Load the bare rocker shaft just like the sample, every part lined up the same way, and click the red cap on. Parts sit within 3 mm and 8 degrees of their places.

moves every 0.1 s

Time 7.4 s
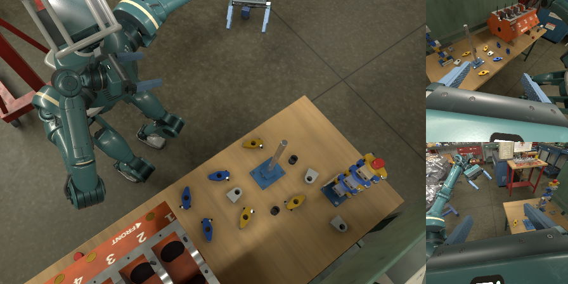C567 R457687383582537544553483417110e414719305 L526716441484548413405516526110e489740522

hold
R501501499
R505504495499502502500
R511510487498506504500e489498494
R517517478498509507500e481497491
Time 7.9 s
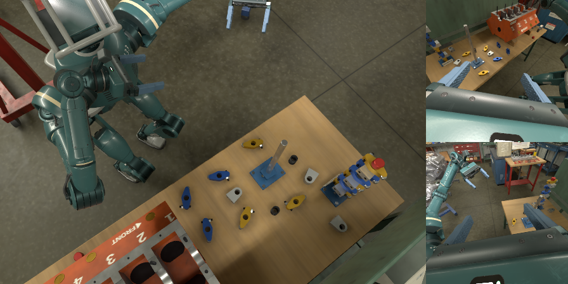C567 R458688381582539542551483416110e412719304 L526716441484548413405516526110e489740522

R521524468497512510500e475498488
R524531457497515512500e470499487
R523537446498518514500e463500485
R518542436499520515500e461501487
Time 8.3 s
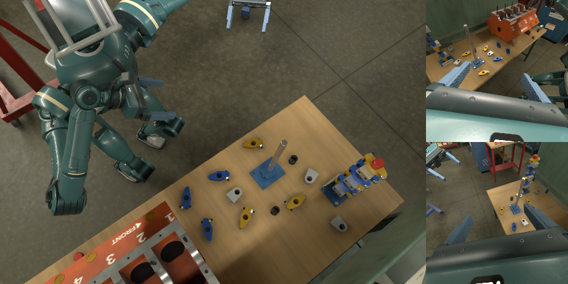C567 R468699366581553525537487408110e399718299 L526716441484548413405516526110e489740522

R512545430500521515500e459502489
R505547428502521515500e458504491
R497546429503521515500e459504493
R490544435504519513500e463505496
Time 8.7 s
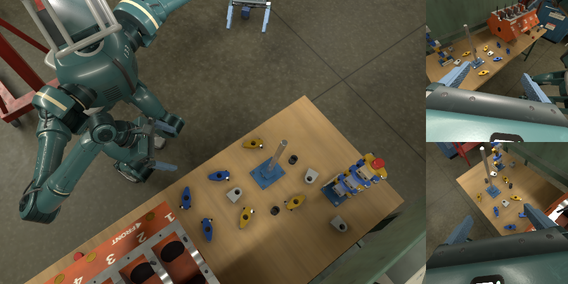C567 R471719337571570502509494401110e381720295 L526716441484548413405516526110e489740522

R486540444504516511500e467506498
R485534455503513509500e473507499
R487525468502510507500e482504500
R492515482502506504500e490500501
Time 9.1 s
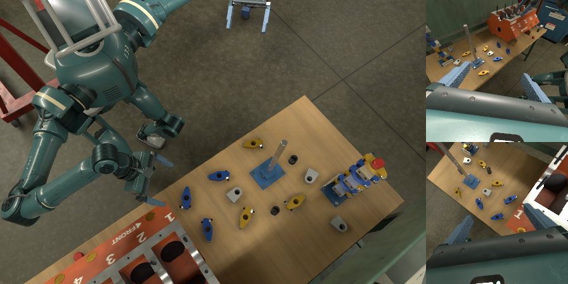C567 R465736313558581492487499401110e370723294 L526716441484548413405516526110e489740522

R496506492e497500501
hold
hold
hold
hold
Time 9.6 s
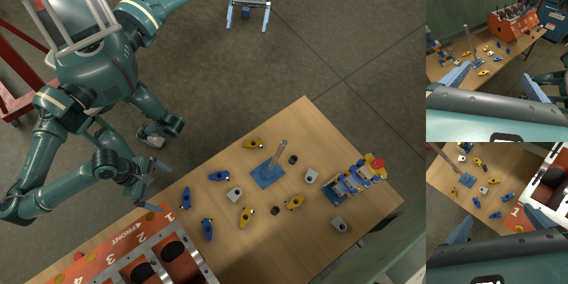C567 R464737311557582491484500401110e368723294 L526716441484548413405516526110e489740522

B501502499
B502505498
B503508496
B504510495
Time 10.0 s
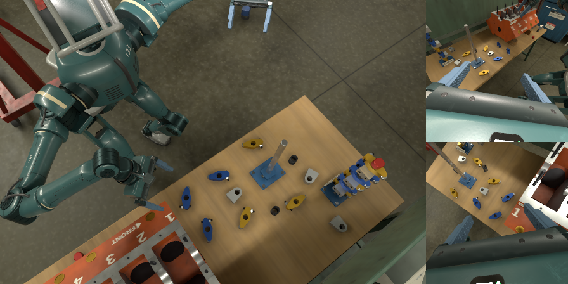C567 R465737312557582491484500401110e369723296 L528716442484548414405516526110e492740523

B505513494
B506516493
B507518492
B508520490
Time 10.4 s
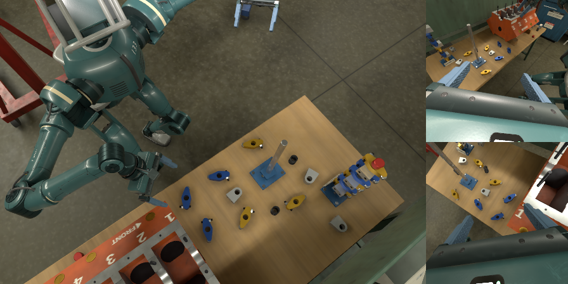C567 R468737315557582490482500402110e372723300 L534716443482548414405516528110e499740525

B508522489
B509525488
B510527488
B512529487
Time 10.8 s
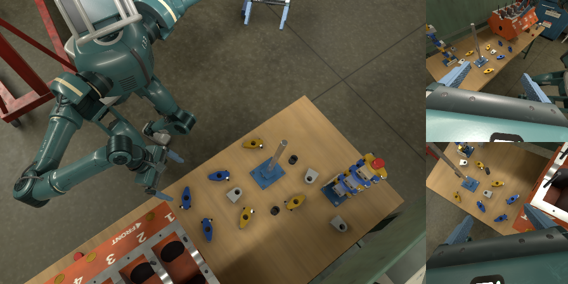C567 R473737320556582488478500402110e376723308 L543716446479548415406516532110e511740528

B512531485
B513533484
B513534484
B514535484
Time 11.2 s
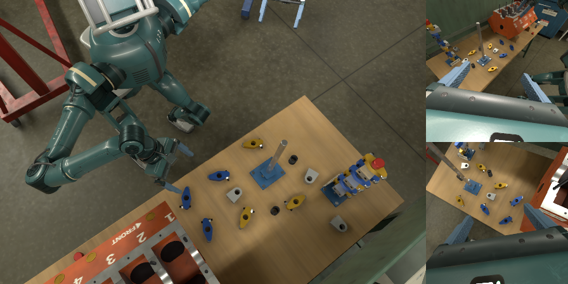C567 R479737325556582485474500403110e382723318 L555716448475548416408516536110e527740532

B515536483
B515537482
B515539481
R500500500 B515540481
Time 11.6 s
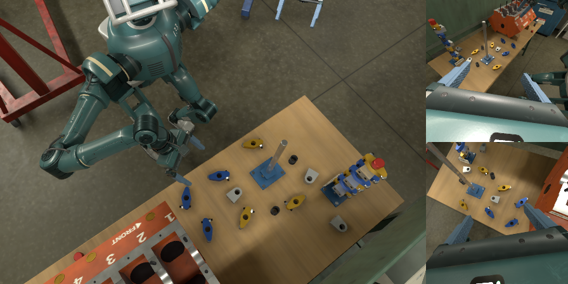C567 R487737331555582482469500405110e390723329 L569716450471548417410516541110e546740535

B516540481
R500500500500500501500 B516540481
B517541481
B516541481
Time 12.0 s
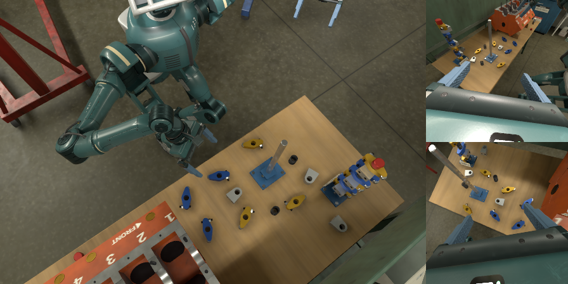C567 R496737337553582479464500407110e400723341 L585716451466548419412516546110e566740538

B516541481
B516540481
B516539481
B515538481
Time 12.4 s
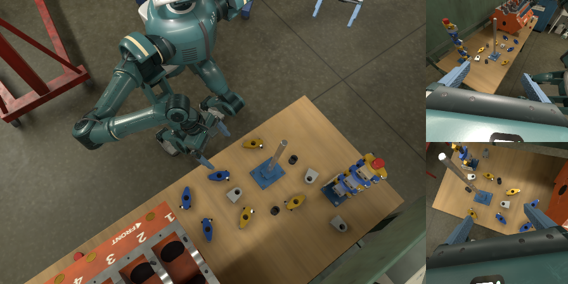C567 R505737343552582477459500409110e409723352 L599716451462548421415516550110e587740539

B515538482
B515538482
B514536483
B513534484
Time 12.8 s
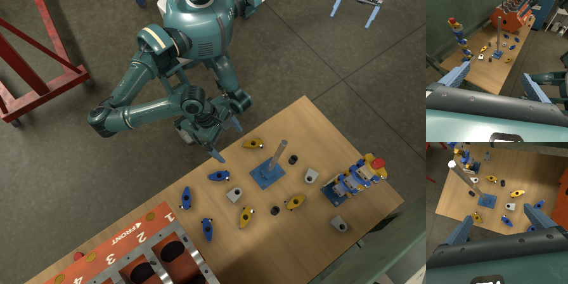C567 R515737348551582473454500411110e419723362 L615716451457548423418516555110e606740539

B513532485
B512531485
B511529486
B511528487
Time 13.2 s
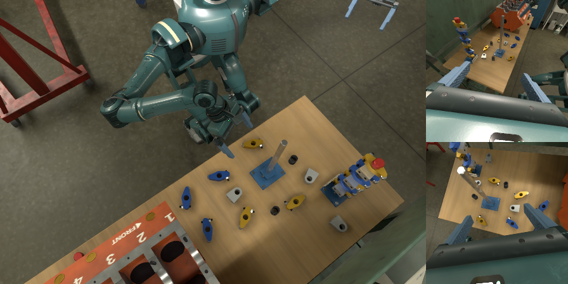C567 R522737351549582471450500414110e427723370 L627716450454548425421516559110e622740538

B510525488
B509523489
B508521490
B507519492
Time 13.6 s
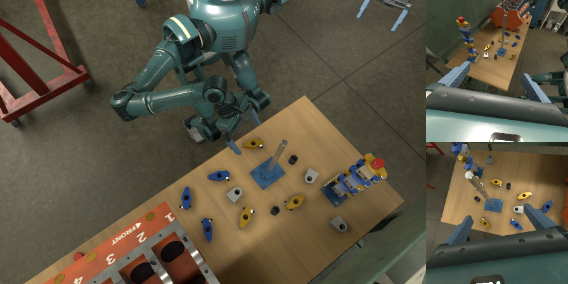C567 R528737354548582470447500415110e434723375 L636716449452548427423516561110e634740537

B506516493
B505513494
B504511494
B503508496
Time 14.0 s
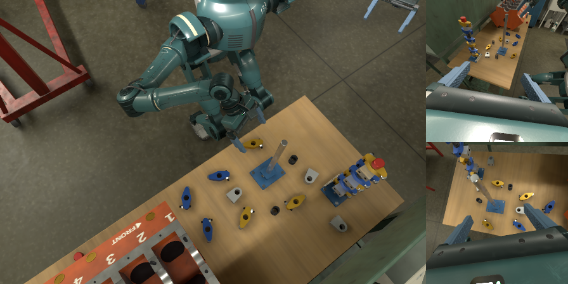C567 R532737355548582469445500416110e438723379 L641716448450548427424516563110e641740537

B502506497
hold
hold
hold
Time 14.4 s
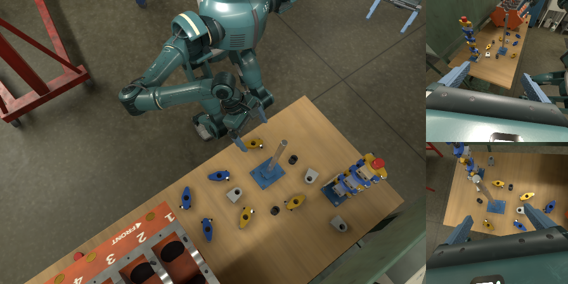C567 R533737356548582468445500417110e439723380 L643716448450548428424516563110e643740537

R500501500
R500505500e500505500 L500505500e500505500
R500512500e500512500 L500512500e500512500
R500519500e500519500 L500520500e500519501
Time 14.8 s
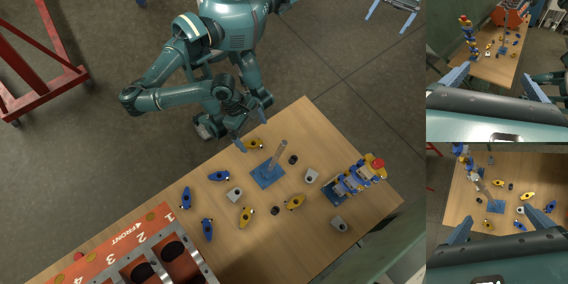C567 R533739356548582468445500417110e439725380 L643718448450548428424516563110e643743537

R500525500e499523500 L500526500e499523503
R500525500e499522500 L500525500e499521503
R500520500e499519500 L500520500e500518502
R500519500e500519500 L500519500e500518500
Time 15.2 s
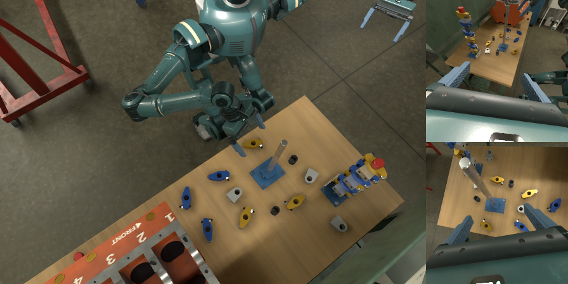C567 R533749356548582468445500417110e438734380 L643729448450548428424516563110e643751538

R500520500e500519500 L500519500e500519500
R500518500e500518500 L500518500e500518500
R500518500e500518500 L500517500e500518500
R500517500e500518500 L500517500e501518499
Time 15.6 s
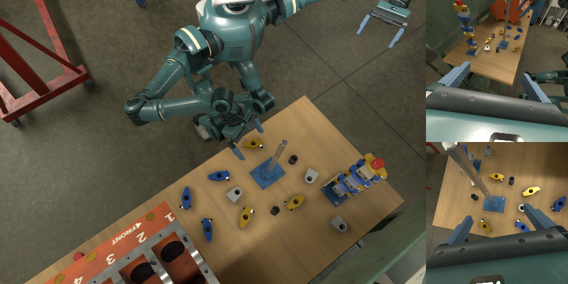C567 R533757356548582468445500417110e438742380 L643737448450548428424516563110e643759538

R500516500e501518500 L500516500e501520497
R500510500e502515499 L500511500e502517495
R500504500
hold
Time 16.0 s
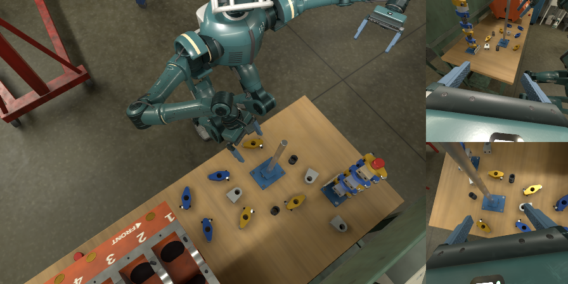C567 R533762356548582468445500417110e439748379 L643741448450548428424516563110e643766536

hold
L500501500
hold
R500502497500499500500
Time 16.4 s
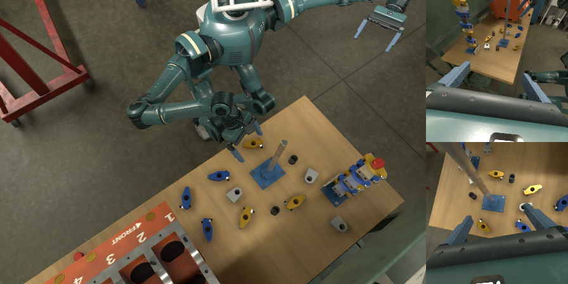C567 R533762356548582468445500417110e439748380 L643741448450548428424516563110e643765537

R499506490500498500500
R497513480499496499500
R495521468499494499500
R494527458499494499500
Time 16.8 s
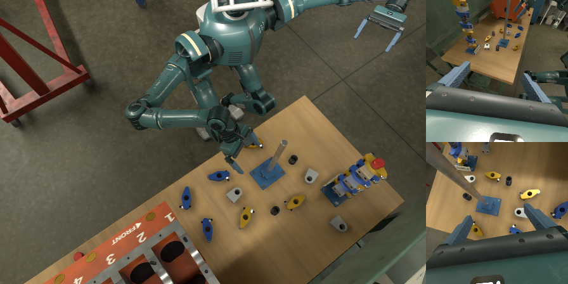C567 R531769345551581471451500413110e437751380 L643741448450548428424516563110e643766537

R495531453499494498500
R494534452499494497500
R494536452498494497500
R495537454497494496500
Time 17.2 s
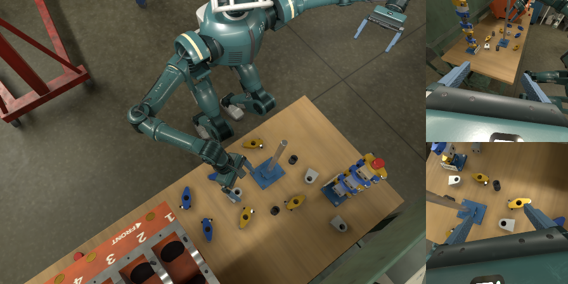C567 R529783325556579475459500409110e437756379 L643741448450548428424516563110e643766537

R496538456497494495500
R497540458498495495500
R500541463498496496500
R502538472498497497500
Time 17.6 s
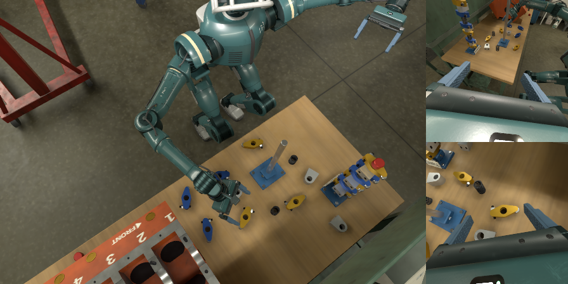C567 R528798310563575477465501406110e442763377 L643741448450548428424516563110e643766537

R503531482498498497500
R503520491499499498500
R503509497e503500499
hold
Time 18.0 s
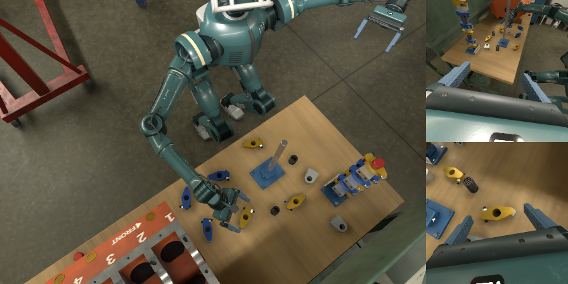C567 R529807305565572478467500405110e446766375 L643741448450548428424516563110e643766537

hold
hold
R502506500
R504513500
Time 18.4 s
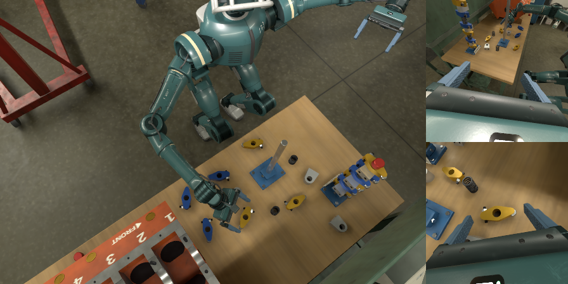C567 R530809305565572477467500406110e446766375 L643741448450548428424516563110e643766536

R506519499
R506521499
R506517499
R503512499
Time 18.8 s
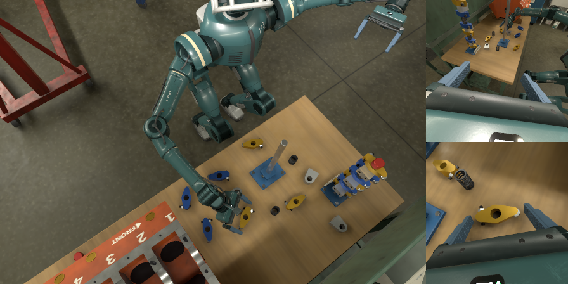C567 R532816304565572477467500406110e449769375 L643741448450548428424516563110e643766536

R502506499
hold
hold
R500500500500500500468
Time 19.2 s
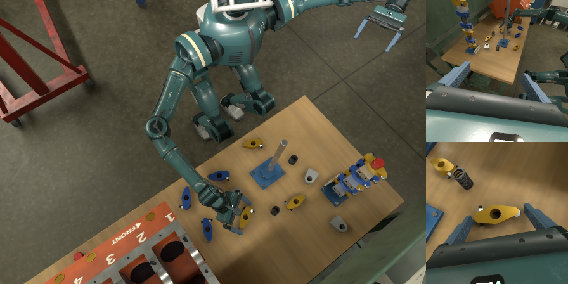C567 R532817304565572477467500406110e449770374 L643741448450548428424516563110e643766536

hold
hold
hold
hold
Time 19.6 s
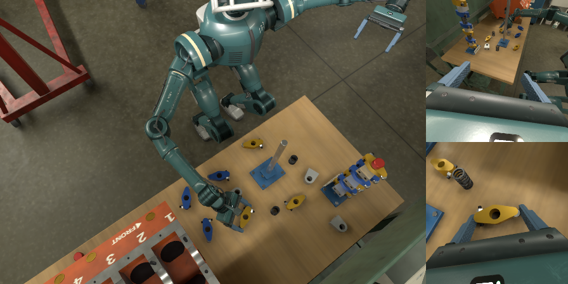C567 R532817304565572477467500406091e449770374 L643741448450548428424516563110e643766536

hold
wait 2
R500489500
R500476501500499500500
R501459504500496500500
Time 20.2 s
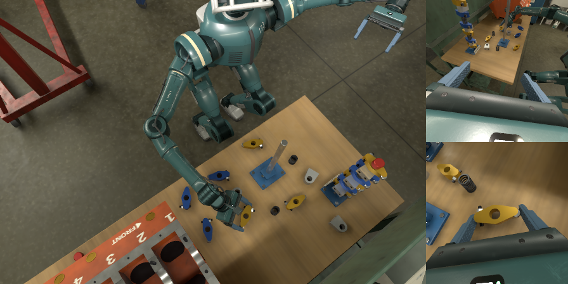C567 R532811305565573478468500405091e449768374 L643741448450548428424516563110e643766536

R502450508500491500500
R503443513500487500500
R504442518500484500500
R505443523500482501500
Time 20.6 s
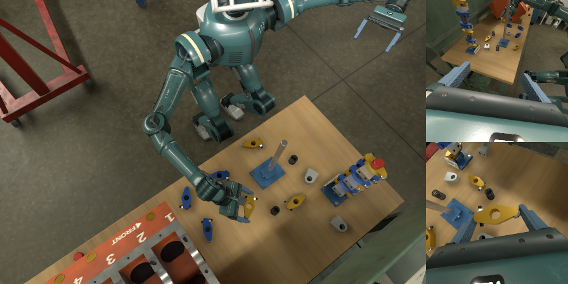C567 R534787311568573491488500401091e450761374 L643741448450548428424516563110e643766536

R506445526500481501500
R506446527500481500500
R507447529501480500500
R508447529501480500500e521475498
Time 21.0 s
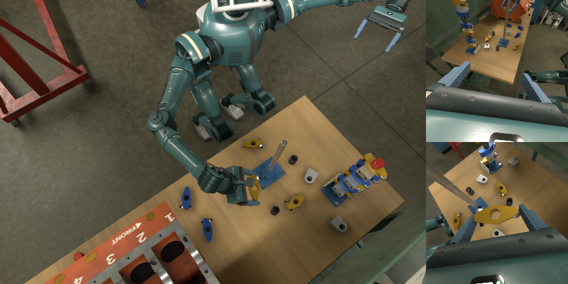C567 R536764322567573511516500401091e456753372 L643741448450548428424516563110e643766536

R510447530500480500500
R510448530500480500500
R511449531501479499500
R513453530501481499500
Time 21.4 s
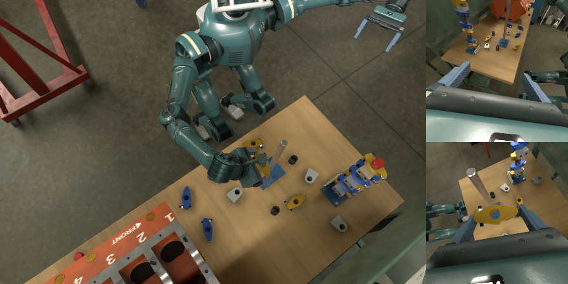C567 R540742335562572531545500411091e468742371 L643741448450548428424516563110e643766536

R515458528500483500500
R515469523500487500500
R512481516500492500500
R507491508500496500500
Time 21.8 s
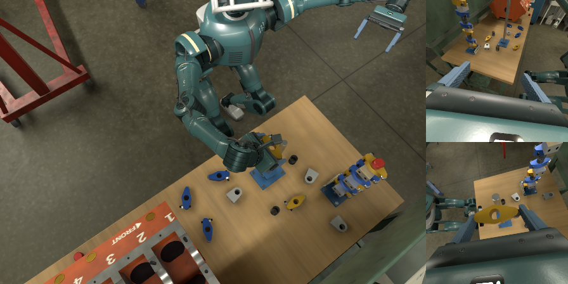C567 R546731343556573540558500419091e481732374 L643741448450548428424516563110e643766536

hold
hold
hold
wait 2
R508500504
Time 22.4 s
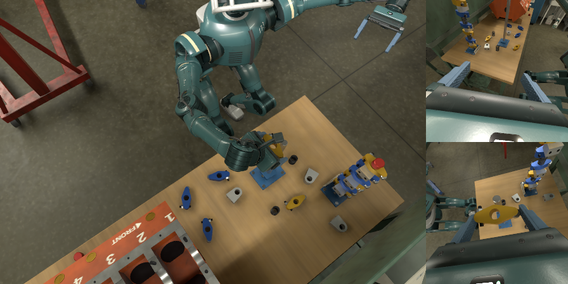C567 R546730344555573541559500420091e482731375 L643741448450548428424516563110e643766536

R516501509
R522502513
R523504513
R517506510
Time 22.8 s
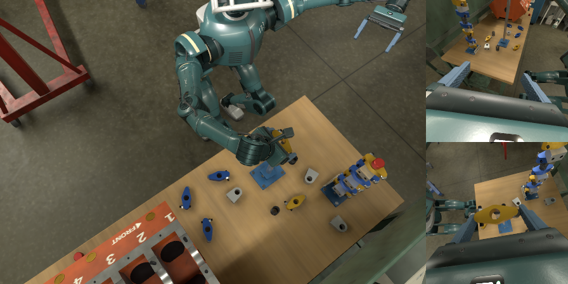C567 R554732348555573541559500420091e484733374 L643741448450548428424516563110e643766536

R509508505
R503507501
R500507500
R499507500
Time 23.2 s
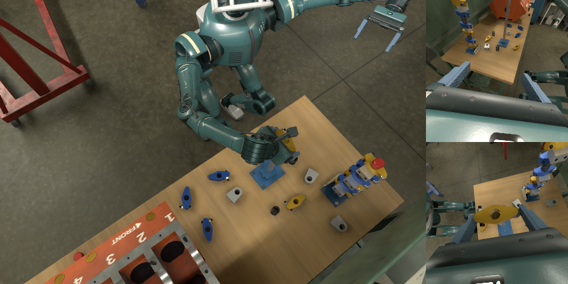C567 R557734350555573541559500420091e483735373 L643741448450548428424516563110e643766536

R500507500
R500503500
hold
hold
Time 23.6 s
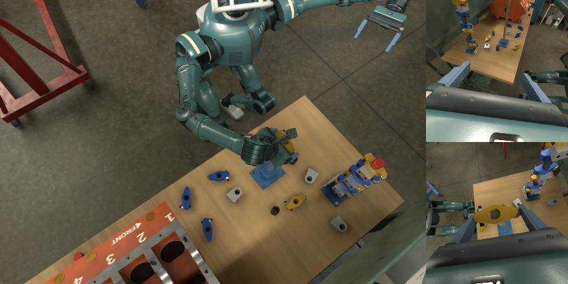C567 R557737350555573541559500420091e482737373 L643741448450548428424516563110e643766536

R500509500
R500520500
R500534499
R500543499
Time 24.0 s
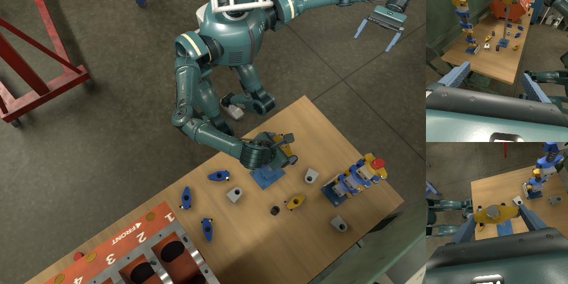C567 R557747350555573541560500420091e478742371 L643741448450548428424516563110e643766536

R500549499e480525495
R500552499
R500553499
R500554499
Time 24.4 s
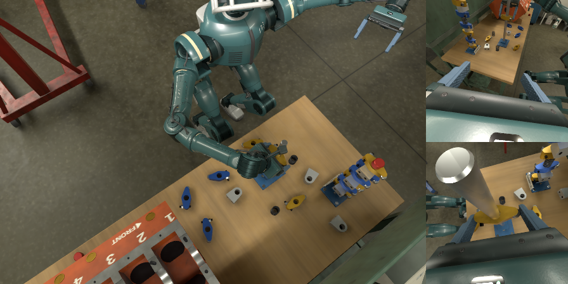C567 R557769350555573541560500420091e471753369 L643741448450548428424516563110e643766536

R500553499
R500553499
R501553499
R500552498
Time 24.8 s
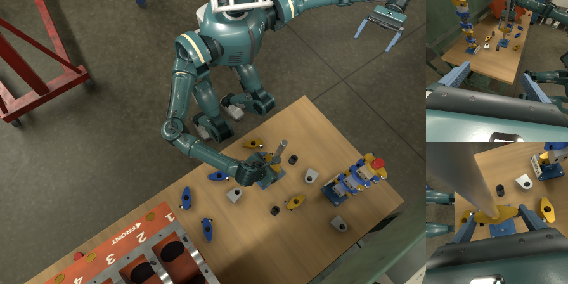C567 R557792350555572541560500420091e466764370 L643741448450548428424516563110e643766536

R500549498
R500545499
R500533499
R500522499e501505500
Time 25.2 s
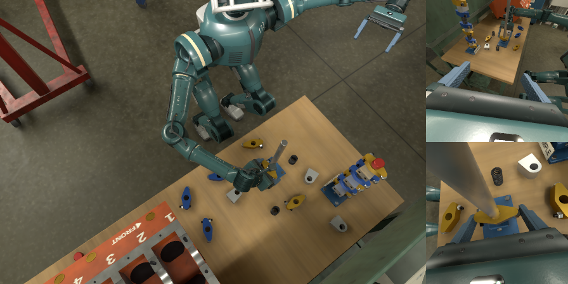C567 R557808350555572541560501420091e465772371 L643741448450548428424516563110e643766536

R501510499
R501504499499500500519
hold
hold
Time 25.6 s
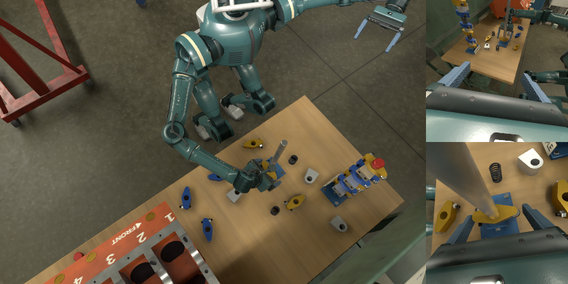C567 R557811350555573541560500420109e465772371 L643741448450548428424516563110e643766536

R500498500
hold
hold
R500500500
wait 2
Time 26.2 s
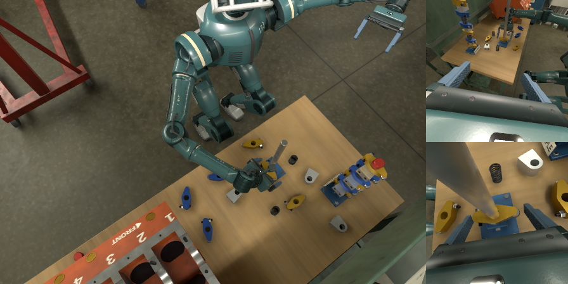C567 R557810350555573541560500420110e465772371 L643741448450548428424516563110e643766536

R494493496
R488486491
R482479487
R481478486501502500500
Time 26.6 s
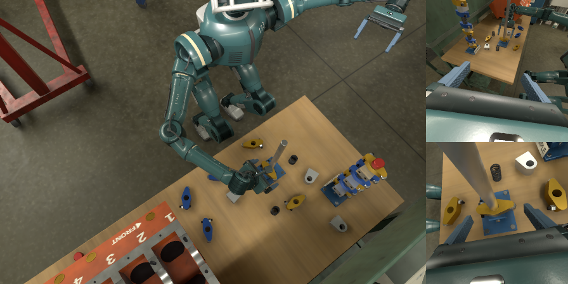C567 R551804346556573541559500419110e463769371 L643741448450548428424516563110e643766536

R483479490500508500500
R488483498500516500500
R490484506500524500500
R493482514500529499500
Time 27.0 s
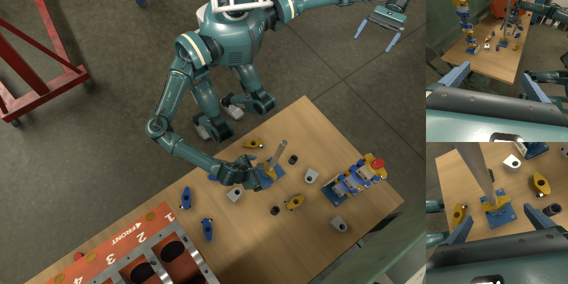C567 R547797345563573528540500409110e452766373 L643741448450548428424516563110e643766536

R496481519500532499500
R500482522501532499460
R506483523501531499500
R510484523501530499500
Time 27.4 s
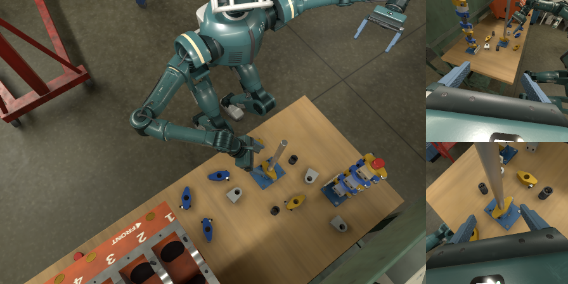C567 R547789355569572492489499401090e438762379 L643741448450548428424516563110e643766536

R514485522501530499500
R517488520501531499500
R522489517500532499500e537490483
R527491514500532499500e554486481
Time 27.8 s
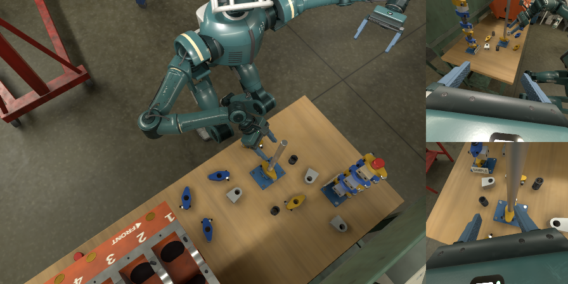C567 R555784363559572463447500415070e446758375 L643741448450548428424516563110e643765537

R533493509500532498500e567488482 Le500500500
R536498504500532498500e574491487
R539503499500530499500
R542509493499529499500
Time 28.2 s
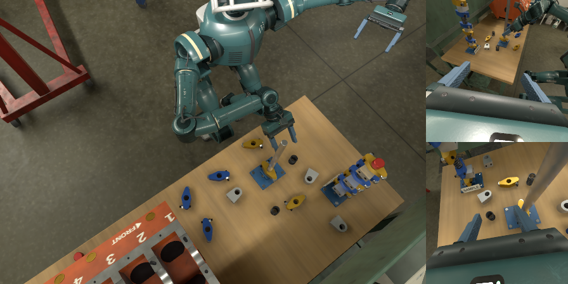C567 R571784364538571440415500447070e477754369 L643741448450548428424516563110e643765537

R543514486499527499500
R543518482499525499500
R540524477499522500500
R538529474499520500500
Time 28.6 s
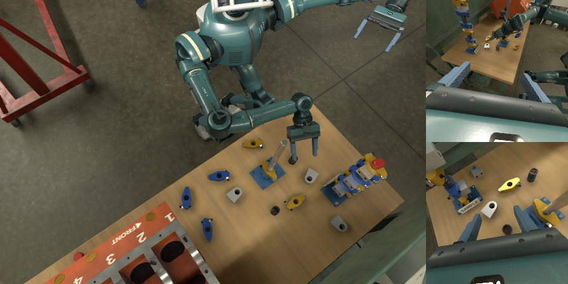C567 R588792355514569429402500480070e505756375 L643741448450548428424516563110e643765537

R532532473499518500500
R526534474499517499500
R517531479500513499500
R509524486500509500500
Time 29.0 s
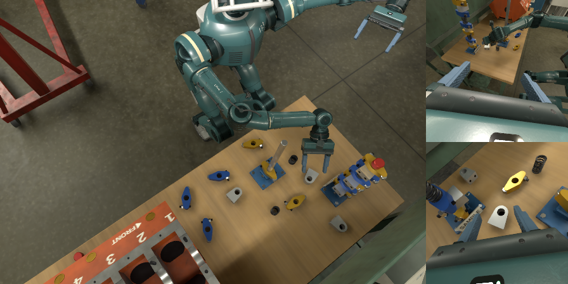C567 R598804347499568427400500502070e524763385 L643741448450548428424516563110e643765537

R503514492
R501506497500501499500
hold
hold
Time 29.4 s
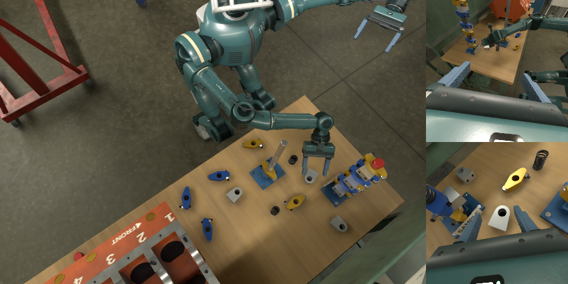C567 R599807345496568427400500506070e526765388 L643741448450548428424516563110e643765537

hold
hold
R499507497
R498514495
R498520493
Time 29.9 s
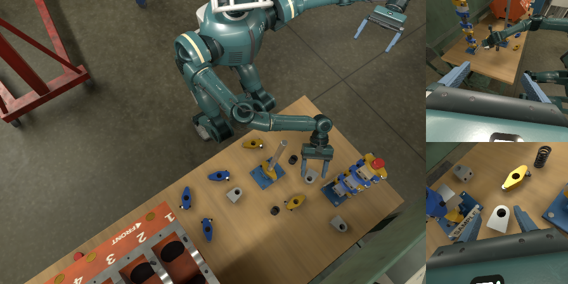C567 R598811343496568427400500506070e526766387 L643741448450548428424516563110e643765537

R499521493
R500518495
R500512496
hold
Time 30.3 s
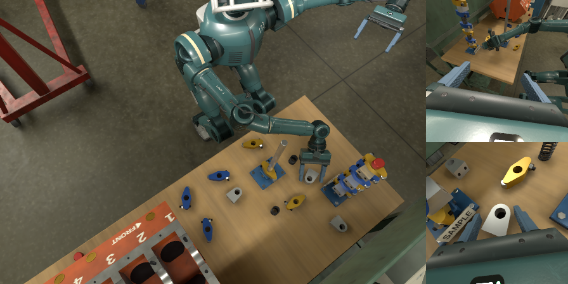C567 R598818341496568427400500506070e526770388 L643741448450548428424516563110e643765537

hold
R500500500
R500500500500501500460
R500500500500501500460
R500500500500500500460
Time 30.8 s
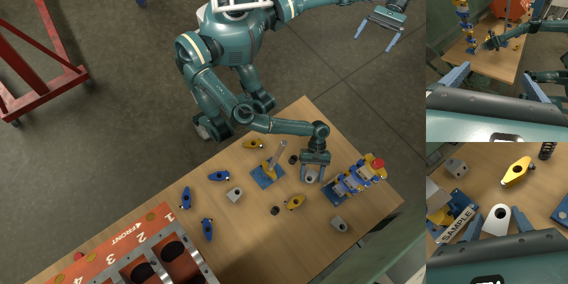C567 R598818341496568427400500506057e527770389 L643741448450548428424516563110e643765537

R500500500500500500467
hold
R500500500
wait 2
R500489500
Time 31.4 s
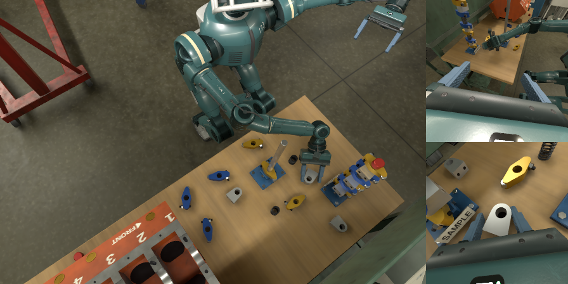C567 R598818341495568427400500506056e527770389 L643741448450548428424516563110e643765537

R500475500500498500500
R501459500501490500500
R502450500501482500500
R502446500502475501500
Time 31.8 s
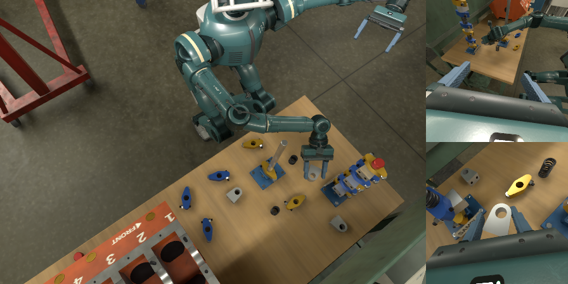C567 R598803341505569428400500493056e521762383 L643741448450548428424516563110e643765537

R503446500503471501500
R502448500503470501500
R502448500502469501500
R502447500501468501500
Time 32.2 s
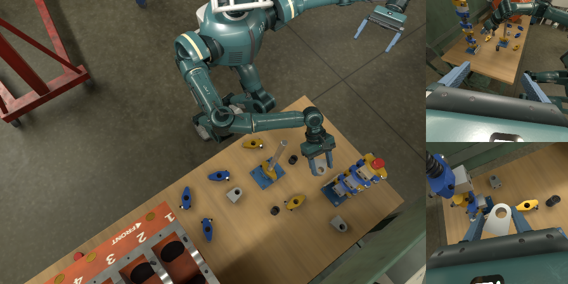C567 R599780341534572439413500451056e507752376 L643741448450548428424516563110e643765537

R502447500500469500500
R501446500499469499500
R500446501499470499500
R500448501499472498500
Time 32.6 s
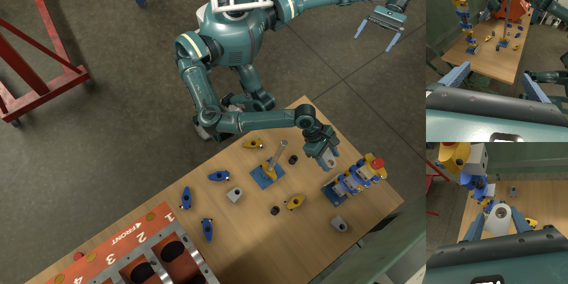C567 R600757342558571460443500418056e499745374 L643741448450548428424516563110e643765537

R500453502498473497500
R500467502498478497500
R500480502499484498500
R500492501
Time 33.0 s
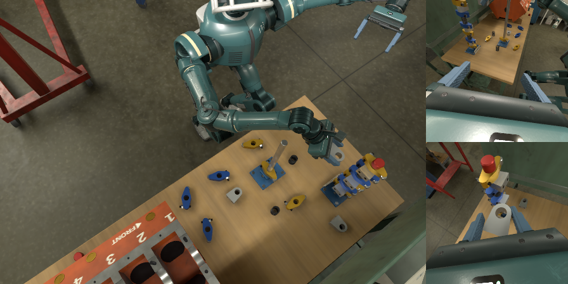C567 R600742342570568480473500404056e499741375 L643741448450548428424516563110e643765537

hold
R500500500499500500500
hold
hold
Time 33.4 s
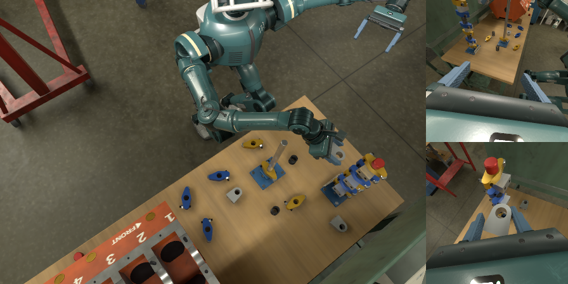C567 R600742342571568481474500403056e500741375 L643741448450548428424516563110e643765537

B501498500
B502493500
B504488500
B505482500
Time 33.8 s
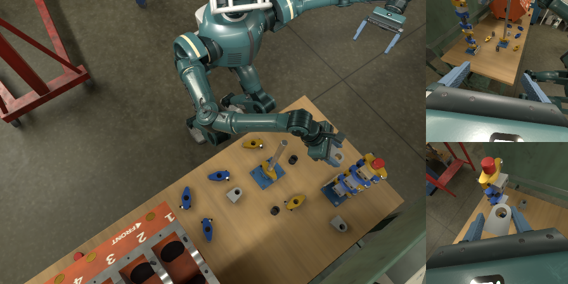C567 R599742341571568481474500403056e498741373 L642741447450548428424516563110e641765535

B507478501
B508474501
B509471501
B510468500
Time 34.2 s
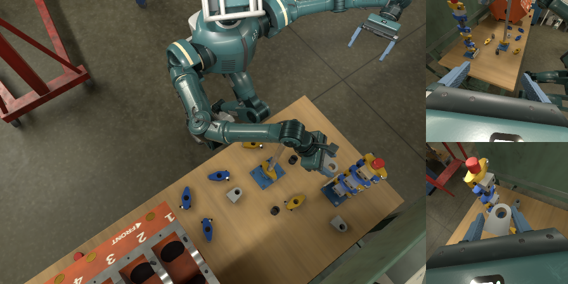C567 R592742332571568481475500403056e491741364 L635741437450548428424516563110e635765526

B511465500
B511463501
B511463501
B512463501
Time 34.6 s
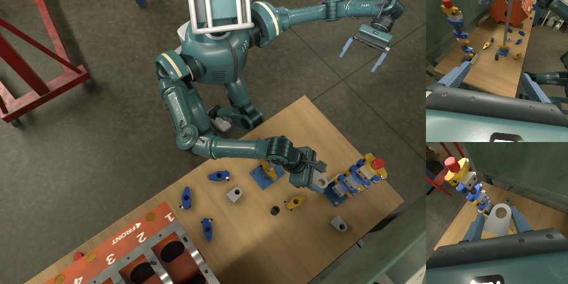C567 R584742320571568481475500403056e482741351 L626741426450548428424516563110e625765513

B512463501
B511464501
B510466500
B510468500
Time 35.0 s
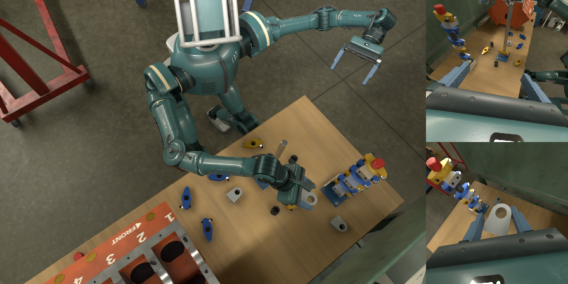C567 R574742308571568481475500403056e472741338 L617741413450548427424516563110e615765501

B509471501
R500499500 B507475501
B506480500
B505485500
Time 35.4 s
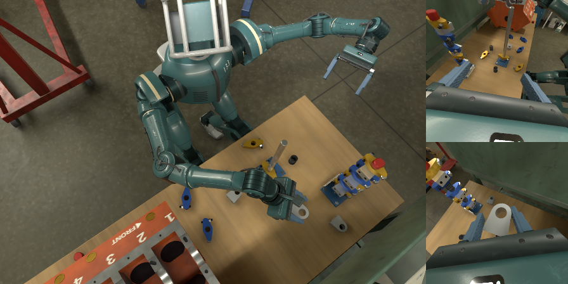C567 R567742298571568482475500403056e466741329 L609741404451548427424516562110e608765492

B504489500
B502494500
hold
hold
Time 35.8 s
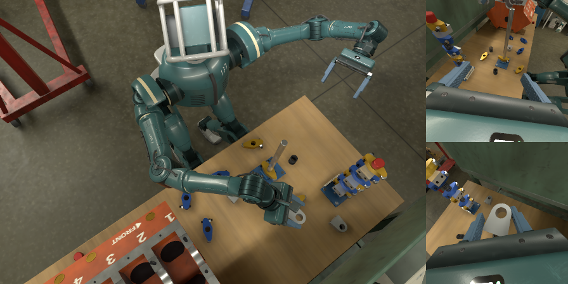C567 R564742294571568482475500403056e464741326 L607741400450548427424516563110e606765489

R498499503500494500500
R494499505500488501500
R487499510501481503500
R482499517501474504500
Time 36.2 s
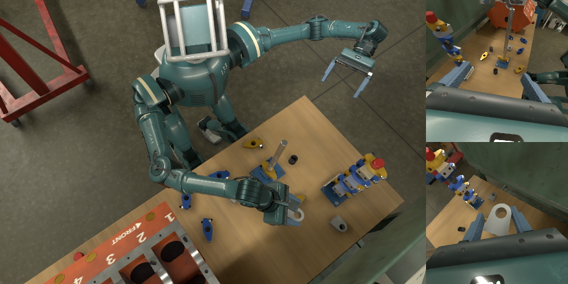C567 R562741297572569493491500400056e463742326 L607741400450548427424516563110e606765489

R478498521500470504500
R477497524499468505500
R477496525498468506500
R477496526498468506500
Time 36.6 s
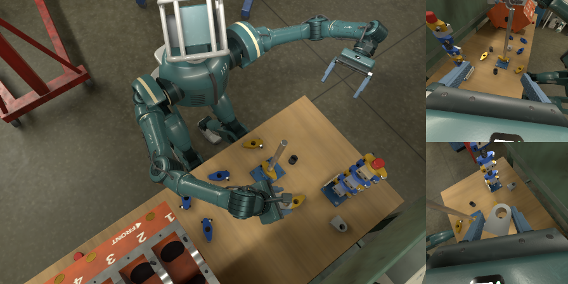C567 R552740306563574523536499407056e465740327 L607741400450548427424516563110e606765489

R478497526497468506500
R480496526497468505500
R484496524497472504500
R487496520498477503500
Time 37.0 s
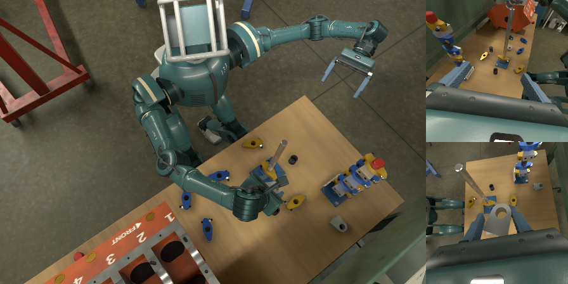C567 R544738317543579544573499431056e470736331 L607741400450548427424516563110e606765489

R489497518498479503500e508485510
R492496519499481501500e502480509
R494493520500483500500e500478511
R496493520501485499500e501476512
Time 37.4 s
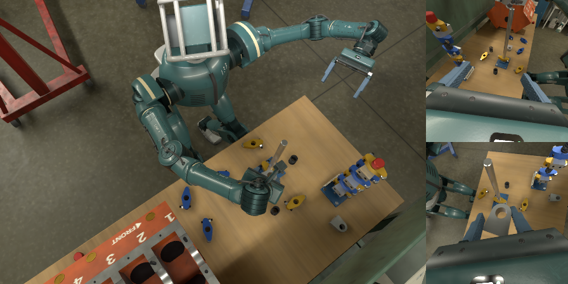C567 R540737325527580553589500454056e472728334 L607741400450548427424516563110e606765489

R502490521504490498500e500481511
R512487523510499495500e497492503
R517487524513505495500e494501496
R514490521510505496500e493504494
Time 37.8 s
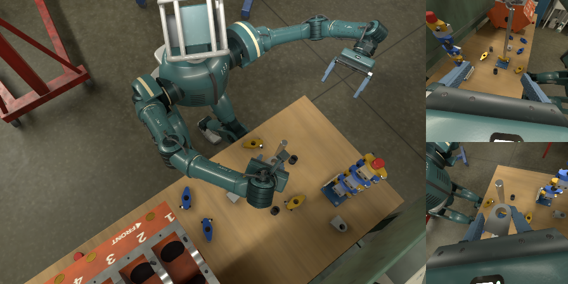C567 R544732334528572563591500459056e471724336 L607741400450548427424516563110e606765489

R508493515506502497500e495502496
R503497507
hold
R500500500
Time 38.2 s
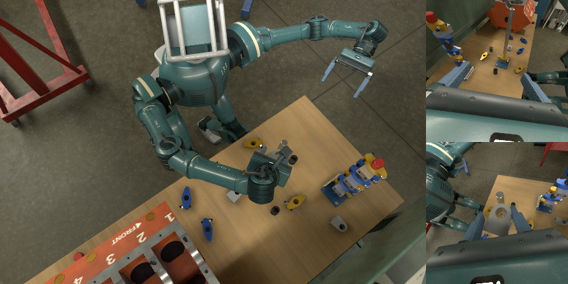C567 R546731338531568567591500458056e470724335 L607741400450548427424516563110e606765489

hold
R502500503
R505500510
R509500518
R512501524
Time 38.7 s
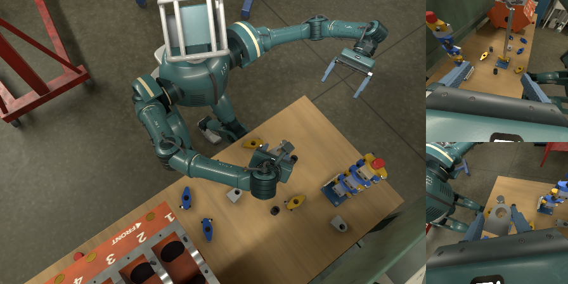C567 R548731342531568566591500458056e470724336 L607741400450548427424516563110e606765489

R514502525500501500500
R513504523
R509505517
R504506509
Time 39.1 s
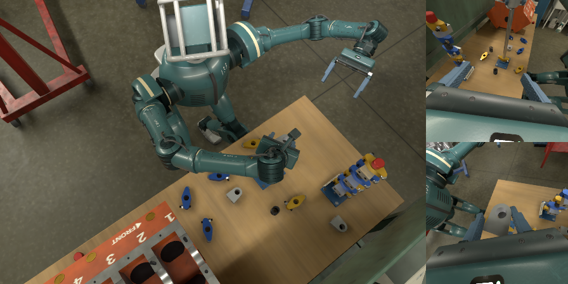C567 R553732351531568566590500457056e470724336 L607741400450548427424516563110e606765489

R501506503
R500507500
R500507499
R500507500
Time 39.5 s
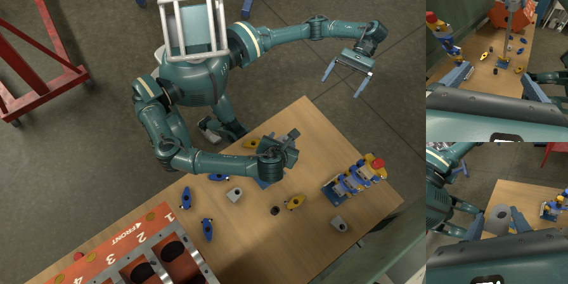C567 R554735352532568566590500457056e469725335 L607741400450548427424516563110e606765489

R500505500
hold
hold
hold
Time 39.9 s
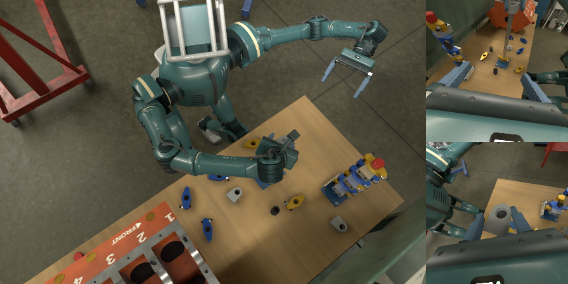C567 R554737352531568566590500457056e469726334 L607741400450548427424516563110e606765489

R500510500
R500522500
R501537500e491514490
R501547500e489518488
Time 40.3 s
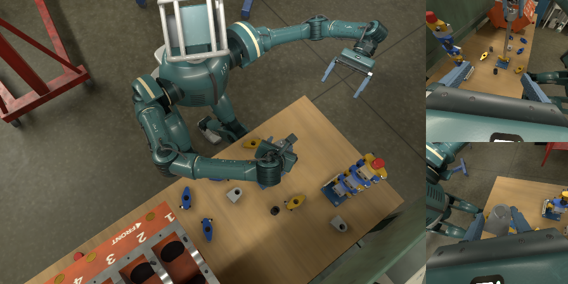C567 R554745352532568566590500457056e466729331 L607741400450548427424516563110e606765489

R500554500e490523487
R500556500e492524488
R500557500e494525490
R500557499e496524492
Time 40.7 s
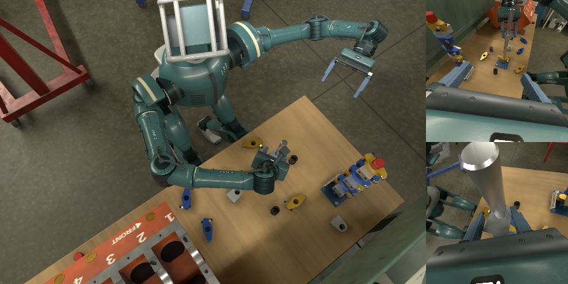C567 R554769352531568566590500457055e463740326 L607741400450548427424516563110e606765489

R500557499
R500556500
R500554499
R500549499
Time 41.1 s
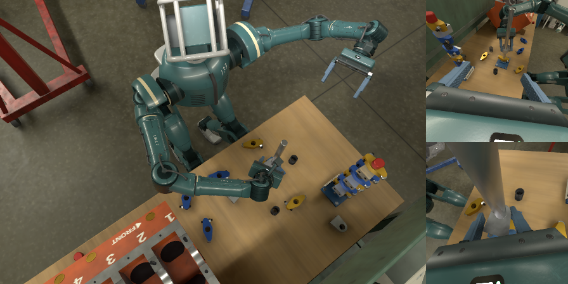C567 R554793352531568567590501457055e462751324 L607741400450548427424516563110e606765489

R500537499499500500500
R500524500
R500512500
R500504500500500500527
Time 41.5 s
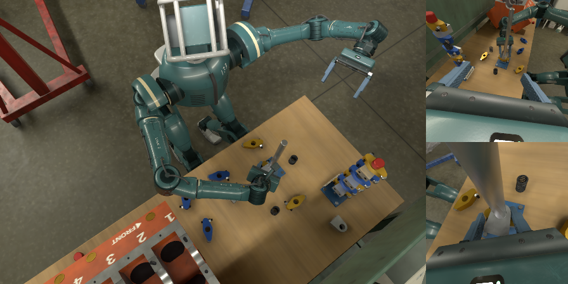C567 R554804352532568566590500457054e463757324 L607741400450548427424516563110e606765489

hold
hold
R500500500
R500500500
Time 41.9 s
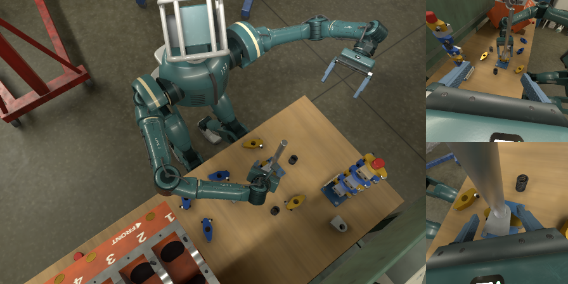C567 R554805352532568566590500457081e463757324 L607741400450548427424516563110e606765489

hold
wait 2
R497493493
R493485486
R490478480
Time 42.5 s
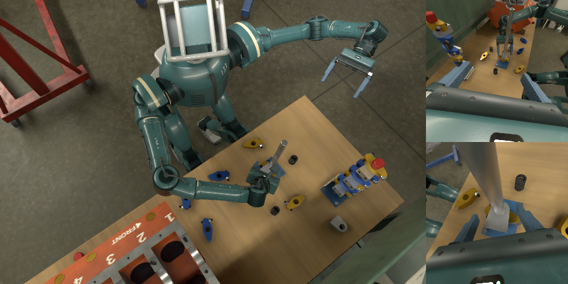C567 R552802349532568566590500457081e461756323 L607741400450548427424516563110e606765489

R489477478500502500500e489486498
R488480480500509500500
R485484485499518500500
R479487487499526501500
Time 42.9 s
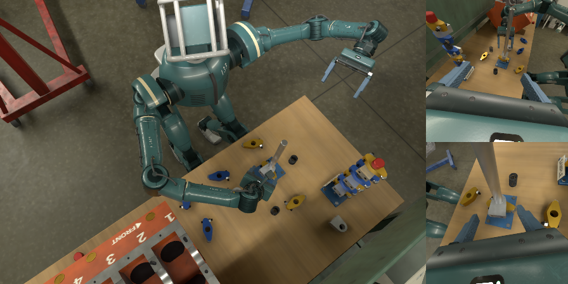C567 R547793341540569561584500445081e452750322 L607741400450548427424516563110e606765489

R474487487499531501529
R473489488498533502500
R475492489498533502500e452473510
R478495492499533502500
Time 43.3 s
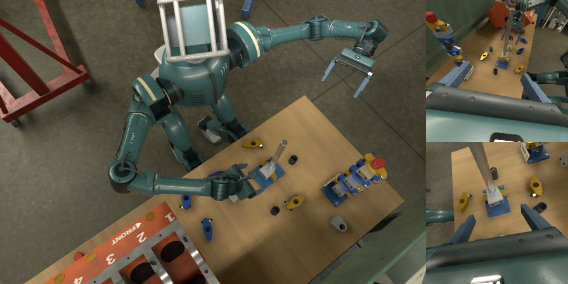C567 R538789337559571538555500416098e429741323 L607741400450548427424516563110e606765489

R480497494500533502500
R483499497500531502500
R486501499500528502500
R488502500501526501500
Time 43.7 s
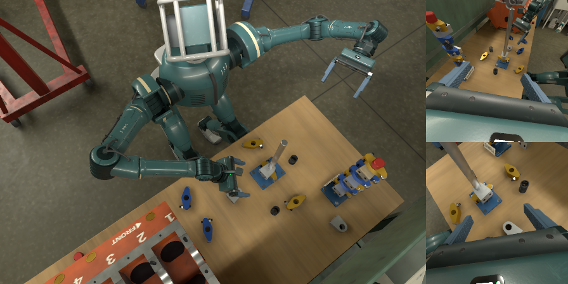C567 R529789335568573504506500400110e420727331 L607741400450548427424516563110e606765489

R489504501501524501500e501476512
R489505502501523501500e501494503
R489506502501525501500e502509494
R487507504501530500500e507518488
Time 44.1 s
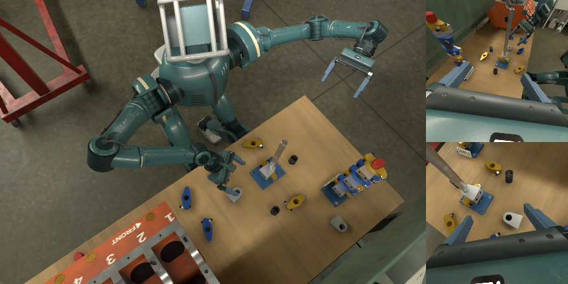C567 R524791336564575481471500404110e420722333 L607741400450548427424516563110e606765489

R484509506500534500500e518516487
R482511509500535499500e530505491
R481514512500534499500e542495496
R478517513500534499500e550493499
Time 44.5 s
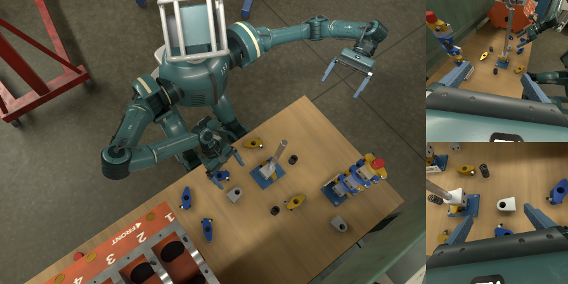C567 R516796339547574453429500429110e432725329 L607741400450548427424516563110e606765489

R476519514500533499500e554496501
R476522514501532499500e554503502
R480522511501527500500
R486520506500520501500
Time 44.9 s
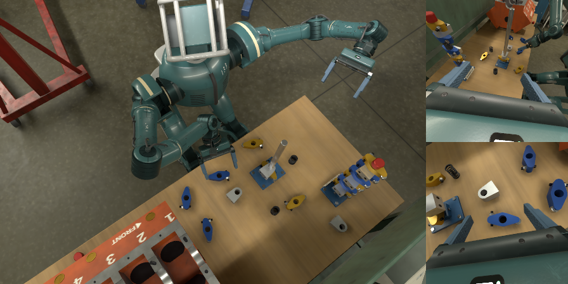C567 R507804345523574437406501467110e453726329 L607741400450548427424516563110e606765489

R493514502500512500500
R497507501
R499501500501502500500
hold
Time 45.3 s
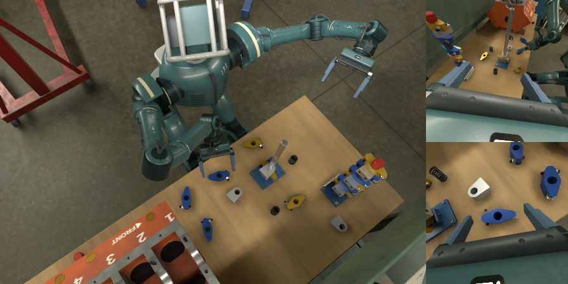C567 R505807346515574434403501478110e458729329 L607741400450548427424516563110e606765489

hold
R500507499
R500514499
R500519498
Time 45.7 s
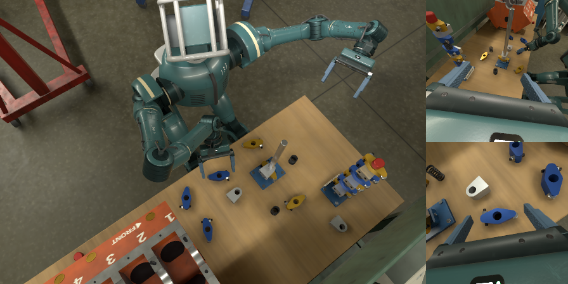C567 R505810345515574435402501478110e459731328 L607741400450548427424516563110e606765489

R500520498e510511499
R500517499
R500512499
R500506499
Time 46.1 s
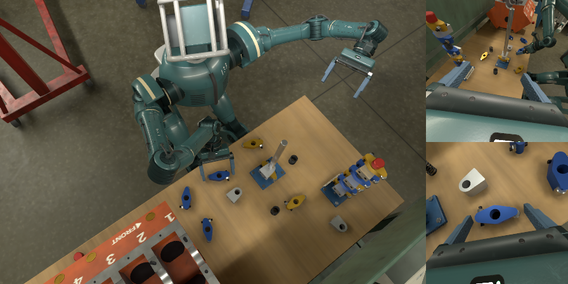C567 R505817345515574435402501478110e463735328 L607741400450548427424516563110e606765489

R500502500
hold
R500500500500500500468
hold
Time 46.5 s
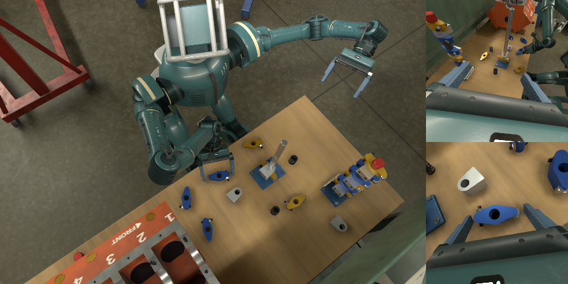C567 R505818344515574435402500478105e463735328 L607741400450548427424516563110e606765489

hold
hold
hold
hold
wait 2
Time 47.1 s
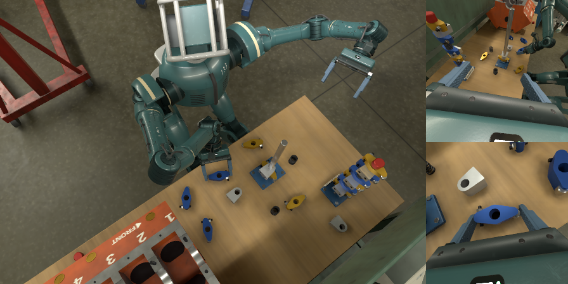C567 R505818344515574435402500478091e463735328 L607741400450548427424516563110e606765489

R500489500
R501477500500499500500
R504463497500493500500
R509454493500485500500e456468505
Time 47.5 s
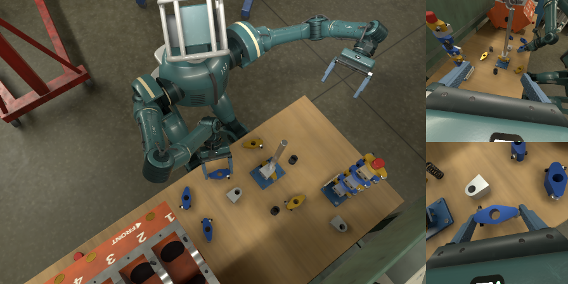C567 R505809344518574435403500474091e457730328 L607741400450548427424516563110e606765489

R515451489500478501500
R521451487500474501500
R523455488500472501500
R524458490500470500500e453499506
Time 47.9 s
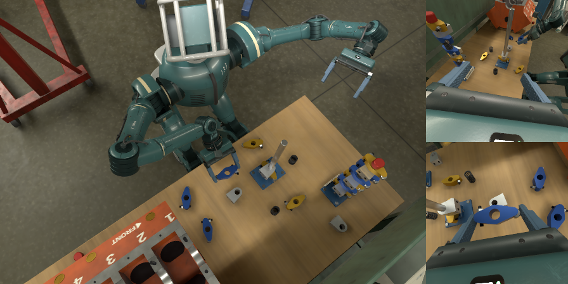C567 R512791340535575444416500446091e433722330 L607741400450548427424516563110e606765489

R524462494500469500500e462502505
R523464499500467501500
R520466504500467501500
R518466507499467500500
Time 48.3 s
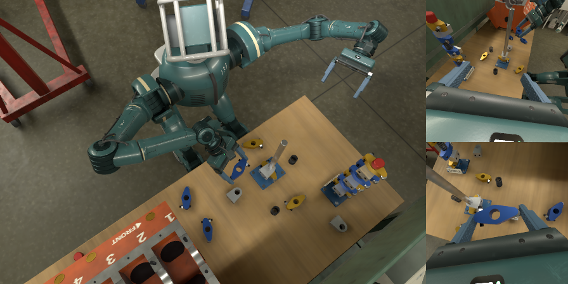C567 R523774339558576471454501411091e421723332 L607741400450548427424516563110e606765489

R516467510499467500500
R515466512499467500500
R515463512500468500500
R515461512500468499500
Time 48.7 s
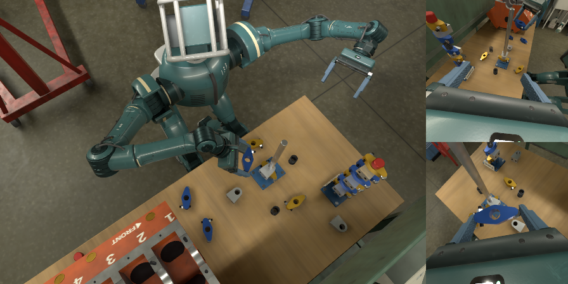C567 R530759343565576500500501400091e421726330 L607741400450548427424516563110e606765489

R516458510500468499500
R518456507500470498500
R520456504500473498500e539492499
R521459501500477499500
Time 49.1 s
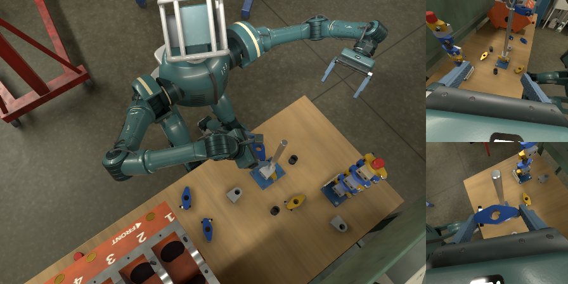C567 R537740346560575529543501410091e434726328 L607741400451548427424516562110e606765489

R519469500500483499500
R515482500500489499500
R508491500500494499500
hold
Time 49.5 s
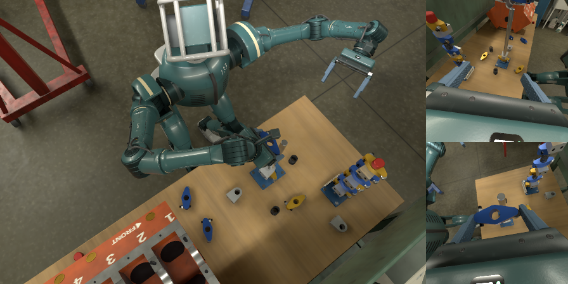C567 R544731346554574540559500419091e447723329 L607741400451548427424516562110e606765489

hold
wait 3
R500500499
hold
R500500499
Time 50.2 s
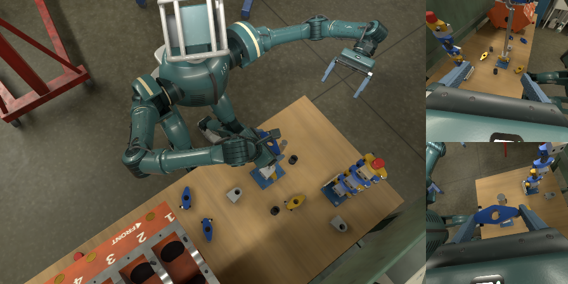C567 R544731346554574540559500419091e447723329 L607741400450548427424516563110e606765489

hold
hold
R509500503
R519500506
R526502508500501500500
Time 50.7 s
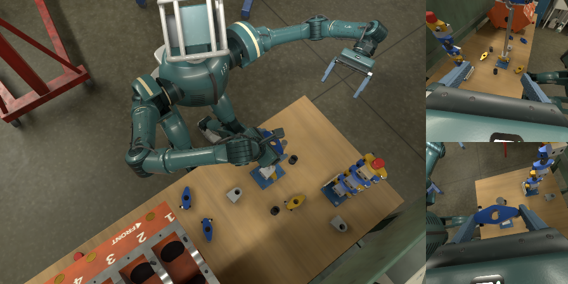C567 R548731347554574540559500420091e451723330 L607741400450548427424516563110e606765489

R528504508
R520506506
R512507504
R504507501
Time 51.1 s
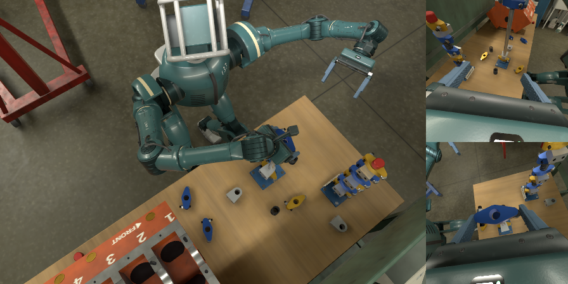C567 R556733350555574540558500419091e458723332 L607741400450548427424516563110e606765489

R501507501
R500506500
R500507499
hold
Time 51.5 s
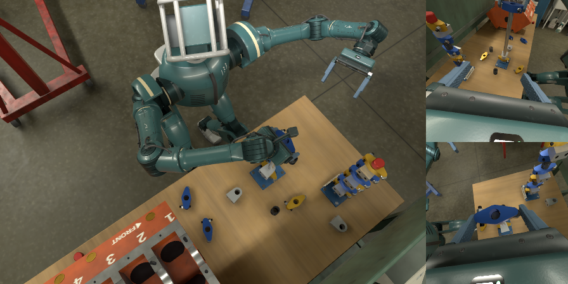C567 R556736350555574540559500419091e457724331 L607741400450548427424516563110e606765489

hold
R500500500
hold
R500501500
R500508500
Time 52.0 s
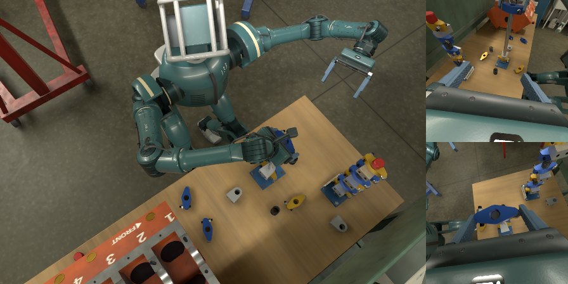C567 R556737350555574540558500419091e457725331 L607741400450548427424516563110e606765489

R500519499
R500532499
R500543499e492516491
R500549499e492517491
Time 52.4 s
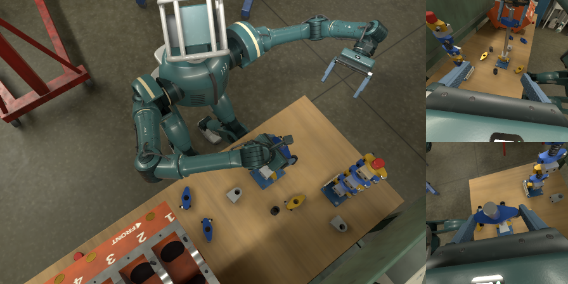C567 R556752350555574540558500419091e455730328 L607741400450548427424516563110e606765489

R500552499
R500552499
R501554499
R501553499499500500500
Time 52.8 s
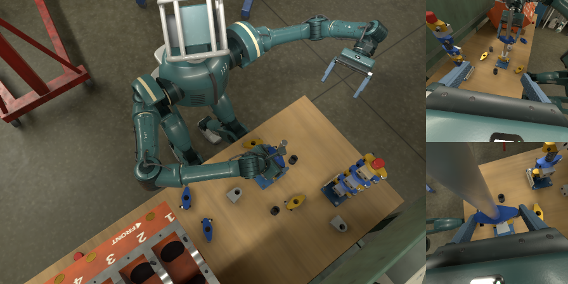C567 R556775350554574540559501419091e452739324 L607741400450548427424516563110e606765489

R500552499
R500549499e500519496
R501544499e500518497
R501533499e501514498
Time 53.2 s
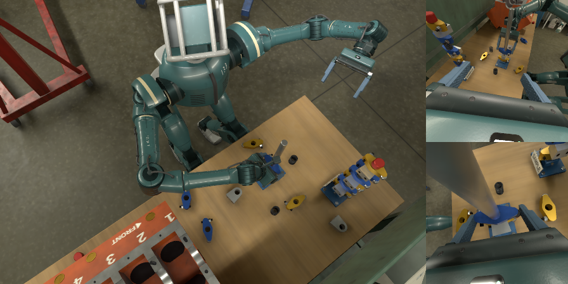C567 R556794350554574540558500419091e452748322 L607741400450548427424516563110e606765489

R500521498e501509499
R501510499
R501504499500500500519
hold
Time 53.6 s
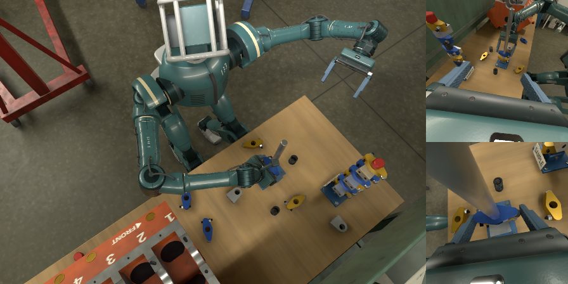C567 R556798350555574540558501419097e452751322 L607741400450548427424516563110e606765489

hold
hold
hold
hold
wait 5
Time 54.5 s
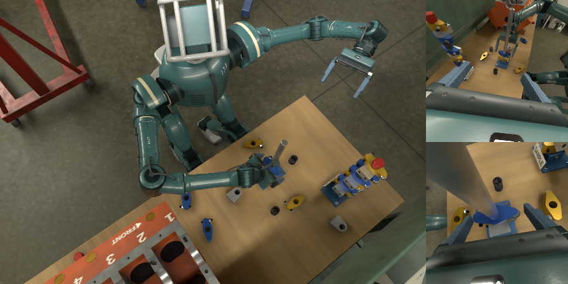C567 R556798350555574540559500419110e452751322 L607741400450548427424516563110e606765489

R494492496
R487485491
R481478487
R480477485500502500500
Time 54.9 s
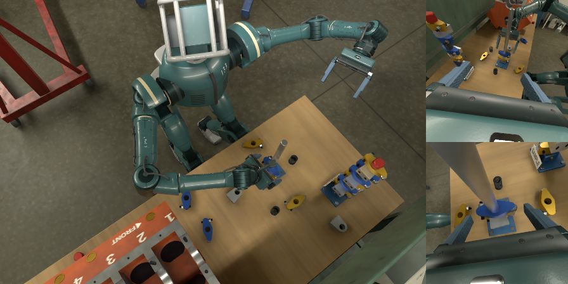C567 R552793347555574540559500419110e447749321 L607741400450548427424516563110e606765489

R485481481500509500500
R491488477500517500500
R497495471500525500500
R500500466500530500460
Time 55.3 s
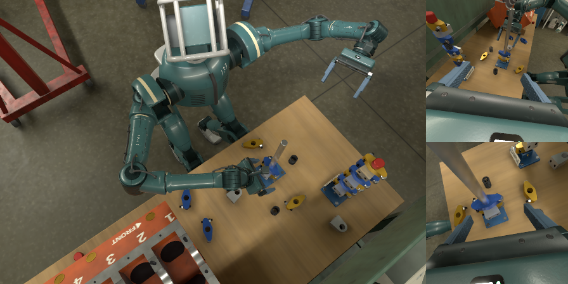C567 R547787337562574526538500408110e438744322 L607741400450548427424516563110e606765489

R504504466500533499460e495476506
R508509467500533498460
R512514470500533497460
R514520471501532497460e522495502
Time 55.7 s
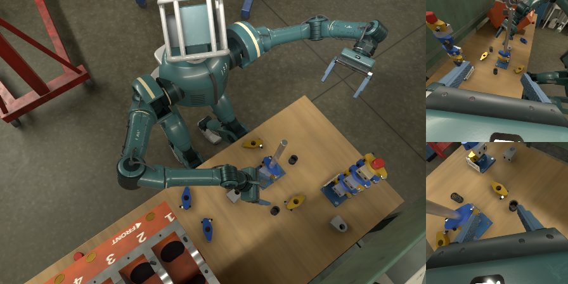C567 R550791323568573494491500400078e440735324 L607741400450548427424516563110e606765489

R517525472500529497468e527509498
R518528474499526498500e531515498
R515525482499520498500e527514499
R509520490500513498500
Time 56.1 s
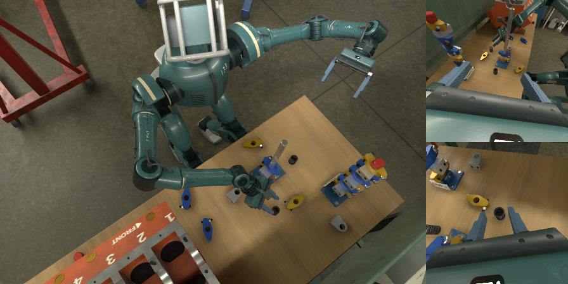C567 R557802313564571469456500410046e451740324 L607742400450548427424516563110e606765489

R504511495500506499500
hold
hold
hold
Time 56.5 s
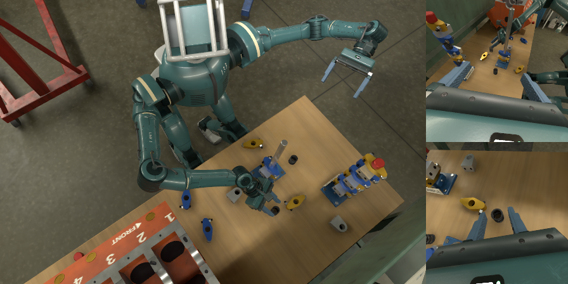C567 R558805311562570465451500413046e453742323 L607741400450548427424516563110e606765489

R502507500
R504514500
R505520500
R505522499
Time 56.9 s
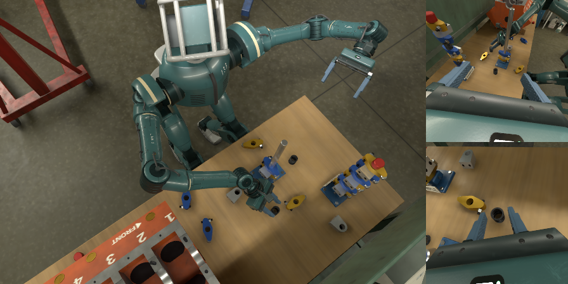C567 R559810311562570465451500413046e455745323 L607741400450548427424516563110e606765489

R504519498
R503513498e507505501
R502506499e504500501
Re501501500
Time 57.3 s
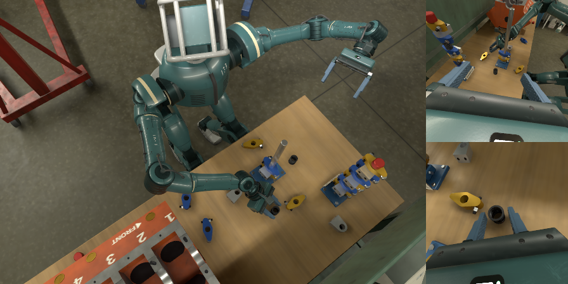C567 R561816311563570465451500413046e458748323 L607741400450548427424516563110e606765489

hold
R499501500500501500470
hold
R500500500500500500500
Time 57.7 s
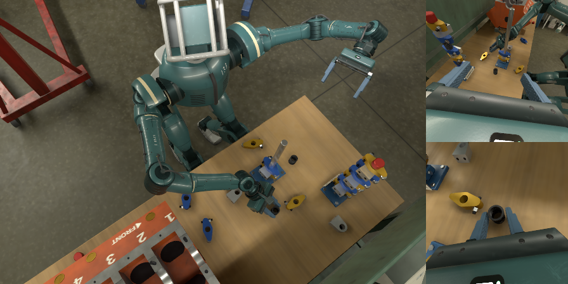C567 R561816311562570465451500413037e457749323 L607741400450548427424516563110e606765489

hold
hold
hold
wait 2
R500490500
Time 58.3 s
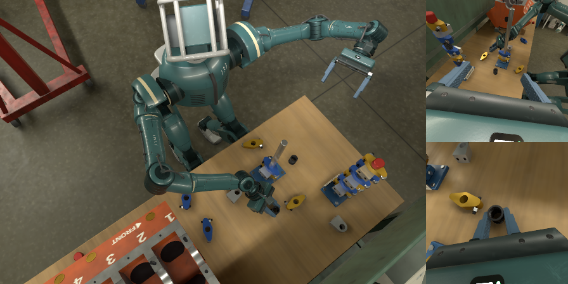C567 R561816311562570465451500413029e457749323 L607741400450548427424516563110e606765489

R500479500
R499464502500498500500e493477503
R498454503500496500500e490470505
R496446506500494501500
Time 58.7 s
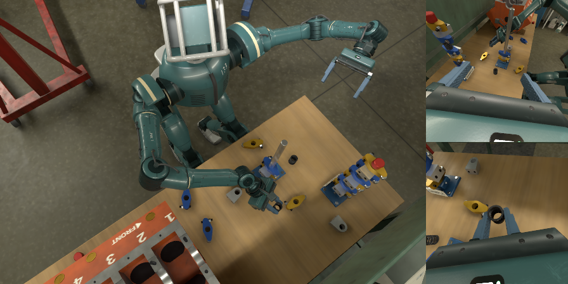C567 R560799311564570467454500411029e454740324 L607741400450548427424516563110e606765489

R495445509500492501500
R494443511500491501500
R493444512501491501500
R493444513501490501500
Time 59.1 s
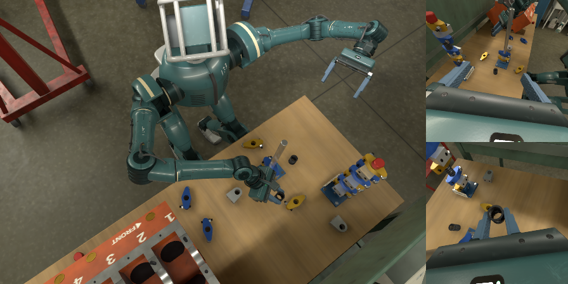C567 R557775316566571476466500406029e447730326 L607741400450548427424516563110e606766489

R493445514500489500500e487484506
R493446515500489500500
R493446516500489500500
R494445517500488500500
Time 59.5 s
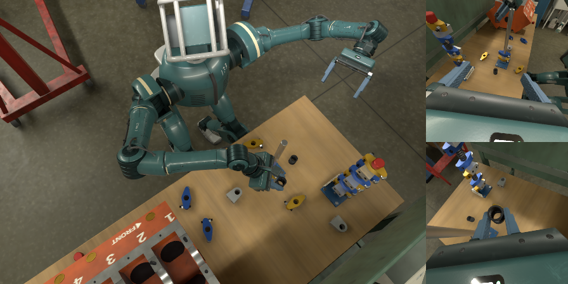C567 R555752323569571488482500402029e442724329 L607741400450548427424516563110e606766489

R494447519500488499500
R495451522500489499500
R496457522500490499500
R498469520500493500500
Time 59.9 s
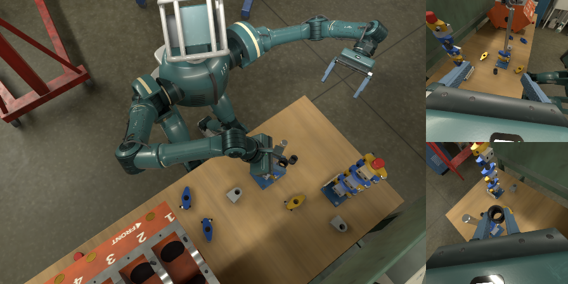C567 R553732332572570499498500400029e443720331 L607741400450548427424516563110e606766489

R500481516500495500500
R501492509
hold
R500500500
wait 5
R500500499
hold
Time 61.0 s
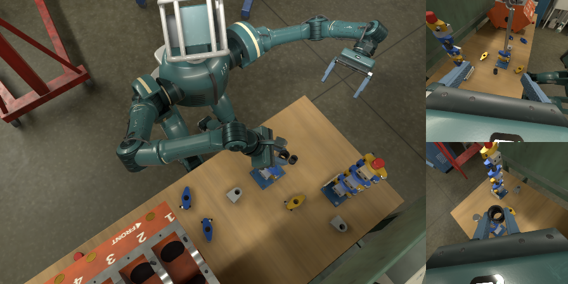C567 R553729335571570501501500400029e444718332 L607741400450548427424516563110e606765489

hold
hold
R502500508
R504501516e501492505
R506501524
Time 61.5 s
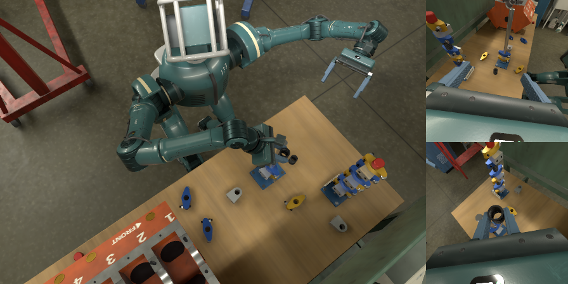C567 R553729338571570501501500400029e444717333 L607741400450548427424516563110e606765489

R507501528
R507504526
R506505522
R503506513
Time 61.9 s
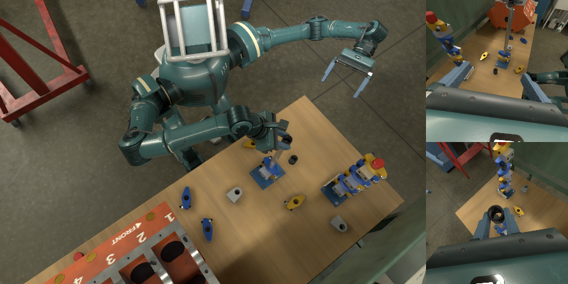C567 R556731348571570501501500400029e447714336 L607741400450548427424516563110e606765489

R501506505
R500507501
R500507500
R500506500
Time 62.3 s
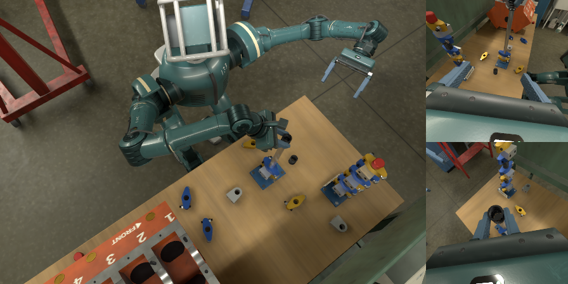C567 R557733350571570501501500400029e446714335 L607741400450548427424516563110e606765489

R500506500
hold
hold
hold
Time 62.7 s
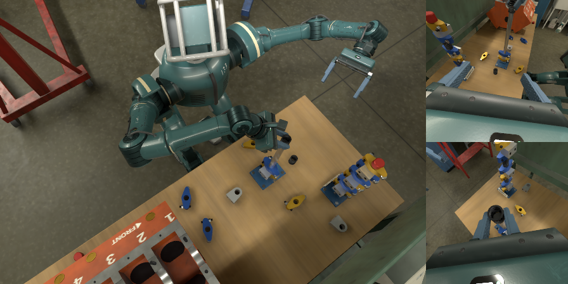C567 R557735350571570501501500400029e446715335 L607741400450548427424516563110e606765489

R500510500
R500523500
R500538499
R501547499
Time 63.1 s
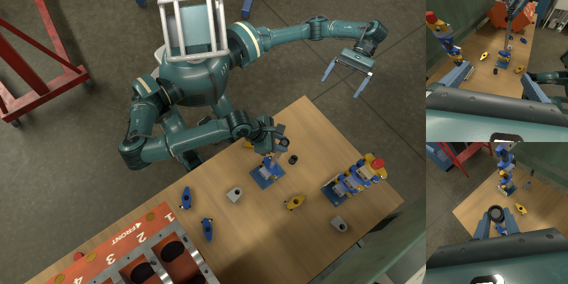C567 R557741350571570501501500400029e445718333 L607741400450548427424516563110e606765489

R501554500e498514491
R500557500e499513492
R501557500e502514492
R501558499e505516492
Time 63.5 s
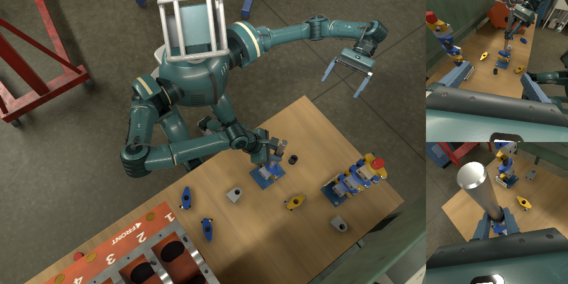C567 R556767350571570501501500400029e445724329 L607741400450548427424516563110e606765489

R501555499e507517493
R501549499e508517493
R501538499e506514494
R501525500e505510496
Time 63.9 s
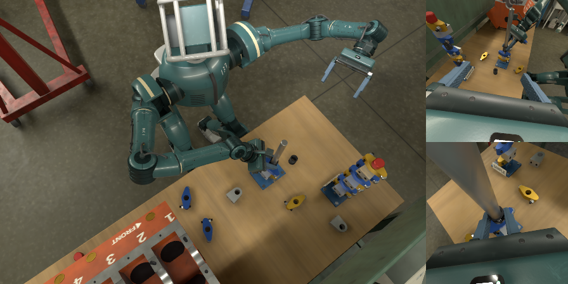C567 R556788350571570501501501400029e448731326 L607741400450548427424516563110e606765489

R501512499e502505498
R501505499499500500517
hold
R500500500500500500500
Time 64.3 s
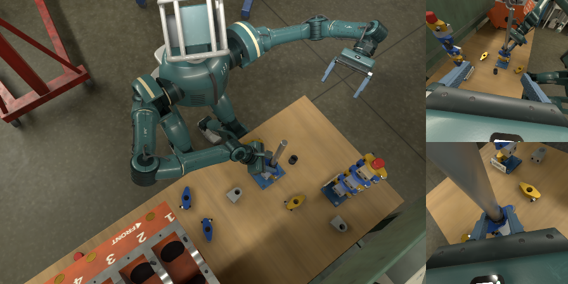C567 R557791350572570501501500400043e449732326 L607741400450548427424516563110e606765489

hold
R500499500
hold
hold
hold
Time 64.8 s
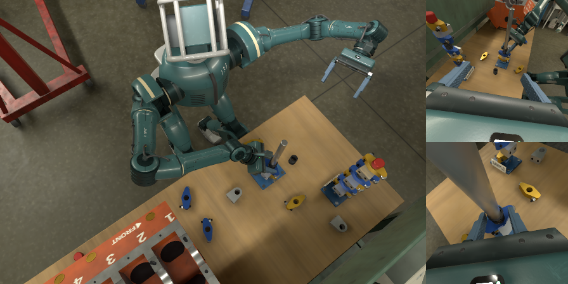C567 R557791350572570501501500400046e449732326 L607741400450548427424516563110e606765489

R493494500
R485486500
R479479500
R477478498
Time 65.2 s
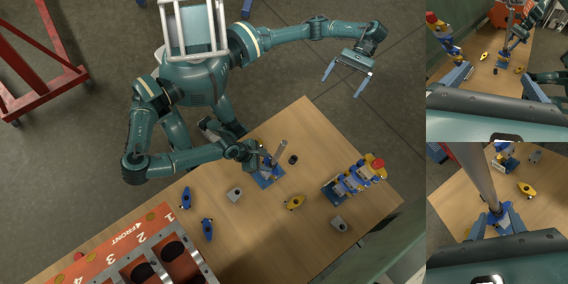C567 R550785350572570501501500400046e443730326 L607741400450548427424516563110e606765489

R482479492500498501500
R492483483500495502500
R505487471500492504500
R515491460499491506516
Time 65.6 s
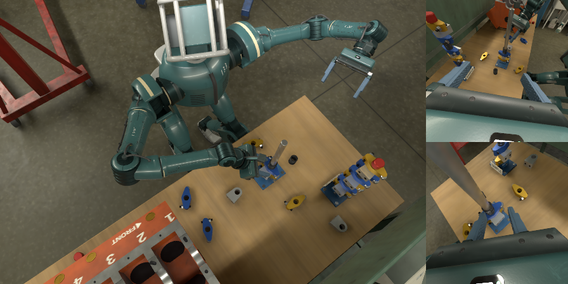C567 R548778340569573506509500400047e436731326 L607741400450548427424516563110e606765489

R524500458499488506500
R530510461499486505500
R536522467499485503500
R538529474500485500500
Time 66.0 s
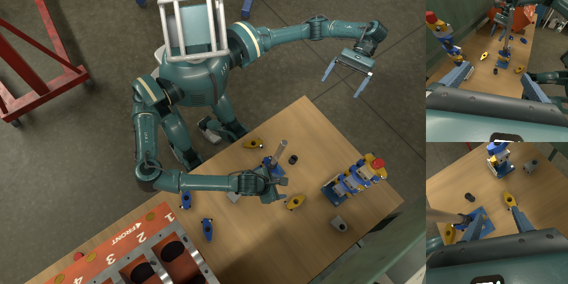C567 R560781326562577518526501404062e451741323 L607741400451548427424516562110e606765489

R537536481501484497500
R535540486501484495500
R531542490501486495500
R526540494501487496500
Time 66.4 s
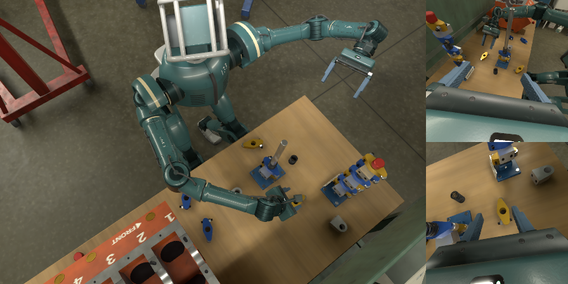C567 R574797320560572534548502412062e471758327 L607741400451548427424516562110e606765489

R517532497500490497500
R510523500500493498500
R504512500
R501505500
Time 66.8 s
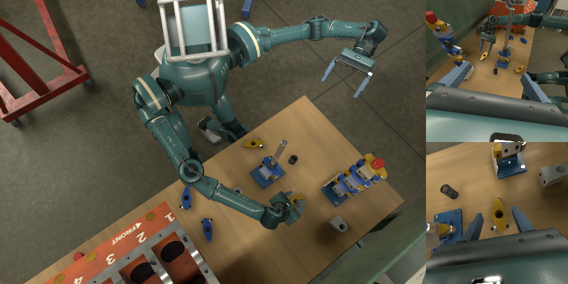C567 R579808320558570542558501418062e482765333 L607741400450548427424516563110e606765489

hold
hold
R502506501
R504512501
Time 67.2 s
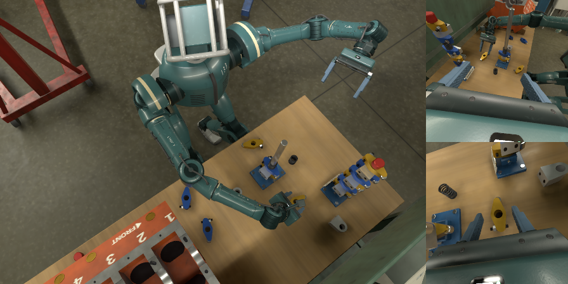C567 R580809320558570541557500418062e482766333 L607741400450548427424516563110e606765489

R505518503
R505520503
R504517503
R503511502499499500500
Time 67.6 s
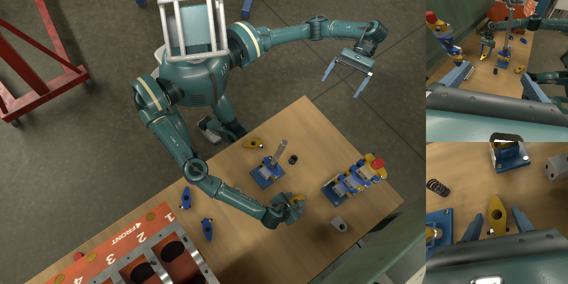C567 R582816321558570541557500418062e485769335 L607741400450548427424516563110e606765489

R501506501
R500502501500500500500
R500500499
R500500499500500500462
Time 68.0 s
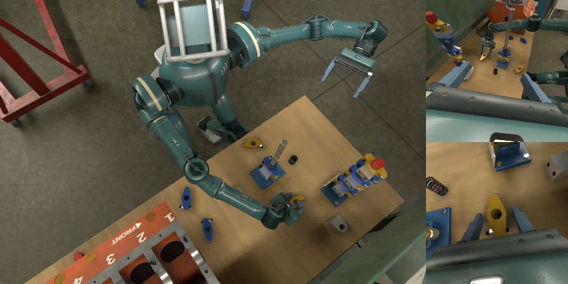C567 R582817321558570541558500418062e486770336 L607741400450548427424516563110e606765489

hold
hold
hold
hold
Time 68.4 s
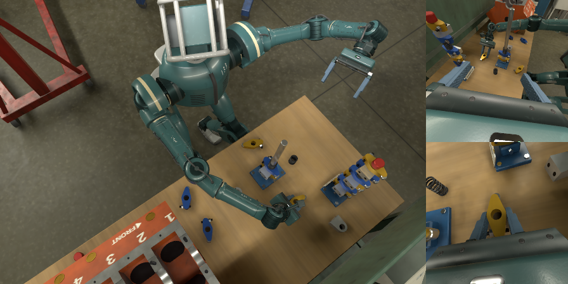C567 R582817321558570541558500418037e486770336 L607741400450548427424516563110e606765489

hold
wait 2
R500490500
R500478500500501501500
R496463499499505502500
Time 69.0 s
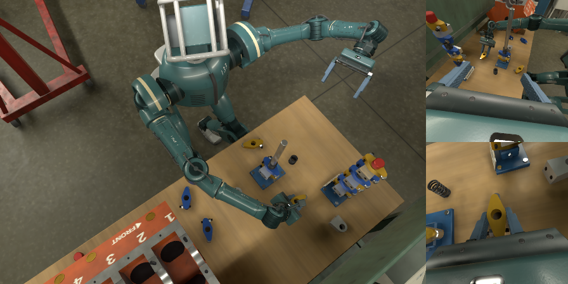C567 R582815321558570541558500418037e485768335 L607741400450548427424516563110e606765489

R491454497498509503500
R486448495497513505500e471459482
R484447495496515507500e476453489
R485445495496516508500
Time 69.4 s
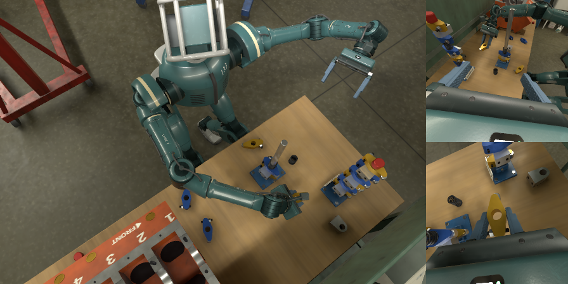C567 R577793319558577527542500409037e474752328 L607741400450548427424516563110e606765489

R487446496497518508500
R491446500499520507500
R493446504500523505500
R496449510500524502500
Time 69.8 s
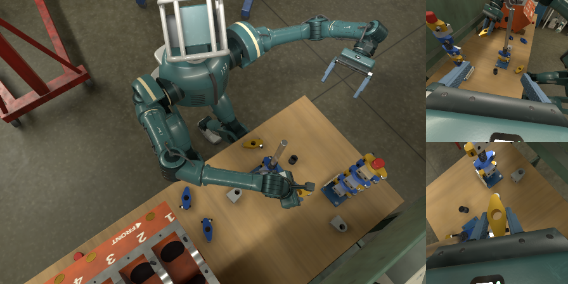C567 R572770319555583508514501401037e470733331 L607741400450548427424516563110e606765489

R499452516500525499500
R501455522500527496500e493457521
R502459526499527495500
R502462530499527494500
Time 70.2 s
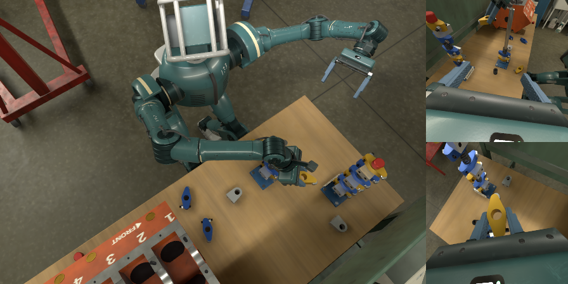C567 R572751327557581485475500403037e467716340 L607741400450548427424516563110e606765489

R502466533498527493500
R501470536497526493500
R499472539497526493500
R497475538497526494500
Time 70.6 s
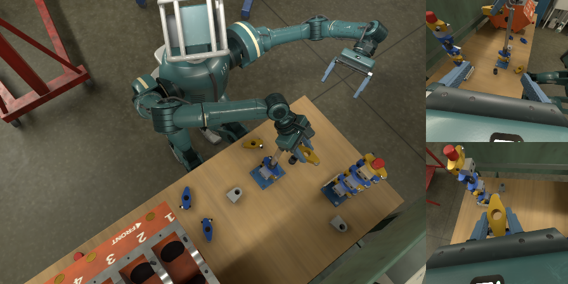C567 R573738342554574460441500420037e469701356 L607741400450548427424516563110e606765489

R495480534497524496500
R494485524498519498500
R493490513499513499500
R495495505500507499500
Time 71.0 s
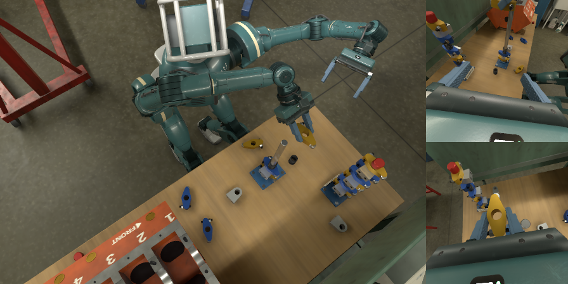C567 R571731352543571444421500438037e473694372 L607741400450548427424516563110e606765489

hold
hold
hold
R493500498e492496501
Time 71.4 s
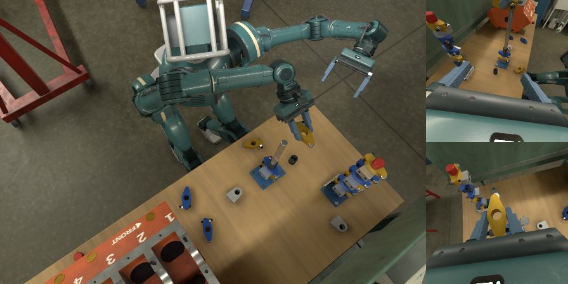C567 R570731353542571443419500442037e473694372 L607741400450548427424516563110e606765489

R485500495
R478500492
R474502491
R476504492
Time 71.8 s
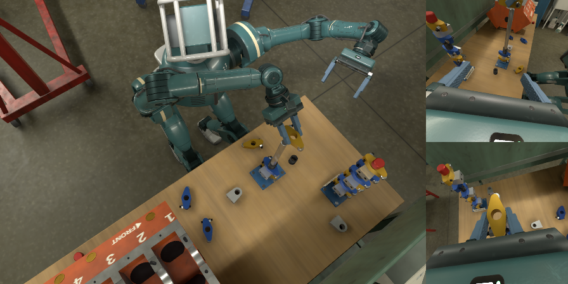C567 R560732350542570443419500441037e464691370 L607741400450548427424516563110e606765489

R481506495e482499488
R489507497e491503488
R496507498e498504490
R500506499
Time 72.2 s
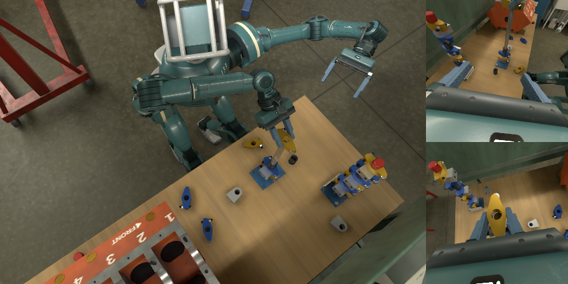C567 R556734348542571443419500441037e460692366 L607741400450548427424516563110e606765489

R500506500
R500506501
R500506501
hold
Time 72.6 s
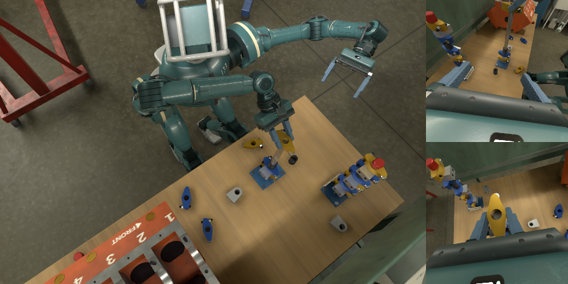C567 R556737348541571442419500442037e460692365 L607741400450548427424516563110e606765489

R500501501
hold
hold
R500508501
R501518501
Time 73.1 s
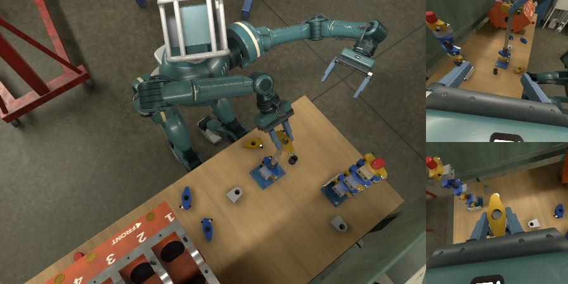C567 R556739348542570442419500442037e460692365 L607741400450548427424516563110e606765489

R501530500
R501539501
R501546501
R501548501
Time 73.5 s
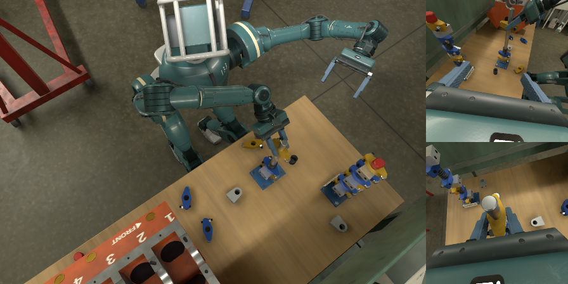C567 R556753348541571442419500442037e463694363 L607741400450548427424516563110e606765489

R501550500e516507499
R501549500e518507501
R501545501500499500500
R501539501
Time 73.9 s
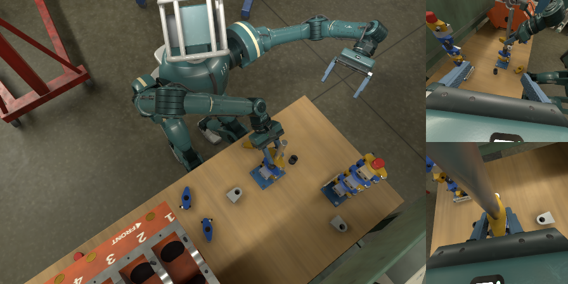C567 R556776348541571443419500441037e470697363 L607741400450548427424516563110e606765489

R502529500
R502519500
R502509501
R502504501500500499525
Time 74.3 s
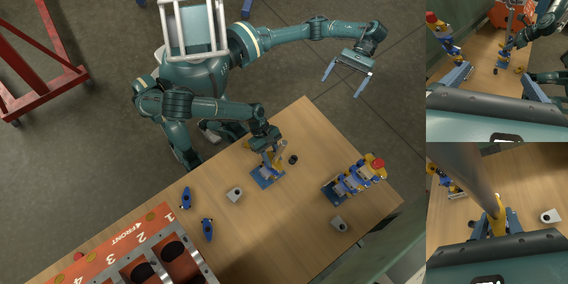C567 R556783348541570442419500442037e475700362 L607741400450548427424516563110e606765489

hold
hold
hold
R499499499
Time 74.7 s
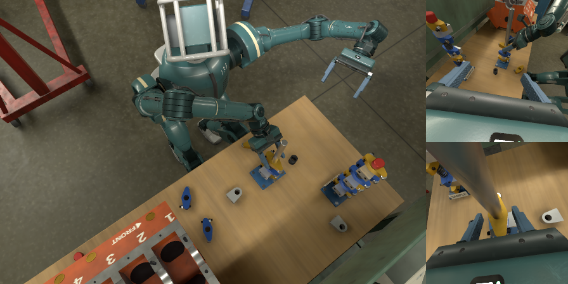C567 R556783349542570443419501441062e475700362 L607741400450548427424516563110e606765489

hold
hold
hold
R495492507
R490483514
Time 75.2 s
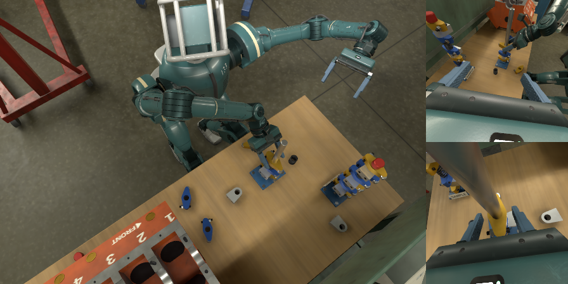C567 R556783349542570443419501441062e474700362 L607741400450548427424516563110e606765489

R484475520501498501500e479484509
R481474522503496503500
R480479518507489506500
R480486511510484510500
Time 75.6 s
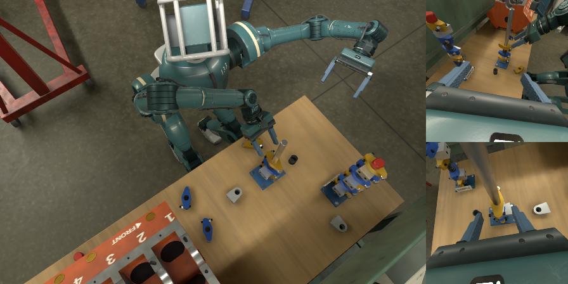C567 R548772358543575449424500435062e463694363 L607741401450548427424516563110e606765489

R479491506509486509500
R478494506504492504500
R479494506497504497500
R481494505491515491500e496489517
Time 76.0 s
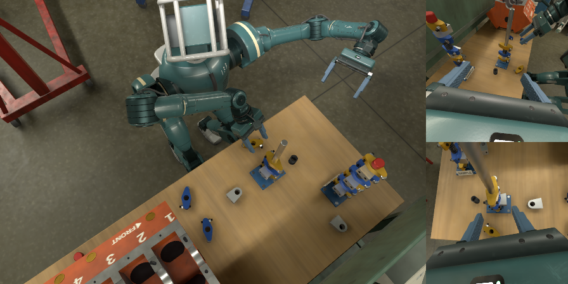C567 R539769361544580459431500428062e451694357 L607741400450548427424516563110e606765489

R485495505490517491500e505493513
R490496503492513493500e508498507
R495497501496507496500e505499503
hold
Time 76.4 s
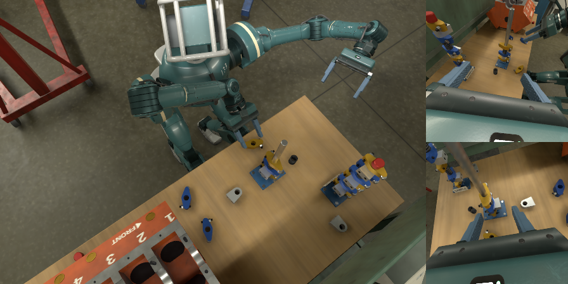C567 R534767362542569442419501442062e454693361 L607741400450548427424516563110e606765489

R499500500
hold
B500500501
B502502509
B506507525
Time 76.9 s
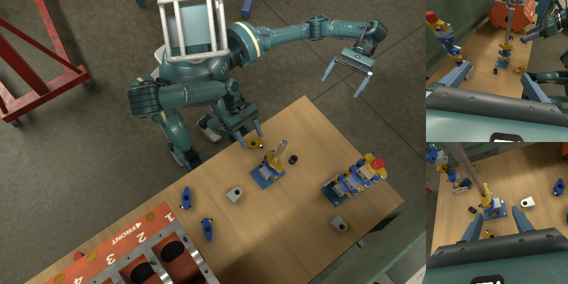C567 R534767362543569442419501442062e455693361 L607741401451548427423516562110e606765490

B509514542
B512518556
R501500501 B513521564
B514521567
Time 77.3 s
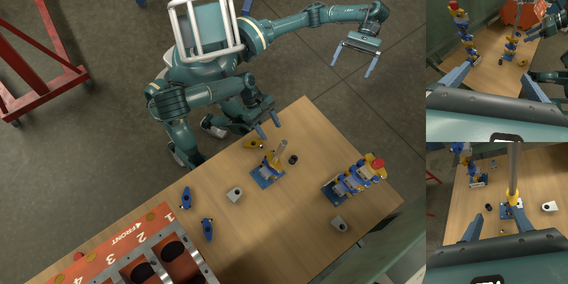C567 R555767372551569449429501430062e476693359 L620741422463548420414516549110e605765510

B513521564
B512518556
B509514543
B505508527
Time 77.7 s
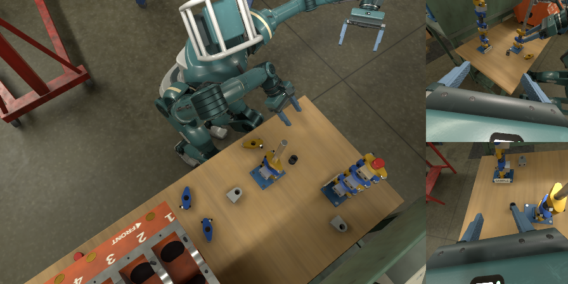C567 R575767387559569458442501419062e499693360 L631742447477547415407516534110e602765531

hold
hold
hold
hold
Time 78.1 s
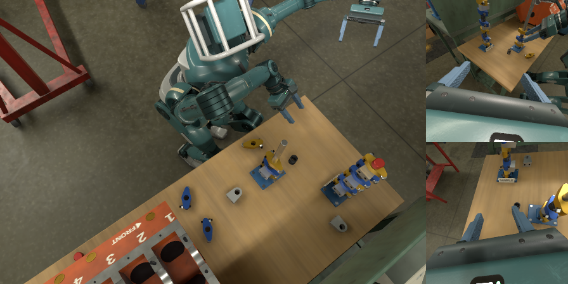C567 R576767389560569459443501418062e501693361 L631741449478548415407516533110e601765533

hold
hold
R504496490500499501500
R508492478501498502500
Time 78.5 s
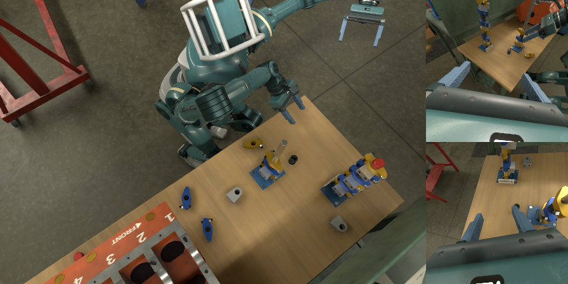C567 R577766386559570460444500417062e500693359 L632741450478548415407516533110e601765533

R513487464502497502500
R516483453502496503500
R517482446502495504500
R517484442502496504500e482520467
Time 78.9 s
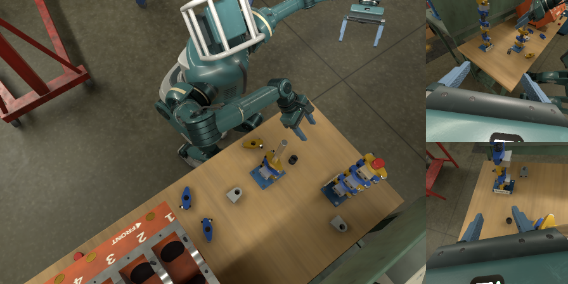C567 R583760369558574466449501414062e493700344 L632741449478548415407516533110e601765533

R518488440501496503500e487520473
R519492441501497502500e493520477
R520499440e499520480
R521505441e504519483
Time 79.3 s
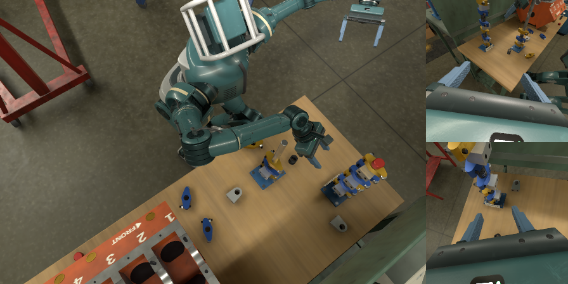C567 R592757341557577470452501412062e490708334 L632741449478548415407516533110e601765533

R523513443498501499500e509520486
R524521445498502498500e513520488
R525528450498502497500e516520490
R526534454498503496500
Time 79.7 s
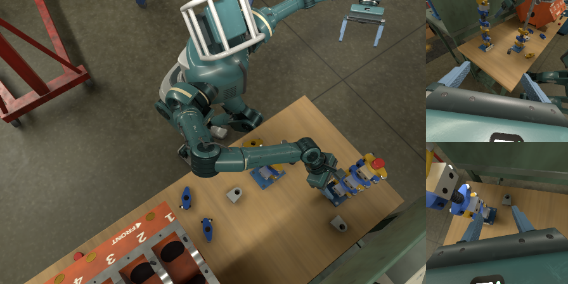C567 R602767318558575467450501413062e495717328 L632741449478548415407516533110e601765533

R526541460497504496500e522530490
R526545465497504496500e524533491
R525549470498504496500
R525550474498503496500
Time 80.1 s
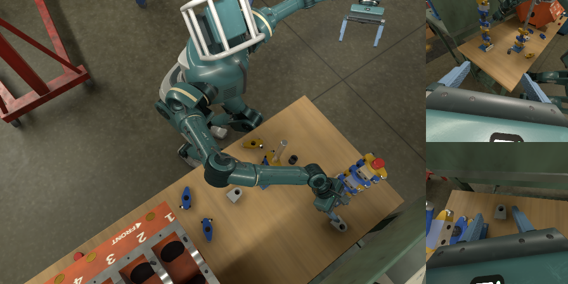C567 R612786303559571462445501417062e505730325 L632741449478548415407516533110e601765533

R523552480498502497500e525537499
R520550484498502497500e523538500
R515540491
R510527496
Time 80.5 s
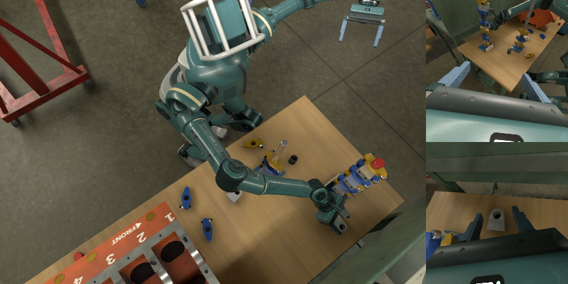C567 R619804296560568459443501418062e514744325 L632741449478548415407516533110e601765533

R505514500
hold
hold
hold
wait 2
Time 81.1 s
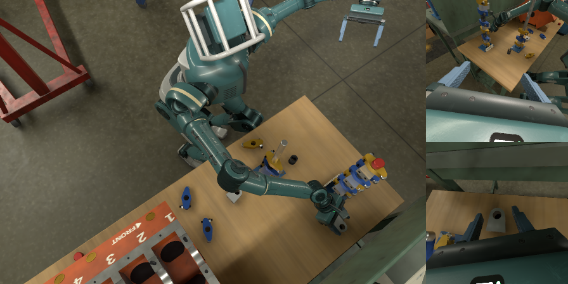C567 R620807296561568459443501418062e516747325 L632741449478548415407516533110e601765533

hold
R500499501
hold
R500500501
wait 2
R503507501500501500500
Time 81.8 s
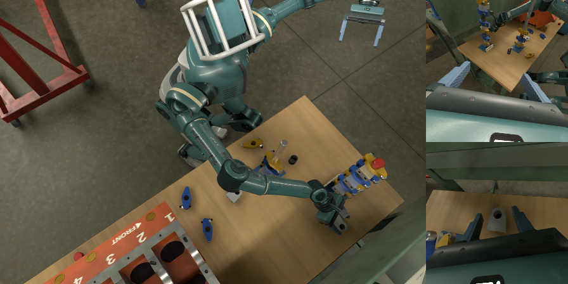C567 R620807297561568459443501418062e516746325 L632741449478548415407516533110e601765533

R506513501500502500500
R507520500
R506521498
R504519498
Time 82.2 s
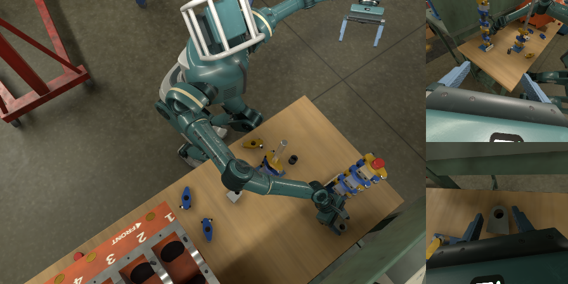C567 R622813297560568458442501419062e520751327 L632741449478548415407516533110e601765533

R503513499
R502506500
R501502500
hold
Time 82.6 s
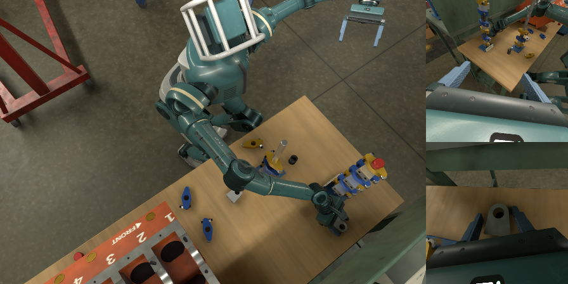C567 R624818296560568458442501419062e521754328 L632741449478548415407516533110e601765533

R500500500500500500462
hold
hold
hold
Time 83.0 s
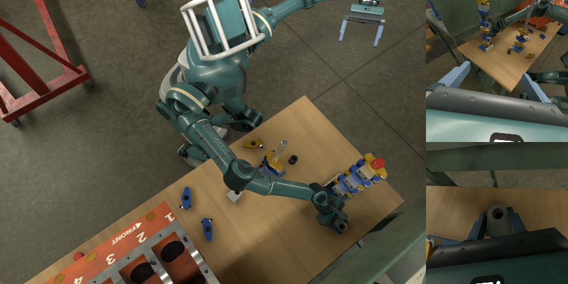C567 R624818296560568458442501419044e521754328 L632741449478548415407516533110e601765533

hold
hold
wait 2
R500491500
R499480501
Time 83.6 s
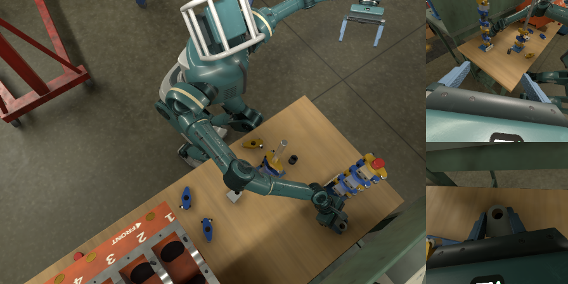C567 R623817296560568458442501419043e521753328 L632741449478548415407516533110e601765533

R497465503500495500500
R493458509500489500500e480474491
R488454515501483501500
R483456522501479502500
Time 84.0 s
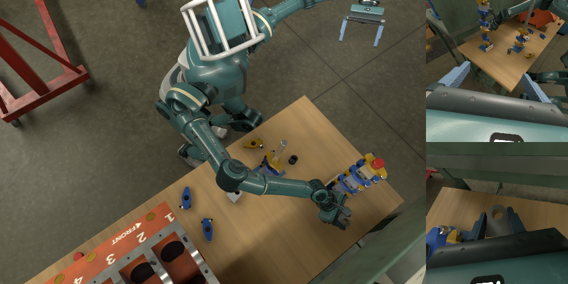C567 R621801300565568467454501411043e513744324 L632741449478548415407516533110e601765533

R481459527501477502500
R481461531500476501500
R481464534500475501500
R481465535500475501500
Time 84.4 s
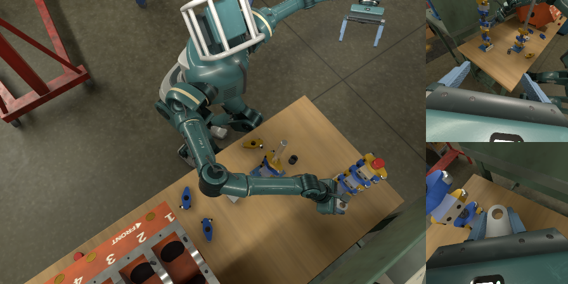C567 R613784313571570491486501401043e499739319 L632741449478548415407516533110e601765533

R482467536500475500500
R482467537500476499500
R483470535501477498500
R485473532501479498500
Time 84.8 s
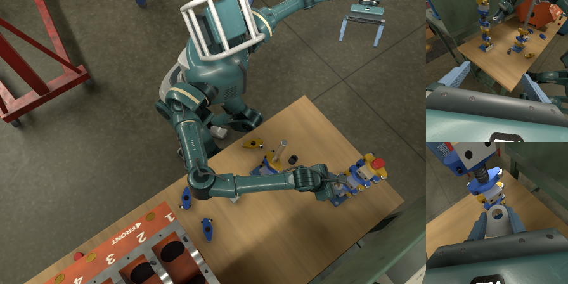C567 R605770328571568516521501402043e491740317 L632741449478548415407516533110e601765533

R489482525501483499500
R493489515501488500500
R497495507500493500500
R499498502
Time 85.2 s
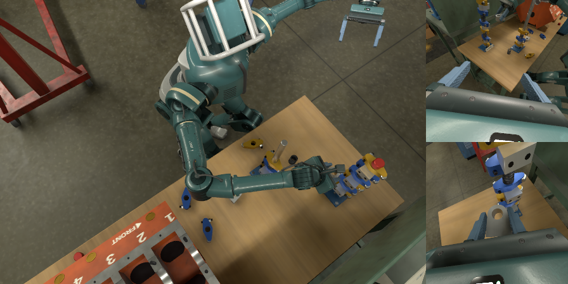C567 R602765335568567529538501408043e491741317 L632741449478548415407516533110e601765533

hold
hold
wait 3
R500501499
hold
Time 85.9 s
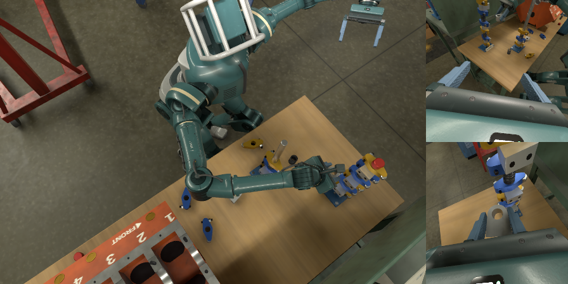C567 R602765335568568529539501408043e491741317 L632741449478548415407516533110e601765533

hold
hold
B500500497
B499502488
B498504476
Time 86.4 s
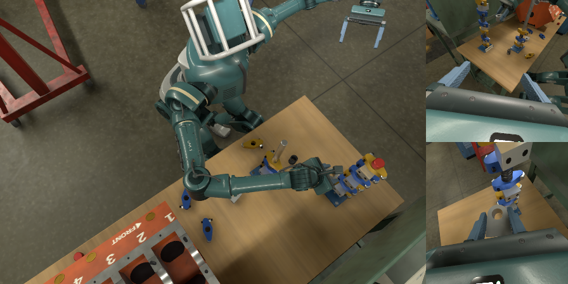C567 R599765333568568528537501407043e489741317 L632741447476548415408516535110e602765532

B496507463
B496509452
B495510442
B495511434
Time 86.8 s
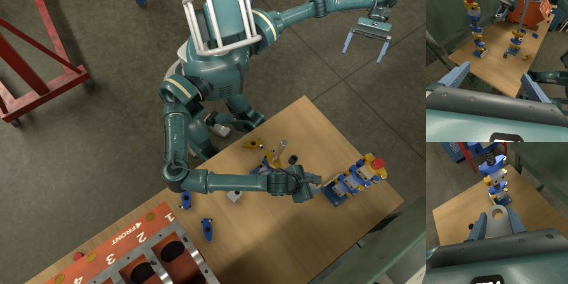C567 R582765323572568517523501403043e473741323 L631742431464548420414516548110e613765521

B494513428
B494514423
B493514422
B493514422
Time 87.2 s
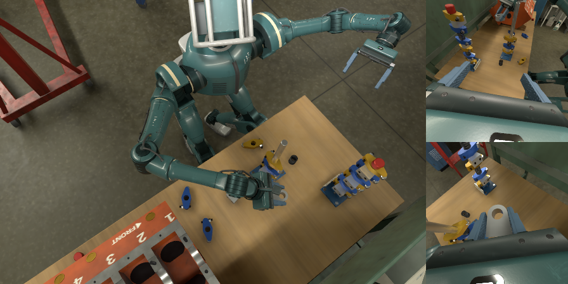C567 R554765314574567501500501400043e448741338 L626741407446548430427516567110e629765499

B494514425
B495513429
B495512435
B495510444
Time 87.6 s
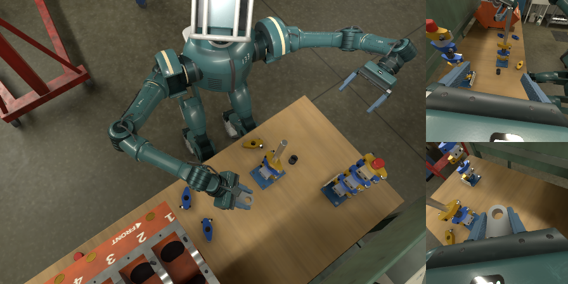C567 R527765310572567486480501402043e427741356 L617741388433548443442516580110e638765476

B496508454
B497506465
B498504477
B499502490
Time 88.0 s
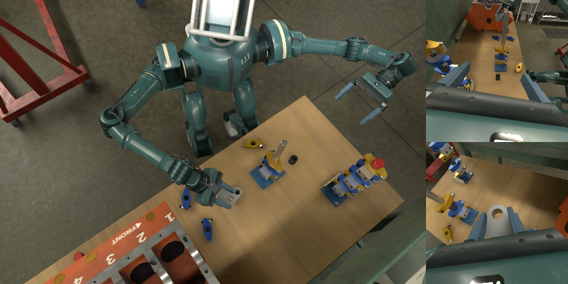C567 R515765311571567479471501404043e419741368 L612741379428548449450516585110e641765463

hold
hold
R502496504500495500500 B500500499
R506490510500490500500
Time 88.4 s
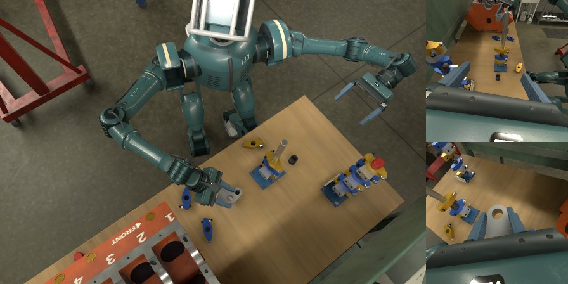C567 R515764312571568481473501404043e419741368 L612741379428548449450516585110e642765463

R512482518500485501500
R517475525500481501500
R520470530500477501500
R521469532500475501500
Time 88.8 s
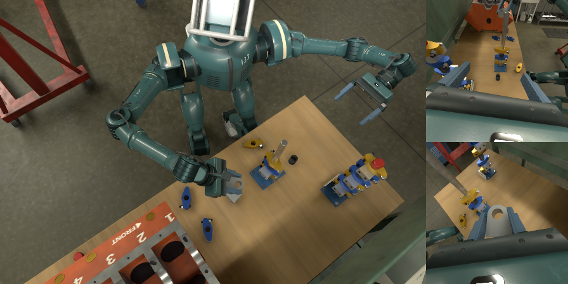C567 R523753323573568504505501400043e425739366 L612741379428548449450516585110e642765463

R522469532500475501500
R522470532500474500500
R523471531501474499500
R523472530501474499500
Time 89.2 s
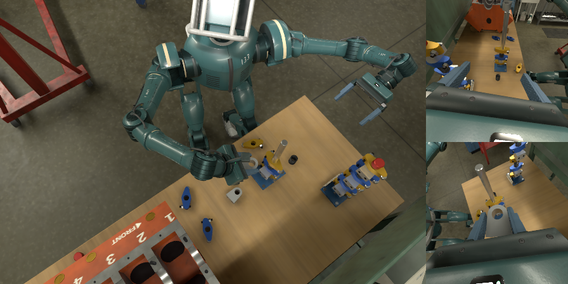C567 R532740336566568531542501409043e441734362 L612741379428548449450516585110e642765463

R523474530500475499500
R523478527500478499500
R519484520501484500500
R514491513501490500500
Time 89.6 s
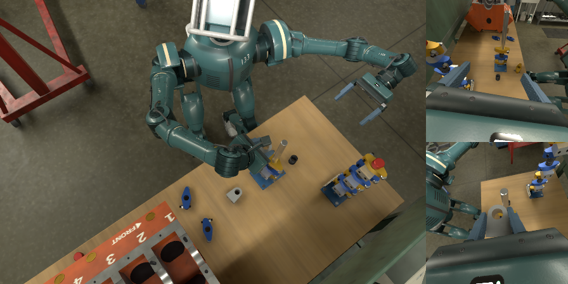C567 R541732346555567549566501425043e460730363 L612741379428548449450516585110e642765463

R507495507500495500500
hold
R500500500
hold
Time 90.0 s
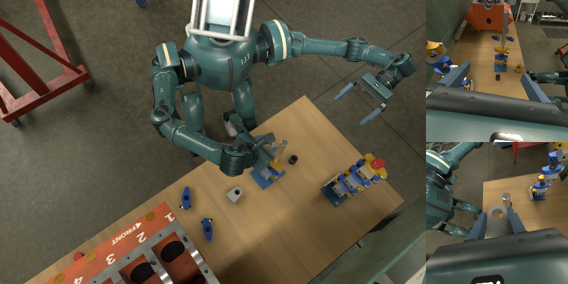C567 R542731347554567551568501427043e463729364 L612741379428548449450516585110e642765463

R501500500
R507500502
R515500505
R523501508
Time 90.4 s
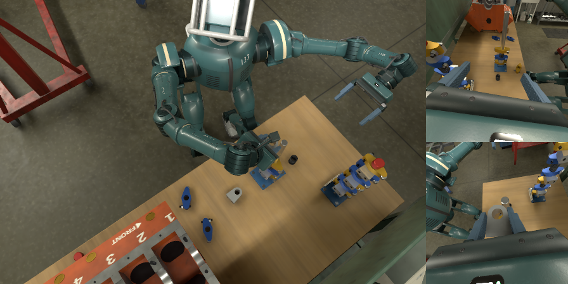C567 R545731348554567551568501427043e466729364 L611741379428548449450516585110e642765463

R527501509
R526503509
R521505507
R512507504500501499500
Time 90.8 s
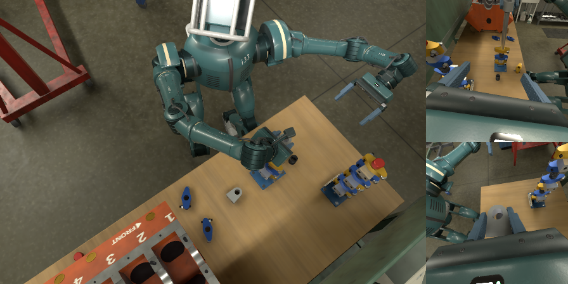C567 R556733352554567550568501427043e474729366 L612741379428548449450516585110e642765463

R505507501
R501506500
R501508501
R501508501
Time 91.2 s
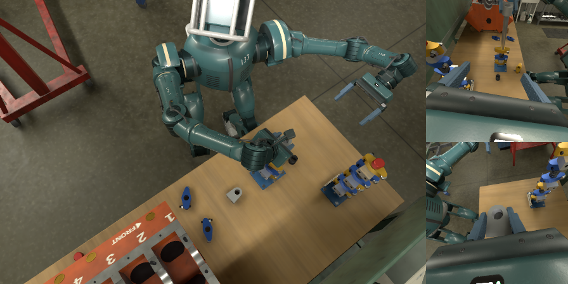C567 R556736352555567550567500426043e472730365 L611741379428548449450516585110e642765463

R501506501e497500499
hold
R501501501
hold
hold
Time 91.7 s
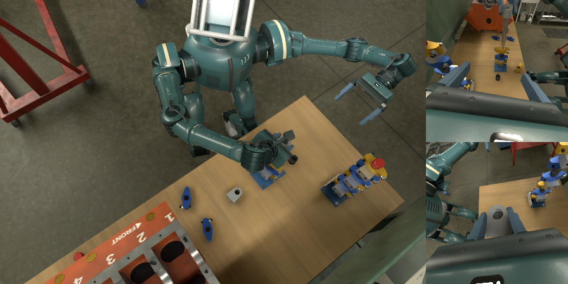C567 R556737351555567550567501426043e471730365 L611741379428548449450516585110e642766463

R501510501
R501521501
R501534501
R501544501
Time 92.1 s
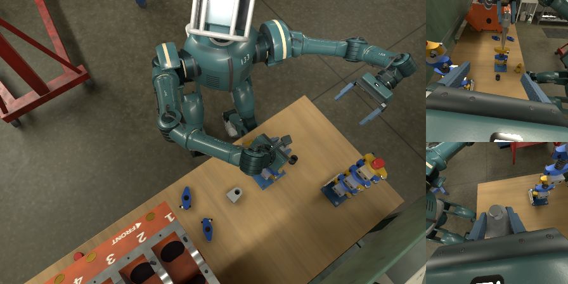C567 R556748352555567550567500426043e468735362 L611741379428548449450516585110e642766463

R501551500
R501554500
R500552500
R500546500
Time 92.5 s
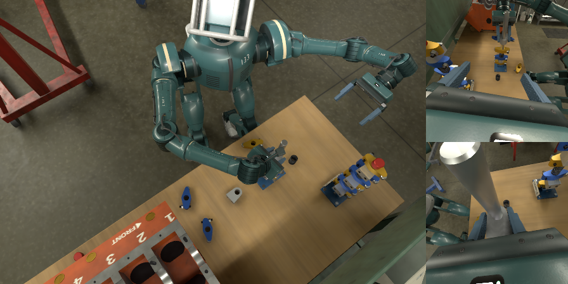C567 R557767352555567551567501426043e462747359 L612741379428548449450516585110e642766463

R500534500e495513497
R500522500
R500511500
R500505500499500501526
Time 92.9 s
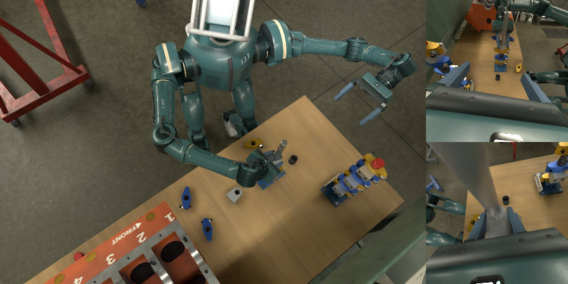C567 R556777352555567550567500426043e460751358 L611741379428548449450516585110e642765463

hold
hold
hold
hold
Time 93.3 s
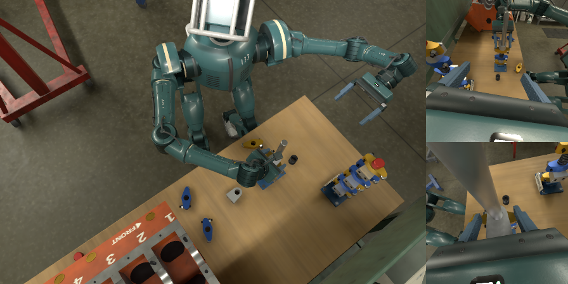C567 R557777352555567550567500426069e461751358 L612741379428548449450516585110e642765463

hold
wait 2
R494497495
R488488489
R481476482500502500500
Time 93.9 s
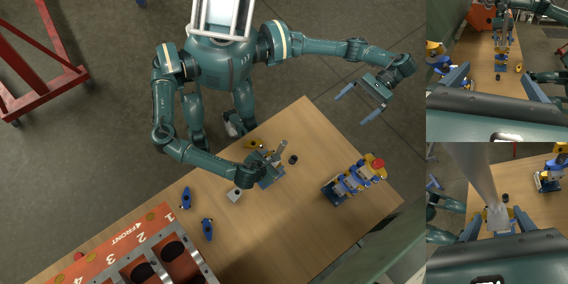C567 R554775350554567550567501426069e460750358 L612741379428548449450516585110e642766463

R476471477500506500500
R471476472499515502500
R468485470498523503493
R467494469498528503500
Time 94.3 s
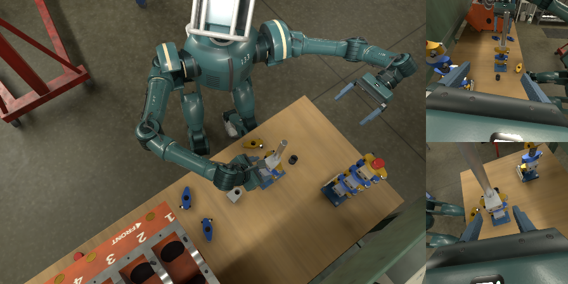C567 R543766339561569537551501414065e448745359 L612741379428548449450516585110e642765463

R468502470498531504500
R470507471499531504500
R471510472499531504500e465489512
R472513472500531504500
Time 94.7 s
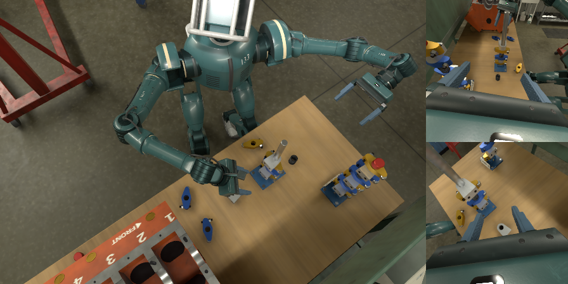C567 R528769325567574502502501400062e431741363 L612741379428548449450516585110e642765463

R472515474500531503500
R472519474500531503500
R471520474500530503500
R471522474501530502500
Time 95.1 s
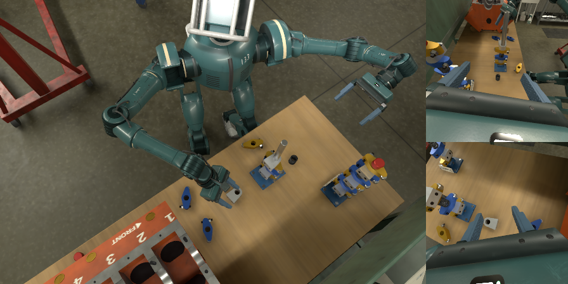C567 R518776315560577477464500407062e421738368 L612741379428548449450516585110e642765463

R471524475501531501500
R472526475501531501500e496492505
R472528475501530501500e501493502
R472532476501529501500
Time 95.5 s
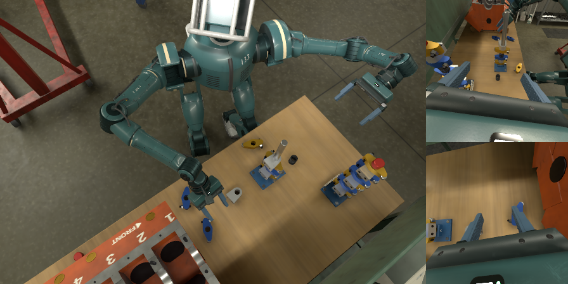C567 R504789303540579453423501436062e419735370 L612741379428548449450516585110e642765463

R473534477501528500500
R477536479501527500500
R481536481501524500500
R489531487500518500500
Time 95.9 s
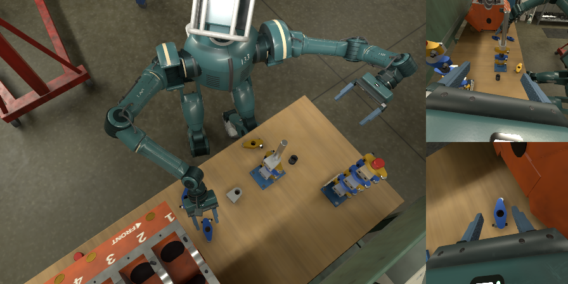C567 R495802296522579443406501465062e423738367 L612741379428548449450516585110e642765463

R494523492500512500500
R498512497500506500500
hold
hold
hold
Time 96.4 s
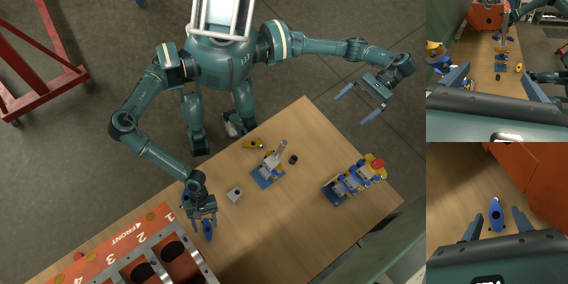C567 R494808294516579441403501475062e426741365 L612741379428548449450516585110e642765463

hold
hold
R501499500
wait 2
R501500500
hold
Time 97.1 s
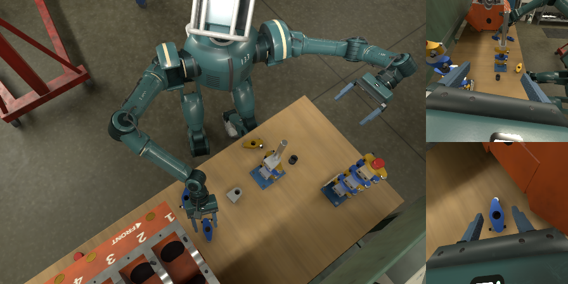C567 R494808294516579441403501475062e426741365 L612741379428548449450516585110e642765463

hold
R502506500e505500498
R504513499e507502497
R504519498
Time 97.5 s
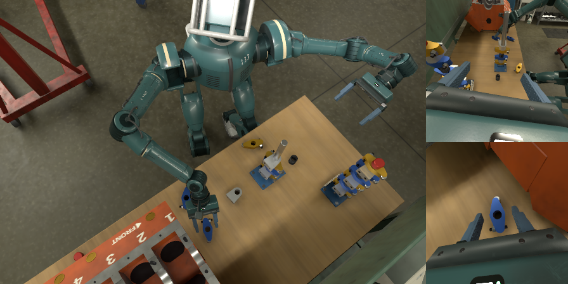C567 R495810294515579441403501475062e428741364 L612741379428548449450516585110e642765463

R503521498
R502518498
R501512498
R500506499
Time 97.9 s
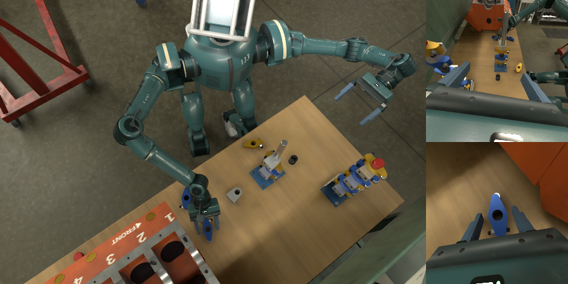C567 R496818292516579441403501475062e430745362 L612741379428548449450516585110e642765463

hold
hold
R500500500500500500462
hold
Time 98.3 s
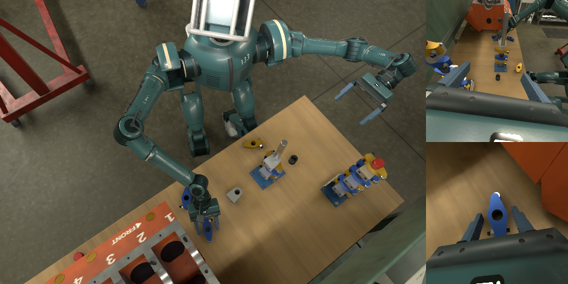C567 R496818292516579441403501475056e430745362 L612741379428548449450516585110e642765463

hold
hold
hold
hold
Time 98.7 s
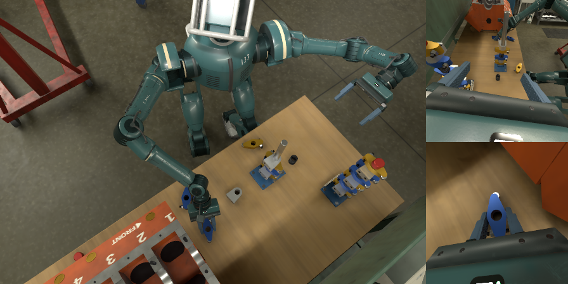C567 R496818292516579441403501475037e430745362 L612741379428548449450516585110e642765463

hold
hold
R500489500
R500476501
R504460505e497479506
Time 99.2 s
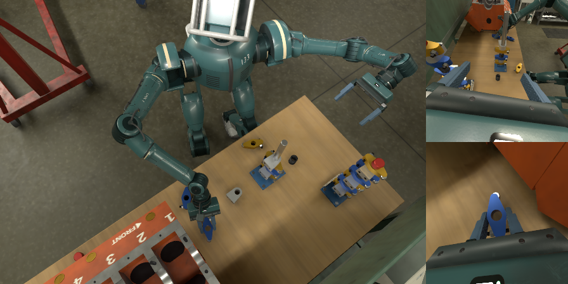C567 R496814293516579441403501475037e429743363 L612741379428548449450516585110e642766463

R509451511e498474508
R516446519500501500500e502472508
R520448525501502500500e505473508
R523450529e509473508
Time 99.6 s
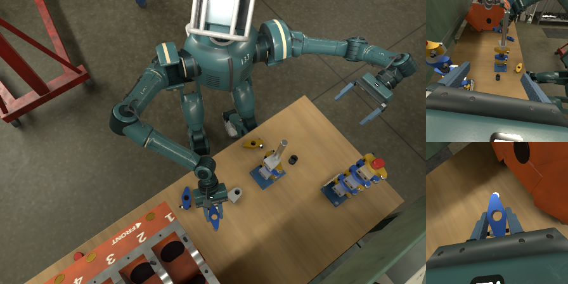C567 R503790301515580441403501477037e429732366 L612741379428548449450516585110e642765463

R524452531e511474509
R526453532e512475509
R526453532501498500500e513476510
R526453532501495500500e512477511
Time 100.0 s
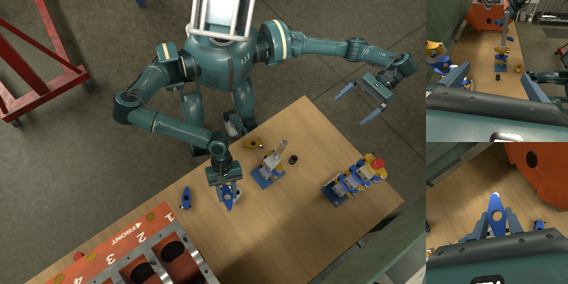C567 R514770315515580442403501475037e434721371 L612741379428548449450516585110e642765463

R526454533500493500500
R527455533500491500500
R527455534500488500500
R527456534500487500500
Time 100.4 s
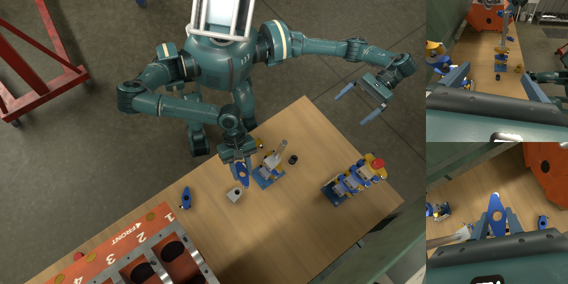C567 R525751329524580445408500461037e438713375 L612741379428548449450516585110e642766462

R528456534499486500500
R529459533499486499500
R528465530500488499500
R524474523500491500500
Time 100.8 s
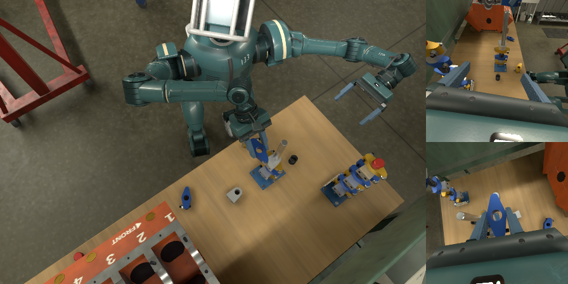C567 R535736341533580449416501446037e445707379 L611741379428548449450516585110e642766462

R519484515500494500500e514491506
R510492507
hold
hold
R500500500
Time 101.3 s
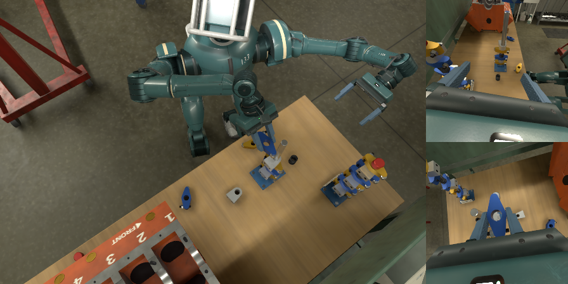C567 R541731345536580451419501441037e448705380 L612741379428548449450516585110e642765463

R502500500
R508500502
R515500504
R523501506
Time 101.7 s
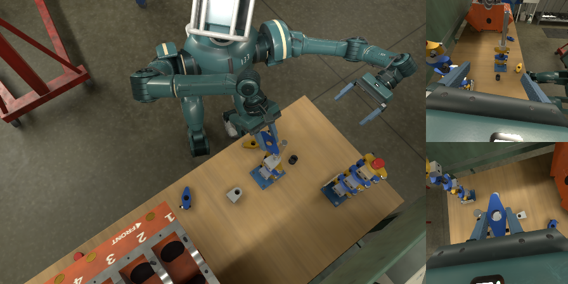C567 R544731346536580451419501441037e452704380 L612741379428548449450516585110e642765463

R528502507
R528504507
R523505506499499500500
R513506504
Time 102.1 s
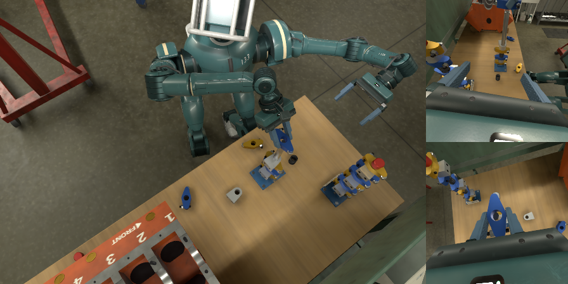C567 R555733348536580451419500441037e462704381 L612741379428548449450516585110e642765463

R505507502
R500506500
R500506500
R500506500
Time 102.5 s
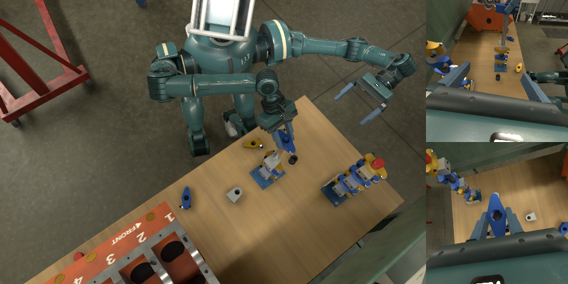C567 R556736349536579451419500441037e463705381 L612741379428548449450516585110e642765463

R500506500
hold
hold
hold
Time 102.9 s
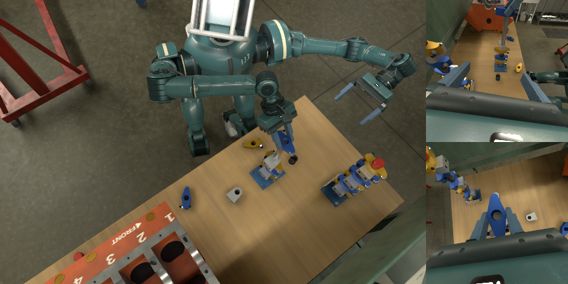C567 R556737349536579451419500441037e462705380 L612741379428548449450516585110e642765463

R500508500
R500517500
R500529500
R500536500
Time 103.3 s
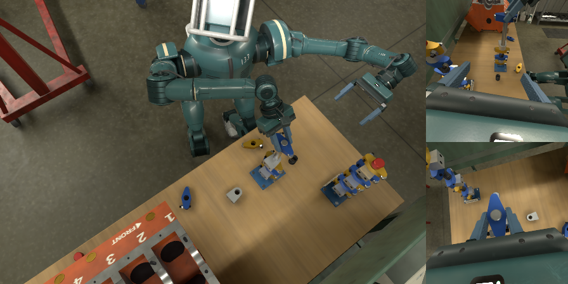C567 R556744349536579451419500441037e462707378 L612741379428548449450516585110e642765463

R500543500
R500546500e500509492
R501543499e502509493
R501537500e503509493
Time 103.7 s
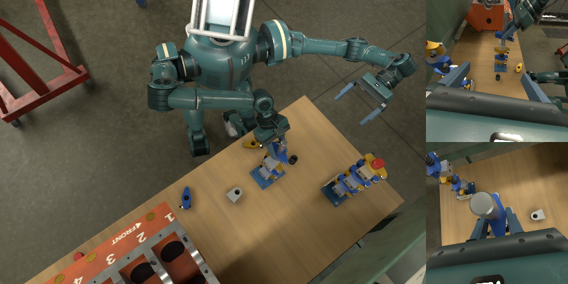C567 R556763349536579451419500441037e462711375 L611741379428548449450516585110e642765463

R501527500e503507494
R501518500e502505496
R501509500e501503498
R501504499501500500525e500501500
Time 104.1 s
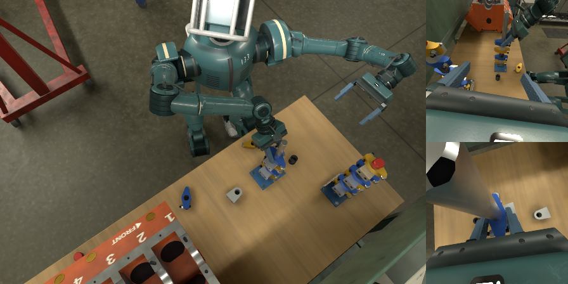C567 R556771349536579451419500441037e463713373 L611741379428548449450516585110e642765463

hold
R500501500500500500500
hold
hold
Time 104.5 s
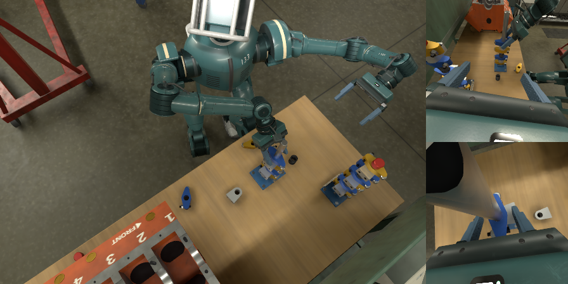C567 R556772349536579451419501441062e463713373 L612741379428548449450516585110e642765463

hold
hold
hold
R495493506
R490484514
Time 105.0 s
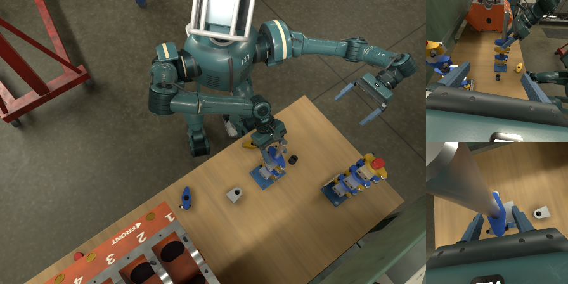C567 R555770350536580451419501441062e462712374 L612742379428548449450516585110e642765463

R485474522500499500500
R484473528500497500500
R493481535501491501500
R507496539502484502484
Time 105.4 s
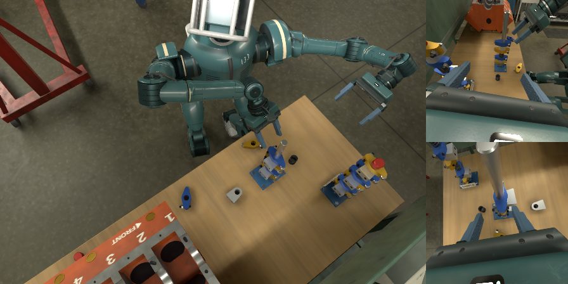C567 R551761363540580455425500434062e455707377 L611741379428548449450516585110e642765463

R525514536502480503500
R537527529502480502500
R542538515501488501500e539516493
R541546502e544516497
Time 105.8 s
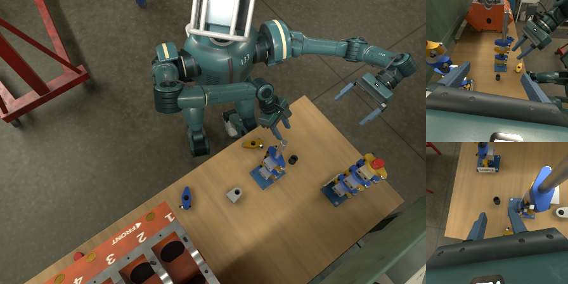C567 R566773373546582467441500419046e466712375 L611741379428548449450516585110e642766463

R537551491499504498500e545519499
R531553485499509497500
R525553483499510498500
R521550483499509498500
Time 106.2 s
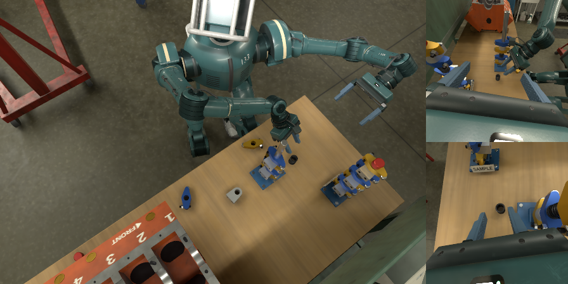C567 R577793368544581462434501425046e484722374 L612741379428548449450516585110e642765463

R514540487499506498500
R507528492
R503515496
hold
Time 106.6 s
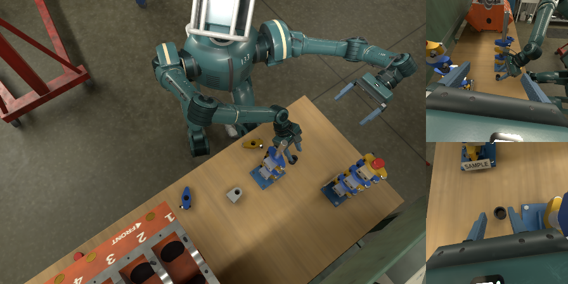C567 R581806364544580459430501428046e491729373 L612741379428548449450516585110e642765463

hold
hold
R499506497
R499513495
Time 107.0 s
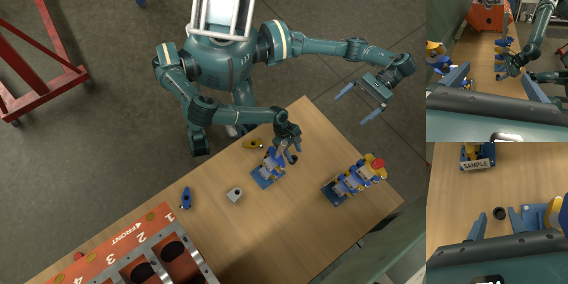C567 R581808364544580458430501429046e491730373 L612741379428548449450516585110e642765463

R501519495e506508500
R502521496e507510500
R502518497e504513497
R501513497e502513496
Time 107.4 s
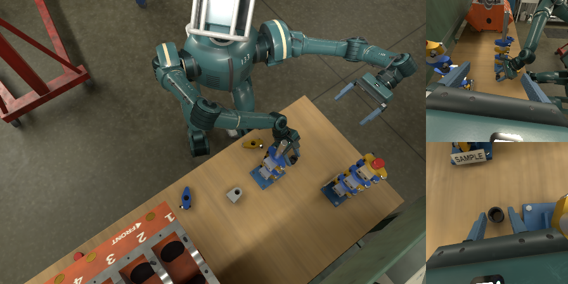C567 R582815362544580459430501429046e493735372 L612741379428548449450516585110e642765463

R501506499e501508497
hold
hold
R500500500499500500470
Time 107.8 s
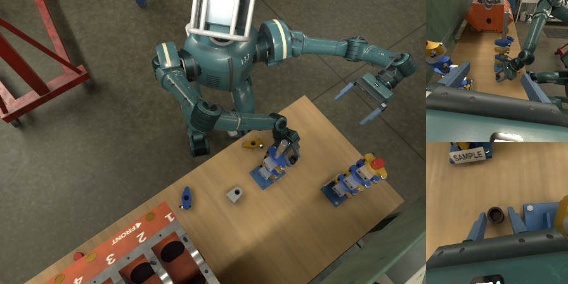C567 R582816362544580458430501429046e493737372 L612741379428548449450516585110e642765463

hold
hold
hold
hold
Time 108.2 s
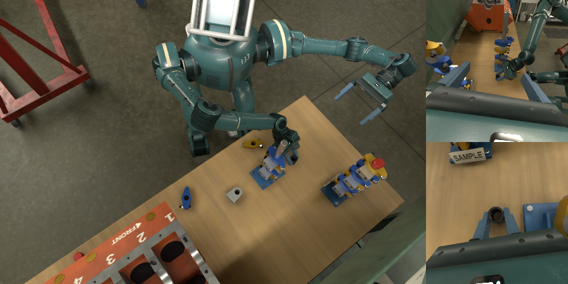C567 R582816362544579458430500429029e494737372 L612741379428548449450516585110e642765463

hold
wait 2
R500490500
R500477500
R499462501
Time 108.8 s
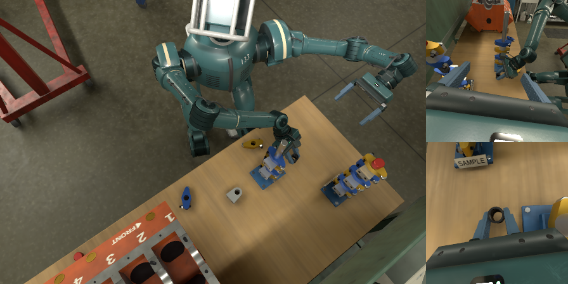C567 R582810362544579458430500428029e492734372 L612741379428548449450516585110e642765463

R499450503501500500500
R497443504
R496440504
R494440503501501501500e485473509
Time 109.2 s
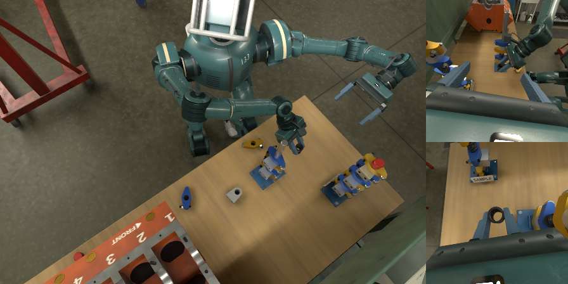C567 R581786364544580459430501428029e486724374 L612741379428548449450516585110e642765463

R492440500e484475509
R490440496500499501500e481479506
R488442492500496501500e480484503
R487443486500492500500
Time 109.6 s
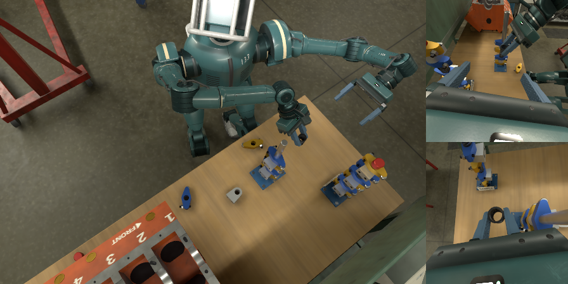C567 R577763362543581460432500427029e479714376 L612741379428548449450516585110e642765463

R487446481500489500500
R486449475500484500500
R486454472499480500500
R485461471499478499500
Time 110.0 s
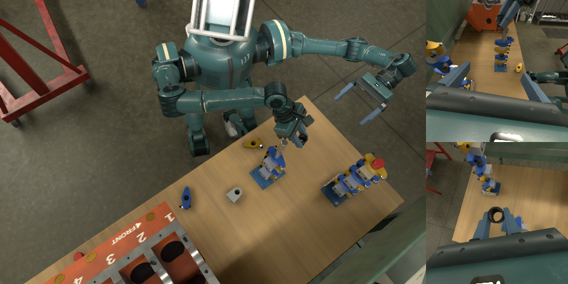C567 R570739351553580473454501411029e470715373 L612741379428548449450516585110e642765463

R485468474499478499500
R485477483499482499500
R486483492500488500500
R491491499
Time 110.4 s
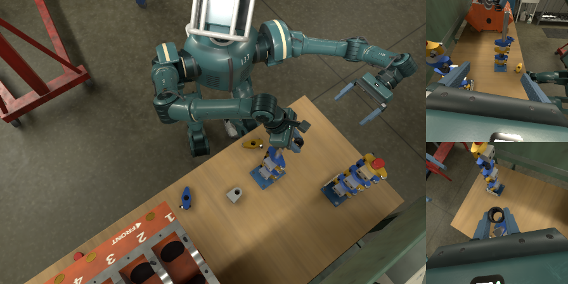C567 R564730345559580486475501403029e467718370 L611741379428548449450516585110e642765463

hold
R500500500499500500500
hold
R499500501
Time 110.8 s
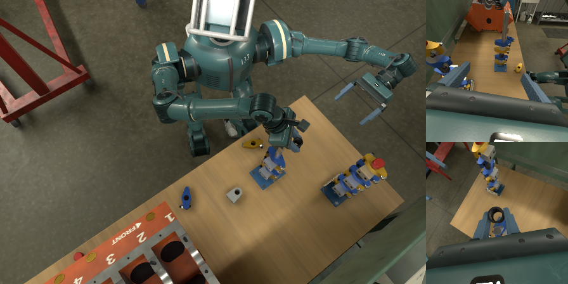C567 R564730345559580485475500403029e466718370 L612741379428548449450516585110e642765463

R494501504
R488501508
R484503509
R484506510
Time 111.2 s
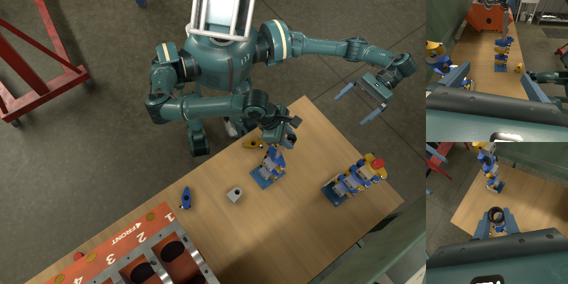C567 R559731348559579485475500403029e461718370 L612741379428548449450516585110e642765463

R490508506
R496507502
R499507500
R500506500
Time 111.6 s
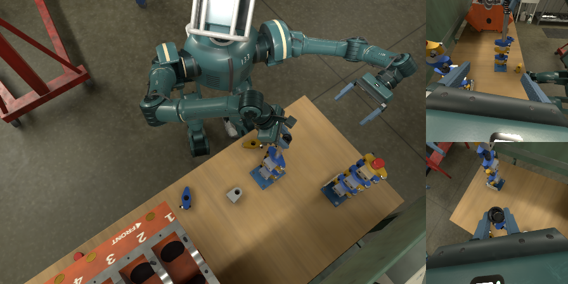C567 R557734349559580485475500403029e457719369 L612741379428548449450516585110e642765463

R500506500
R500506500
hold
hold
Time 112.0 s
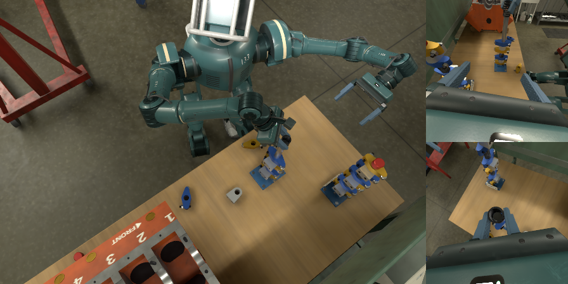C567 R557736349559580485475500403029e456720368 L612741379428548449450516585110e642765463

hold
R500509500
R500520500
R500534499
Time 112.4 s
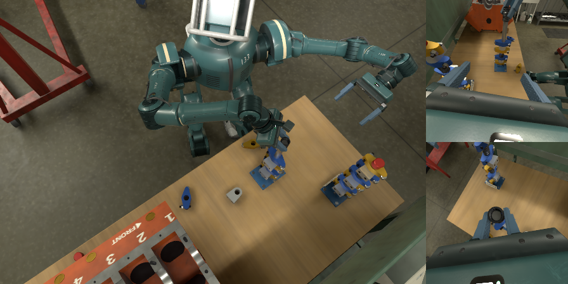C567 R557741349559580485475500403029e455722367 L612741379428548449450516585110e642765463

R501543500
R501547500
R500544500e493515493
R500534500e495511495
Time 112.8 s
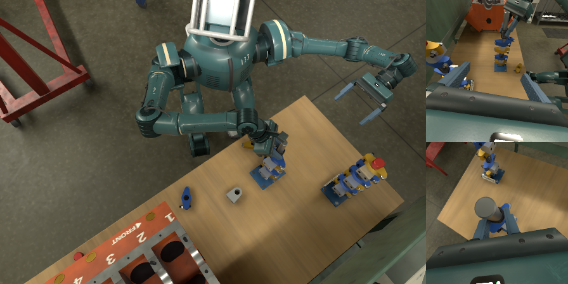C567 R557760350559580485475501403029e451729363 L612741379428548449450516585110e642765463

R501522500e498507497
R500511500
R500504499500500500517
hold
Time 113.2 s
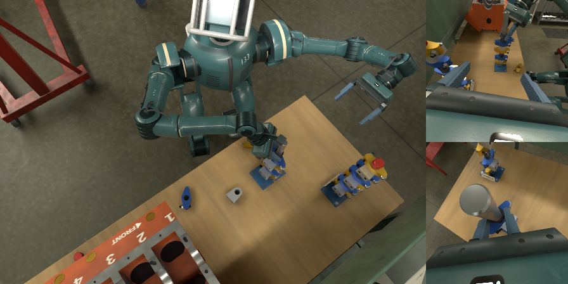C567 R557764350559579485475501403029e450731363 L612741379428548449450516585110e642765463

hold
R501500500
hold
hold
hold
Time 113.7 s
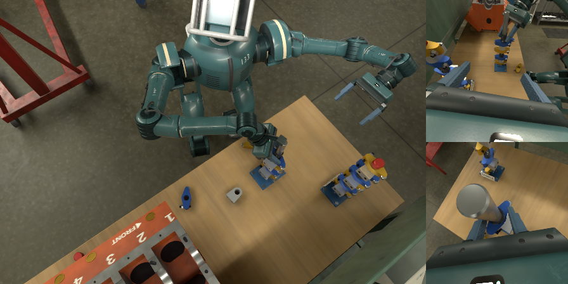C567 R557764349559580485475501403046e451731363 L612741379428548449450516585110e642765463

R492492502
R483484504
R473475506500503500500
R465471506500508500500
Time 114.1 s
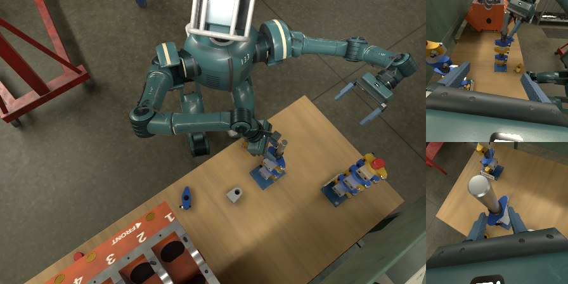C567 R550758351558580484473501404046e445729364 L612741379428548449450516585110e642765463

R459476500500518500500
R456487492501526501540
R457498486501531501540
R459506483501533501540e479487515
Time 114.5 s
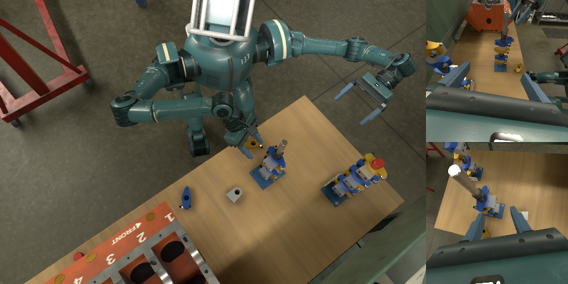C567 R535752349551580469447501415056e432722370 L612741379428548449450516585110e642765463

R462512482501534500540
R463516482501534500540
R466519482501534501532
R468520483501534501500
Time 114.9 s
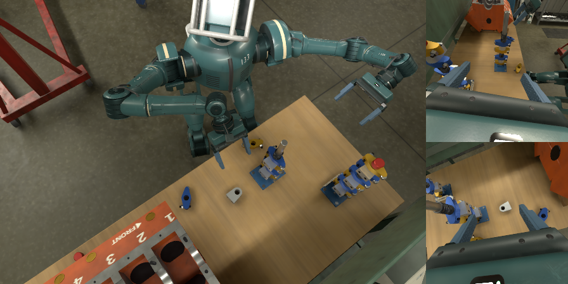C567 R517758341527581447410501456096e427719374 L611741379428548449450516585110e642766463

R470521484501534500500
R470523484500534500500e509496499
R471525485500535500500e512496498
R473524486500534500500
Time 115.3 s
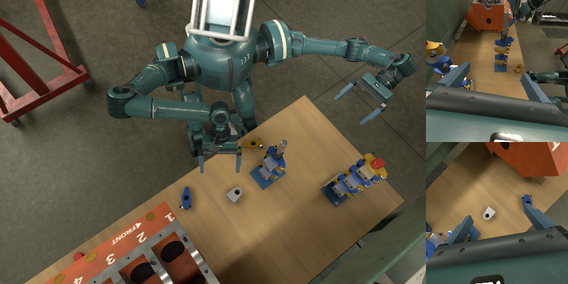C567 R504768334498581441400501505110e431718374 L612741379428548449450516585110e642765463

R474526487501534500500
R474527488501534500500
R475527489500534500500
R476528489500535500500
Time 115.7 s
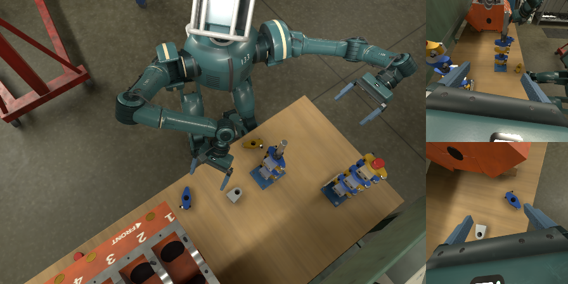C567 R494777330473581449412500547110e437721370 L612741379428548449450516585110e642766463

R477529490500534499500e515511490
R477531491500534499500
R478532491500534500500
R480534492501534500500
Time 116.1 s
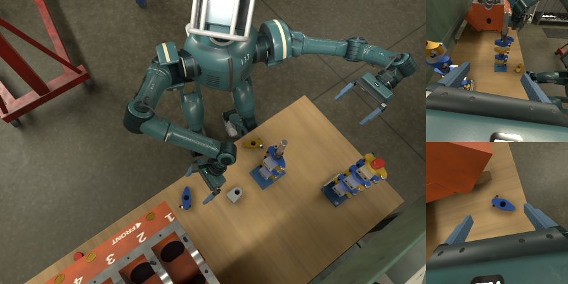C567 R483792325450581471451501587110e443727365 L612741379428548449450516585110e642765463

R482534494500532499500
R484533496500529499500
R488528498500522500500
R493522499500515500500
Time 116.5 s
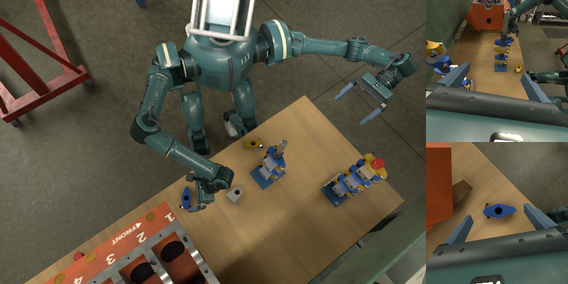C567 R476805323442582495492500600110e446737361 L612741379428548449450516585110e642765463

R497511499
R499504500500502500500
hold
hold
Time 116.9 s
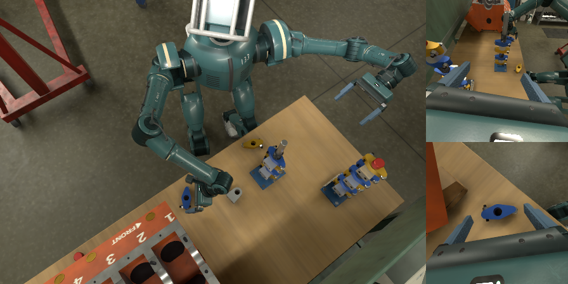C567 R476808323442581499498500600110e447739360 L612741379428548449450516585110e642765463

R499505501500499500500
R497512502500498500500
R495518502
R494520501
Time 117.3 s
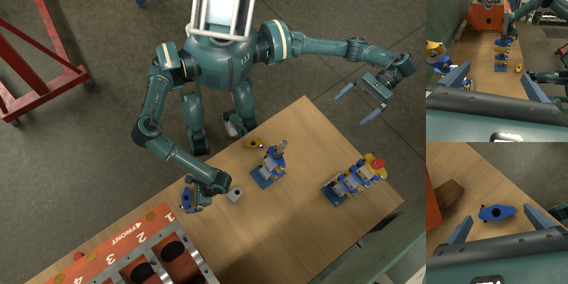C567 R475812324442581498497500600110e446741360 L612741379428548449450516585110e642765463

R495517500
R497511500
R499505500
hold
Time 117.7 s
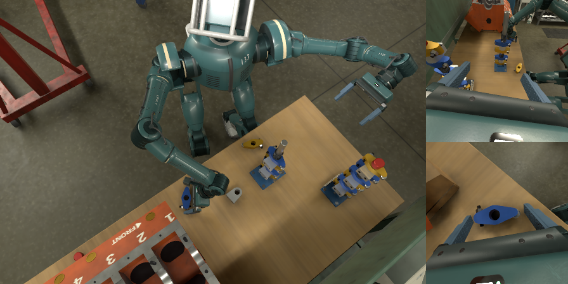C567 R473818324442581498497500600110e445743359 L612741379428548449450516585110e642765463

hold
R500500500500500500468
hold
hold
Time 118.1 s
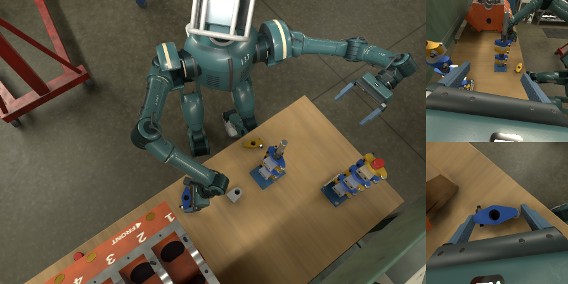C567 R473818324442581498497500600094e445743359 L612741379428548449450516585110e642765463

hold
hold
hold
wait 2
R500490500
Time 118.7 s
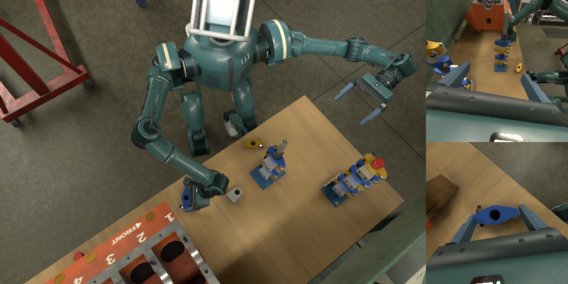C567 R473818324442581498497500600091e445743359 L612741379428548449450516585110e642765463

R500479500500498500500
R502470500500491500500
R504467500500482500500e491477508
R508465500500474500500e489473511
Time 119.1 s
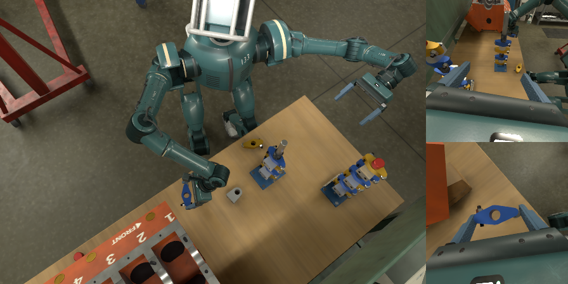C567 R474805324444582487478501598091e442736361 L612741379428548449450516585110e642765463

R512464501500469500500
R515465502500467501500
R517467503500467501500
R520469504500467500500
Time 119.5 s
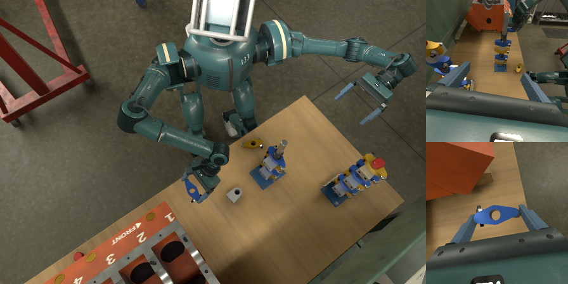C567 R481791325456582462435500576091e437727366 L612741379428548449450516585110e642766463

R521470504500467500500
R522472504500467500500
R522473504500467500500e484490511
R523473505500466500500e483491511
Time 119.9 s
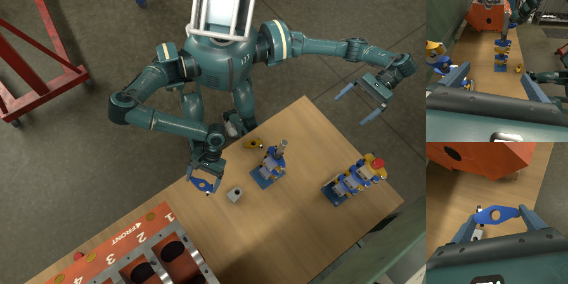C567 R490779326480582446407501536091e430722371 L612741379428548449450516585110e642766463

R524473506500466500500
R525474506500466500500
R525475506499467501500
R525475507499466500500
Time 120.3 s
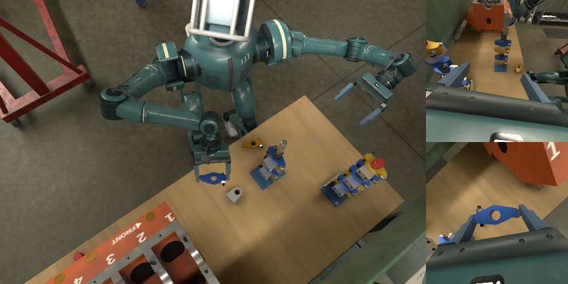C567 R501768329508582443401500487091e424721374 L612741379428548449450516585110e642765463

R525476508500466500500
R525476508500466500500e493503502
R526476508500466500500e498503500
R526476508500466500500e501505497
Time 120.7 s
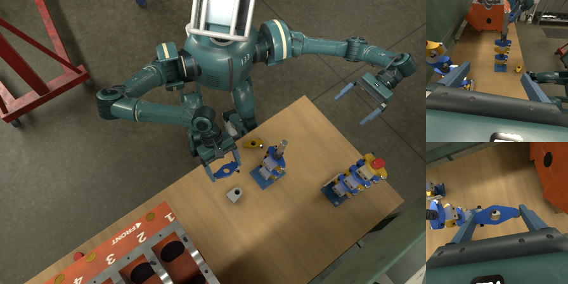C567 R512758333535582454420501441091e420723375 L612741379428548449450516585110e642765463

R526478509500467500500e506505494
R527478510499466500500
R527478510499466500500
R526479510500466500500
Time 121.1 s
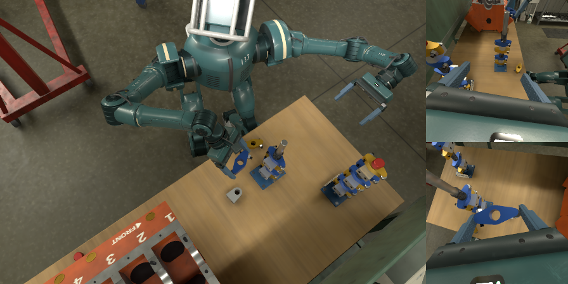C567 R522750336551582473452501412091e425725372 L612741379428548449450516585110e642765463

R526480510500466500500
R527480511499466500500
R527480512499466500500
R526480512500466500500
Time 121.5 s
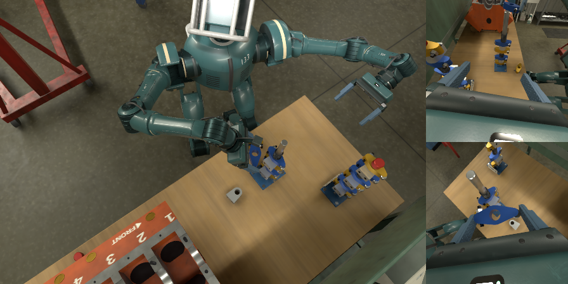C567 R533741341558582501501501400091e438727366 L612741379428548449450516585110e642765463

R526482512500467500500
R526484512499468500500
R524485511499471500500
R519489508500477500500
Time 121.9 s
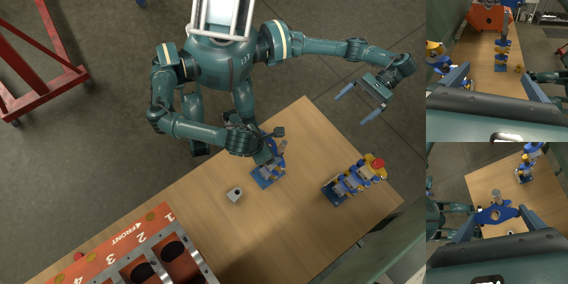C567 R545733346550582530550501413091e461725365 L612741379428548449450516585110e642765463

R514493505500484500500
R507497502499492500500
R502498501
hold
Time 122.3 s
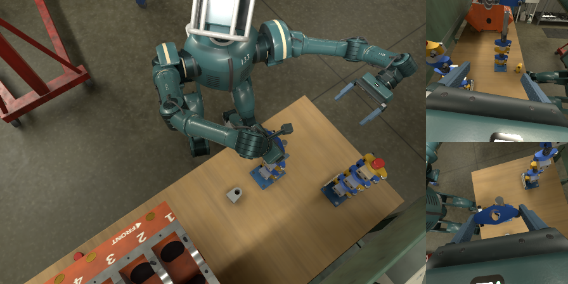C567 R548731347546582534559501419091e471724368 L612741379428548449450516585110e642765463

hold
R508501502
R516501505
R521503508
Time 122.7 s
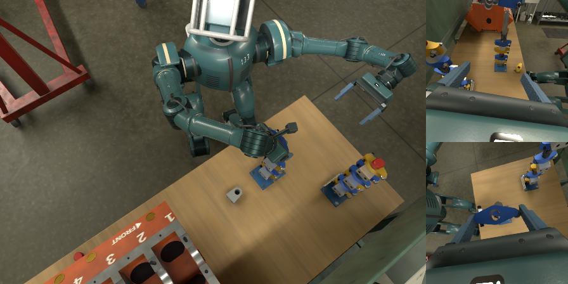C567 R552732348546582534559501419091e474724369 L612741379428548449450516585110e642765463

R520505508
R513507504
R506507501
R501507500
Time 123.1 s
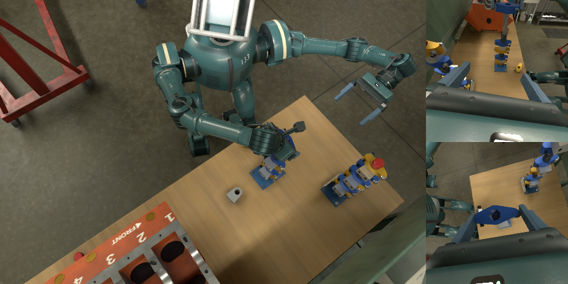C567 R557735350546582534559500419091e477725369 L612741379428548449450516585110e642765463

R500506500
R500506500
R500506500
hold
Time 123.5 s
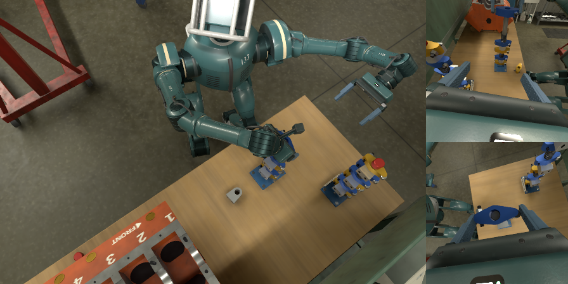C567 R557737350546582534559500419091e476726368 L612741379428548449450516585110e642765463

hold
hold
R500509501
R500521500
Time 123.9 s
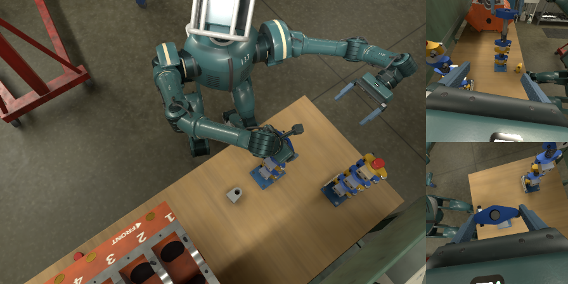C567 R557740350546582534559500419091e475727367 L612741379428548449450516585110e642765463

R500533500
R500538500e483517489
R500533500
R500522500
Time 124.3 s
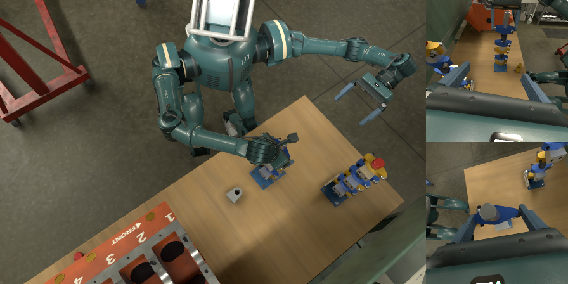C567 R557754350546582534559501419091e468734363 L612741379428548449450516585110e642765463

R500511500
R500505500500500500519
hold
hold
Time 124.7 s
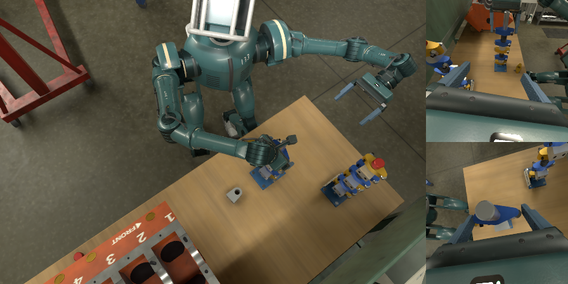C567 R557756350546582535559501419104e467736362 L612742379428548449450516585110e642765463

hold
hold
hold
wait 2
R494493496
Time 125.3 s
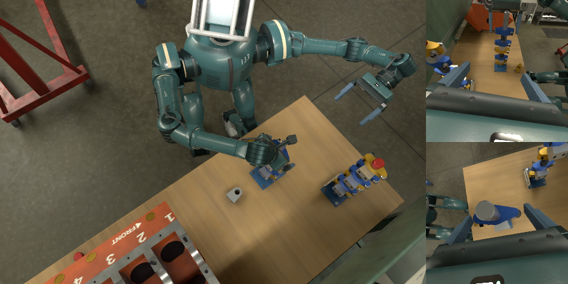C567 R557756350546582534559501419110e467736362 L612741379428548449450516585110e642765463

R487485491
R480477485500501500500
R476475482500504500500
R471483479500513500500
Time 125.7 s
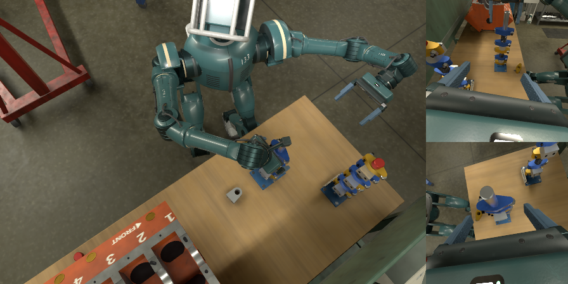C567 R549748344547582533557501418110e465732363 L612741379428548449450516585110e642765463

R468497479500522500465
R468513479500528500500
R471523482500530499500
R475533485500530499500
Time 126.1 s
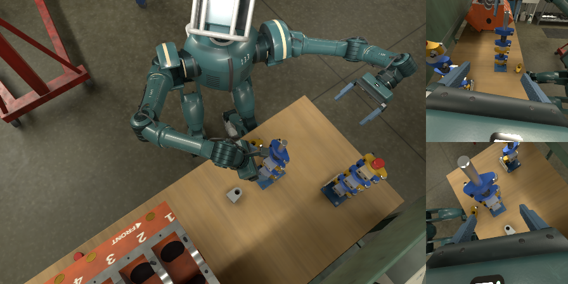C567 R536752336556582513522500403089e444734362 L612741379428548449450516585110e642765463

R478538488500529500500e457509506
R482542490501529500500e464506508
R484544492501529500500
R485547494500528500500
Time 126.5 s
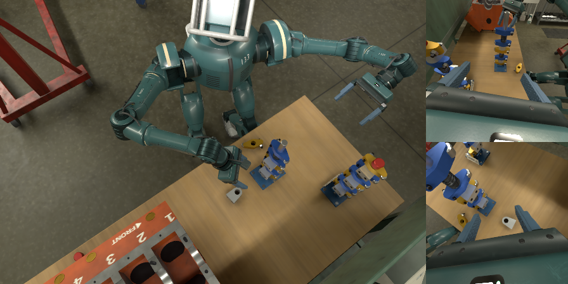C567 R528769332557582489479501402075e428737365 L612741379428548449450516585110e642765463

R487549495500527500500
R488551495500526499500
R489552495500525500500
R492552496500523500500e505507496
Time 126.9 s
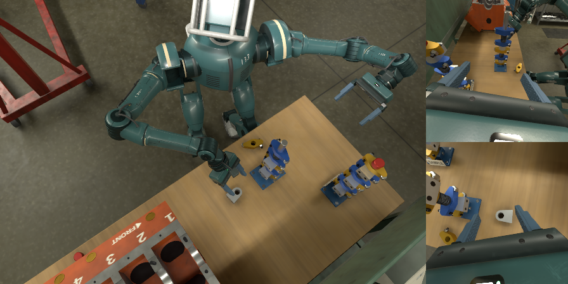C567 R522791330548581468444500417075e424741366 L612741379428548449450516585110e642765463

R495548496500520500500
R497537496500515500500
R499526497500510500500
R500513498
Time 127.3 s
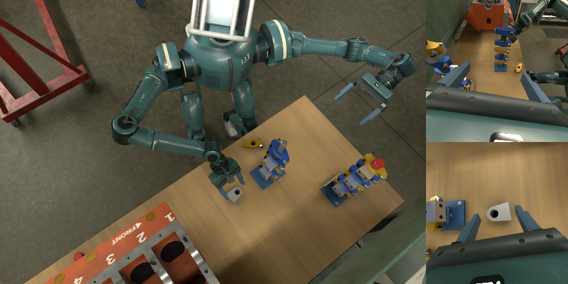C567 R521807328540581458427500432075e427745363 L612741379428548449450516585110e642765463

hold
hold
hold
R501506499
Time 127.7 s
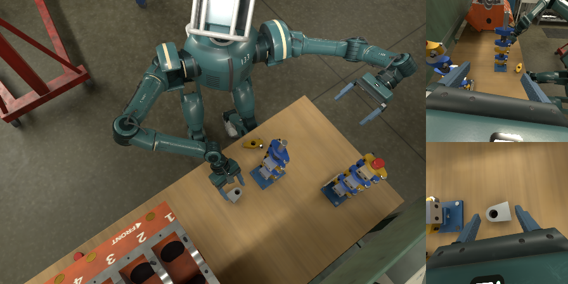C567 R521808328539581457426500433075e428746363 L612741379428548449450516585110e642765463

R502512498
R503518498
R503519497
R503517497
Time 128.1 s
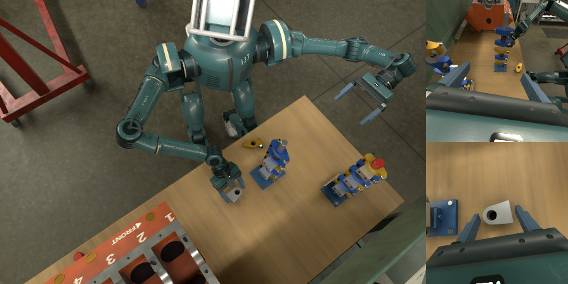C567 R522816327539582457426500433075e429749362 L612741379428548449450516585110e642765463

R502511498e505503498
R501505500
R500501500
hold
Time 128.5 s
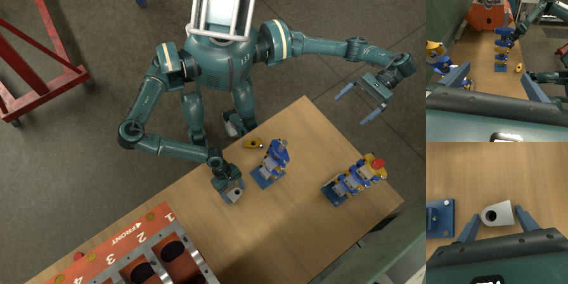C567 R523818327539581457426500433075e431750361 L612741379428548449450516585110e642765463

R500500500500501500470
hold
hold
hold
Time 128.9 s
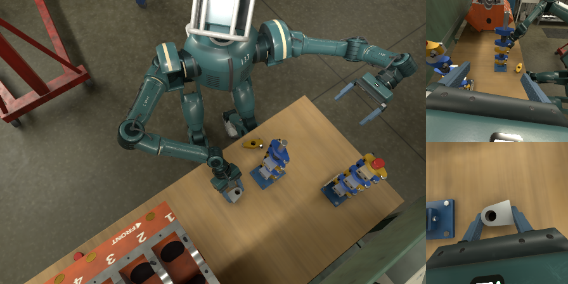C567 R523818327539581457426500433059e431750361 L612741379428548449450516585110e642765463

hold
hold
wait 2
R500490500
R500478500
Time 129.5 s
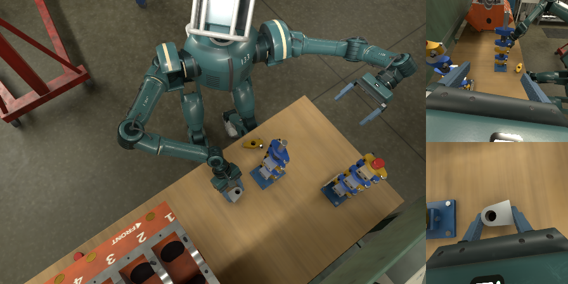C567 R523815327539581457426500433058e430750361 L612741379428548449450516585110e642765463

R501463502
R501453505501501500500e497475506
R503446509501502500500e499471507
R505443513500503500500e502470508
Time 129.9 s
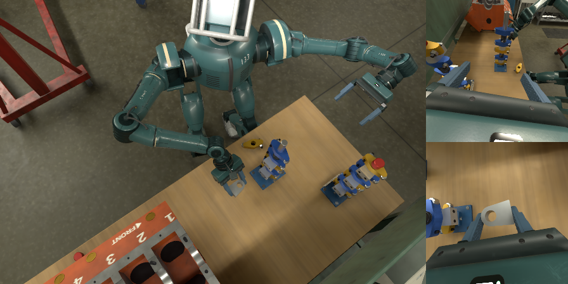C567 R523795329538582457424501435058e429740364 L612741379428548449450516585110e642765463

R507444517500503500500
R509444518500503500500
R510445519500503500500
R511446519500503500500
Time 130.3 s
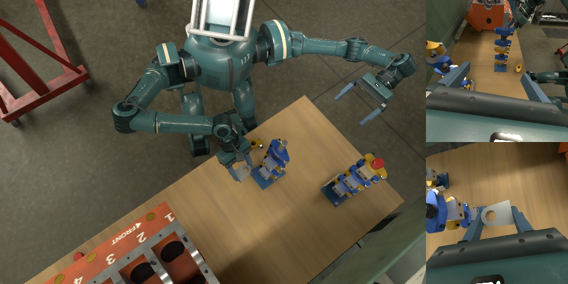C567 R527772337536582455421500438058e432729367 L612741379428548449450516585110e642765463

R512445519500503500500e514470511
R513446519e516470512
R515447519500501500500e519473512
R517448519500501499500e521476513
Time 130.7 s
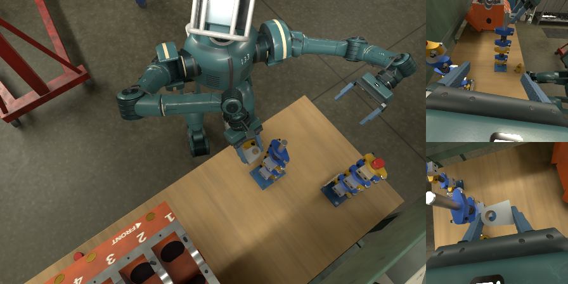C567 R533749345535582454420500440058e439717372 L612741379428548449450516585110e642765463

R520451518e525477513
R521457515
R520468510500501500500
R516481505
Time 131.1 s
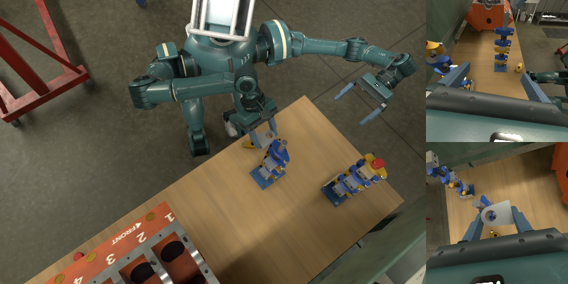C567 R541733350534582454419501441058e449708377 L612741379428548449450516585110e642765463

R509491502
hold
hold
hold
R509500497
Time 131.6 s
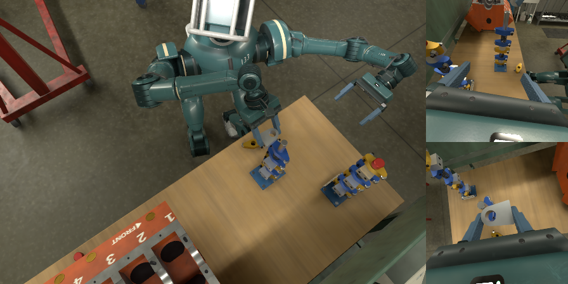C567 R543731351534582454419501441058e452707377 L612741379428548449450516585110e642765463

R517501494
R524504493
R525505493
R518506495
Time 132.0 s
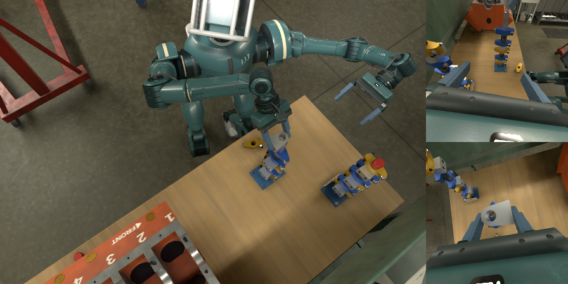C567 R552733348534582454419501441058e461708377 L612741379428548449450516585110e642765463

R508507498499499500500
R502507499
R500507500
R500507500
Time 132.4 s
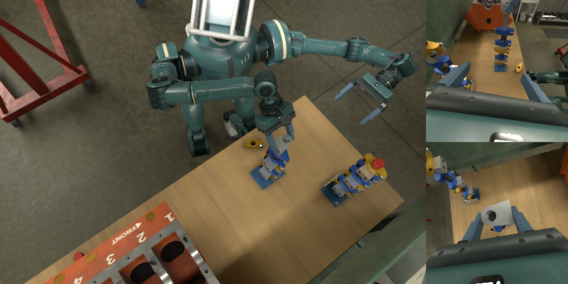C567 R554736347535582454420500441058e462709376 L611741379428548449450516585110e642765463

R500507500
R500503500
hold
hold
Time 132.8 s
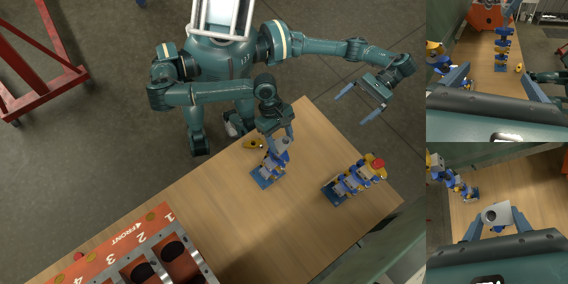C567 R554738347535582454419500441058e462710376 L612741379428548449450516585110e642765463

R500507500
R500515500
R500523500
R500526500
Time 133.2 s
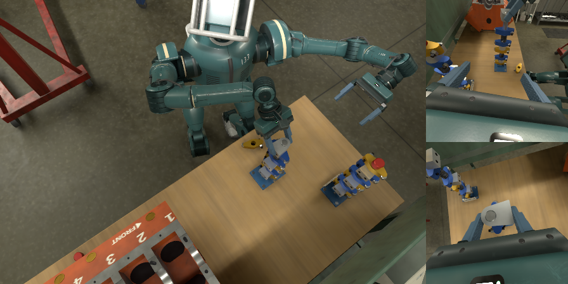C567 R554743347535581453419500441058e461711374 L612741379428548449450516585110e642765463

R500523500
R500515500
R500508500
R500504500500500500517
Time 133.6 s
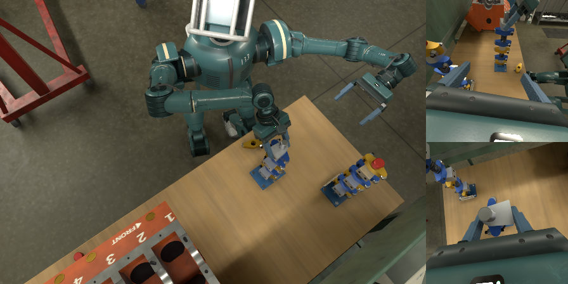C567 R554750347535581453419500441058e460714372 L612741379428548449450516585110e642765463

hold
hold
hold
hold
hold
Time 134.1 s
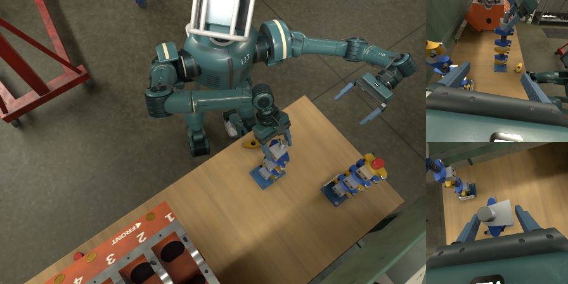C567 R554751347535581454419500441075e460714372 L612741379428548449450516585110e642765463

R495492506
R490485513
R486478519
R485479521e487486511
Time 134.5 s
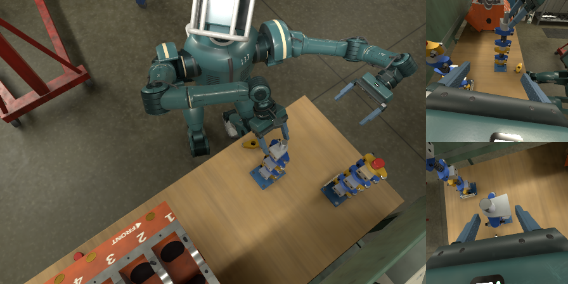C567 R551747351535581453419500441075e457711374 L612741379428548449450516585110e642765463

R484491524500499500500
R484508527500497500500
R485527530500495500500
R487542531500495500535
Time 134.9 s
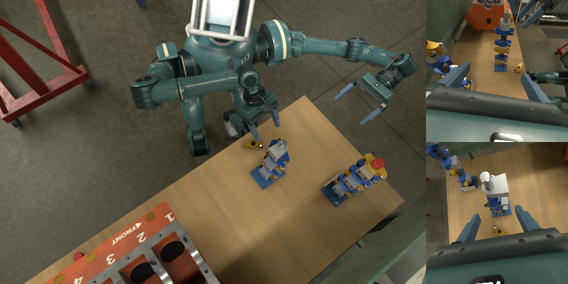C567 R544748363537581454422500438075e450709376 L612741379428548449450516585110e642765463

R492553528501498500500
R496557524501503500500
R499559522502510501500e526501498
R501558520502515501500e538500501
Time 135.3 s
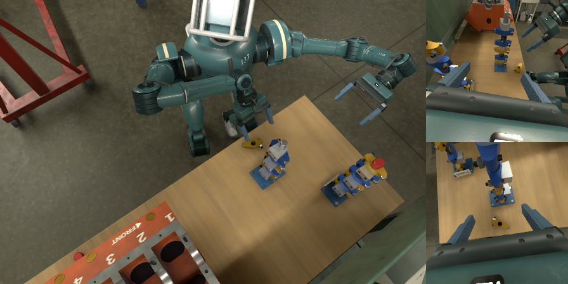C567 R541771374535582454419501441106e453711374 L611741379428548449450516585110e642765463

R501559518502518501500e547504501
R500558516502520501500e551510501
R499555514502520501500e550515502
R499551512502517500500e544519502
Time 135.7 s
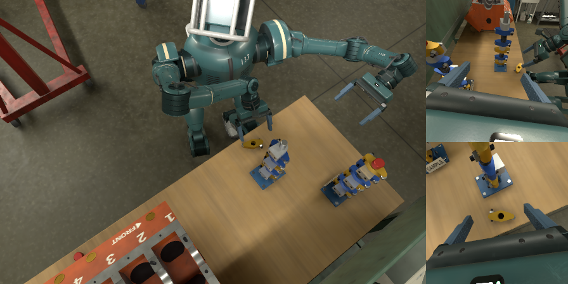C567 R541795381519583448406500466110e474715374 L612741379428548449450516585110e642765463

R499541507501512500500
R499528502500507500500
R499515500500503500500
hold
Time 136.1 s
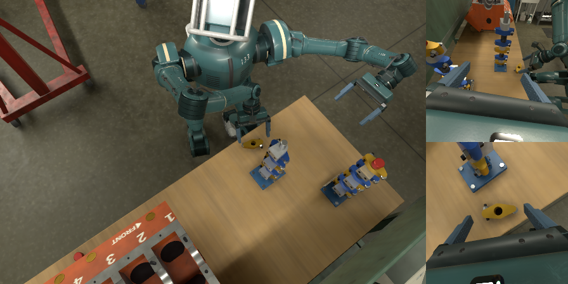C567 R541808383513583446403500478110e484721374 L612741379428548449450516585110e642765463

R500500500
hold
R500501499
R499506498
R499511496
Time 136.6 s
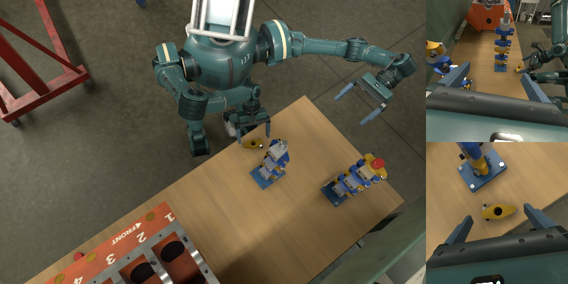C567 R541809382513583446403500478110e484722374 L612741379428548449450516585110e642765463

R499517495
R500520495
R500517496
R500511497
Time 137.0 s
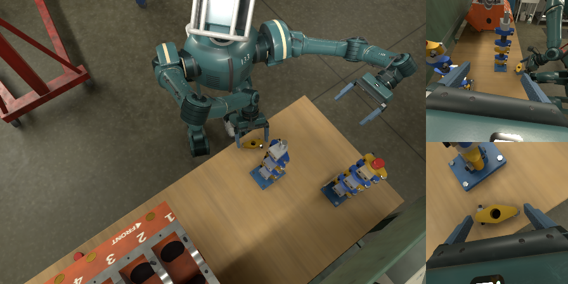C567 R540817380513584447403500478110e486726372 L612741379428548449450516585110e642765463

R500505498
hold
hold
R500500500500500500468
hold
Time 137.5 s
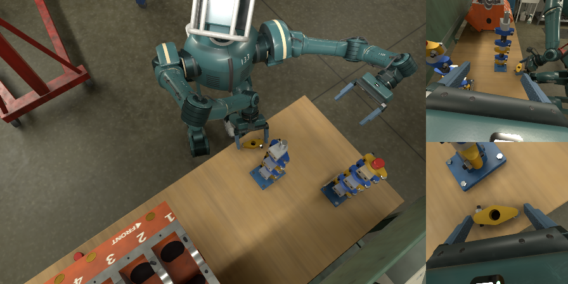C567 R540818380513584446403500478110e486727372 L612741379428548449450516585110e642765463

hold
hold
hold
hold
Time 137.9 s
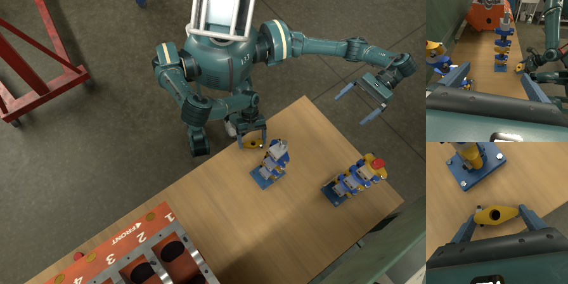C567 R540818380513584446403500478091e486727372 L612741379428548449450516585110e642765463

hold
hold
R500489500
R501477500500499500500e489484503
R502463501500492500500e479476504
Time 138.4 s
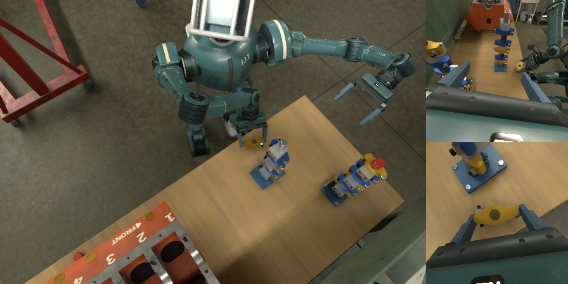C567 R540812380514584447403500476091e484724372 L612741379428548449450516585110e642765463

R503453502500484500500e467473503
R506446503500478500500e460474502
R509446503499475500500e459480502
R511447503499474499500e461486501
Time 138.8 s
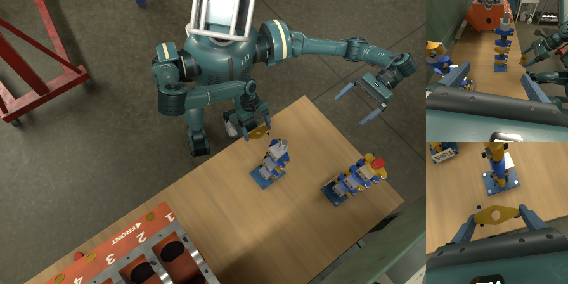C567 R544790381530583454416501445091e469714374 L612741379428548449450516585110e642765463

R512448503499473499500e463493499
R514450501499472500500e469499497
R515452500499471500500e474505495
R515454498500470500500e481510493
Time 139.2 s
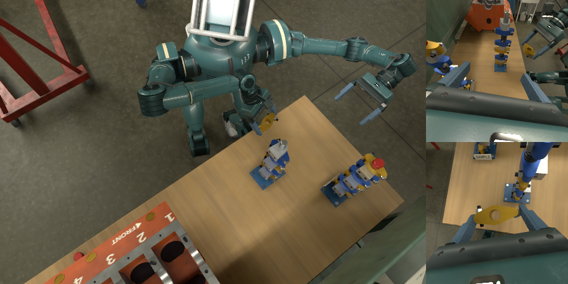C567 R549768382547583470446501416091e455713373 L612741379428548449450516585110e642765463

R515456496500470500500
R515459493499469500500
R514462491499468500500
R512465487499468500500
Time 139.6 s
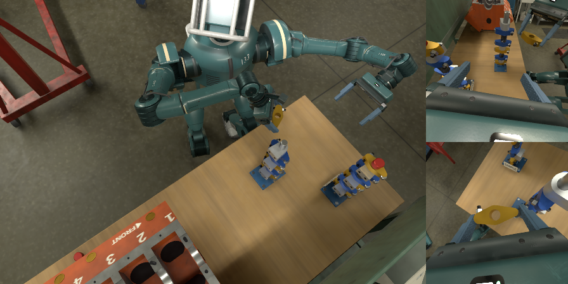C567 R556751379555583494488501401091e453719368 L612741379428548449450516585110e642765463

R511467484500468500500
R509470480499468501500
R508472475499469501500
R505475472499471500500
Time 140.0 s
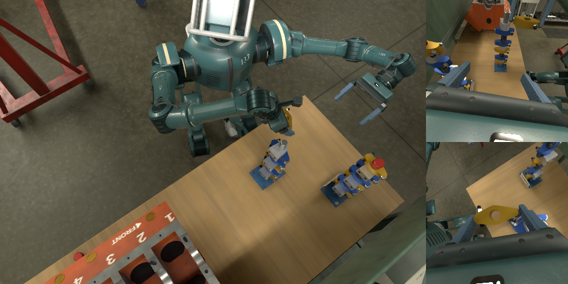C567 R559740371552584517529501404091e463725366 L612741379428548449450516585110e642765463

R502478470499473500500
R500484475499480500500
R500489482499487500500
R500494490499494500500
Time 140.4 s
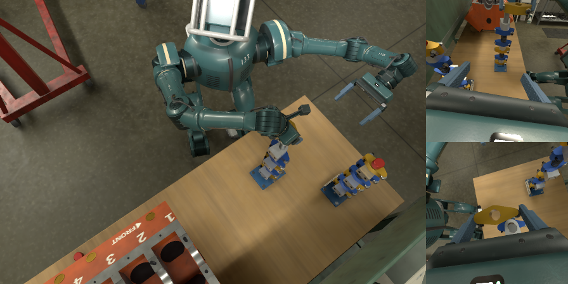C567 R559732361545583532557501418091e476725369 L612741379428548449450516585110e642765463

R500498497500498500500
hold
hold
R497500491
R495500483
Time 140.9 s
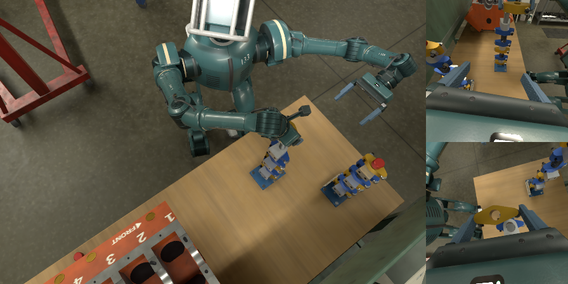C567 R559732359544583533559501419091e478725369 L612741379428548449450516585110e642765463

R493502477
R493505477
R495507484
R498507493
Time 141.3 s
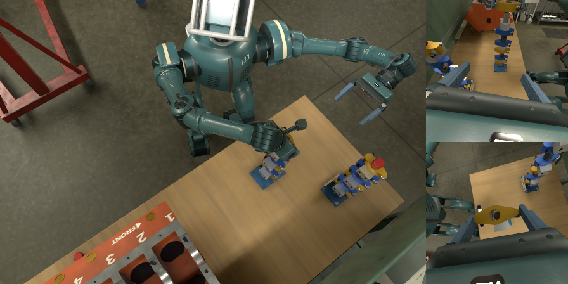C567 R557733350544583533559501419091e480725370 L612741379428548449450516585110e642765463

R500507498
R500507499
R500507499
R499505499
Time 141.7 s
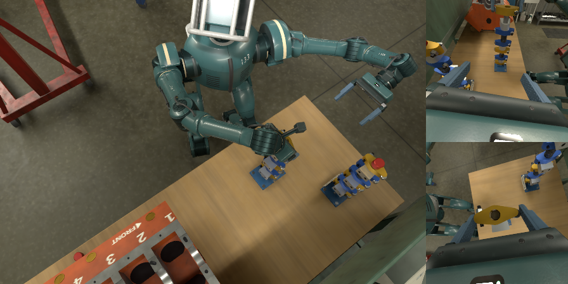C567 R557736350544583533559501419091e478727368 L612741379428548449450516585110e642765463

R499504499
hold
hold
hold
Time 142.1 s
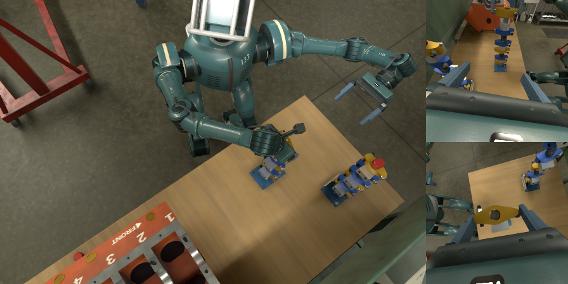C567 R557738350544583533559501419091e477728368 L612741379428548449450516585110e642765463

R500507499
R500514500
R500516500
R500513500
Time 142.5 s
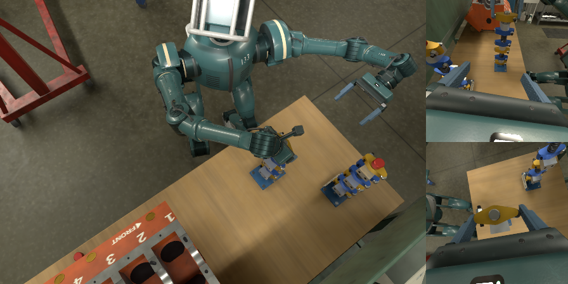C567 R557742350544583533559501419091e475731366 L612741379428548449450516585110e642765463

R500508500
R500504499500500500519
hold
hold
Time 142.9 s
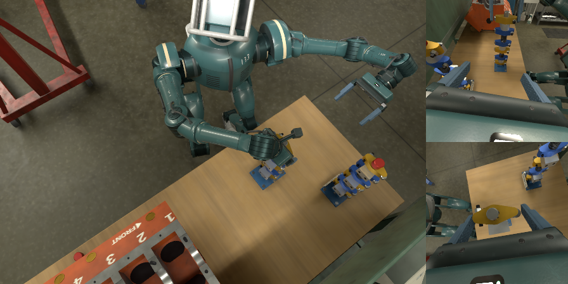C567 R557744349544583533559501419103e474732365 L612742379428548449450516585110e642765463

R500500501
hold
hold
R494492496
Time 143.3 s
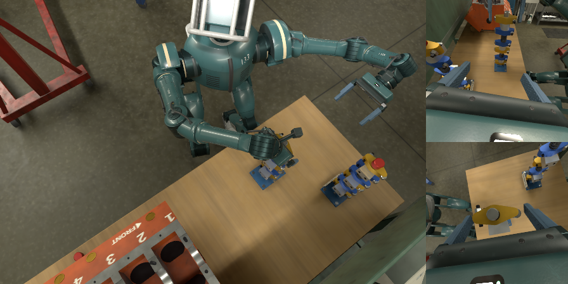C567 R557745349544583533559501419110e474732365 L612741379428548449450516585110e642765463

R487484491
R479476485500502500500
R473474481500505500500
R464479477500511499500
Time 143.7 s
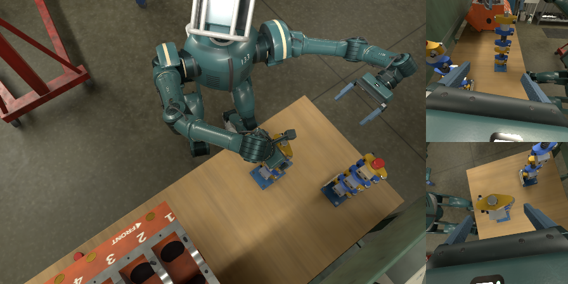C567 R548736344546583531556501417110e472728366 L612741379428548449450516585110e642765463

R457488474501518498460
R451497473501521498460
R449503475501521499460
R447507477501521499460
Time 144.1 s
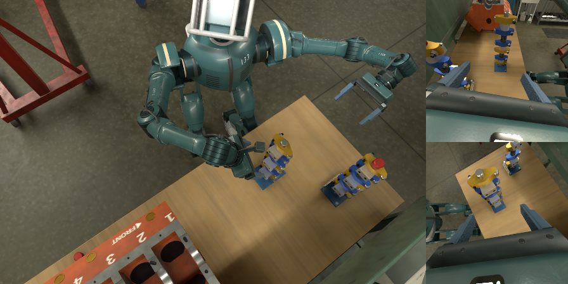C567 R529733333554582518530501405092e451730363 L612741379428548449450516585110e642765463

R445509477500521499460e442510504
R446511478500520498465e445511508
R446512479500520498500e449514511
R446515479500520499500e454514513
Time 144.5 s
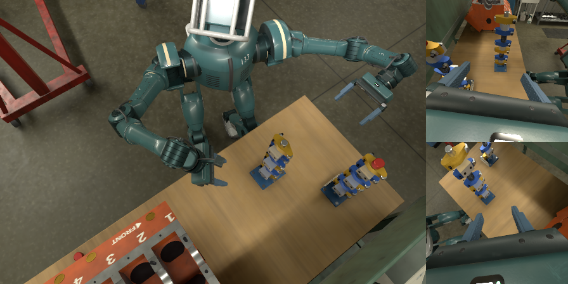C567 R506738324560580500500500400056e427735366 L612741379428548449450516585110e642765463

R445516480500520499500
R446516481500519499500
R445517480500520498500
R446518480500520498500
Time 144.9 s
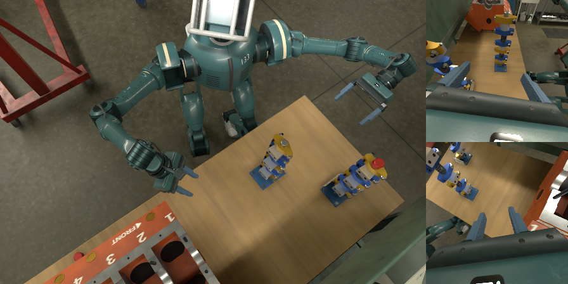C567 R482745315559579483471501404048e409742374 L612741379428548449450516585110e642765463

R446518481499519499500
R447518481499519499500
R447520481499520498500
R446521481499520498500
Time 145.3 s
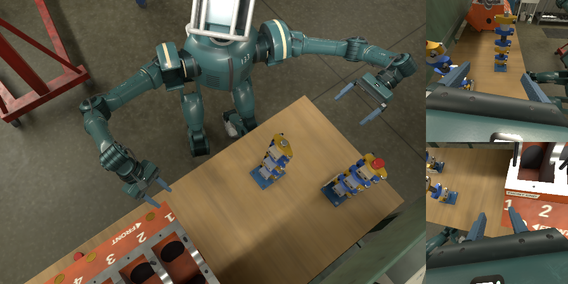C567 R459753307553577465444501417048e398748383 L612741379428548449450516585110e642765463

R446521481498519498500
R447522481498519498500
R448523481498520498500
R448524480498520499500
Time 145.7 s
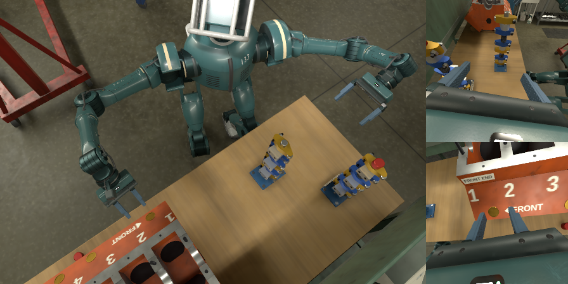C567 R440761300545575451426501433048e390753391 L612741379428548449450516585110e642765463

R449525479498520499500
R449526479497520499500
R449526479497520499500
R451526478497519499500e497503506
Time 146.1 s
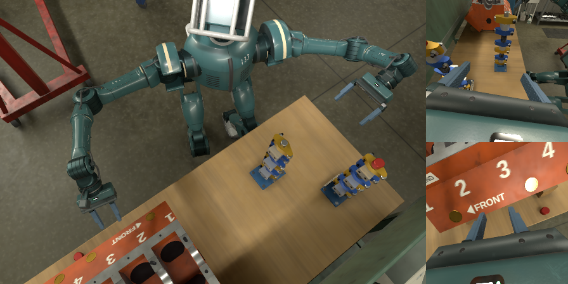C567 R415773290528572436408501461048e387757396 L612741379428548449450516585110e642765463

R453528478497519499500e500501503
R454530477496520499500
R455531476496520500500
R458534476497519500500
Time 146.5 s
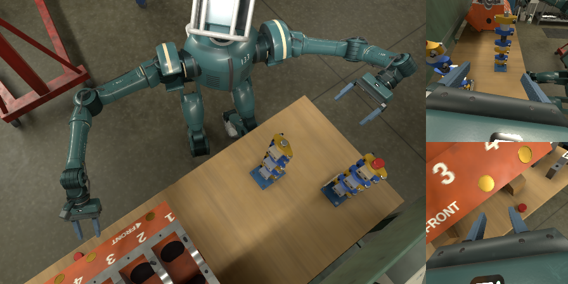C567 R395786281509568427401501489048e387758395 L612741379428548449450516585110e642765463

R461536476497519500500
R466537477496519500500
R473537479496518501500
R483531484498514501500
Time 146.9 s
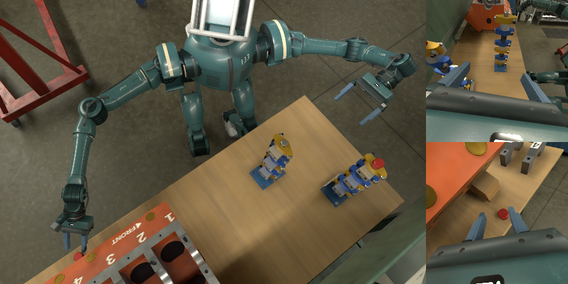C567 R380802271489565425401501516048e392761387 L612741379428548449450516585110e642765463

R492523490499510501500
R497512495499505500500
hold
hold
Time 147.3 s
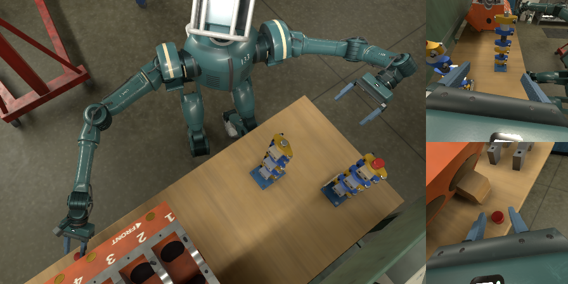C567 R377808269482564425403501525048e396763384 L612741379428548449450516585110e642765463

hold
hold
hold
R501500500
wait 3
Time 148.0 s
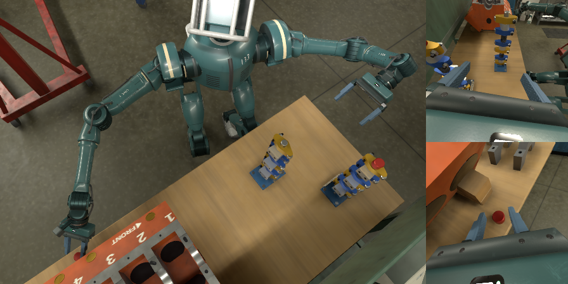C567 R378808269482564425403501525048e396763384 L612741379428548449450516585110e642765463

R501506498
R501513496
R501518495
R499520496
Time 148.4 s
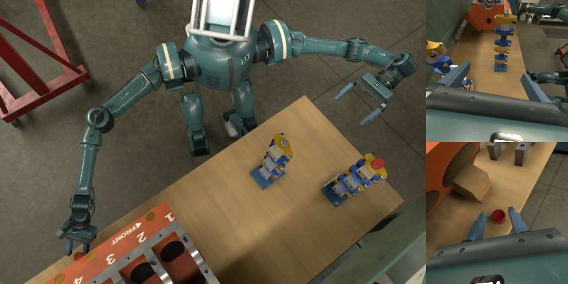C567 R378813267482564425403501525048e397765382 L612741379428548449450516585110e642765463

R500517496
R499512498
R500505499
hold
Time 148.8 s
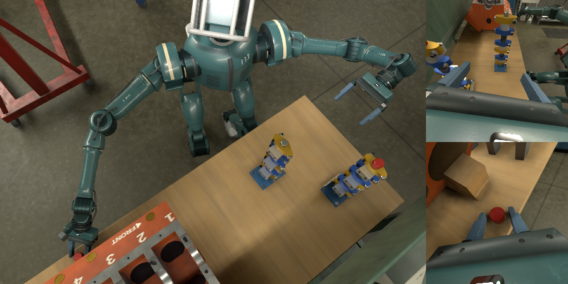C567 R378818266482564425403501525048e400768380 L612741379428548449450516585110e642765463

hold
R500500500500500500470
hold
hold
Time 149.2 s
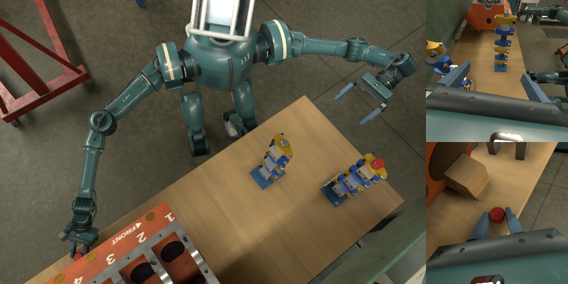C567 R378818266482564425403501525032e400768380 L612741379428548449450516585110e642765463

hold
hold
hold
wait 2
R500490500
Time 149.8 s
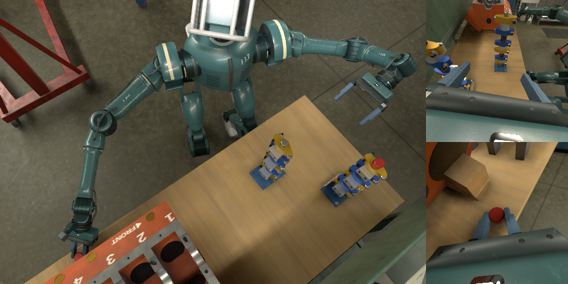C567 R378817266482564425403501524031e400768380 L612741379428548449450516585110e642765463

R501478501
R506466505500495500500
R514461511501489500500
R524459519501486500500
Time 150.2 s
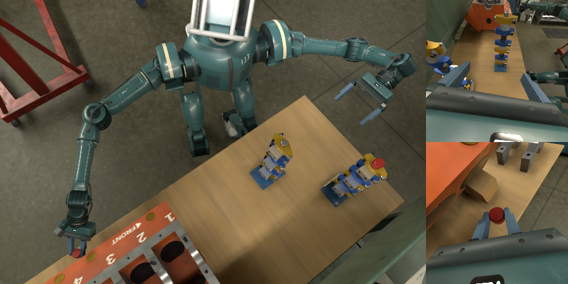C567 R382803269489564424401501515031e395763384 L612741379428548449450516585110e642765463

R533459525501484500500
R538462528502484500500
R541466528502485499500
R544469528502485499500
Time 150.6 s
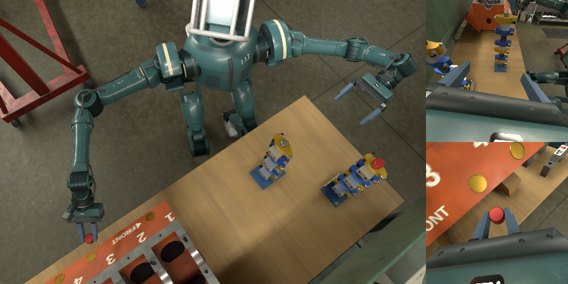C567 R396789280504566425400501495031e387759395 L612741379428548449450516585110e642765463

R545470528502485500500
R547471527502486500500
R549473527502486500500
R550474526501486500500
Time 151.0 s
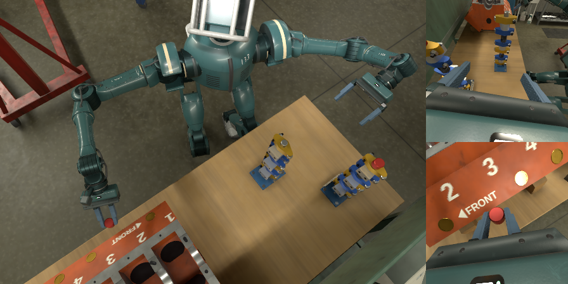C567 R418775293520567429404500473031e384758400 L612741379428548449450516585110e642765463

R550475526501486500500
R551476525501486500500e502493497
R552477525501486500500e504492494 Le500501500
R553478524501487500500e506492490
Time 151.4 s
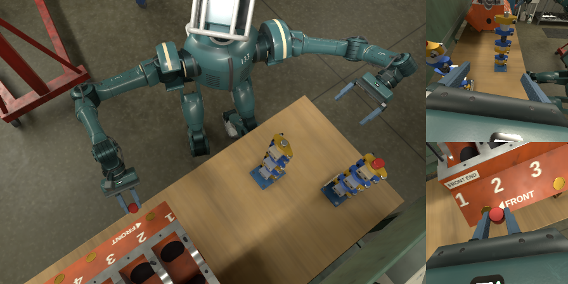C567 R437766302532568434410500456031e385755399 L612741379428548449450516585110e642765463

R553479524501487500500
R553479524501487500500
R553480524500487499500
R555480523500487499500
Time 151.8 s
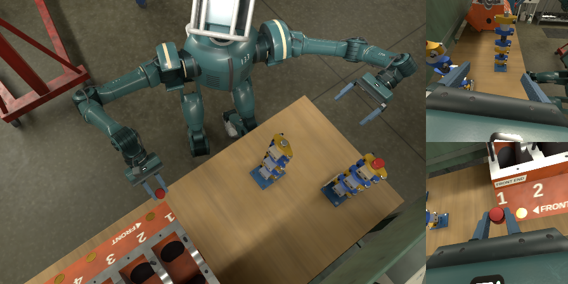C567 R462757314545568443421501438031e389752393 L612741379428548449450516585110e642766462

R554481522500487499500
R554482522500487500500e518487479
R554482522499488499500e520483480
R554482521499488499500
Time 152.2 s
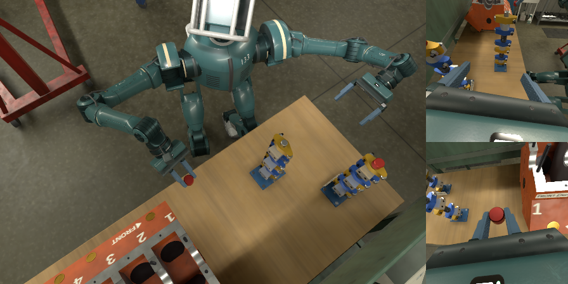C567 R485749323555568451434500425031e396747384 L612741379428548449450516585110e642766462

R555482521499488499500
R555483521499488499500
R555482522499488498500
R554483521500488498500
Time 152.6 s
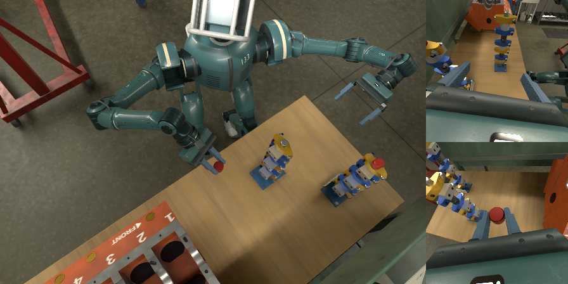C567 R508741332564567461448501415031e408741375 L612741379428548449450516585110e642766462

R555484521499488498500
R555484521499488498500e538483484
R554484521499488498500
R551485520499489498500
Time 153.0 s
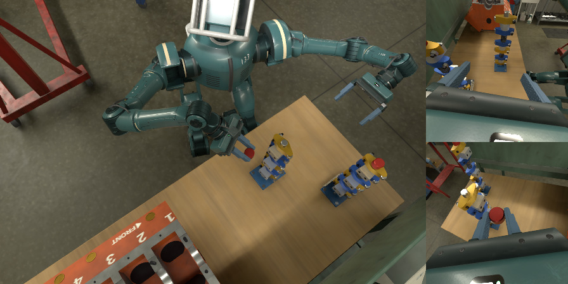C567 R531735340571565473464501407031e425734367 L612741379428548449450516585110e642765463

R547487519499490499500
R537490515500491499500
R525494510500493499500
R512498505500496499500
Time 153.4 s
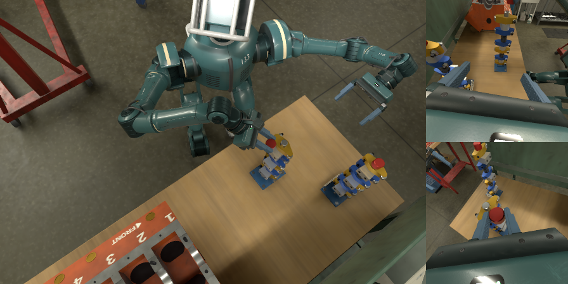C567 R545731346574564481475501403031e438731364 L612741379428548449450516585110e642766463

R504499502
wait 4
R499500500
hold
R499500500
hold
hold
hold
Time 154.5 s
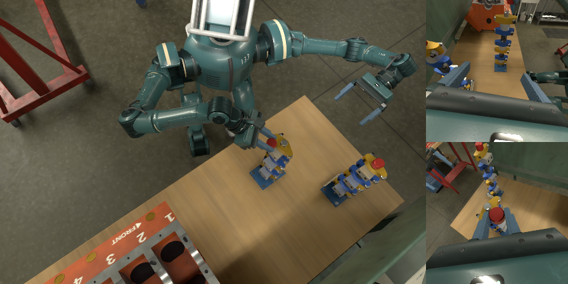C567 R545731346575564481475501403031e439731364 L612741379428548449450516585110e642766463

R507500503
R515500505
R523502507
R525503508
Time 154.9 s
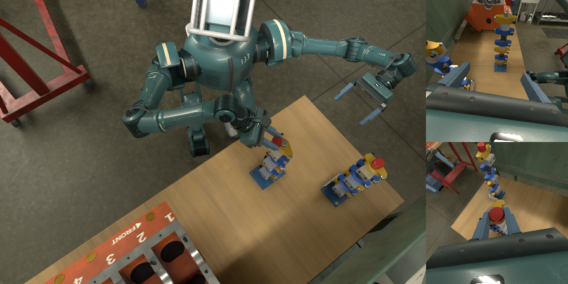C567 R551731348575564481475501403031e443730364 L612741379428548449450516585110e642766463

R520505507
R512506504
R505507501
R502507500
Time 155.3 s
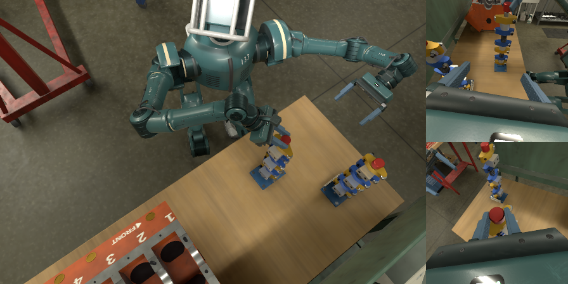C567 R557733350575564481475501403031e448730363 L612741379428548449450516585110e642766463

R500506500
R499505500
R500503500
hold
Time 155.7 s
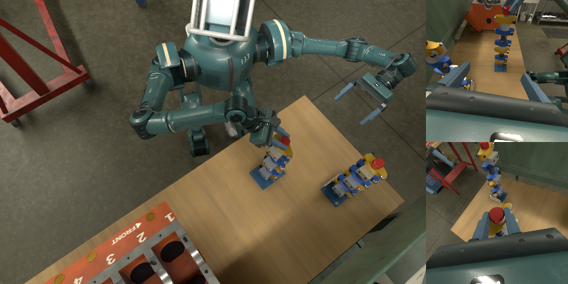C567 R557736350575564481475501403031e447731363 L612741379428548449450516585110e642766463

hold
R500500500
hold
R500502500
R500505500
R500506500
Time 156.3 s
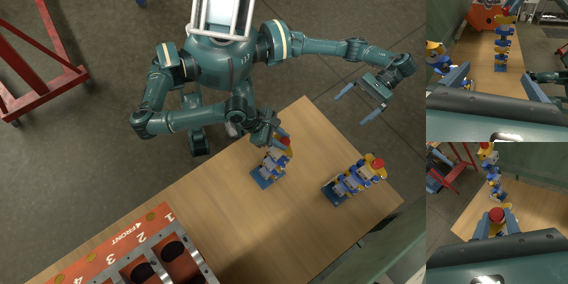C567 R557737350575564481475501403031e447731363 L612741379428548449450516585110e642766463

R500506500
R500507500
R500509500
R500509500
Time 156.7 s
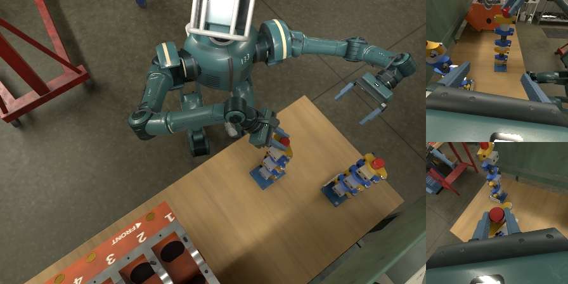C567 R557737350576563481475500403031e446732362 L611741379428548449450516585110e642765463

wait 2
R500506500
R500503500
R500500500
R500497500
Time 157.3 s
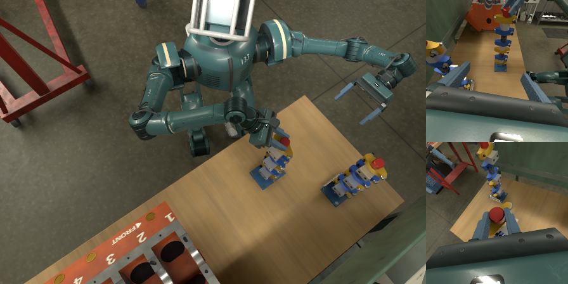C567 R557737350575563481475501403031e447732363 L612741379428548449450516585110e642766463

hold
hold
R500500500
hold
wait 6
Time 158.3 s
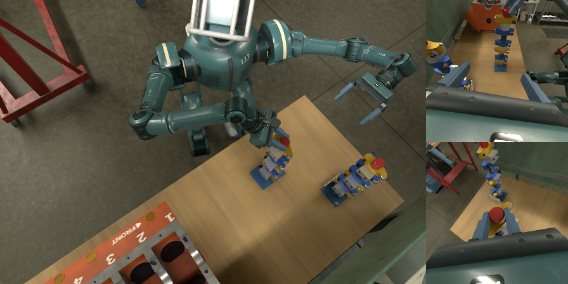C567 R557737350575564481475501403031e447731363 L612741379428548449450516585110e642766463

R500500500500500500517
hold
hold
hold
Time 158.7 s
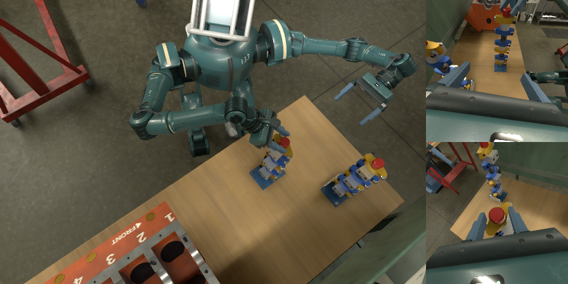C567 R557737350575564481475501403048e447731363 L612741379428548449450516585110e642766463

hold
R495495502
R487487504
R475479509
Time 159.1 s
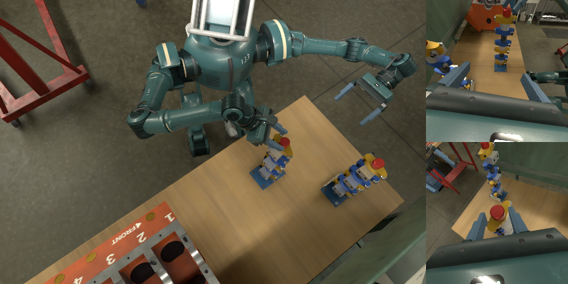C567 R553734351575564481475501403048e445730363 L612741379428548449450516585110e642766463

R462475515
R455475520
R453480521
R460486519
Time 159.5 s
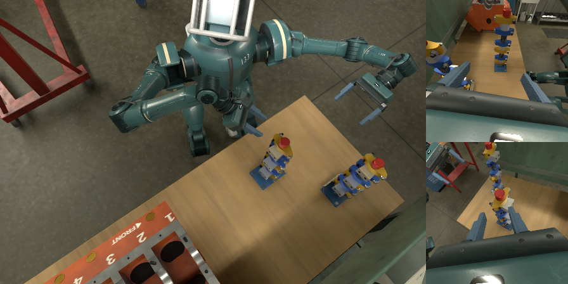C567 R535724359575564481475500403048e432728367 L612741379428548449450516585110e642766463

R470490515
R483495509
R493499504
hold
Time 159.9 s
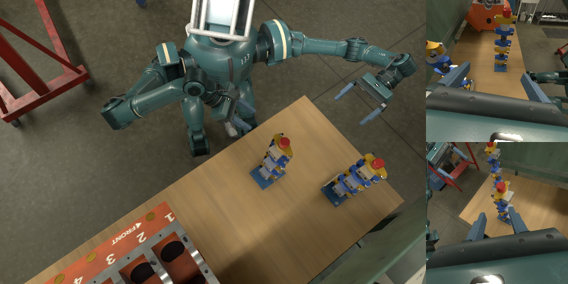C567 R528723362575564481475501403048e425729370 L612741379428548449450516585110e642766463

hold
hold
hold
hold
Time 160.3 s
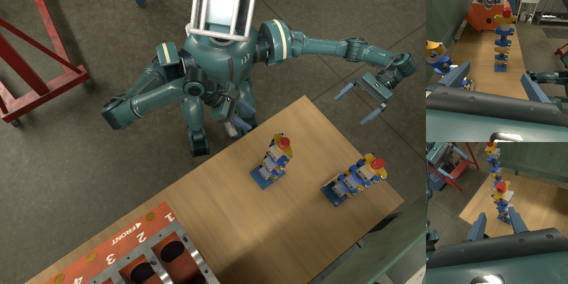C567 R528723362575564481475501403048e425729370 L612741379428548449450516585110e642766463

hold
hold
hold
hold
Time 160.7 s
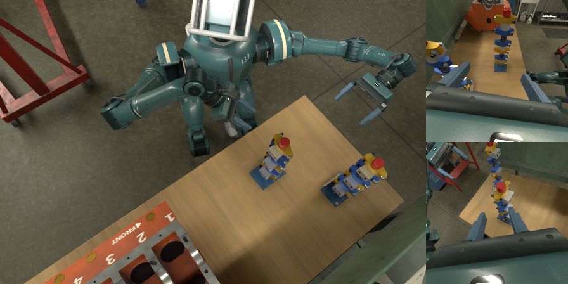C567 R528723362575564481475501403048e425729370 L612741379428548449450516585110e642766463

done
